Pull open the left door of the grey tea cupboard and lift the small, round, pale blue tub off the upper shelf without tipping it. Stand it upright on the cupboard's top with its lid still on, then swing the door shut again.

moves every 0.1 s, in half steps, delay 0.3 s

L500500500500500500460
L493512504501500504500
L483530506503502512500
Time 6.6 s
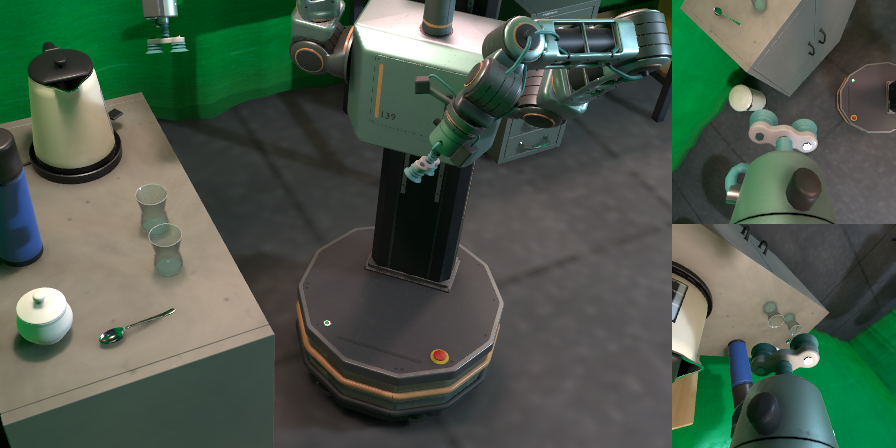C544 R439732600511585449595476481040e497683654 L549739532451587496554534577040e638701575

L469550510505502521500
L456570515509500529500
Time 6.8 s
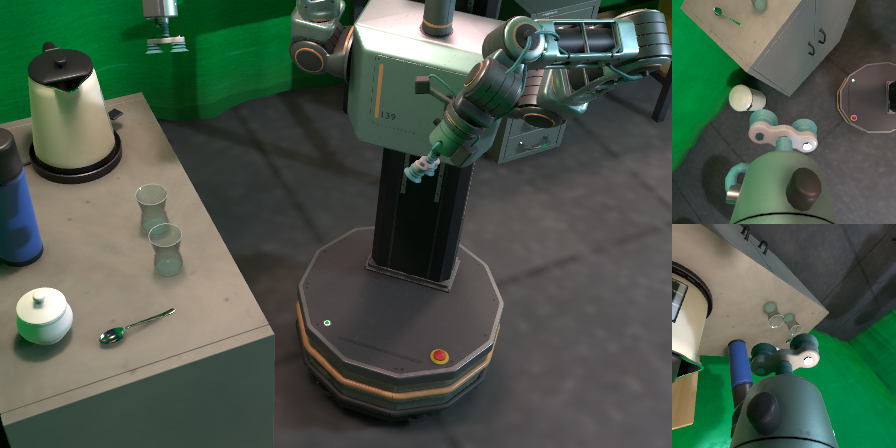C544 R439732600511585449595476481040e497683654 L548740532451587496554534577040e638701575

L447580517511500534500
L443580518509500537500
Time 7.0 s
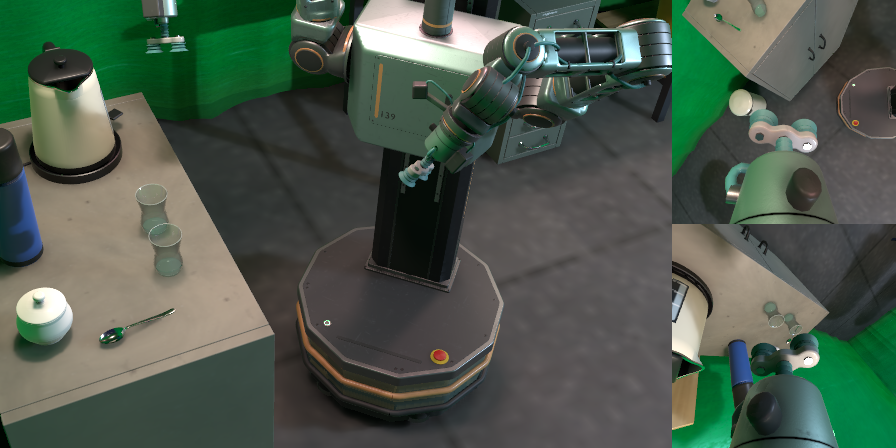C544 R439732601511585449595476481040e497683654 L546744533446584498552536577000e640704572

L441578519509496535500
L438578517509494535500
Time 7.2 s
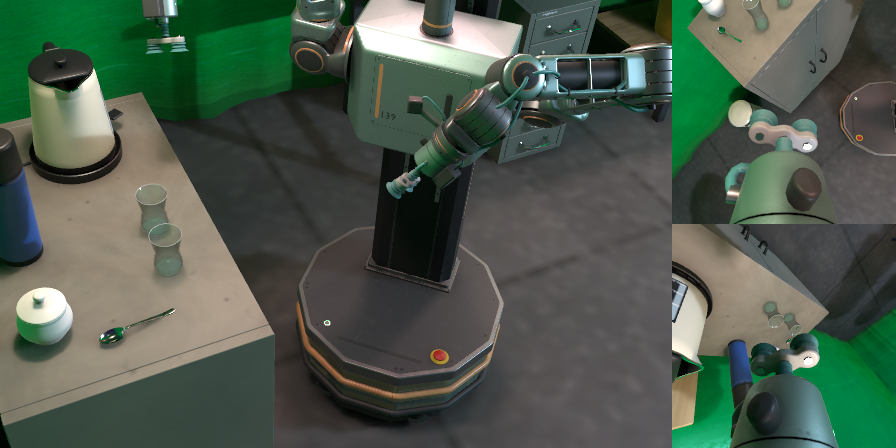C544 R439732600511585449595476481040e497683654 L540752534437578500548539579000e643711566

L438578515509494537500
L436578516511492536500
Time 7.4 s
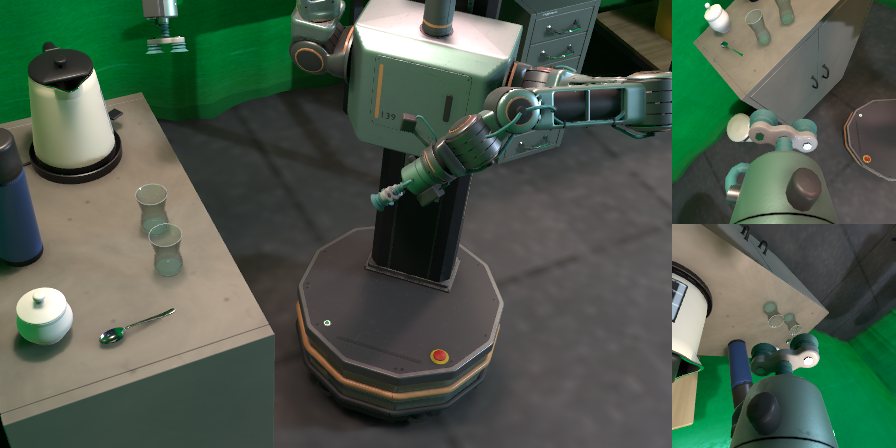C544 R439732600511585449595476481040e497683654 L534761536427569502542542580000e645719559

L436576516511490534500
L434576516511488534500
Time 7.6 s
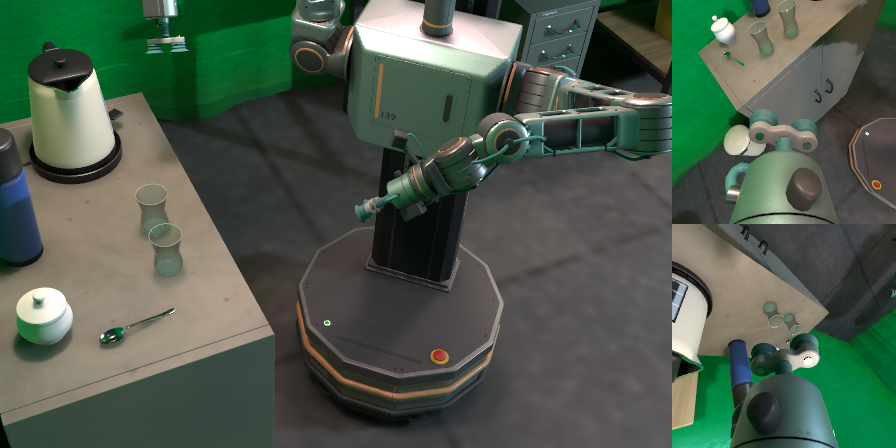C544 R439732600511585449595476481040e497683654 L527770538419559502535545582000e645727554

L433574521510486533500
L432572523512486532500e446612472
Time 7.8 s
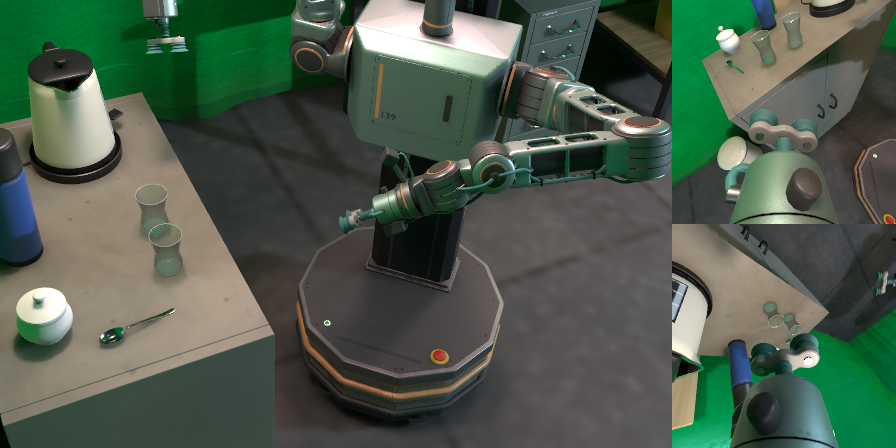C544 R439732600511585449595476481040e497683654 L520778539412548501526545585000e643737549

L432572525514484532500
L433572527514482530500
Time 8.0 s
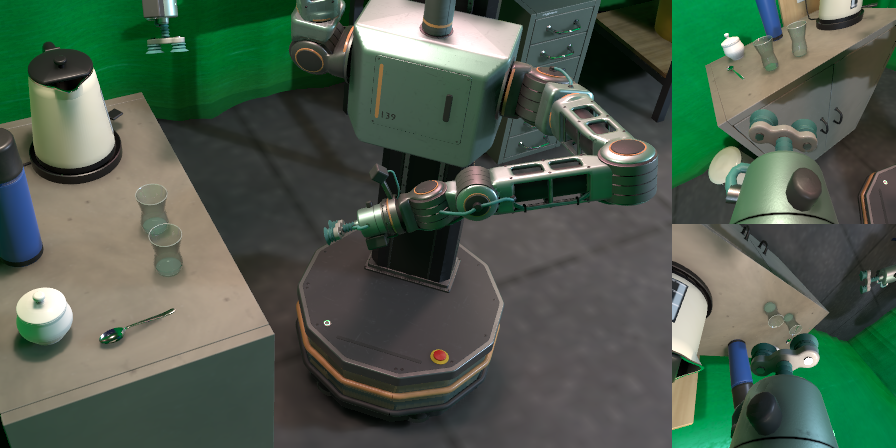C544 R439732600511585449595476481040e497683654 L512786541407537499517545588000e639746545

L432570533513480528500
L432566542515478525500
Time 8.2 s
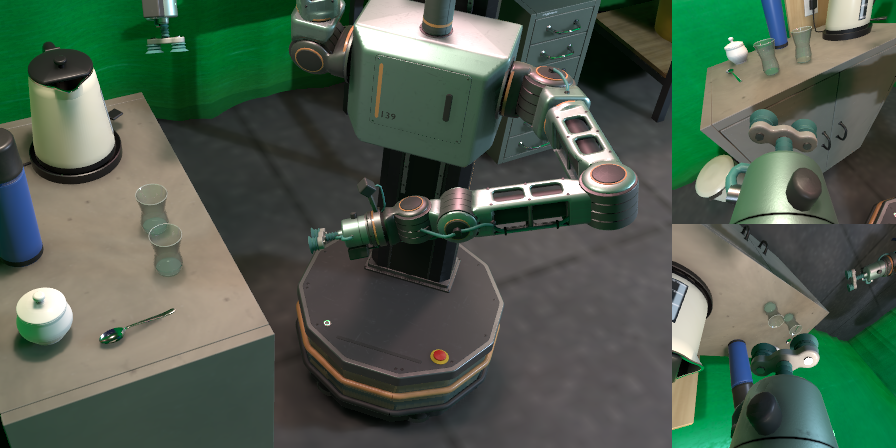C544 R439732600511585449595476481040e497683654 L505794544404526495507542590000e633758542

L434564547516476523500
L437562553516474521500
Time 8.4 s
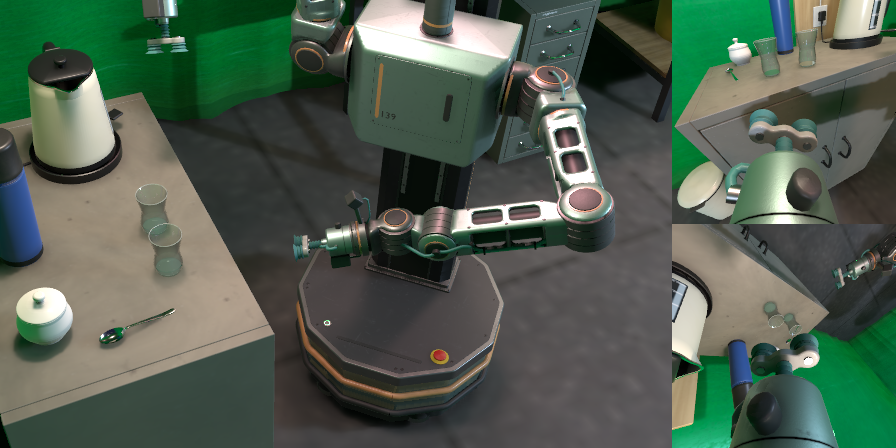C544 R439732600511585449595476481040e497682654 L497802546402516490497538593000e626770541

L436556557515474519500
L433548560514472515500
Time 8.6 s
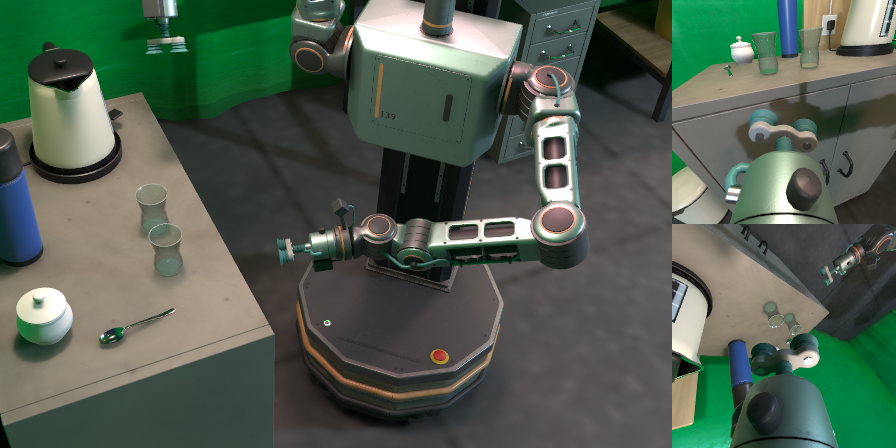C544 R439732600511585449595476481040e497682654 L490809551402508482486531594000e617782542

L430536550513474509500
L431522530507480504500
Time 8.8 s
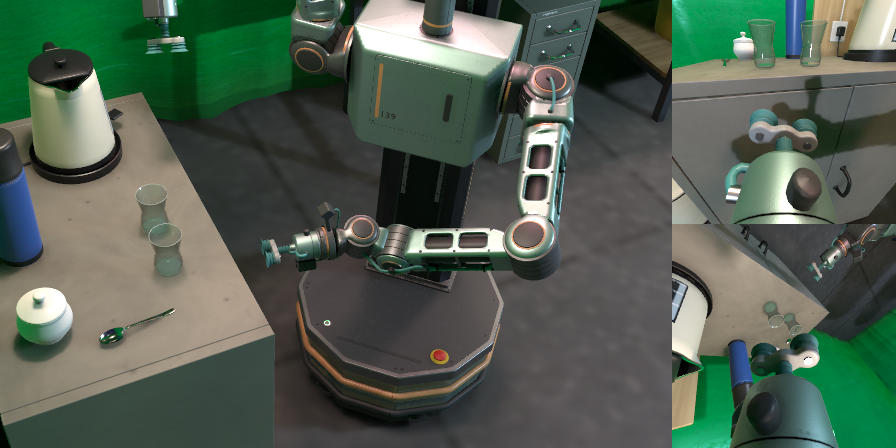C544 R439732600511585449595476481040e497682654 L483815557404503473475525594000e608794545

L439512511504486501500
L452506498502492500500
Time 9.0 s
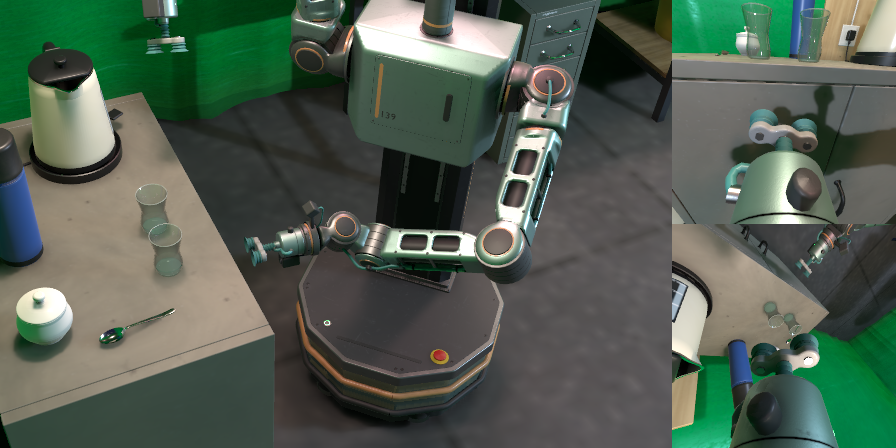C544 R439732600511585449595476481040e497682654 L475820563407500464465518592000e597804552

L467502492
L478500493
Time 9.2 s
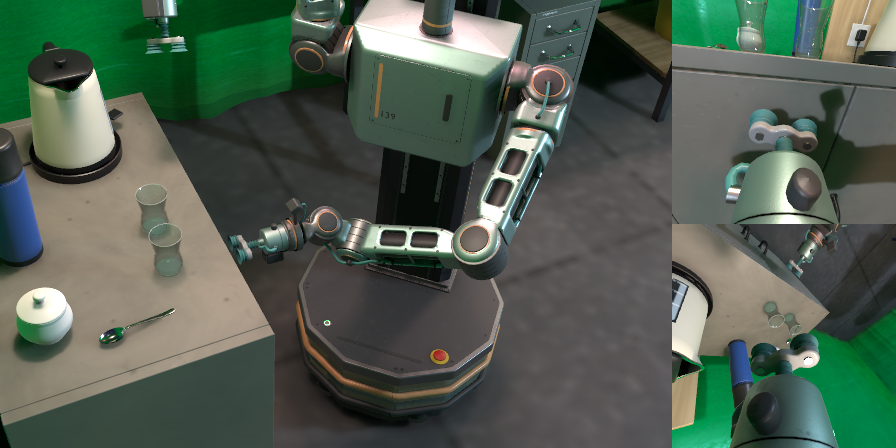C544 R439732600511585449595476481040e497682654 L468822565409499458459516590000e588809558

L489500497
hold
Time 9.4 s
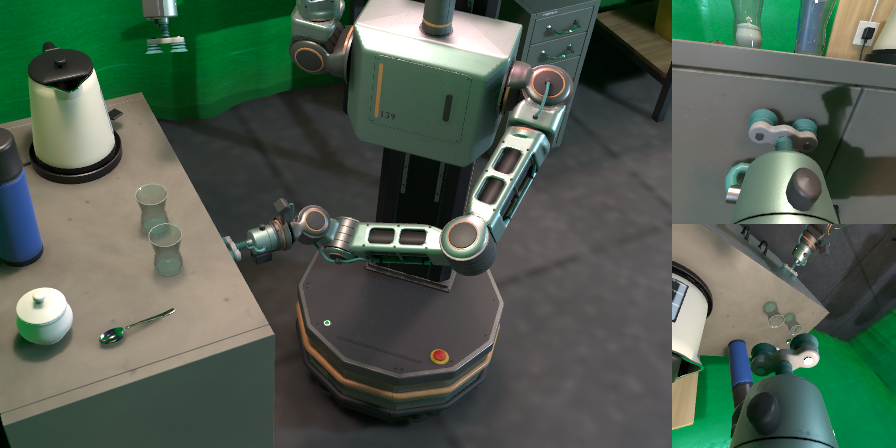C544 R439732600511585449595476481040e497682654 L463823564410500456457515589000e582810561

hold
hold
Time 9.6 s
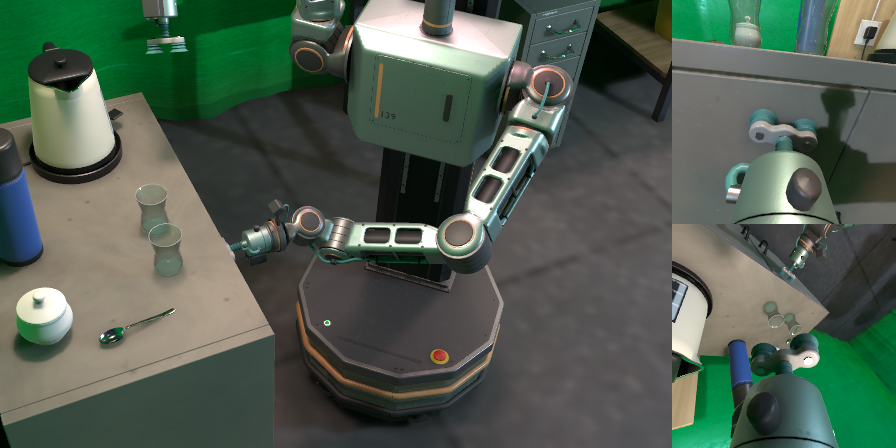C544 R439732600511585449595476481040e497682654 L461823563410500456457515589000e580810563

R500502498
R501508481501506498500 L505498503500502502500
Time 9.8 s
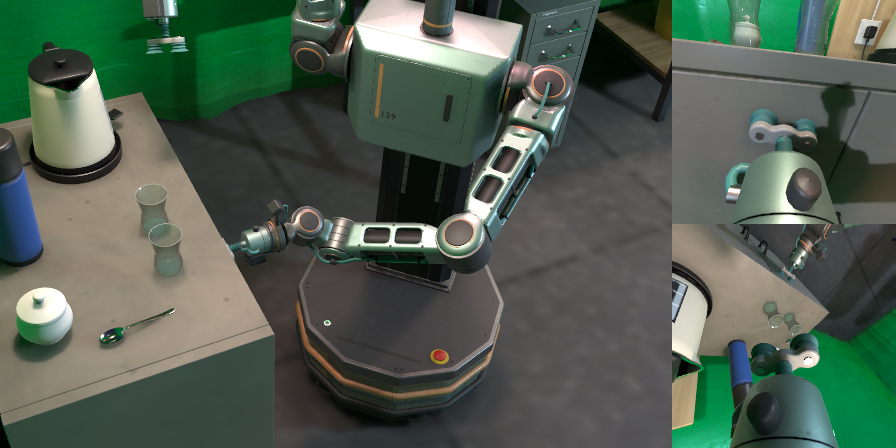C544 R439732600511585449595476481040e497682654 L461823563410500456457515589000e580810563

R504516458505512497500 L509498504500504502500
R510526432509520494500 L520498507500510500500
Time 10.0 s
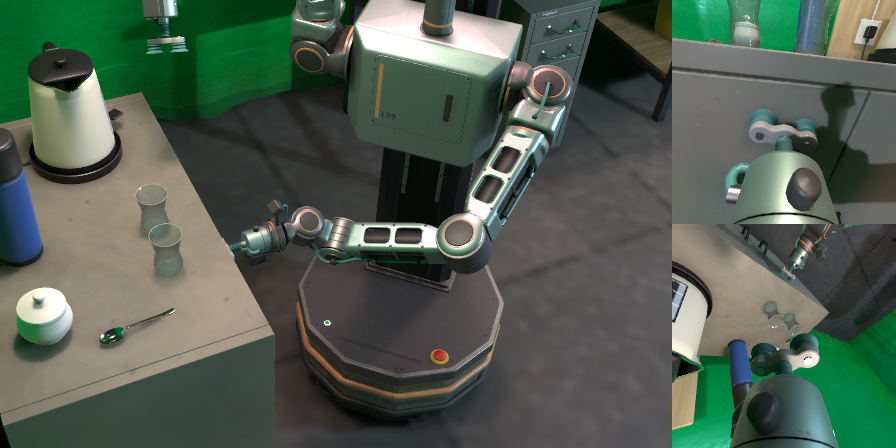C544 R439732600511585449595476481040e497682654 L461823563410500456457515589000e580810563

R514536414510526489500 L534498514500516500500
R519540411512530489500 L550498518500522502500
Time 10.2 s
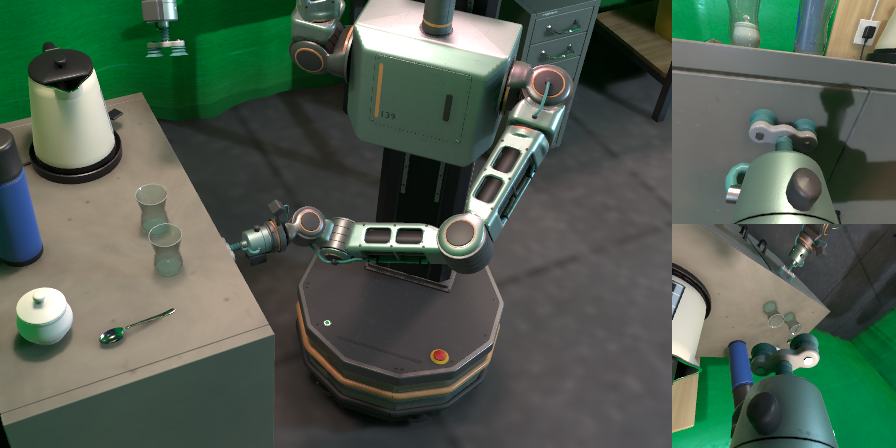C544 R439733597510586449594475478040e498683652 L461823563410500457458515589000e581810562

R520540417510532489500 L561498520500528502500
R520540425508534490500 L564500517500528500500e573488461
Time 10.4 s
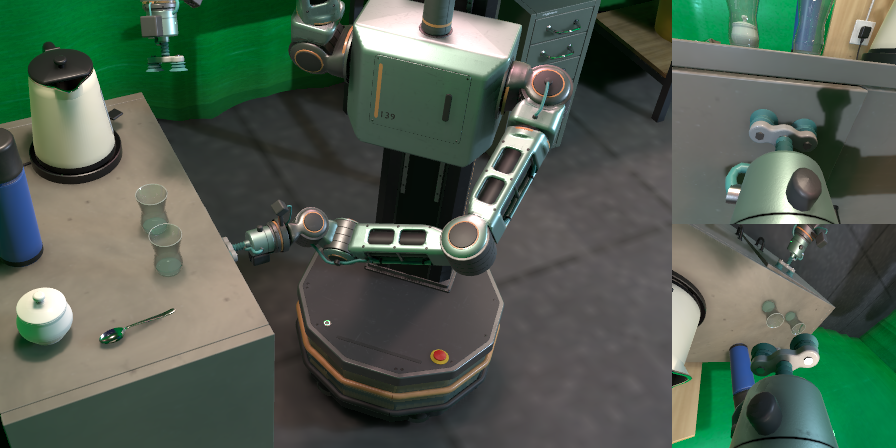C544 R440737589509587452591474469040e498684647 L463823564408500460461515591000e582809561

R520540431508534490500 L563500513500526500500
R519542437508534490500 L560500510500526502500
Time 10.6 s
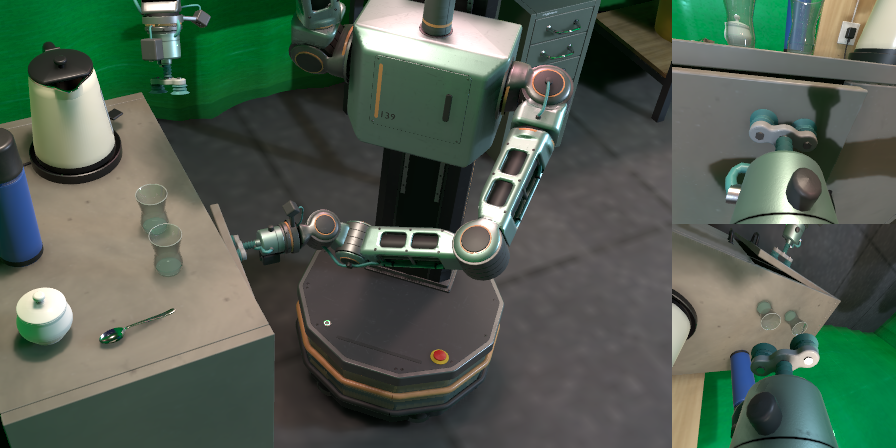C544 R442742579507589455586472457040e499686640 L469823566405500469469515594000e588808557

R519540444506534490500 L559500506500524502500
R523540451503534489500 L561500503500524500500
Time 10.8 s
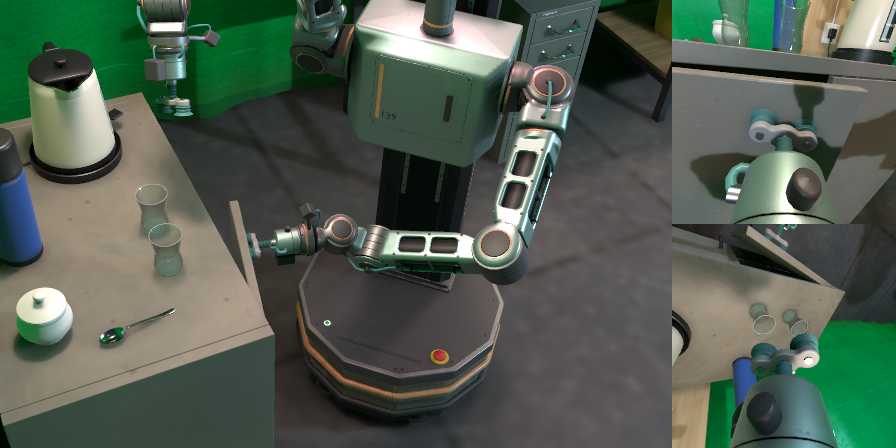C544 R445746571505590458578470446040e500688635 L476823568402500480480515597000e596806553

R524538457503534489500 L562500501500526500500
R524538463504534491500 L561500497500524500500
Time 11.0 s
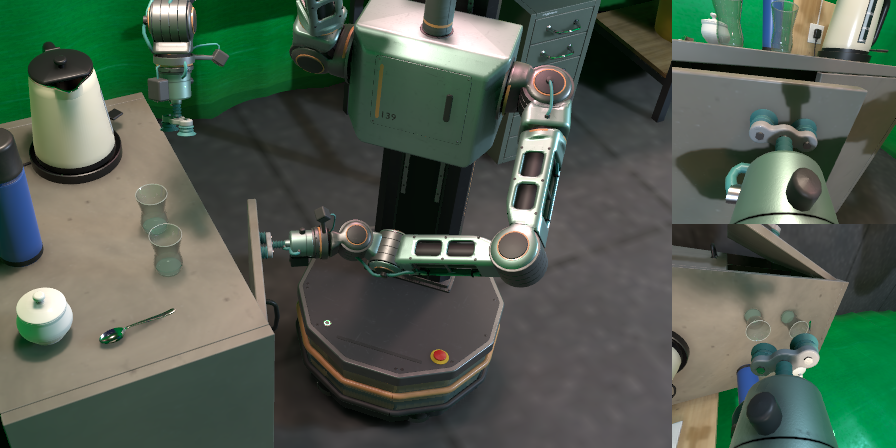C544 R447751564503592460569469435040e502691630 L483823569400500490490515598000e604804550

R523538468504534491500 L558500494498524500500
R524538473503534489500 L558500492498524500500
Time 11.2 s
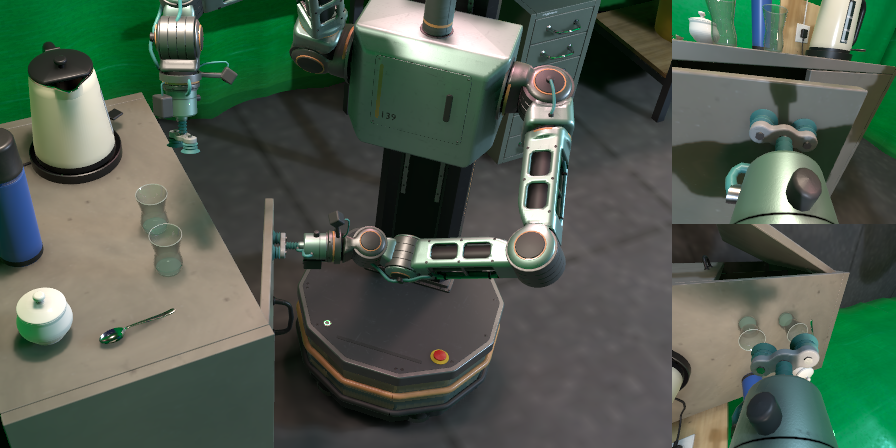C544 R450755559502592461559468426040e503692627 L490823569400500501501515599000e611801547

R525538477503534489500 L559500489498524500500
R524538482501534489500 L558500485498524500500
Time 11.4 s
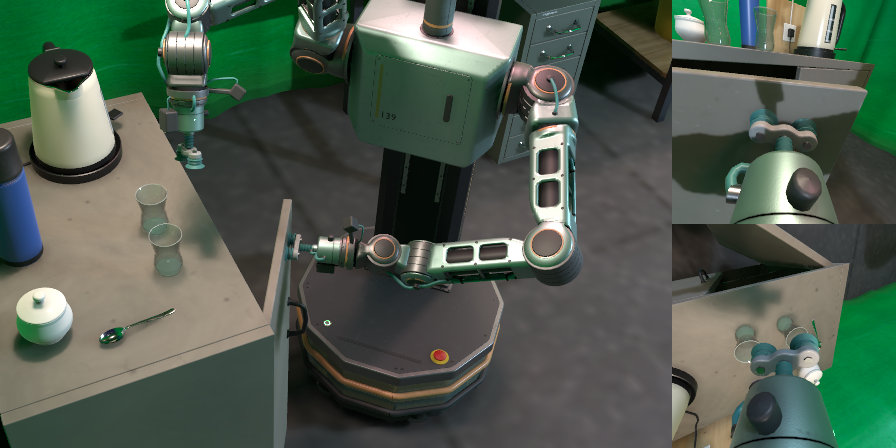C544 R452759555500593463547467418040e505694624 L497823569401500511511515598000e618797545

R525538485501534489500 L556500484498522500500
R524536490501534489500e516504496 L553500481498522500500
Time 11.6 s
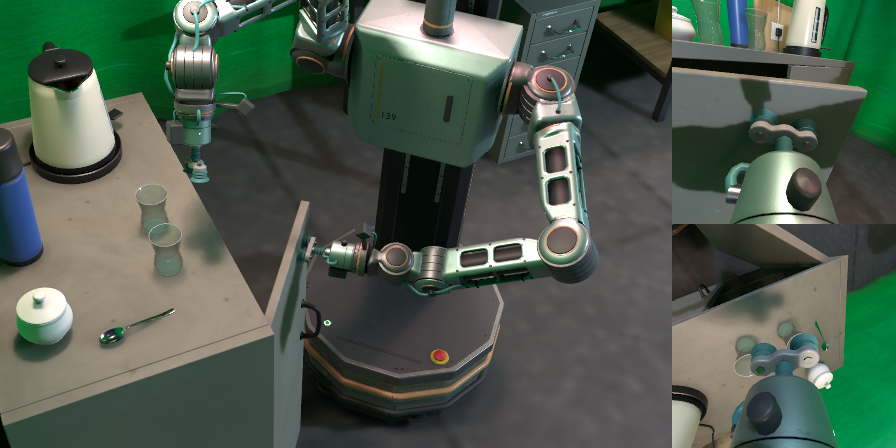C544 R456764552499594465535467412040e507696621 L504823568402500522522515597000e624794544

R523536494499534488500e510496506 L550500479498522500500
R523536501499534488500e509492510 L548500478498522500500
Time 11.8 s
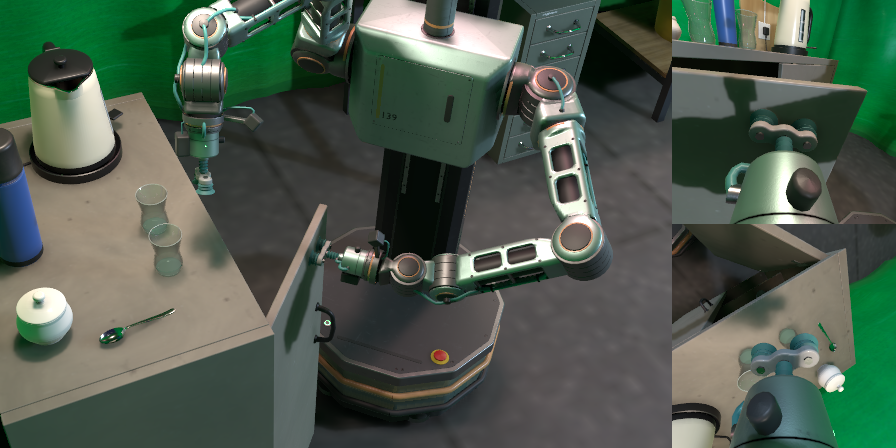C544 R459768550498594466522467408040e509697619 L511823566405500532532515594000e629790543

R521536503500534490500e511492510 L548502476498522500500
R524538506500534490500e513494511 L545502472498522500500
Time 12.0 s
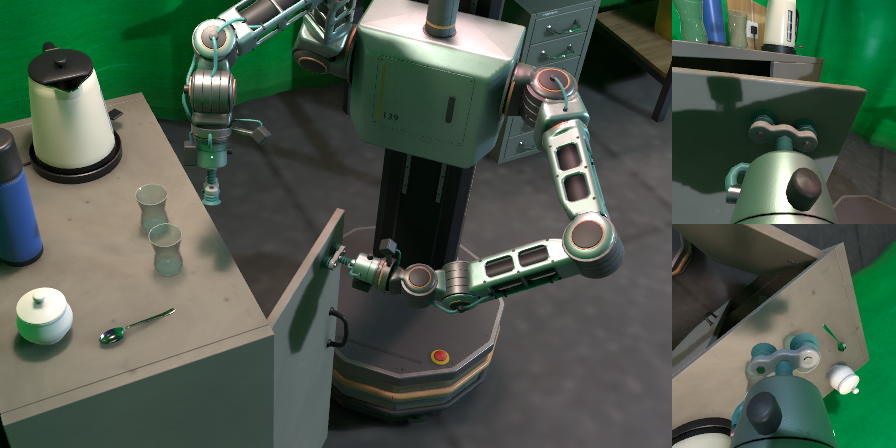C544 R462772548498594467508467406040e510697619 L517823563409500542541515590000e633788543

R525538508499534488500e513494511 L544502470498522500500
R525536510497534488500e512492514 L543502467498522500500
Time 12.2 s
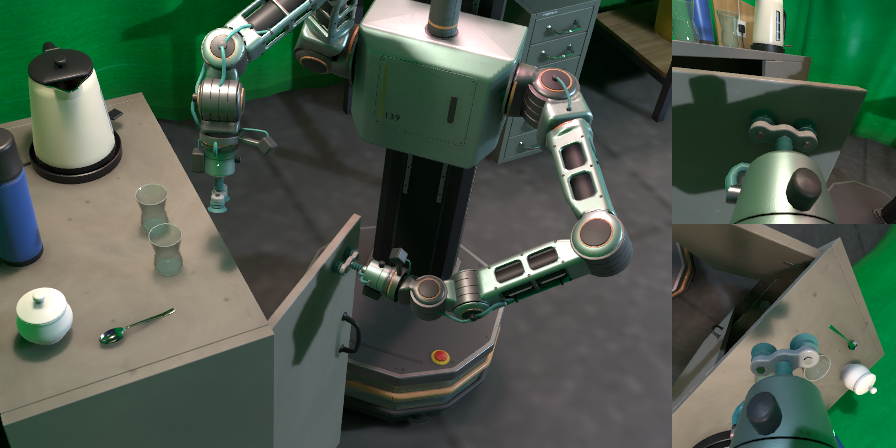C544 R465776548497594467494467406040e510697620 L523823560414500551550515585000e635786543

R528536512499532488500e510490514 L541502467498522500500
R531534515500532490500e510492514 L535502468498518500500
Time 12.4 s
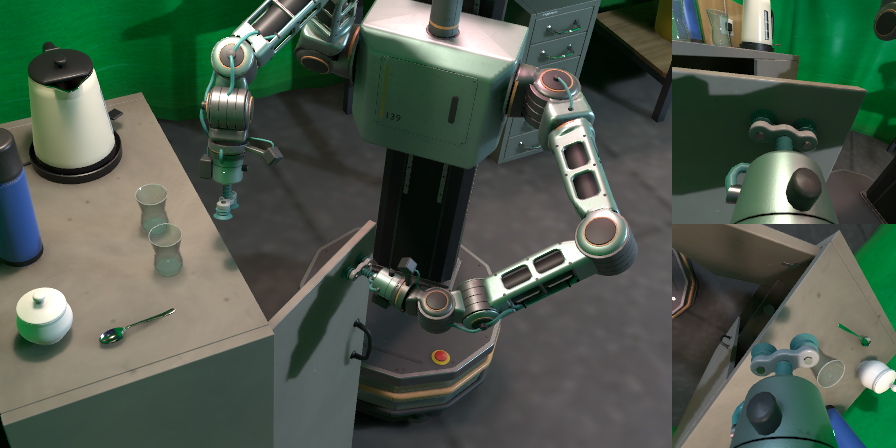C544 R468780548497595467480467407040e509696621 L529823556420500559559514580000e636784543

R532534515498534490500e510492514 L530502472498516500500
R535532518497534488500 L523502478499512502500
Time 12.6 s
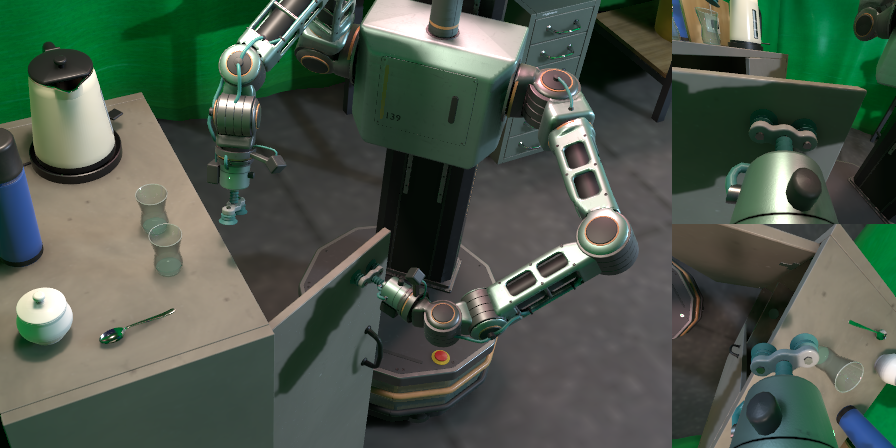C544 R471784549497594467467468411040e508695622 L534823552426500567567514573000e637784543

R535532518499534488500 L517502485499506502500
R538532519499534488500e512496505 L511502493499502502500
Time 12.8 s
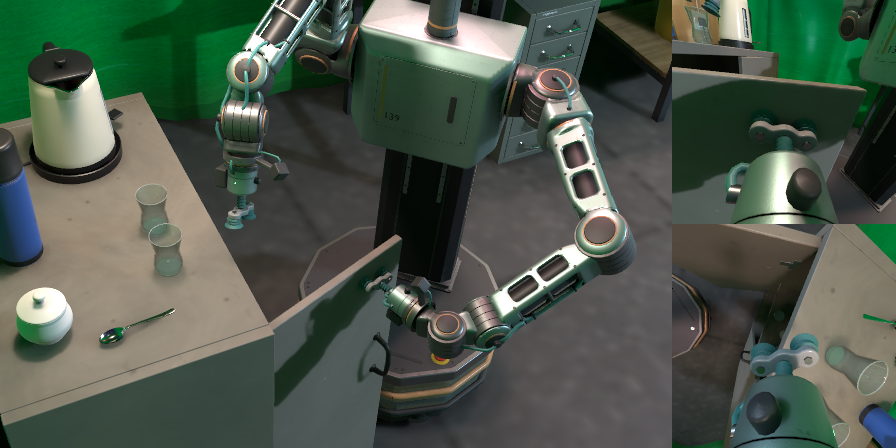C544 R474788551496594467455469416040e508694624 L537823549431500573572514568000e637784543

R540532521498534490500e496494509
R539530523498532490500
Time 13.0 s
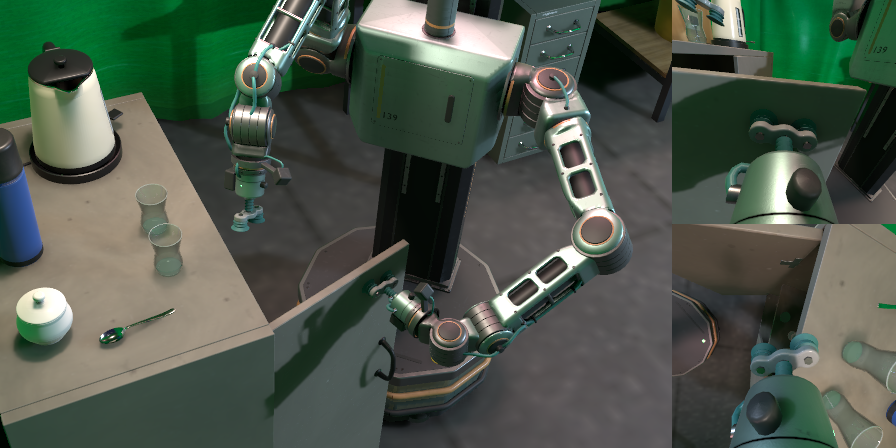C544 R478792553496594467443471423040e508693625 L539823547435500576575514565000e636786543

R535530526497532488500
R529526526497528488500
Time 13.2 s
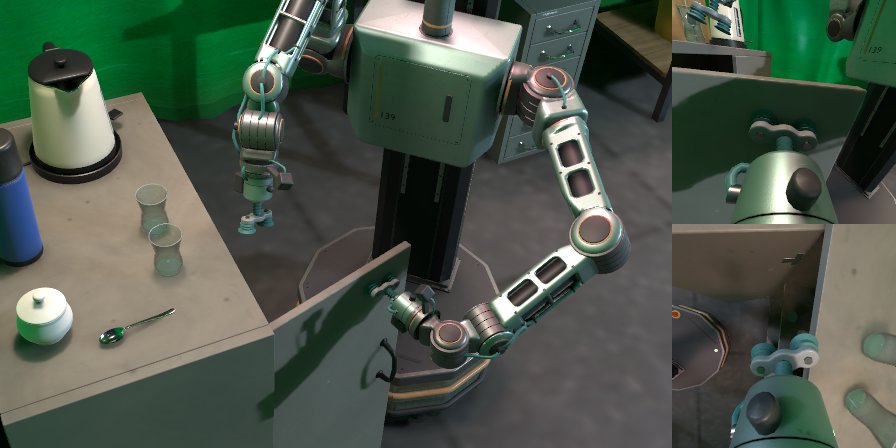C544 R481795555496594467432474432040e509693625 L540823546436500576576514564000e637786543

R524520521498522492500e495498503
R516514517499516494500e484498504
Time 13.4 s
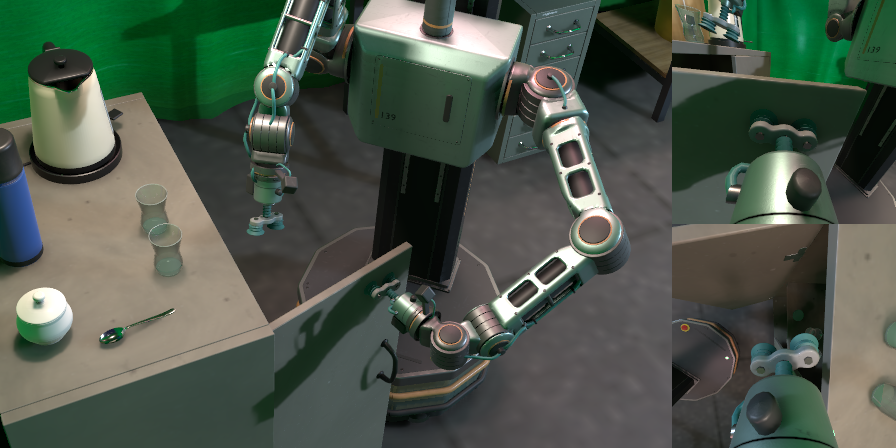C544 R485799558496594467423476441040e508693626 L540823546436500577576514563000e636786543

R511510512499510496500e483498504
hold
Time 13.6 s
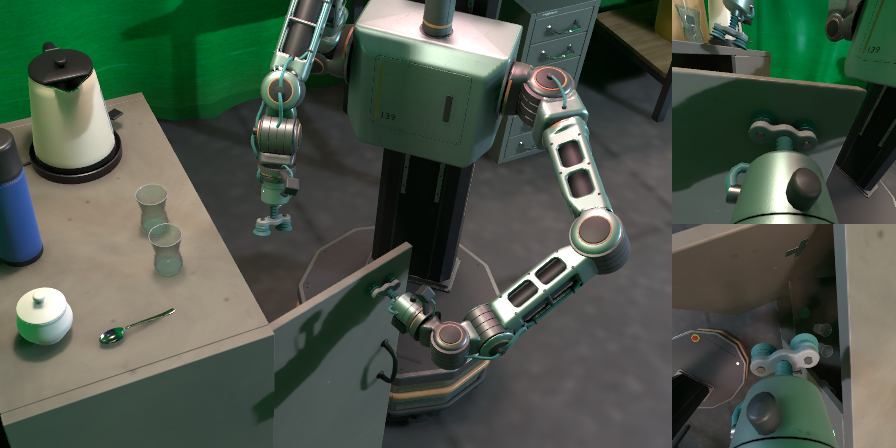C544 R488802560496594466416478450040e509693626 L540823546436500577576514563000e637786543

R501500504500502498500
hold
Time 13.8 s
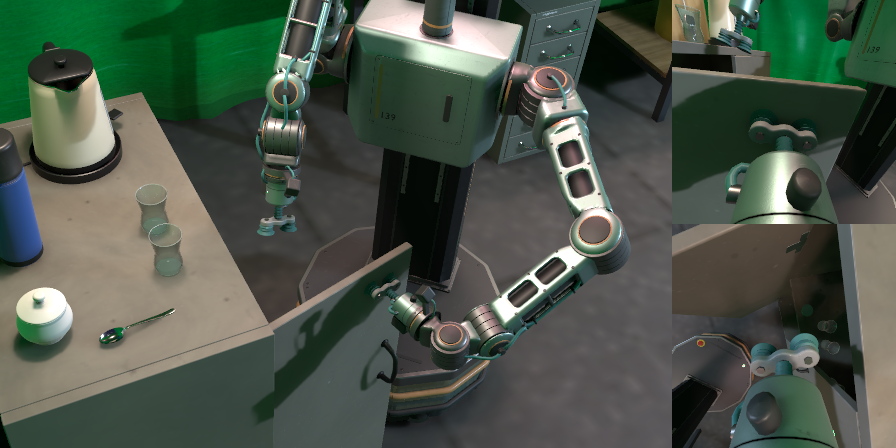C544 R490803562495594466413479455040e508692627 L540823546436500577576514563000e637786543

R500498502500500500500
hold
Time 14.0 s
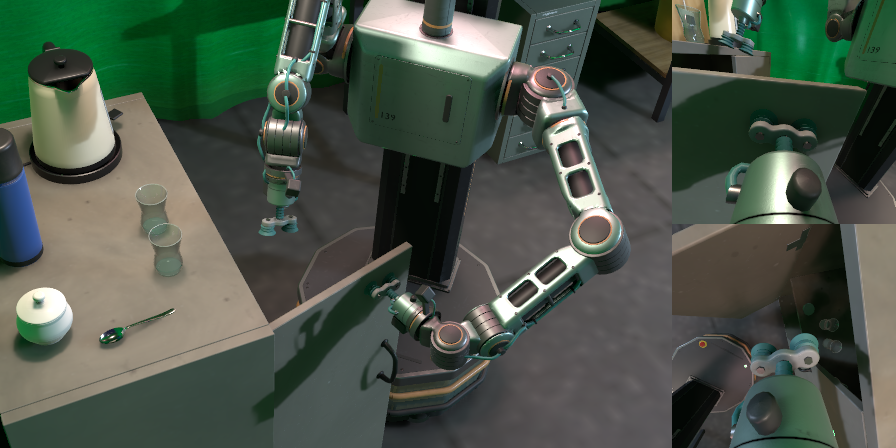C544 R490804562496594466413480456040e507692627 L540823546436500577576514563000e637786543

R500500502 L501500504
R500504502
R500508502e502510500 Le508504500
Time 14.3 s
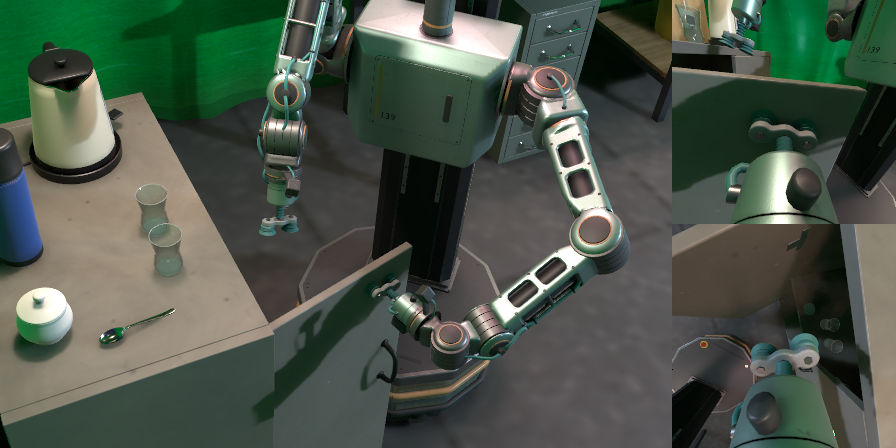C544 R490804562496594466412480456040e506692627 L540823546436500577576514563000e637786543

R500510502e502514501 L502500501
R500512502e500516502 Le510508500
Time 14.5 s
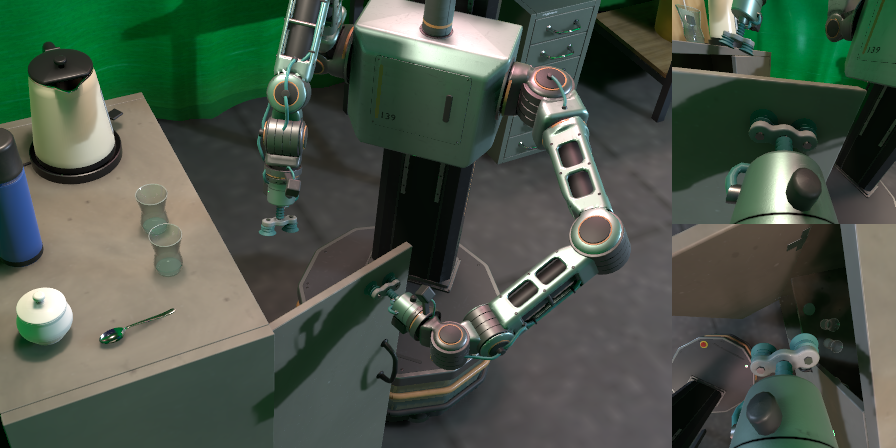C544 R490804562496594466412480456040e506692627 L540823546436500577576514564000e637786543

R500516502e500518500 Le510508500
R500522502e500522500 Le512510499
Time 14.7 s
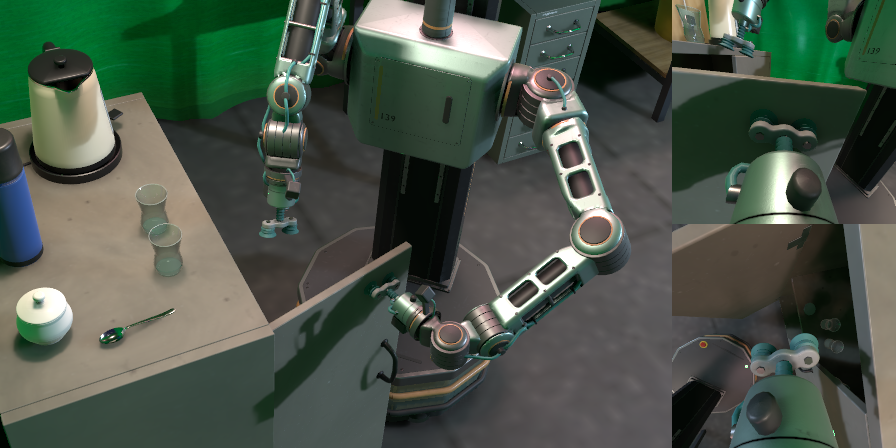C544 R491805562496594466412480456040e506693627 L540823546436500577576514564000e637786543

R499524502e500526500 Le513512501
R500526502e500528502 Le515514500
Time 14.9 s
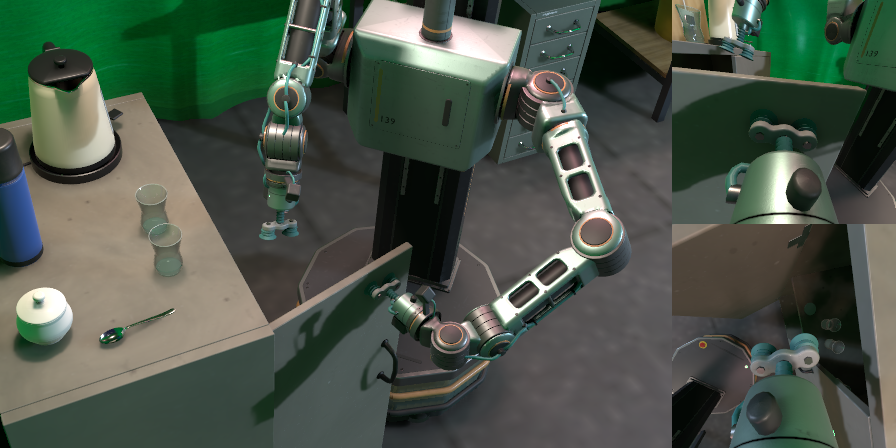C544 R491807562496594466412480456040e507695627 L540823546436500577576514563000e637787543

R500528502e500530502 Le515516500
R500532502e500534502 Le515518500
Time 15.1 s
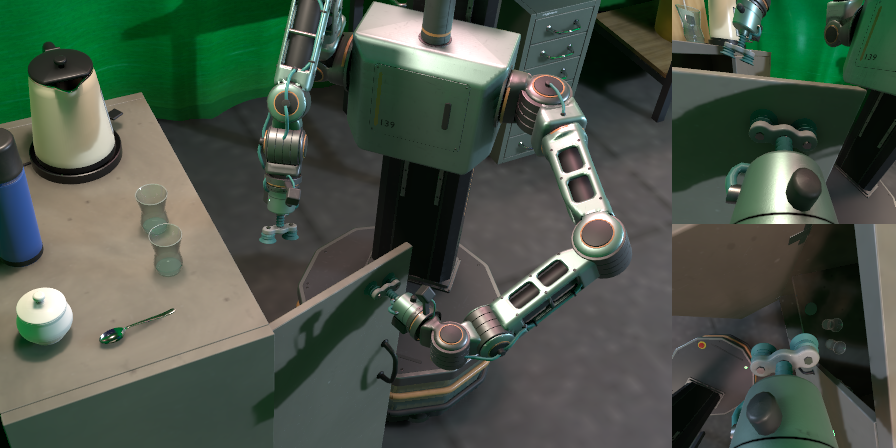C544 R491810562496594466412480456040e507697627 L540823546436500577576514563000e638788543

R500534502e500536500 L501498504e515518500
R500536502e500538500 Le515520500
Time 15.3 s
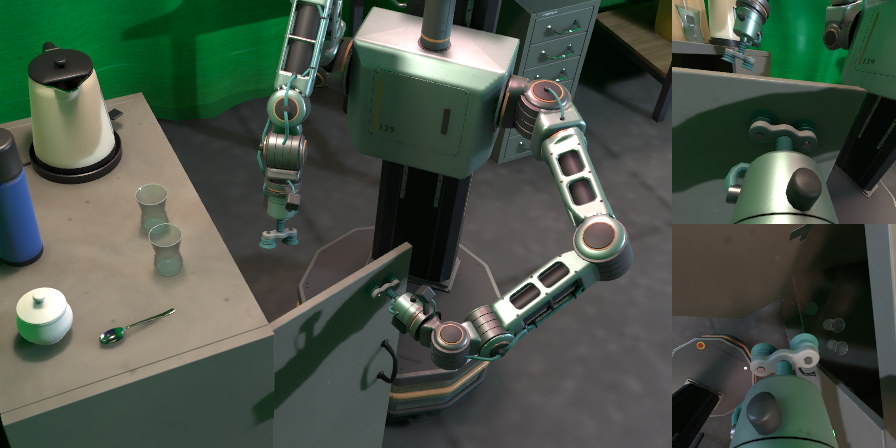C544 R491813562496594466412480456040e507700627 L540823546436500577576514563000e639790543

R500538502e500540500 Le515522500
R499540502e500540500 Le513522501
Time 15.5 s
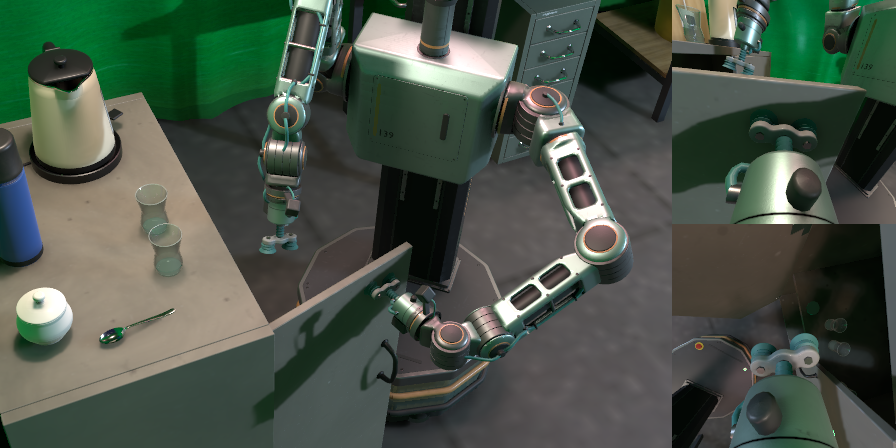C544 R491817562496594466412480456040e507704627 L540823546436500577576514564000e640792543

R499540502e500540500 Le513522501
R500542502e500542498 Le513524501
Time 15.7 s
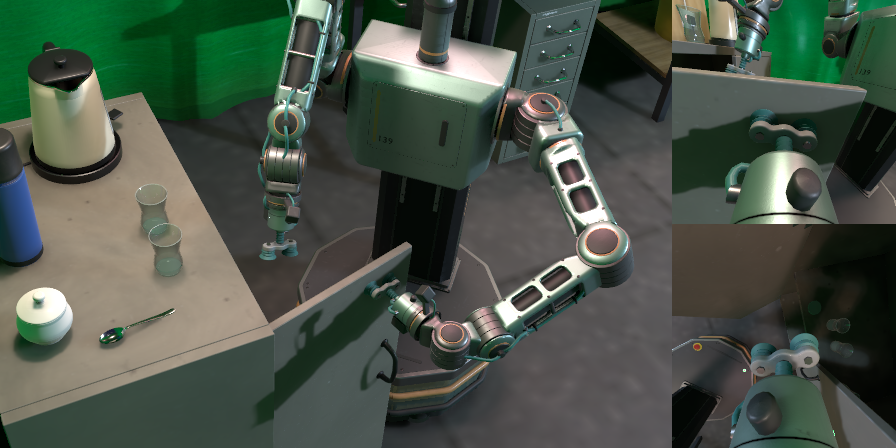C544 R491821562496594466412480456040e507708627 L540823546436500577576514564000e641794543

R500542502e500542498 Le513524503
R500542502e500542498 Le513524503
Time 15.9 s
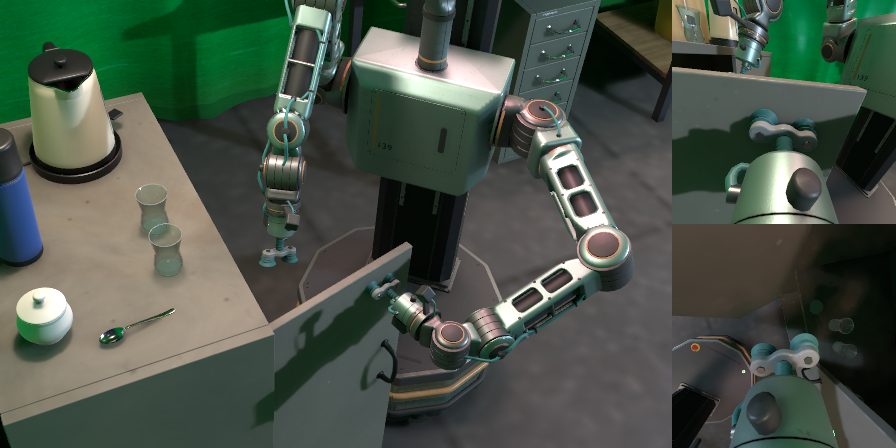C544 R490826562496594466412480456040e506713627 L540822546436500577576514564000e642797543

R500544502e500542498 Le513526503
R501544504e500544498 Le511526503
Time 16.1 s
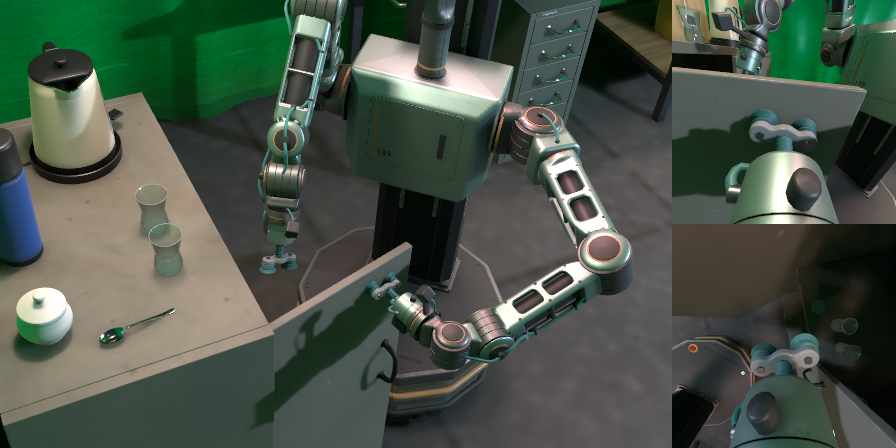C544 R490831562496594466412480456040e506718626 L540822546436500577576514564000e643799543

R501544504e500542498 L503498503e511526501
R500540502e500542498 Le511526501
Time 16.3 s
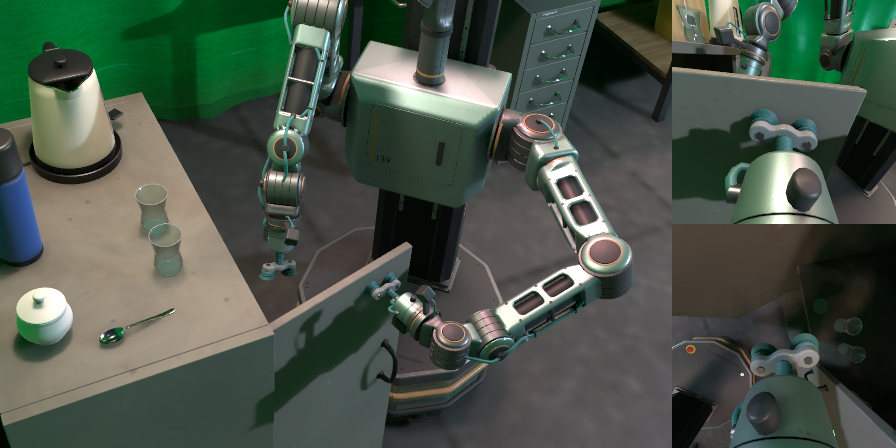C544 R490836562496594466412480456040e506722626 L540822546436500577576515564000e643802543

R500538502e500540500 Le511526501
R500538502e500540500 Le509526502
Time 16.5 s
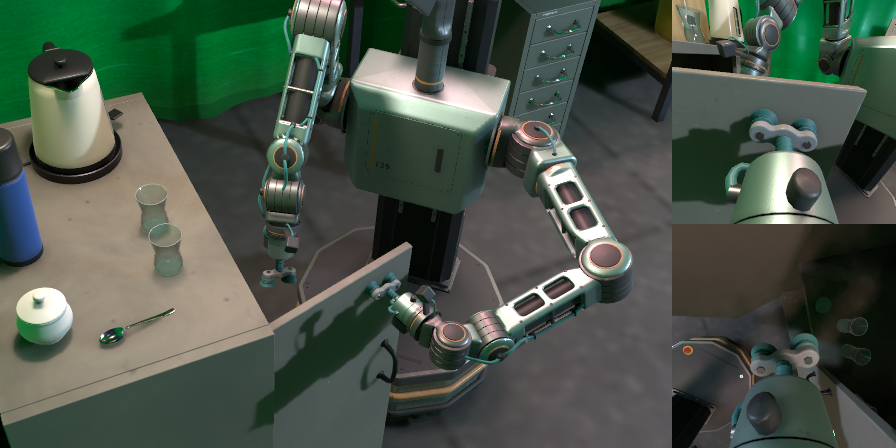C544 R491841562496594466412480456040e506727626 L540822546436500577576515564000e644805543

R500538502e500540500 Le509526502
R500538502e500540500 Le509528502
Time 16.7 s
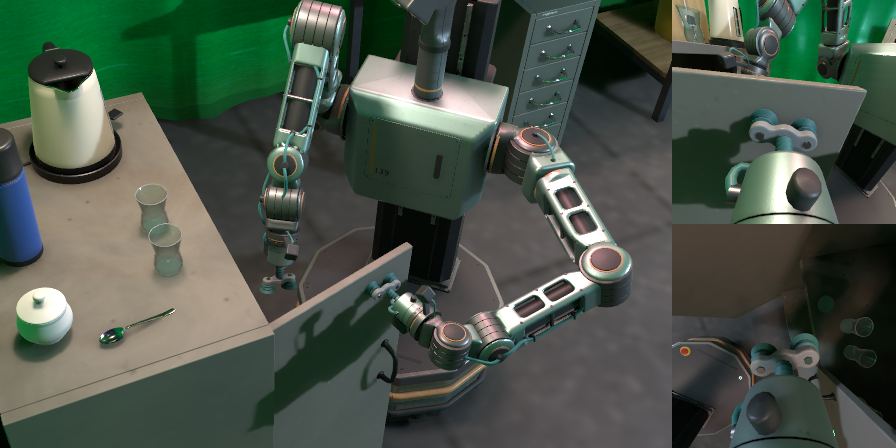C544 R490845562496594466412480456040e506732626 L540822546436500577576515564000e645808543

R500536502e500540502 L501500506e509528502
R499534502e501538504 Le507528502
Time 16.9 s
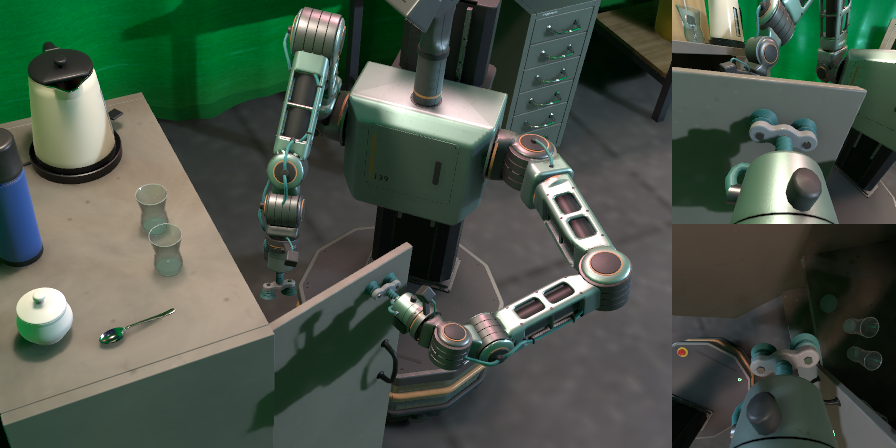C544 R491850562496594466412480456040e506736626 L540822546436500577576515564000e645811543

R499532502e501538506 L503500503e507528502
R500528502e502536508 Le507528502
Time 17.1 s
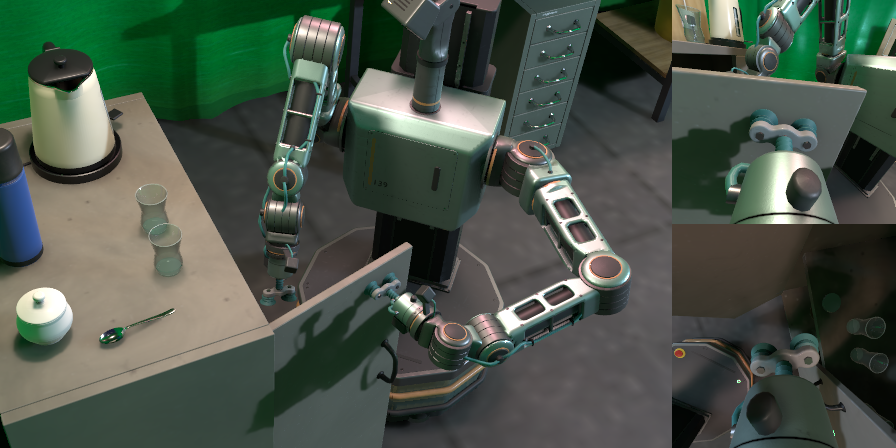C544 R491854562496594466412480456040e506741626 L540822546436500577576515564000e646814543

R500526502e501530504 Le507524502
R500524502e500526500 Le507518502
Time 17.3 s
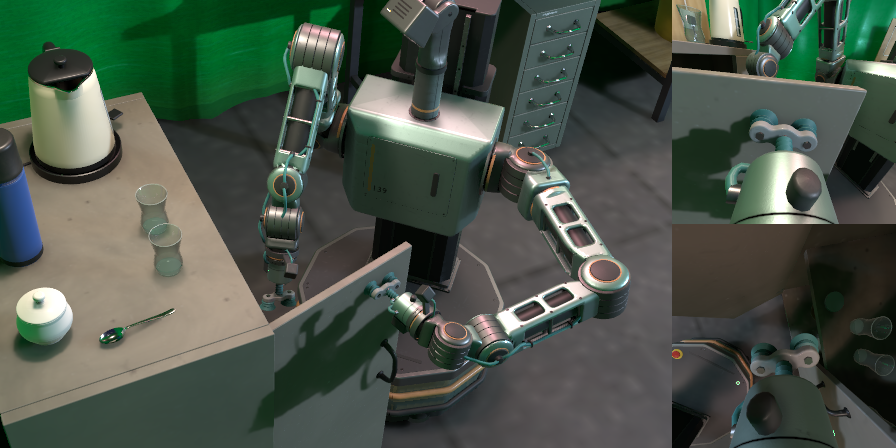C544 R490858562496594466412480456040e506745626 L540822546435500576576515564000e646817544

R500522502e500522498 Le507514502
R500518502e500518500 Le505514503
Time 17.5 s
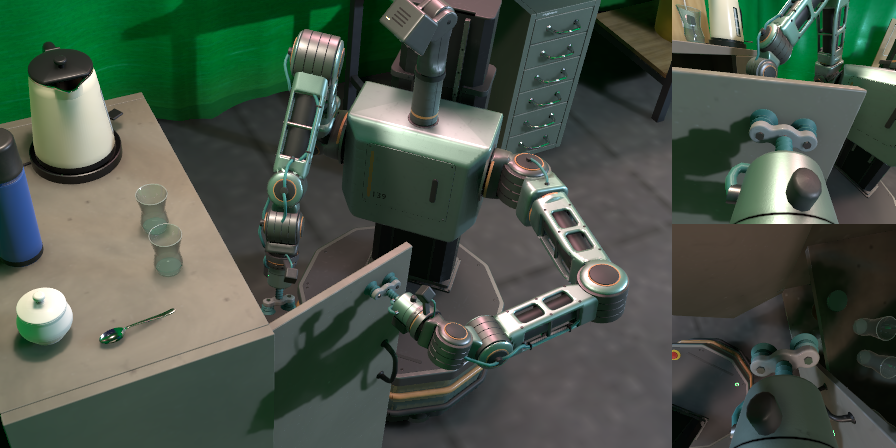C544 R490861562496594466412480456040e507749627 L540822546436500577576515564000e646820544

R500514502e500516500
R500510502e500512500 L503502505
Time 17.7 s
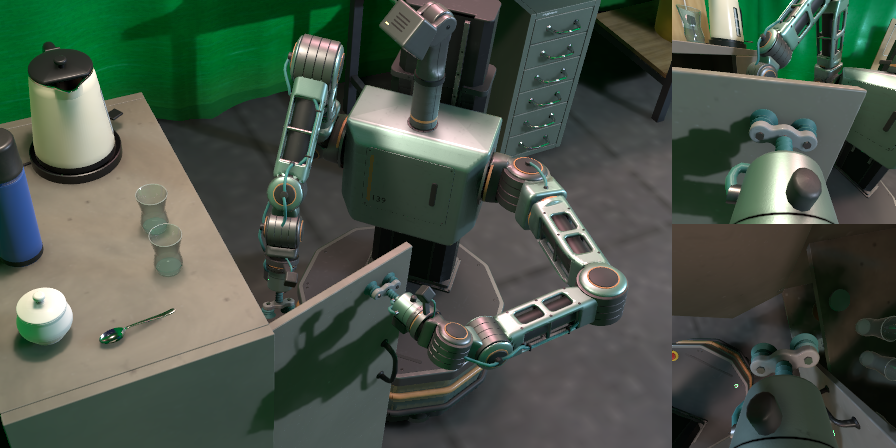C544 R490864562496594466412480456040e507752627 L540822546436500577576515564000e646822544

R500508502e500508498
Re500506498
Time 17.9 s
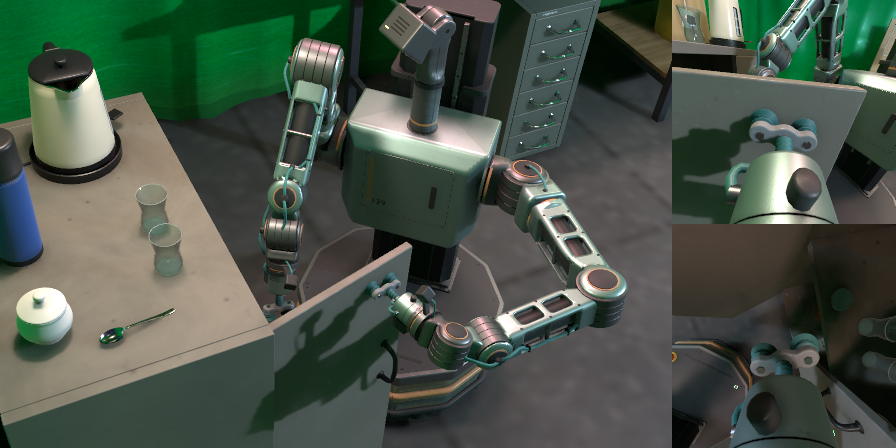C544 R490866562496594466412480456040e507754627 L540822546436500577576515564000e646824544

hold
hold
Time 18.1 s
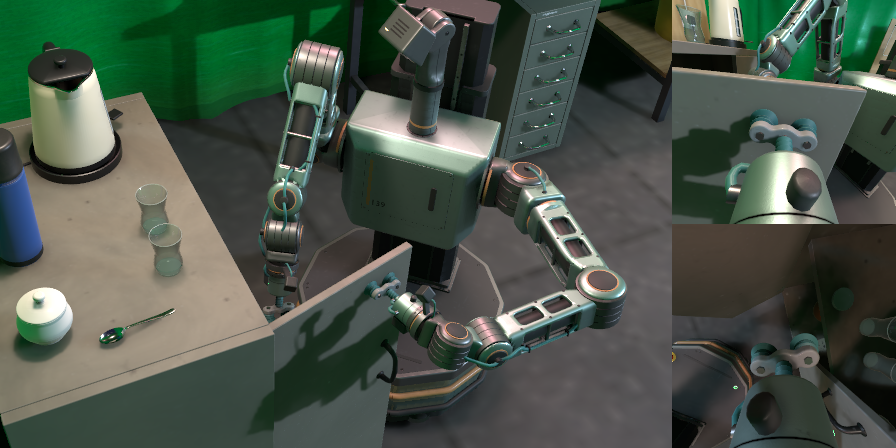C544 R490867562496594466412480456040e507755627 L540822546436500576576515564000e646825544

R487510489506500499500
R471524474512502497500
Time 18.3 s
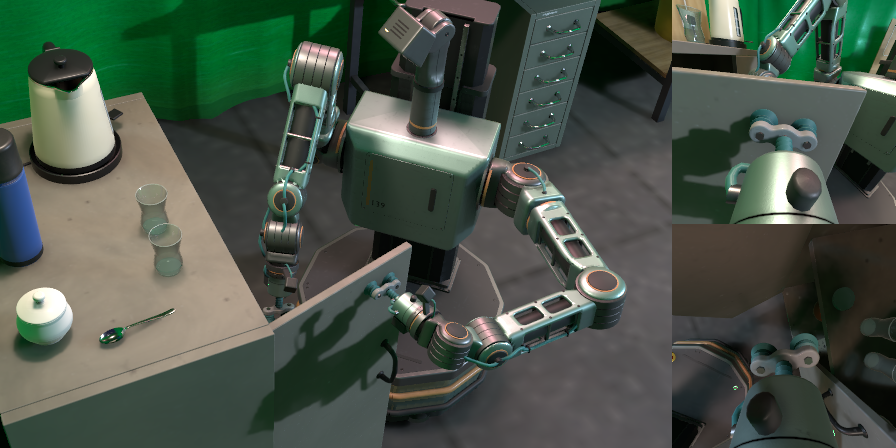C544 R490867562496594466412480456040e507756627 L540822546436500576576515564000e646825544

R453538460519504495500
R443546452524506498500 L503502503
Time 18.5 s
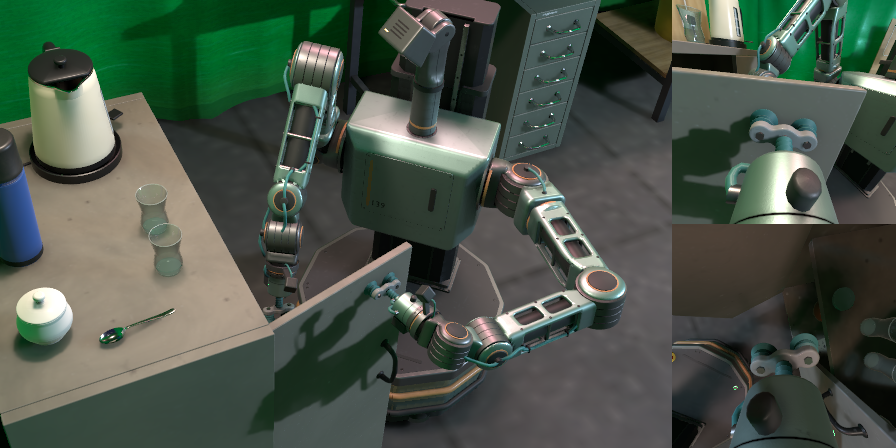C544 R490868562496594467412481456040e507756627 L540822546436500576576515564000e646825544

R438554450525506502500
R439556447522504505500
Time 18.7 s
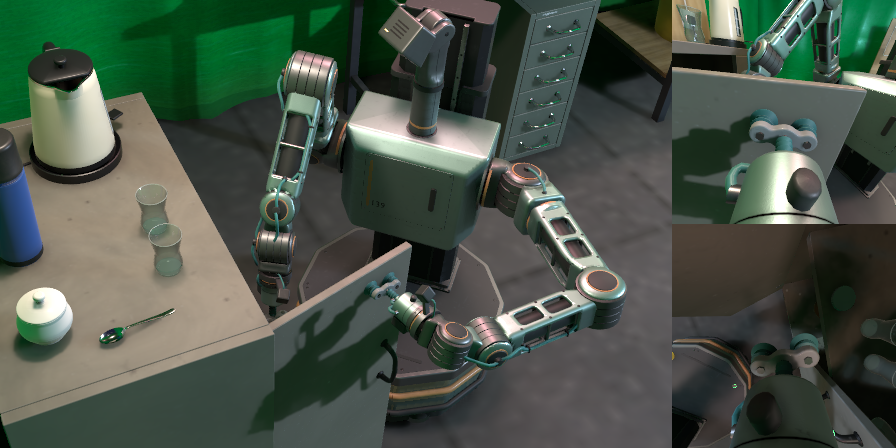C544 R486871558497596472412485456040e504758623 L540822546436500576576515564000e646825544

R437556448518502508500
R438552451516500508500
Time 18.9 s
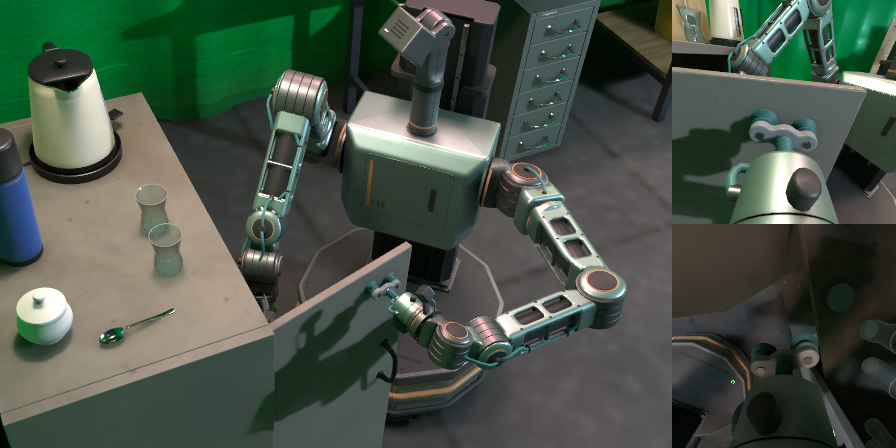C544 R480877552497598483411489456040e499765615 L540822546435500576576515564000e646825544

R449544459510500508500
R457534469505500505500
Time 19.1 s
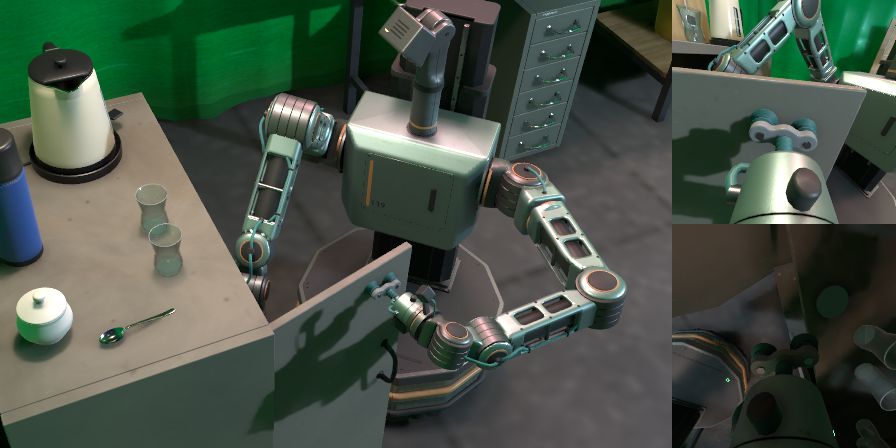C544 R473883546495599491410491456040e496773607 L540822546436500576576515564000e646825544

R469522477503498503500
R477516483
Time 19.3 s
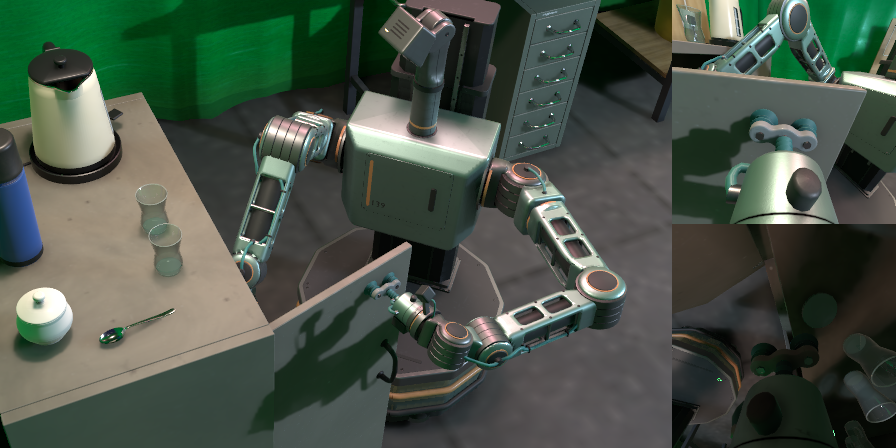C544 R466889541492600497411492456040e493782600 L540822546436500576576515564000e646825544

hold
R496500499
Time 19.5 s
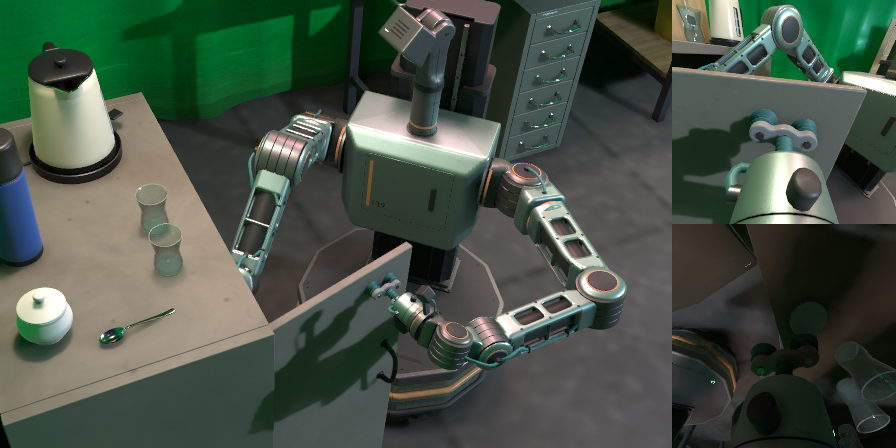C544 R462892537491600499411491455040e491788596 L540822546436500576576515564000e646825544

hold
hold
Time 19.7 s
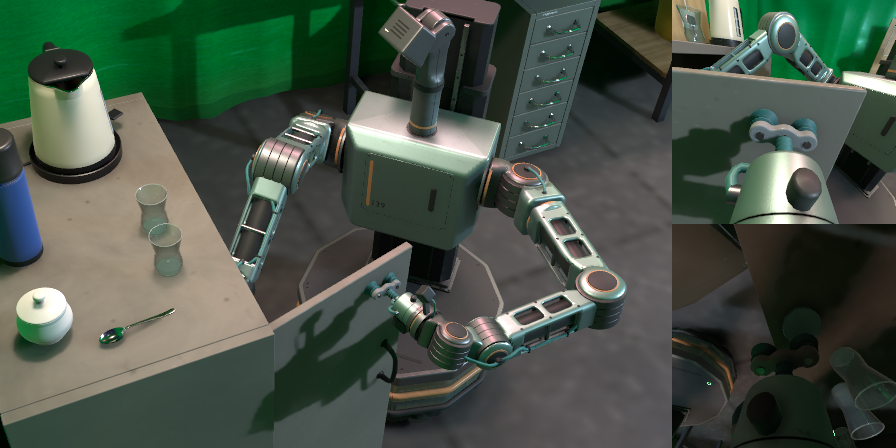C544 R460894536490600500411491455040e490791594 L540822546436500576576515564000e646825544

hold
hold
R500498502
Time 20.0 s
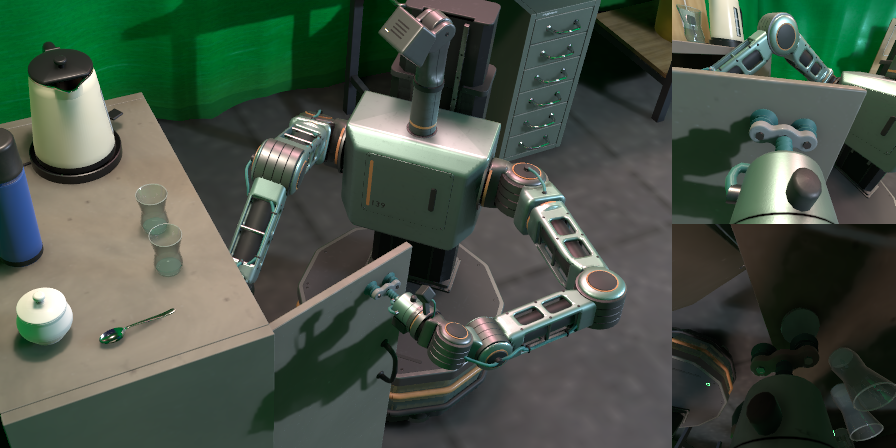C544 R460894535490600499411491455040e490792594 L540822546436500576576515564000e646825544

R500496502
hold
R500498502
hold
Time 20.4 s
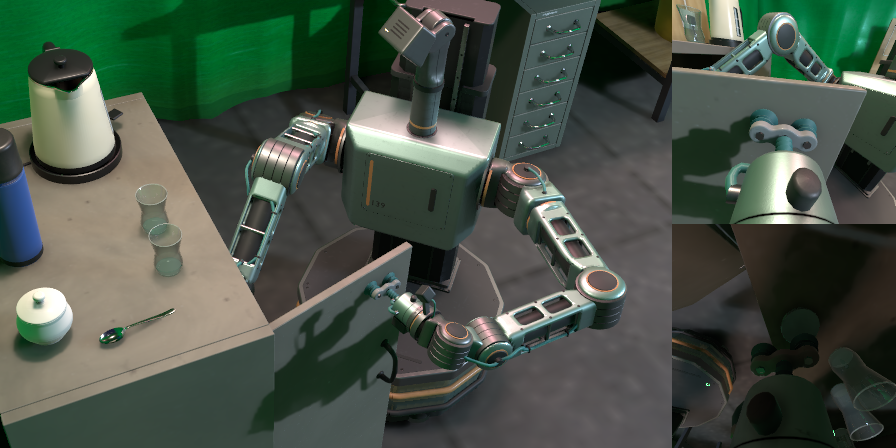C544 R460894536490599499411491455040e490791594 L540822546436500576576515564000e646825544

hold
R500518498500500502460
R499536494
R499538496500500500500
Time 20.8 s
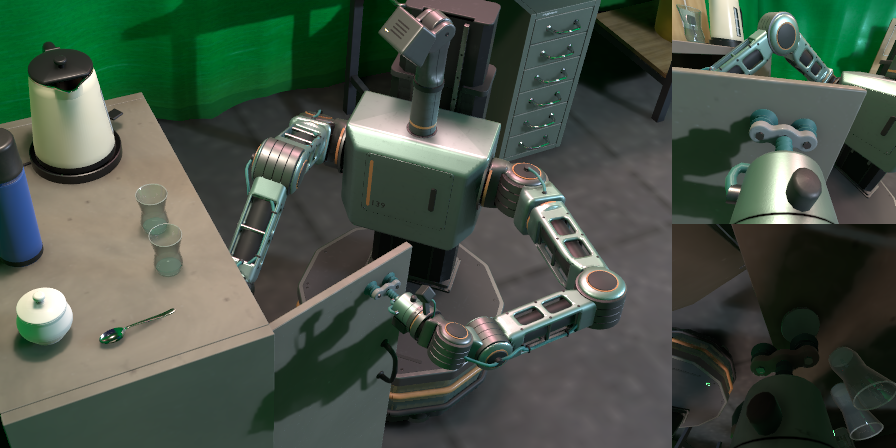C544 R460894536490599499411491455040e490791594 L540822546436500576576515564000e646825544

R498526499
R500518500
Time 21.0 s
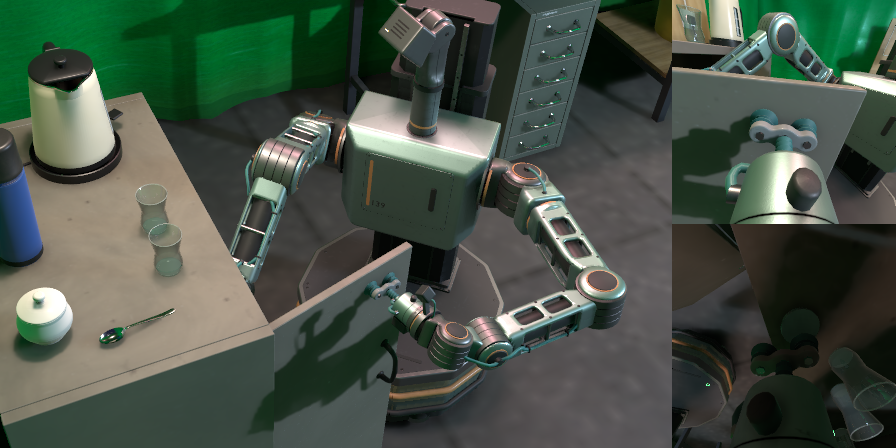C544 R460895535489599499411490455040e490793594 L540822546436500576576515564000e646825544

R500514502
hold
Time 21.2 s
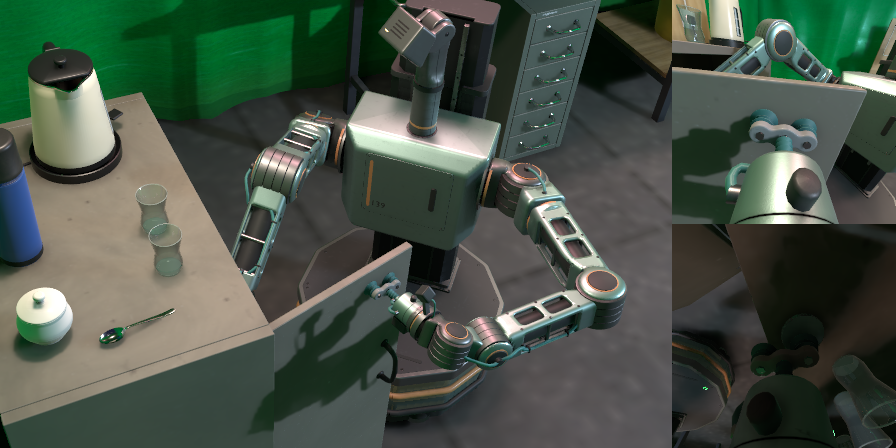C544 R460900535489599500411491455000e489796592 L540822546436500576576515564000e646825544

hold
R500490500
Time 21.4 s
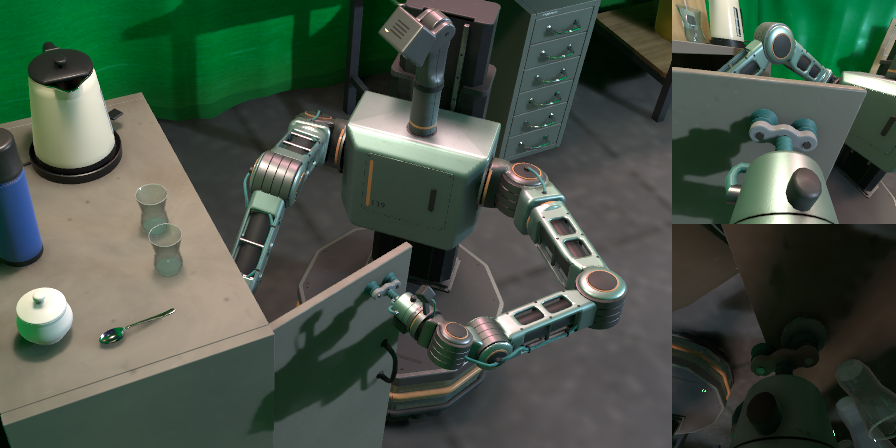C544 R460902535490599500411491455000e489797591 L540822546436500576576515564000e646825544

R500482502
R499472504
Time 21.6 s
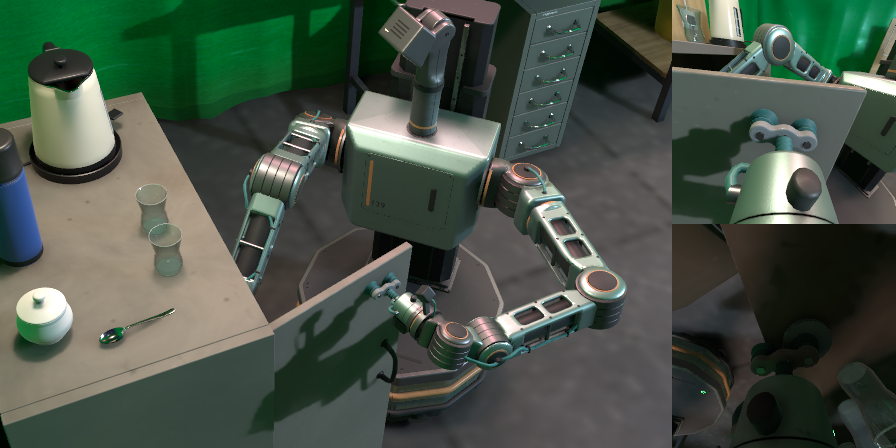C544 R460903535489599500411490455000e489798591 L540822546436500576576515564000e646825544

R499470504
R499480504
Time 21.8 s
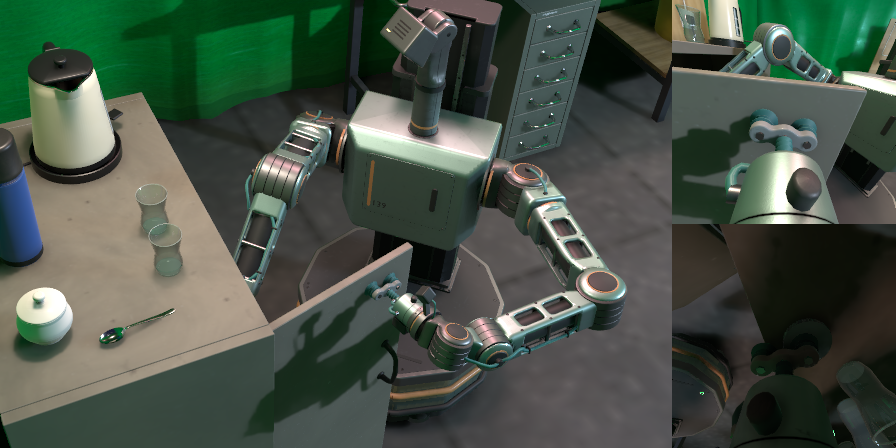C544 R460902534488599499411489455000e489798591 L540822545436500577576515563000e645825544

R499492504
hold
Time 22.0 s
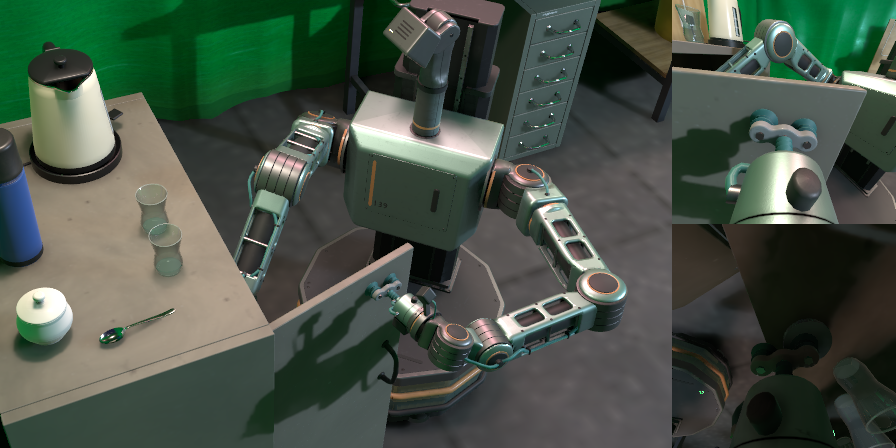C544 R460900534487599499412488455000e489796592 L540822545436500577576515563000e644825543

hold
R518486508500504494500
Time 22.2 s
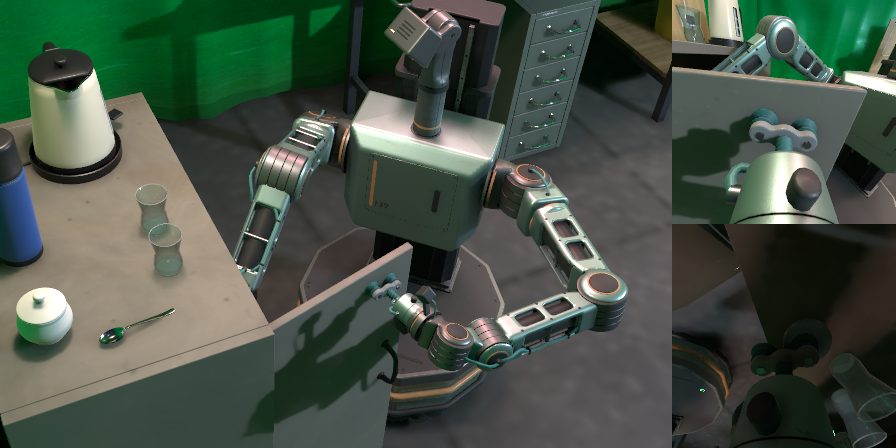C544 R460897534487599499412488455000e489795593 L540822545436500577576515563000e644825543

R541470515500508492500
R560450524500514492500
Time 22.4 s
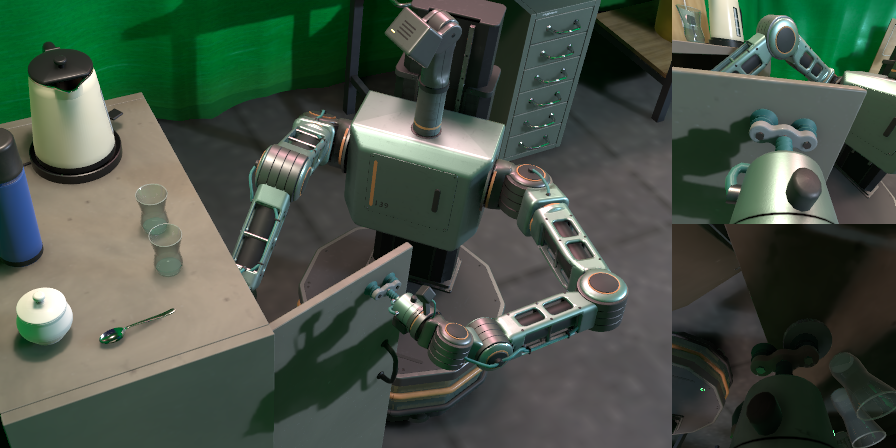C544 R460897534488599499412488455000e489794593 L540822545436500577576515564000e644825543

R572434532501518489500 L503502505
R572420534501522489500
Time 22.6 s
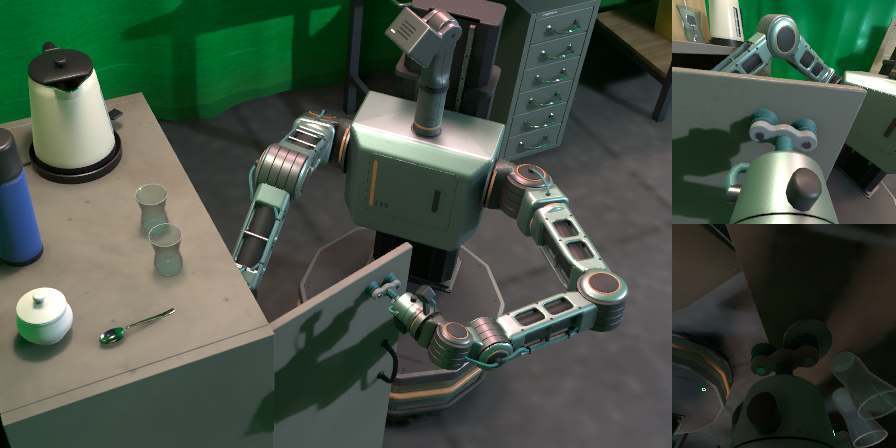C544 R461896535488599499411489456000e489793593 L540822546436500576576515564000e644824544

R566414535501524489500
R559410537501526489500
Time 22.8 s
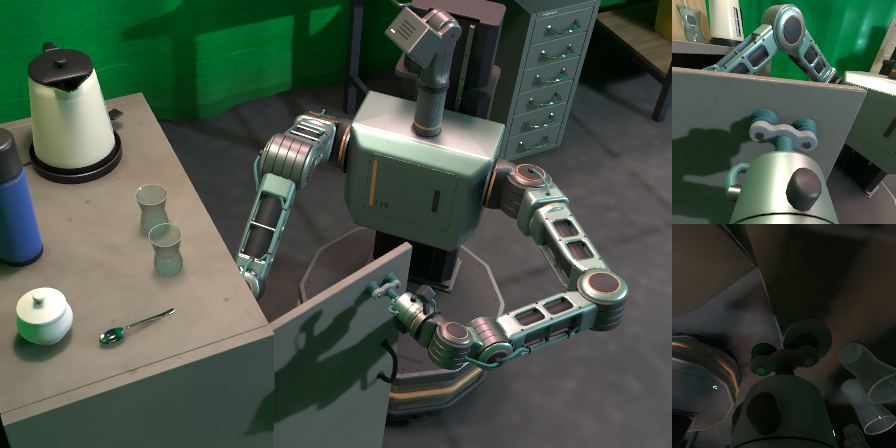C544 R467891537489599498409490460000e492787596 L540822546436500576576515564000e644824544

R552406534500526490500
R545402532500526490500
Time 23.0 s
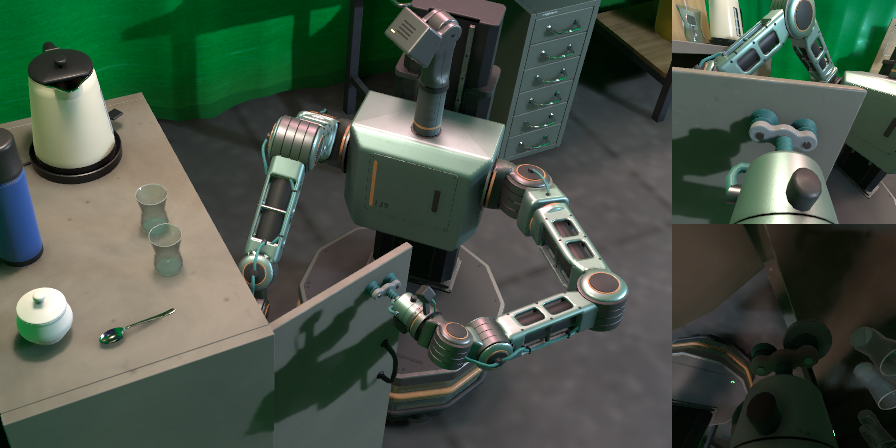C544 R474883541491600499406491468000e496779601 L540822546436500577576515564000e644824544

R538398530502528491500
R532394527502528491500
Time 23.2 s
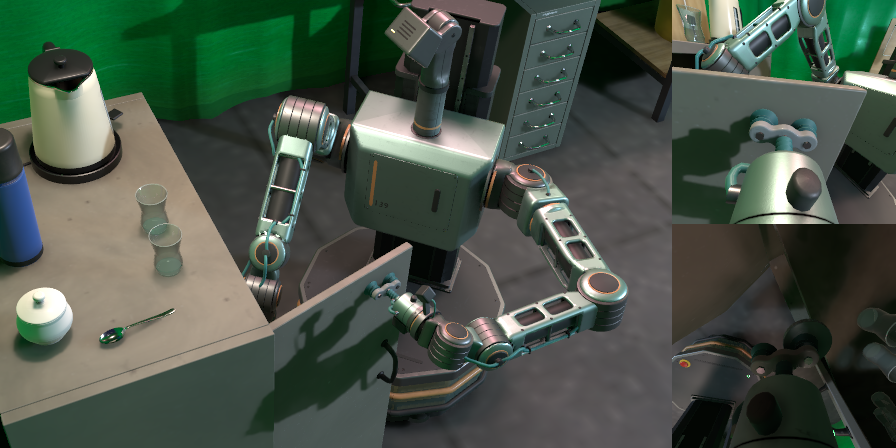C544 R481873544493600499403493477000e498772607 L540822546436500577576515564000e644824543

R529392524500528492500
R523390519499530494500
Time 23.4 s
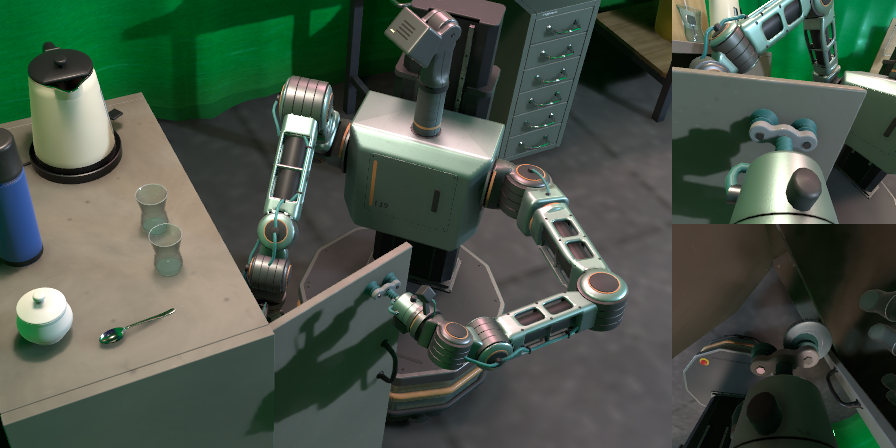C544 R485863548495600499401494487000e499765614 L540822546435500576576515564000e644825544

R518390516500530494500
R510390514500530492500
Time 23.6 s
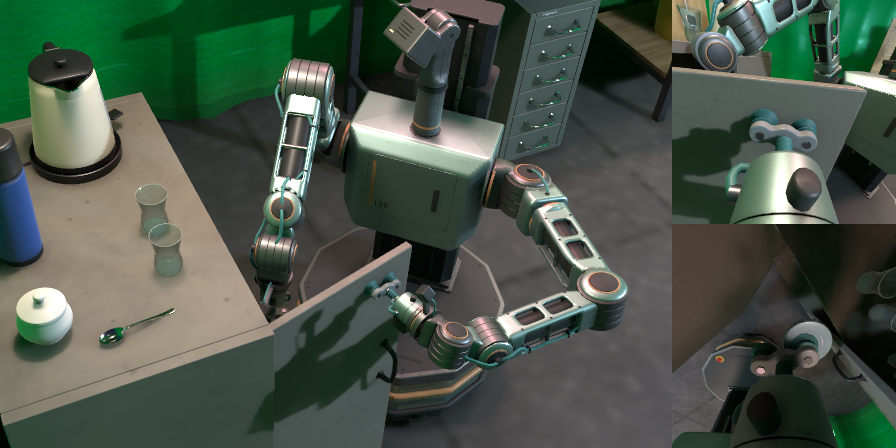C544 R488851551496600500400496497000e500760621 L540822546435500576575515564000e645825544

R503390514499530494500
R496388516499530494500
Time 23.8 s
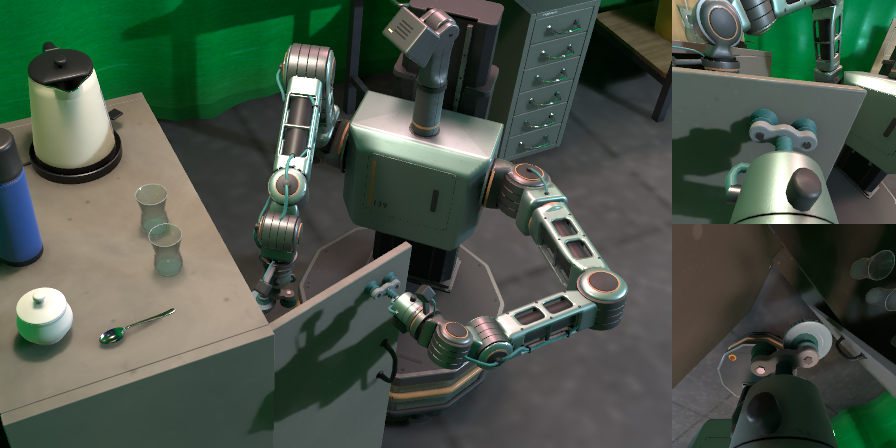C544 R490840553496600499400496508000e501756628 L540822546435500576575515564000e645825544

R485390516499530494500
R471396517499530496500
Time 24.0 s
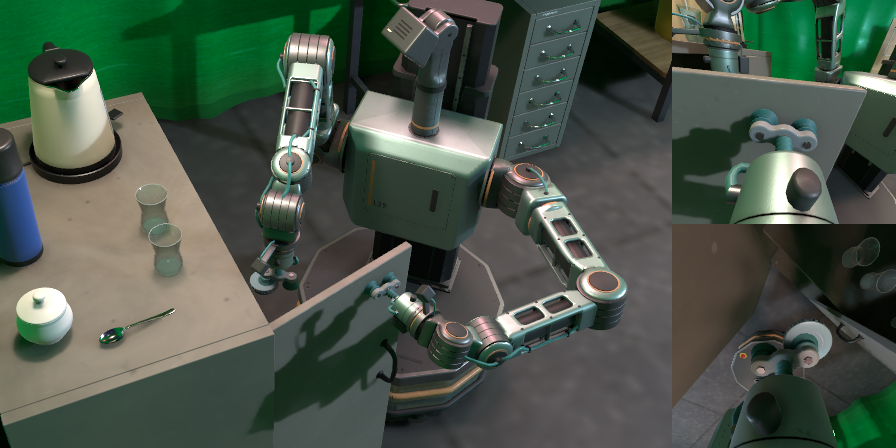C544 R491828554497600500402497519000e501753633 L540822546435500576575515564000e645825544

R458402523499530496500
R443412529499528496500
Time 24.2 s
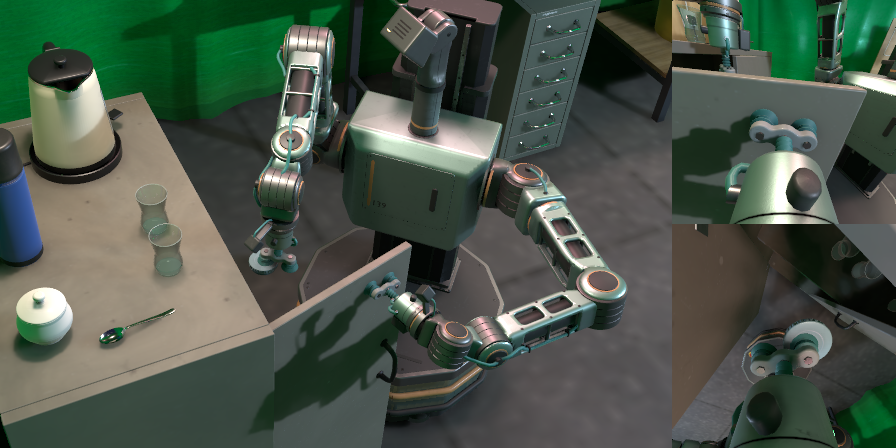C544 R490816555498600500405498530000e501751637 L540822546435500576575515564000e646825544

R430426534499524496500
R419442541497522497500
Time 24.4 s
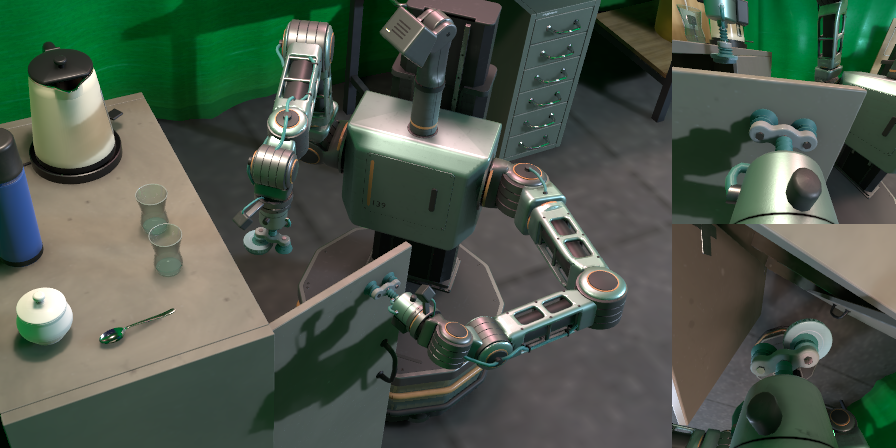C544 R486805557498600500409498541000e502750639 L540822546435500576575515564000e646825544

R413458547497518497500
R409474549497514497500
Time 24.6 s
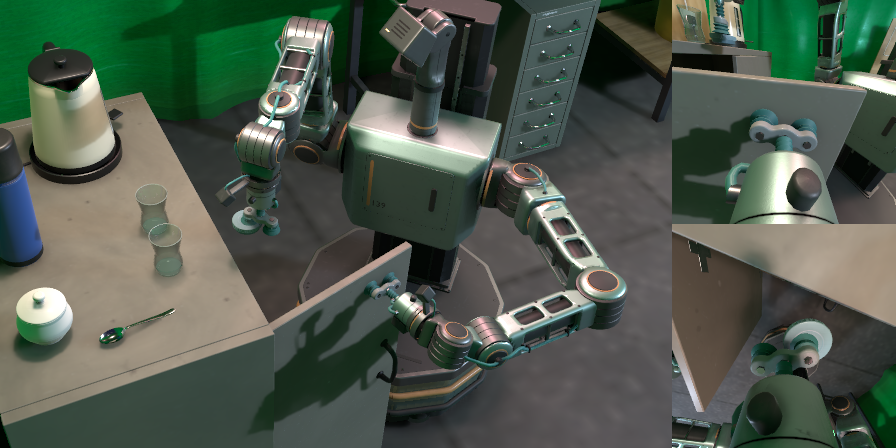C544 R480796560498600501414498550000e501750641 L540822546435500576576515564000e646825544

R405488550498512499500
R406500552498510499500
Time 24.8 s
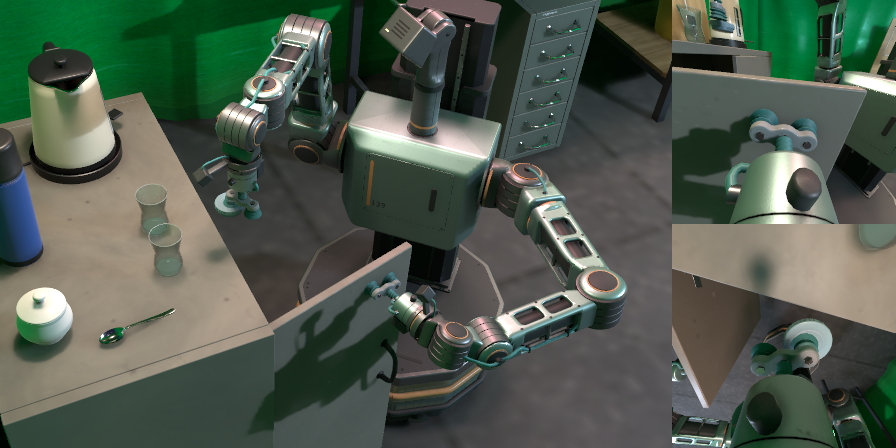C544 R471789563499600501418498557000e499749642 L540822546435500576576515564000e646825544

R410512551498508499500
R423522546
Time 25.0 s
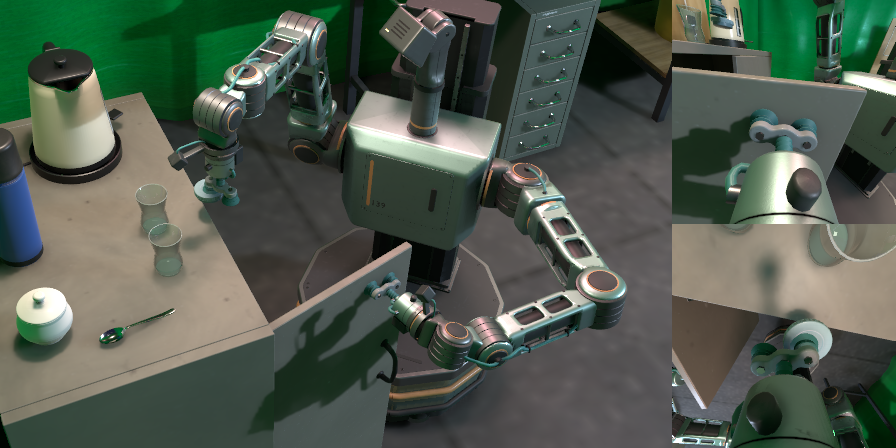C544 R461787568499600501421499562000e496749644 L540822546435500576576515564000e646825544

R439528538498502499500
R457530527498502499500
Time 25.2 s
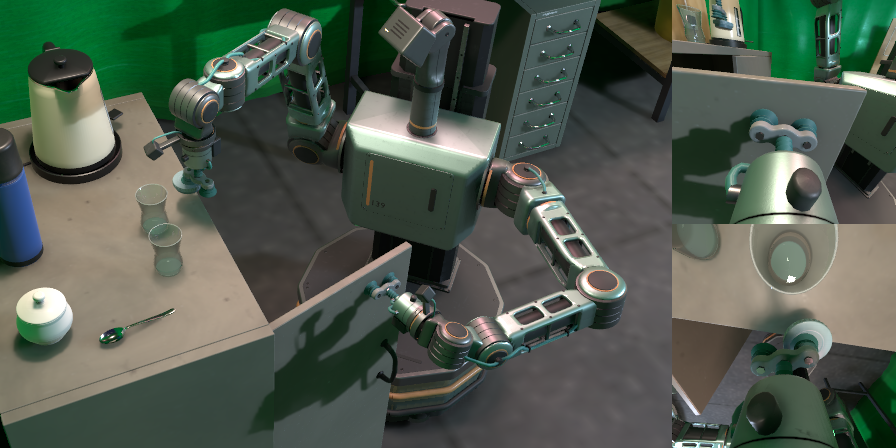C544 R450787574499600501424499565000e494749645 L540822546435500576576515564000e646825544

R474528519
R484524512
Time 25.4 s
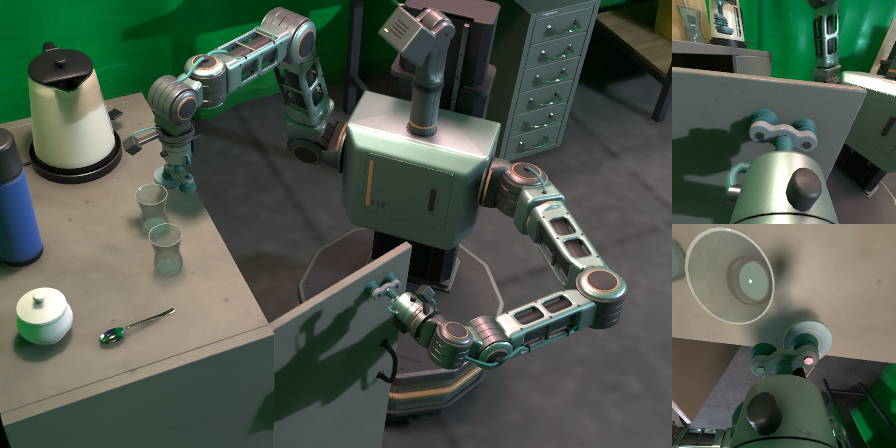C544 R441790579499600501425499566000e491749646 L540822546435500576576515564000e646825544

R492518508
R497512505
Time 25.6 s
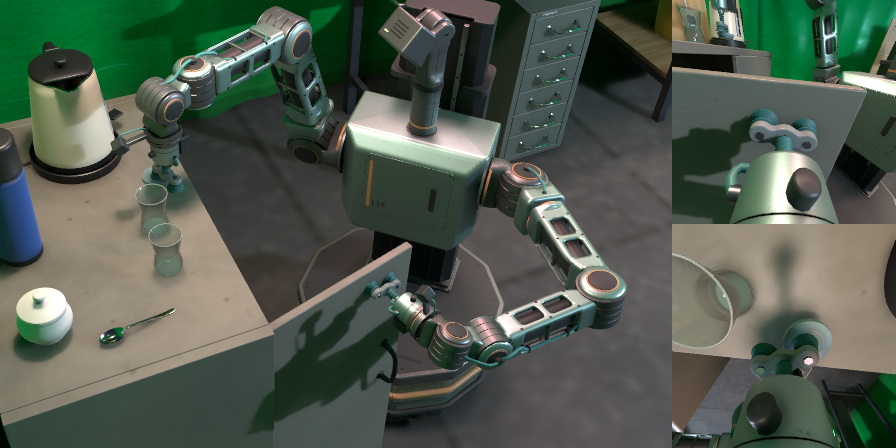C544 R436793581499600501425498566000e489750646 L540822546435500576576515564000e646825544

R500508502
hold
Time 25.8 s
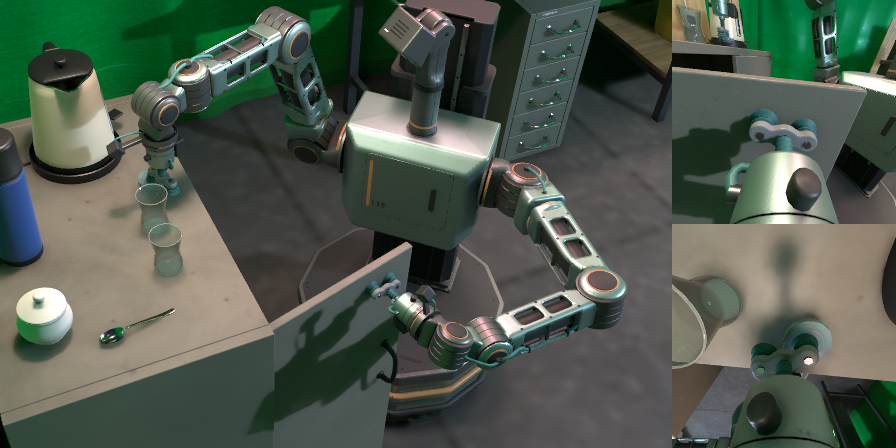C544 R434796583499600502425498567000e488750646 L540822546436500576576515564000e646825544

hold
R500498502
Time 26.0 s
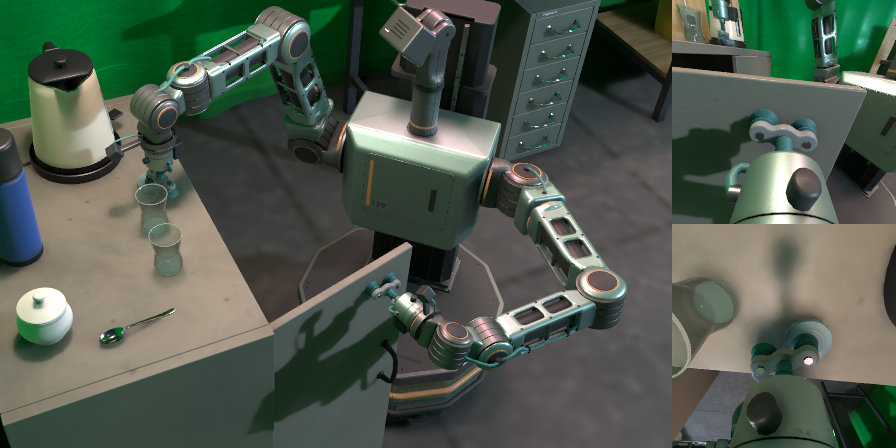C544 R433798583498600502425498567000e488750646 L540822546436500576576515564000e646825544

hold
hold
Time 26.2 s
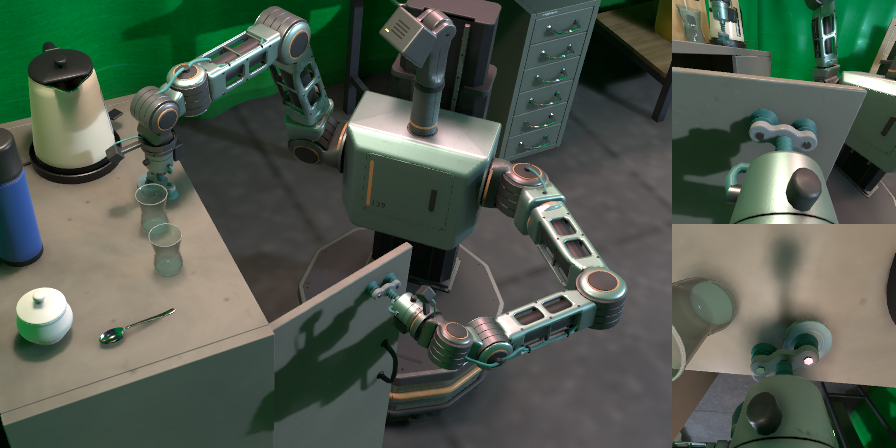C544 R433799583498600502425498567000e488750646 L540822546436500576576515564000e646825544

R502500501
R502502501
R500500502500500500500 L500500502500500500500
R500500502498500499500
hold
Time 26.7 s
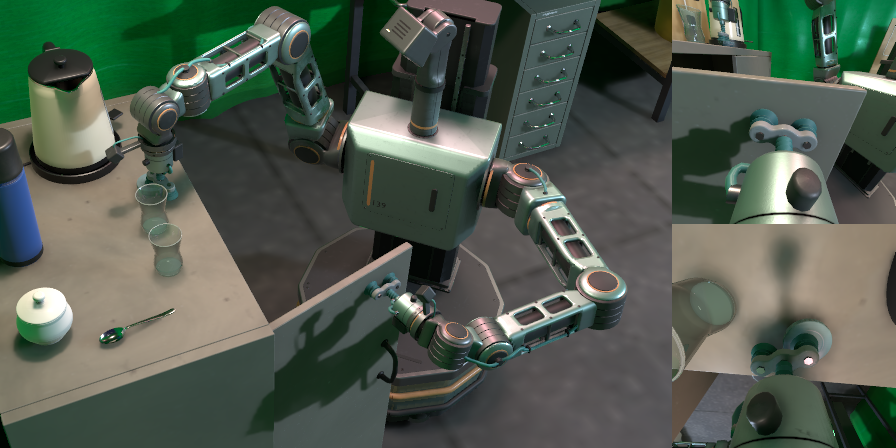C544 R433799583498600502425498567000e488750646 L540822546436500576576515564000e646825544

hold
hold
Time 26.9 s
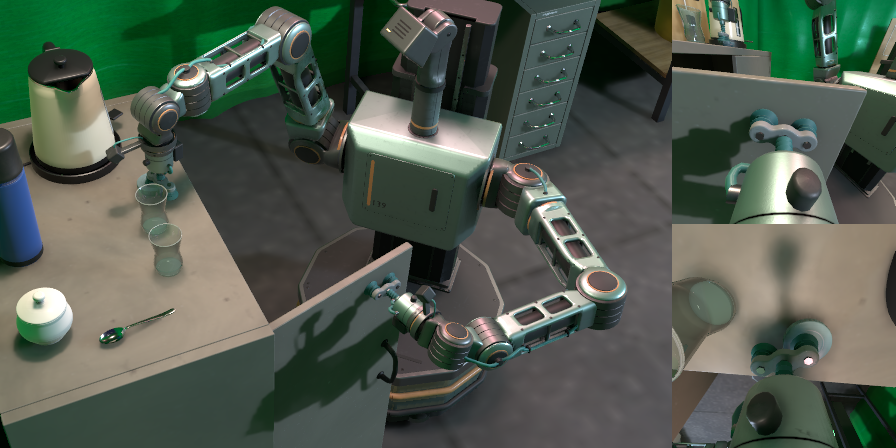C544 R433799583497600503426496567000e488750646 L540822545436500577576515564000e645825544

hold
R499500502
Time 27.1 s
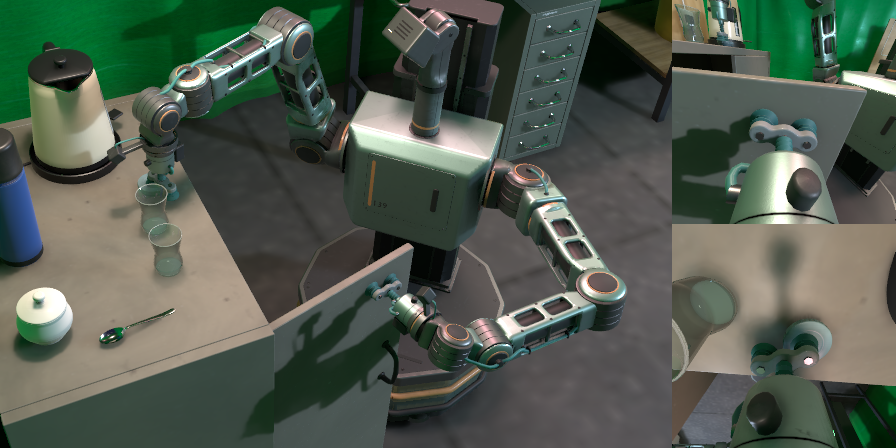C544 R434799583497600503426496567000e488750646 L540822545436500577576515563000e645825544

R500500502495500495500
hold
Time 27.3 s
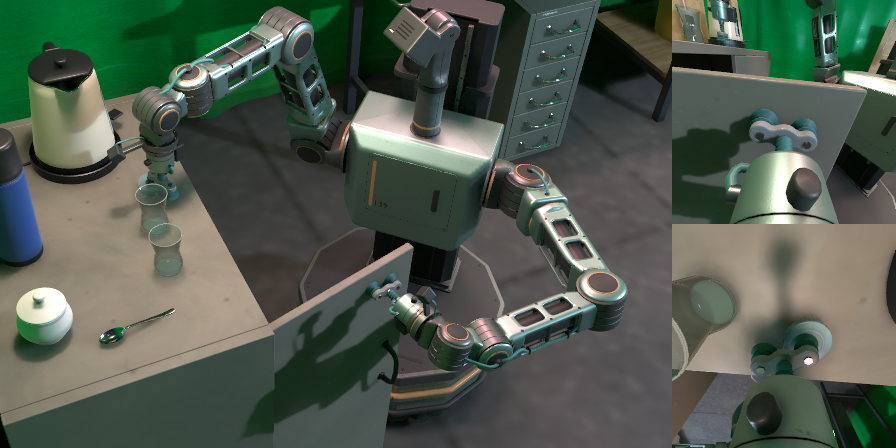C544 R434799583497600503426496567000e487750646 L540822545436500577576515563000e644825544

R500500500495500495500
hold
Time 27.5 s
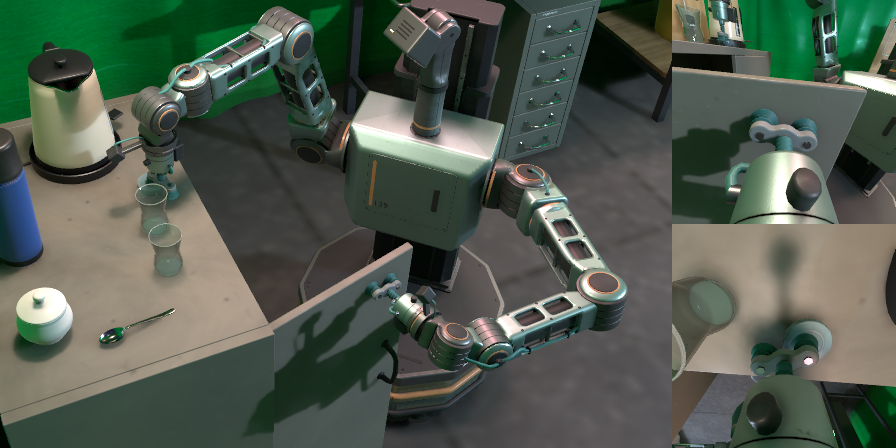C544 R433799583498600502426497567000e487750646 L540822545436500577576515563000e644825544

R502500500495500497530
R502498501 L496500507500496500500
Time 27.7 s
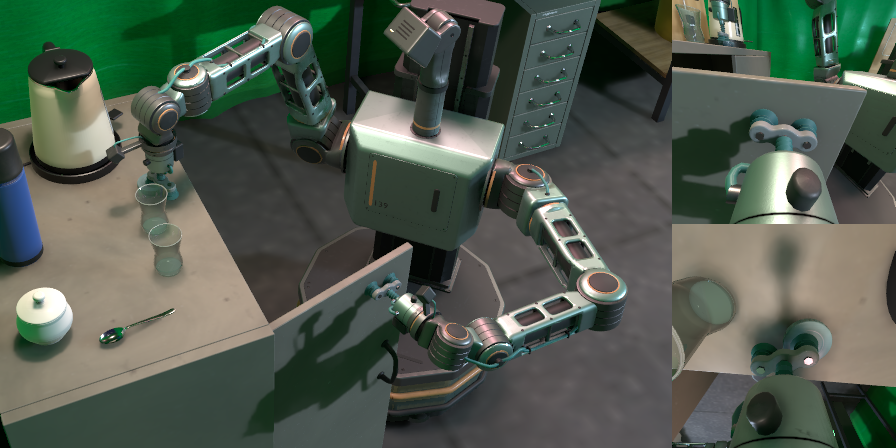C544 R433799583498600502426497567000e487750646 L540822545436500577576515563000e644825544

R500496502 L491500513500494500500
R500494502 L483500523500488500500
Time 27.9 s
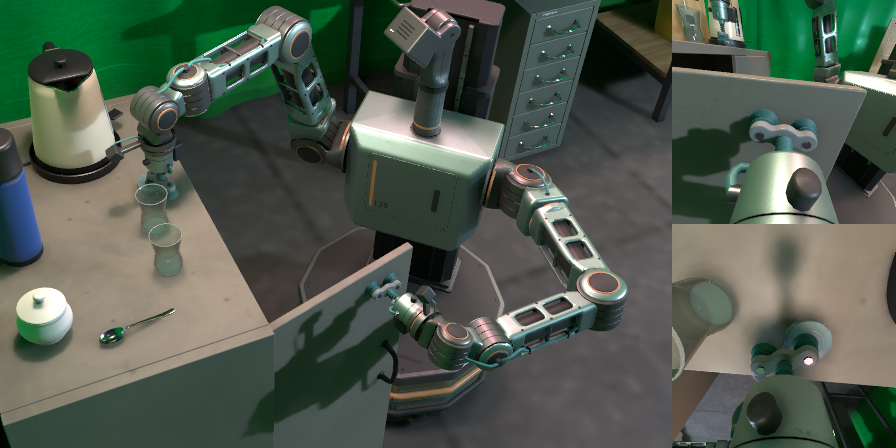C544 R433799583499600502426498567000e486750647 L540822545436500577576515563000e644825544

R500494502 L473498532500482500500
R504488499 L462498538500478500500
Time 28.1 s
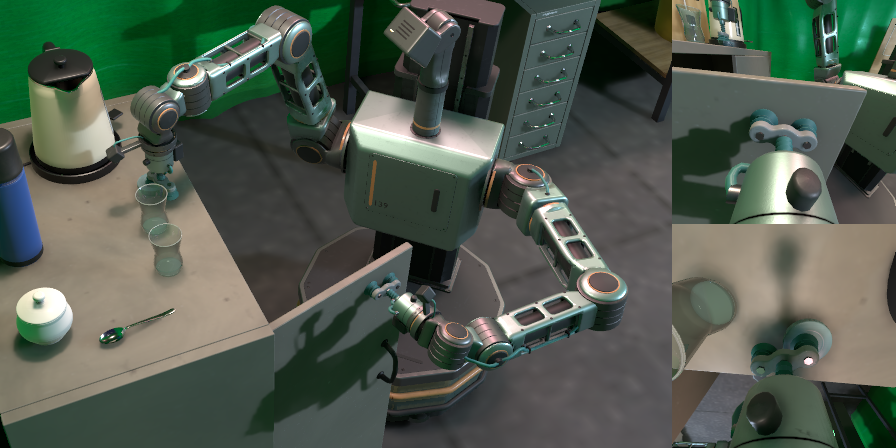C544 R433799583498600501426498567000e487750647 L540822546435500576575515564000e645824544

R509480496 L453498545500472500500
R508470498 L445500545500470500500
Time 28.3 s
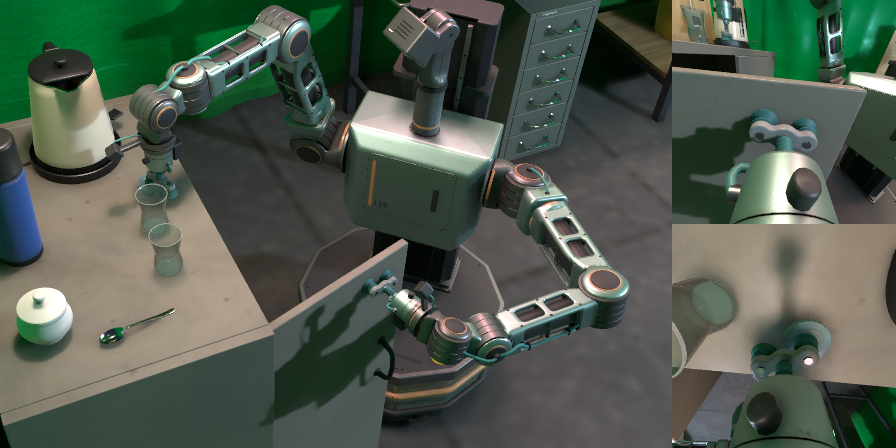C544 R433798583499600500426499567040e486750647 L538822548431500573572515568000e646823544

R500462502 L437500547500468500500
R500454502498500500500e497500505 L432500542500468500500
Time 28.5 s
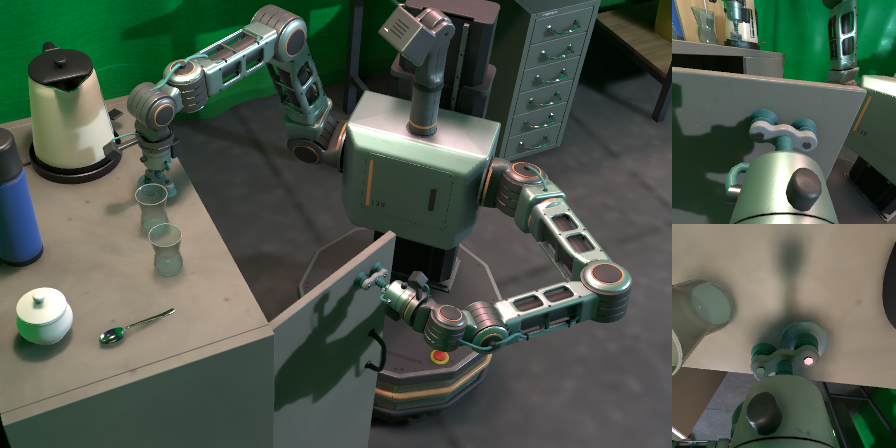C544 R433797583500600500426500567040e487750648 L533822553425500566565515574000e648822545

R504446501497500503500e498498507 L429500538500468500500
R507440502497500503500 L428500534500468500500
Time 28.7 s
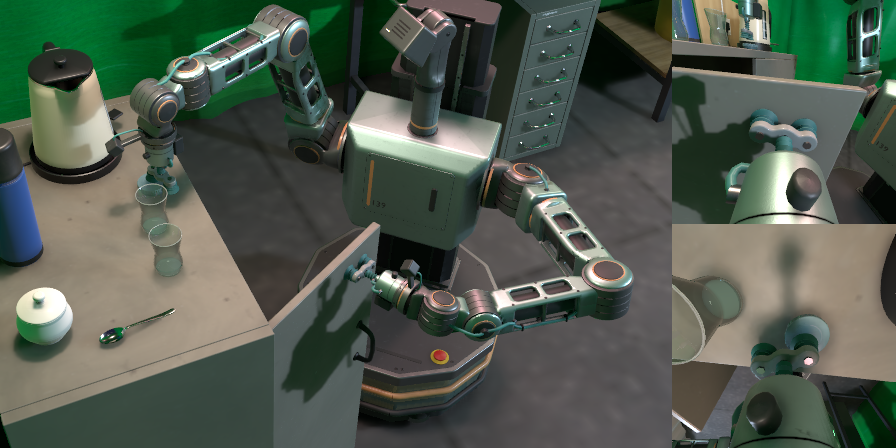C544 R434794583499600500426500567040e487750648 L527822557417500556556515582000e648819545

R508440498497500503500 L425500529500470500500
R512442497497500503500 L425500523500470500500
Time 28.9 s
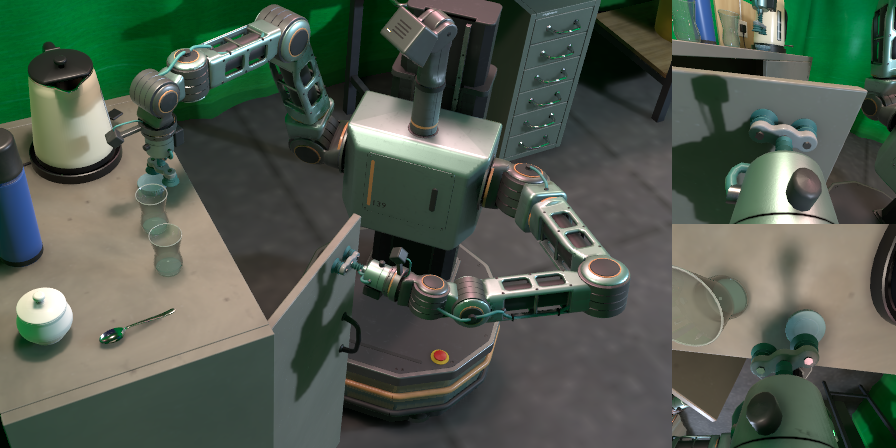C544 R434789583499600499426500567040e487750648 L520822562411500545544515589000e644817545

R514440497495500505500 L424500519500470500500
R514440497495500505500 L423500513500468500500
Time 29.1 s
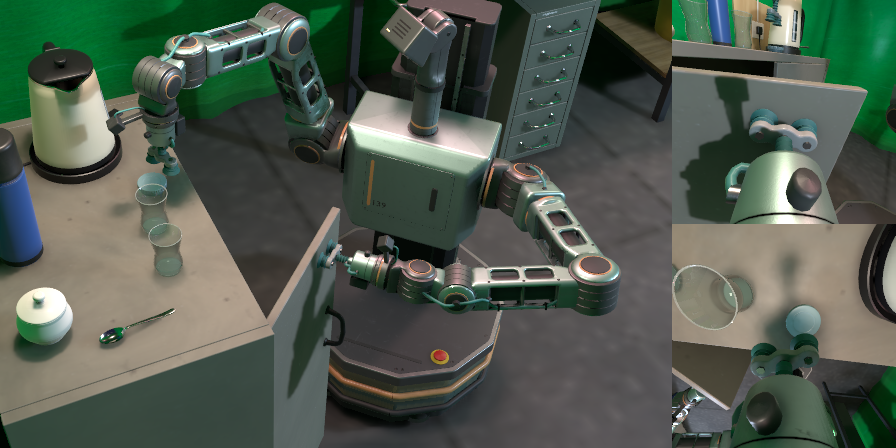C544 R435782583497600498426500567040e487749649 L512822565405500532532515594000e639815544

R514442497497500503500 L420500510500468500500
R509450496497500503500e484506496 L419500504500468500500
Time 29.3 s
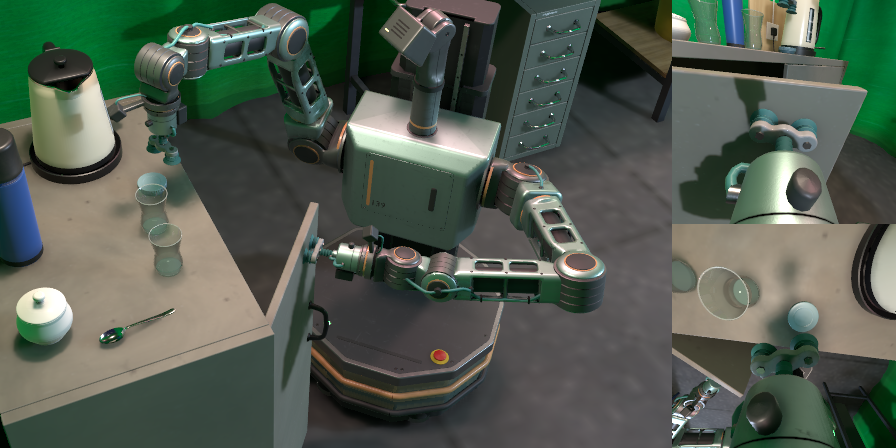C544 R436775583496600497426499567040e487749648 L503822568402500520520515597000e631813543

R507460496497500503500e481506499 L419500499500470500500
R506470499497500503500e487504497 L420500493500470500500
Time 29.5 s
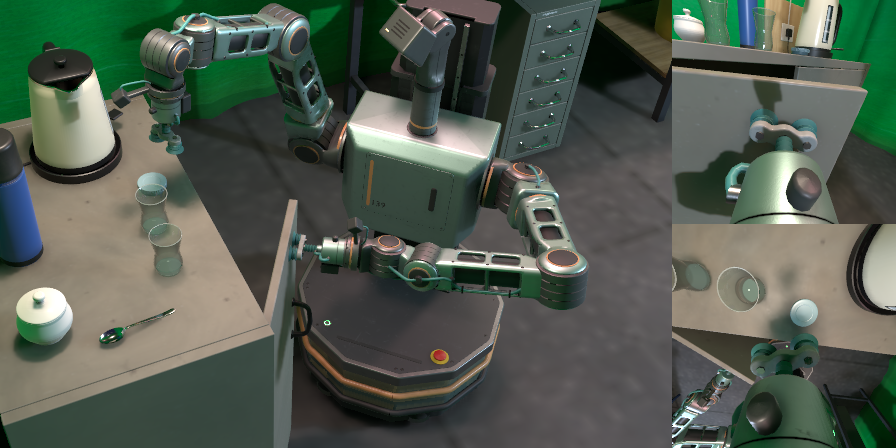C544 R438768582494600495426499567040e488749648 L495822569400500507507515599000e622811543

R506480499e491504496 L420502487500470500500
R502490500 L428502485500472500500
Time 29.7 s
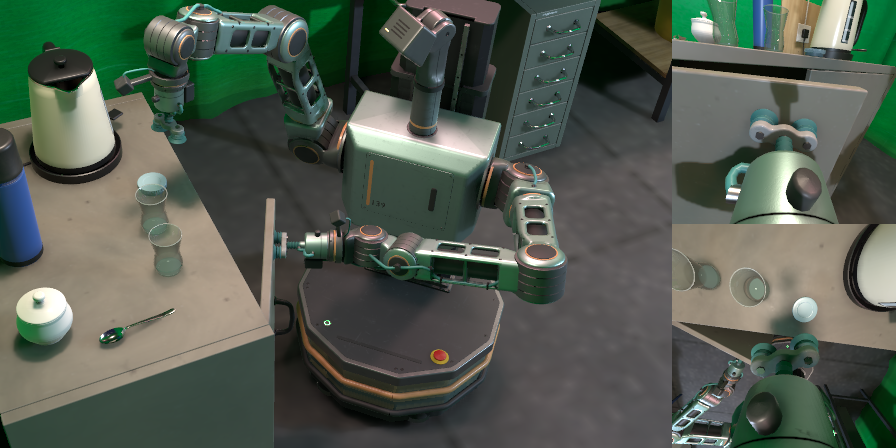C544 R439762582492600493426499567040e486750647 L486822569400500493493515599000e611809545

L438502484500476500500
L453502485500482500500
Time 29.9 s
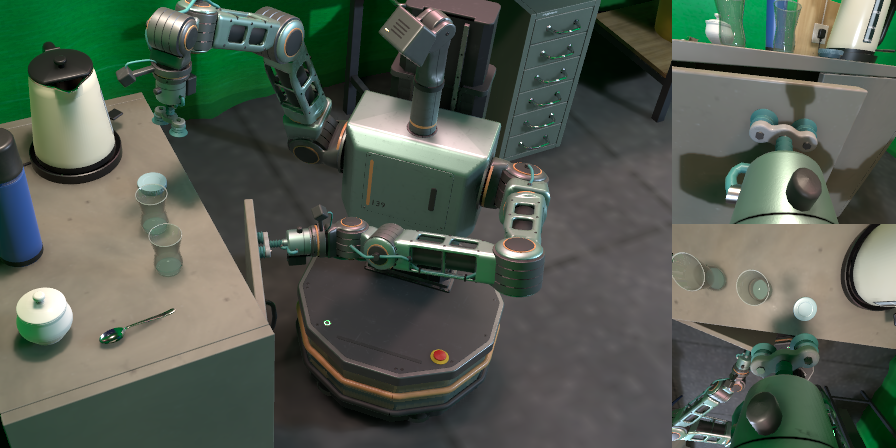C544 R440759581491599492426499567040e485750647 L478822568402500481481515597000e601808547

L466502488500488500500
L477502491500492500500
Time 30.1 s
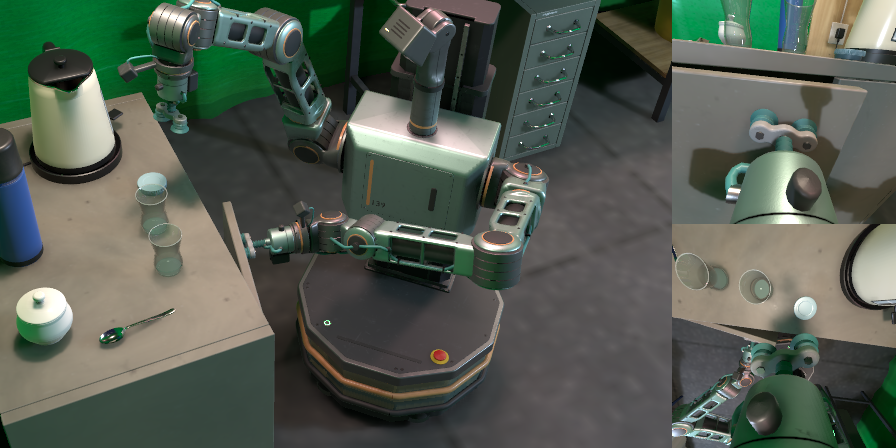C544 R441757582491599492426499567040e484751646 L470822566405500469470515594000e591808551

L486502495500496500500
L493502498500498500500
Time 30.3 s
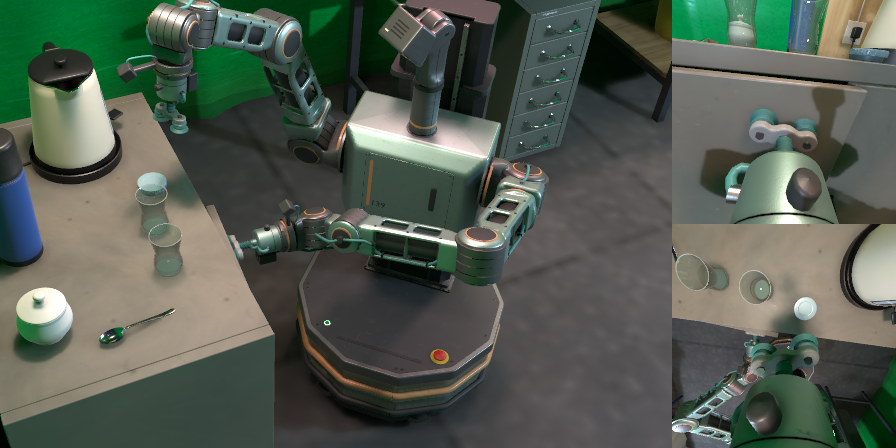C544 R440757581491599492426499567040e484751646 L464822564408500461462515591000e585808553

L494502500
L496502499
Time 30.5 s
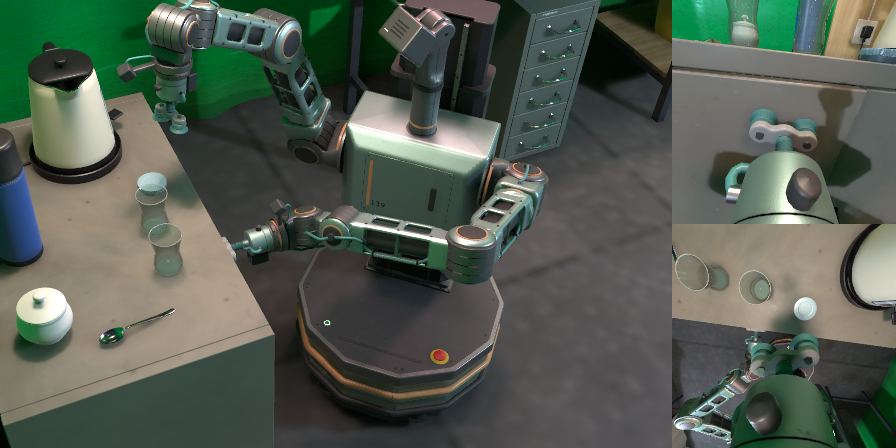C544 R440758581491599492426499567040e484751646 L461822563410500457457515589000e581809555

L496502499
hold
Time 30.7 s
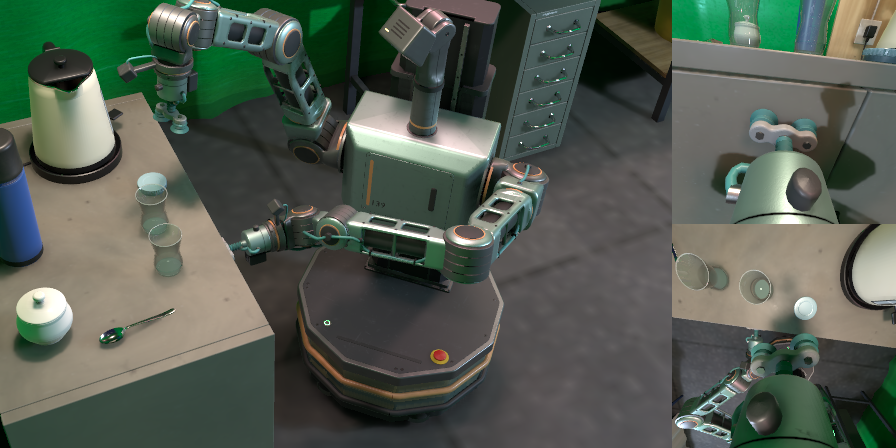C544 R441757581491599492426499567040e484751646 L461822563410500456457515589000e580810555

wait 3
R495502497
hold
hold
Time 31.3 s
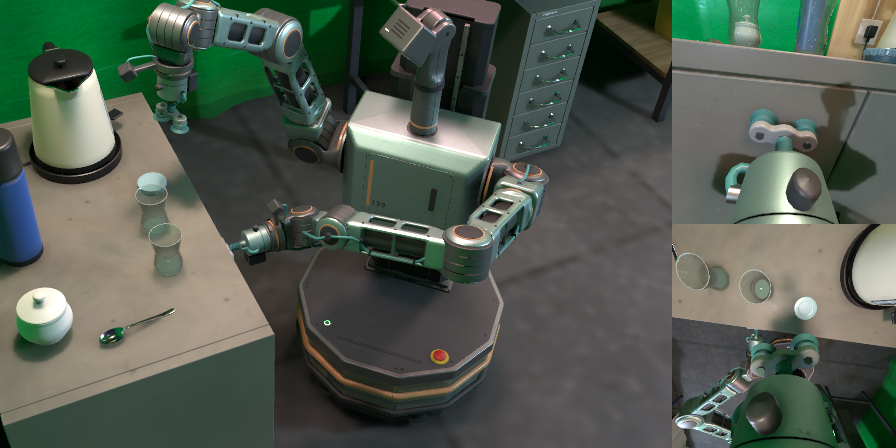C544 R441757581491599492426499567040e484751646 L461822563410500456456515589000e580810556

hold
L498502500500500500530
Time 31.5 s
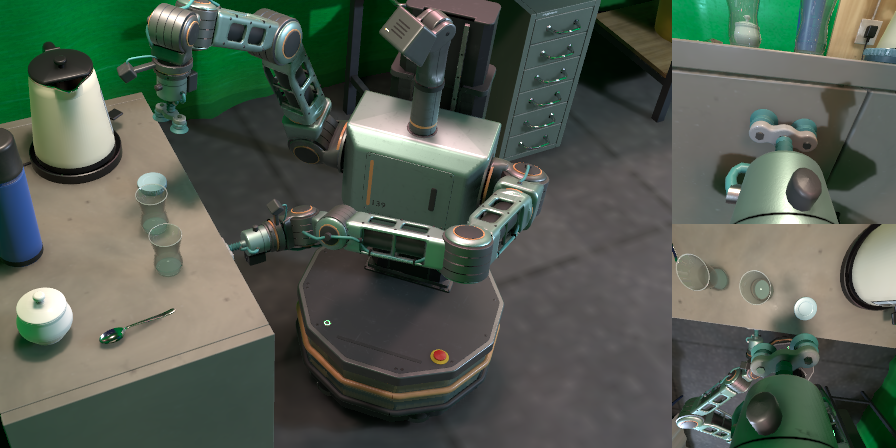C544 R440758581491599492426499567040e484751646 L461822563410500456456515589000e580810556

hold
hold
L500502502
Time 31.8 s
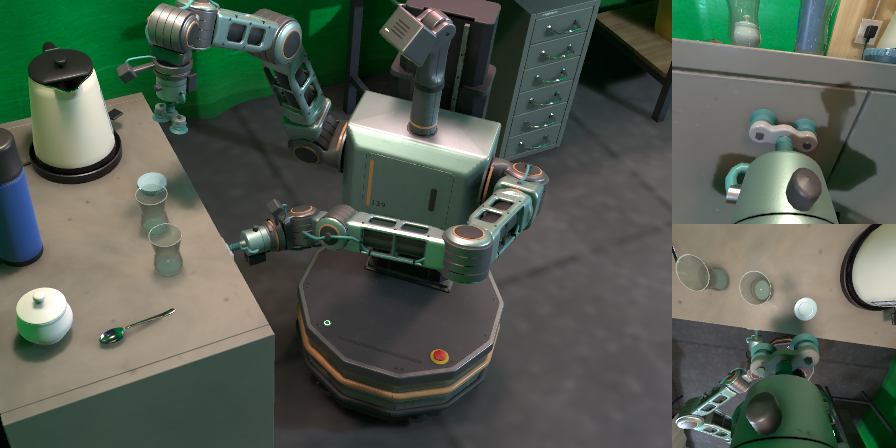C544 R440758581491599492426499567040e484751646 L460822563410500456456515589000e580810556

L505500503
L509498502
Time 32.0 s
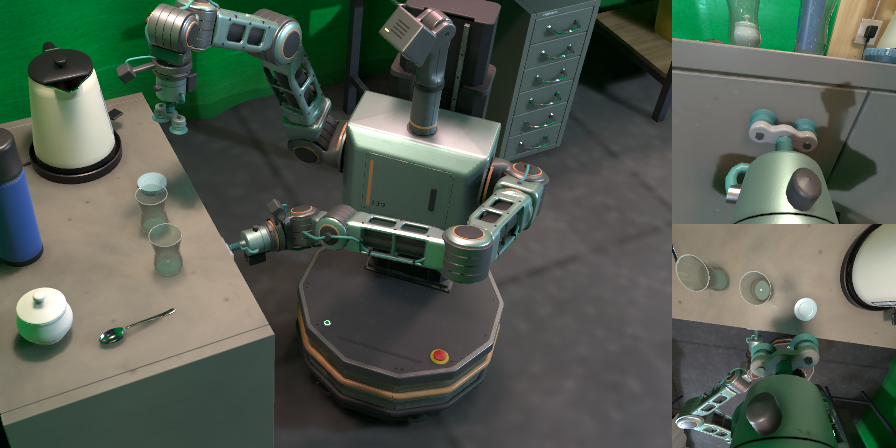C544 R440758581491599492426499567040e484751646 L460822563410500456456515589040e580810555

L523498502
L540498502
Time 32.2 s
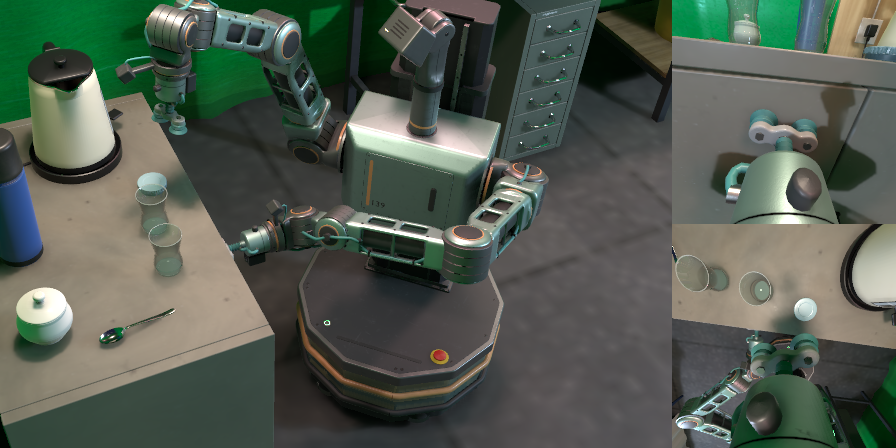C544 R440758581491599492426499567040e484751646 L460823563410500456457515589040e580810555

L561498503
L574500506
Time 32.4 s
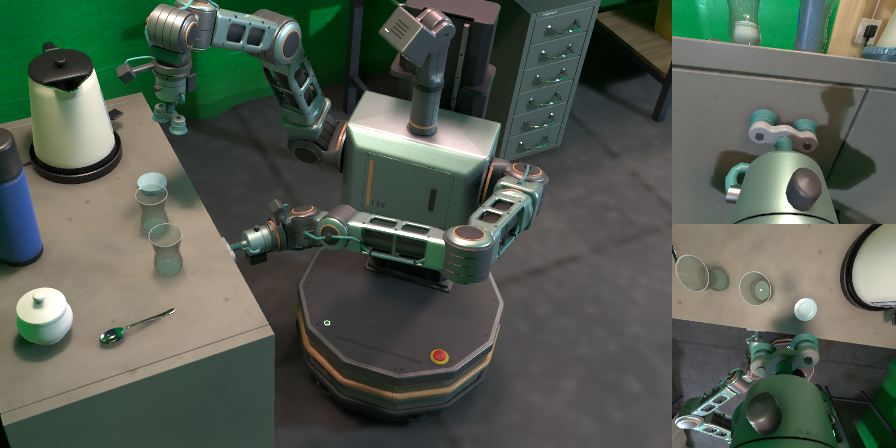C544 R440758581491599492426499567040e484751646 L461823563410500456457515589040e581810555

L567500506
L552500503
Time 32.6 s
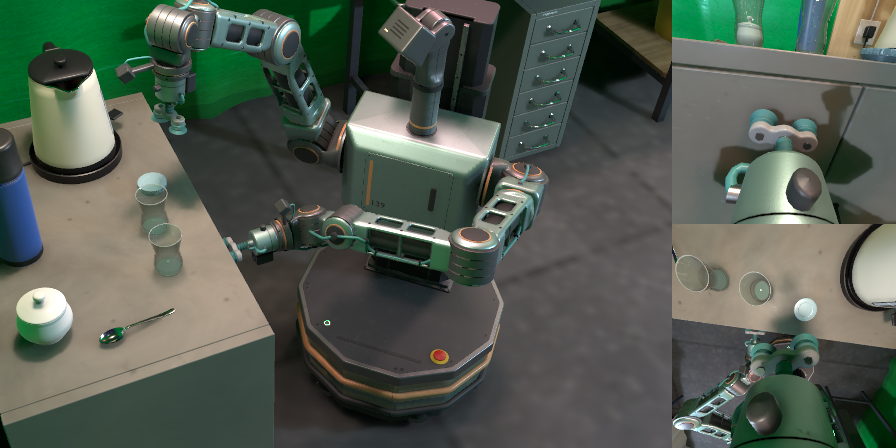C544 R440758581491599492426499567040e484751646 L466823564410500456457515589040e584809553

L528500503
hold
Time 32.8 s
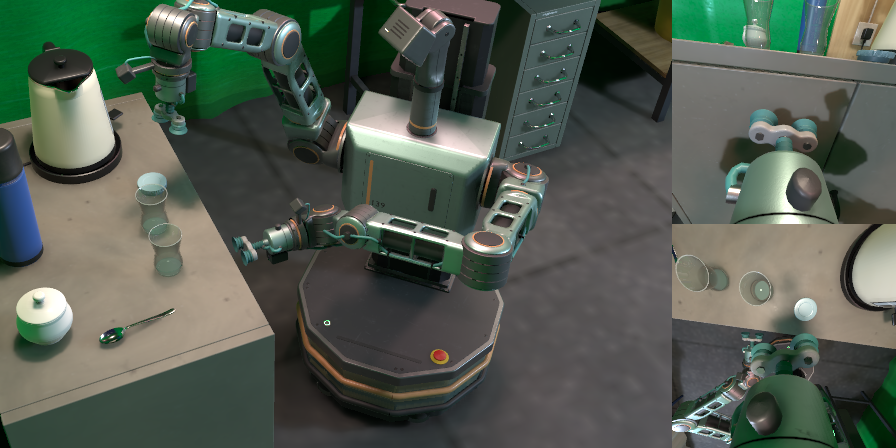C544 R440758581491599492426499567040e484751646 L474823565410500456457515589040e590809551

L500500500
hold
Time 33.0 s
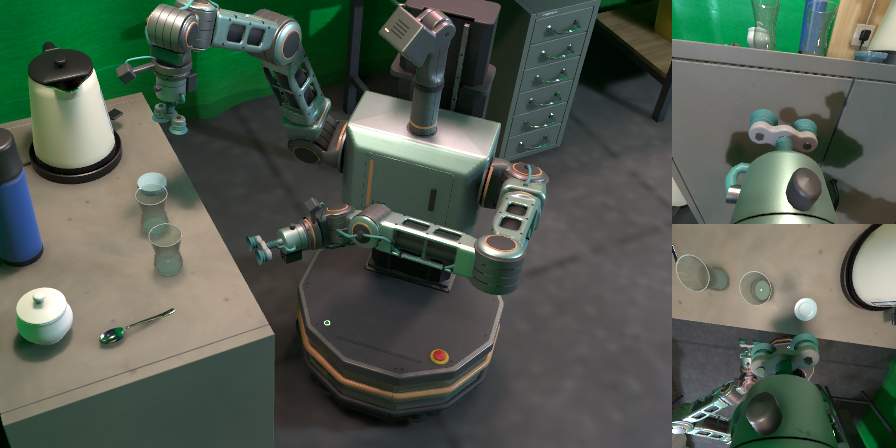C544 R440758581491599492426499567040e484751646 L480823565410500456457515589040e595809549

hold
hold
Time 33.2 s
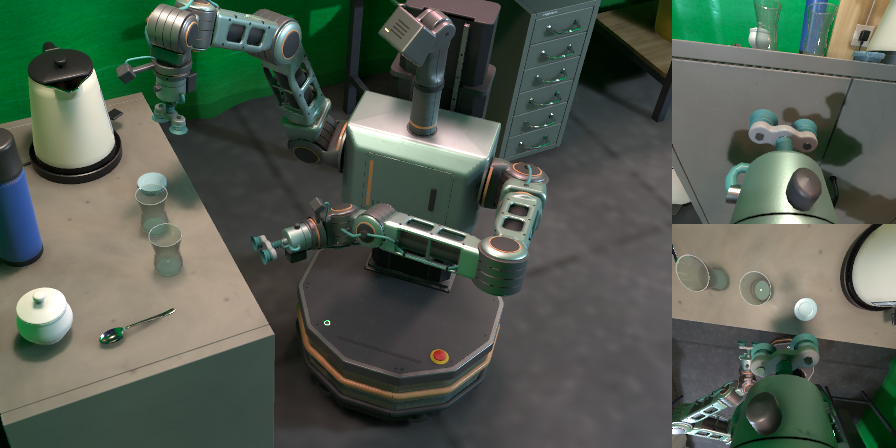C544 R440758581491599492426499567040e484751646 L481823565410500456457515589040e596810548

hold
hold
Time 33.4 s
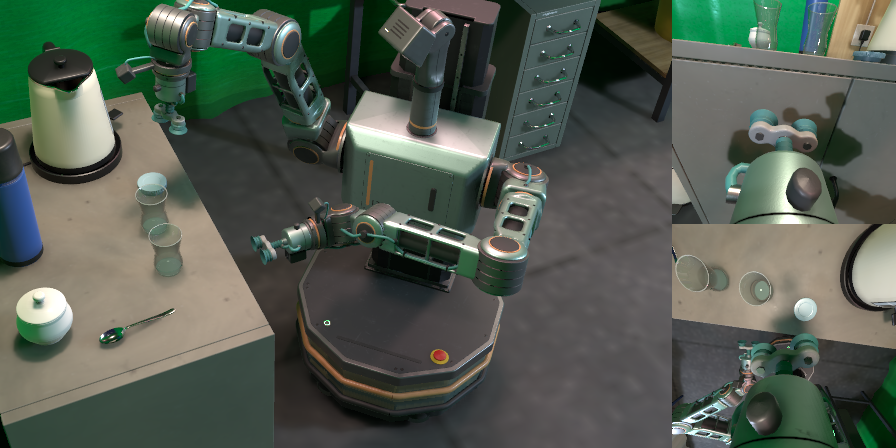C544 R440758581491599492426499567040e484751646 L481823565410500456457515589040e596810548

hold
hold
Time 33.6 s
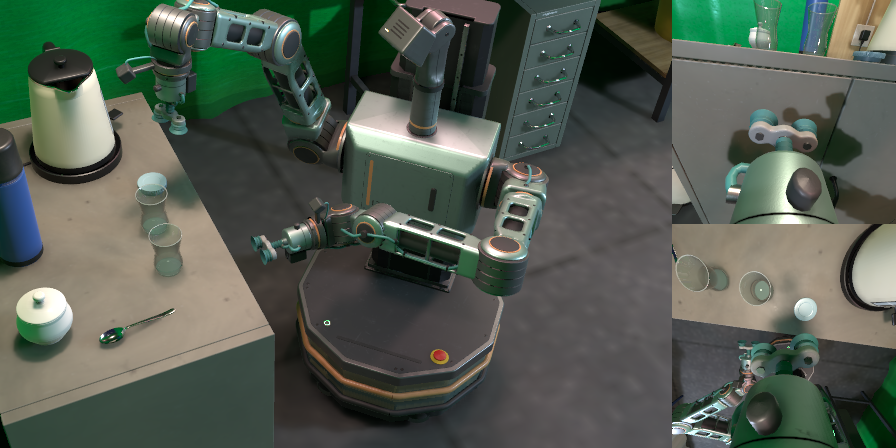C544 R440758581491599492426499567040e484751646 L481823565410500456456515589040e596810548

hold
hold
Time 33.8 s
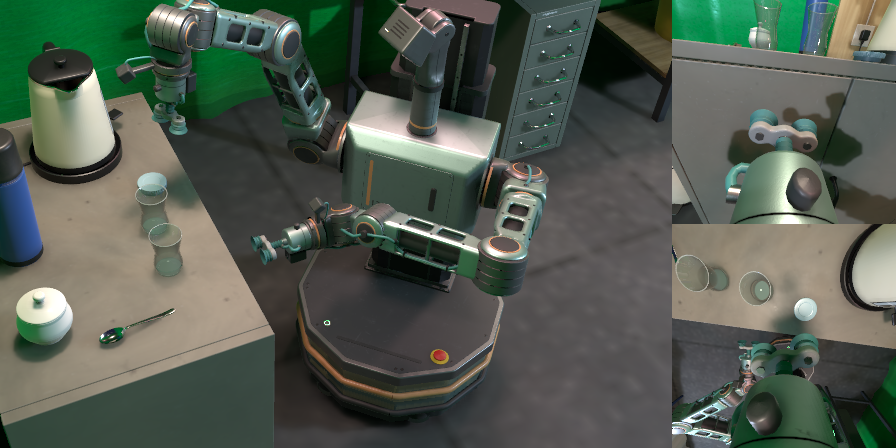C544 R440758581491599492426499567040e484751646 L481823565410500456456515589040e596810548

done
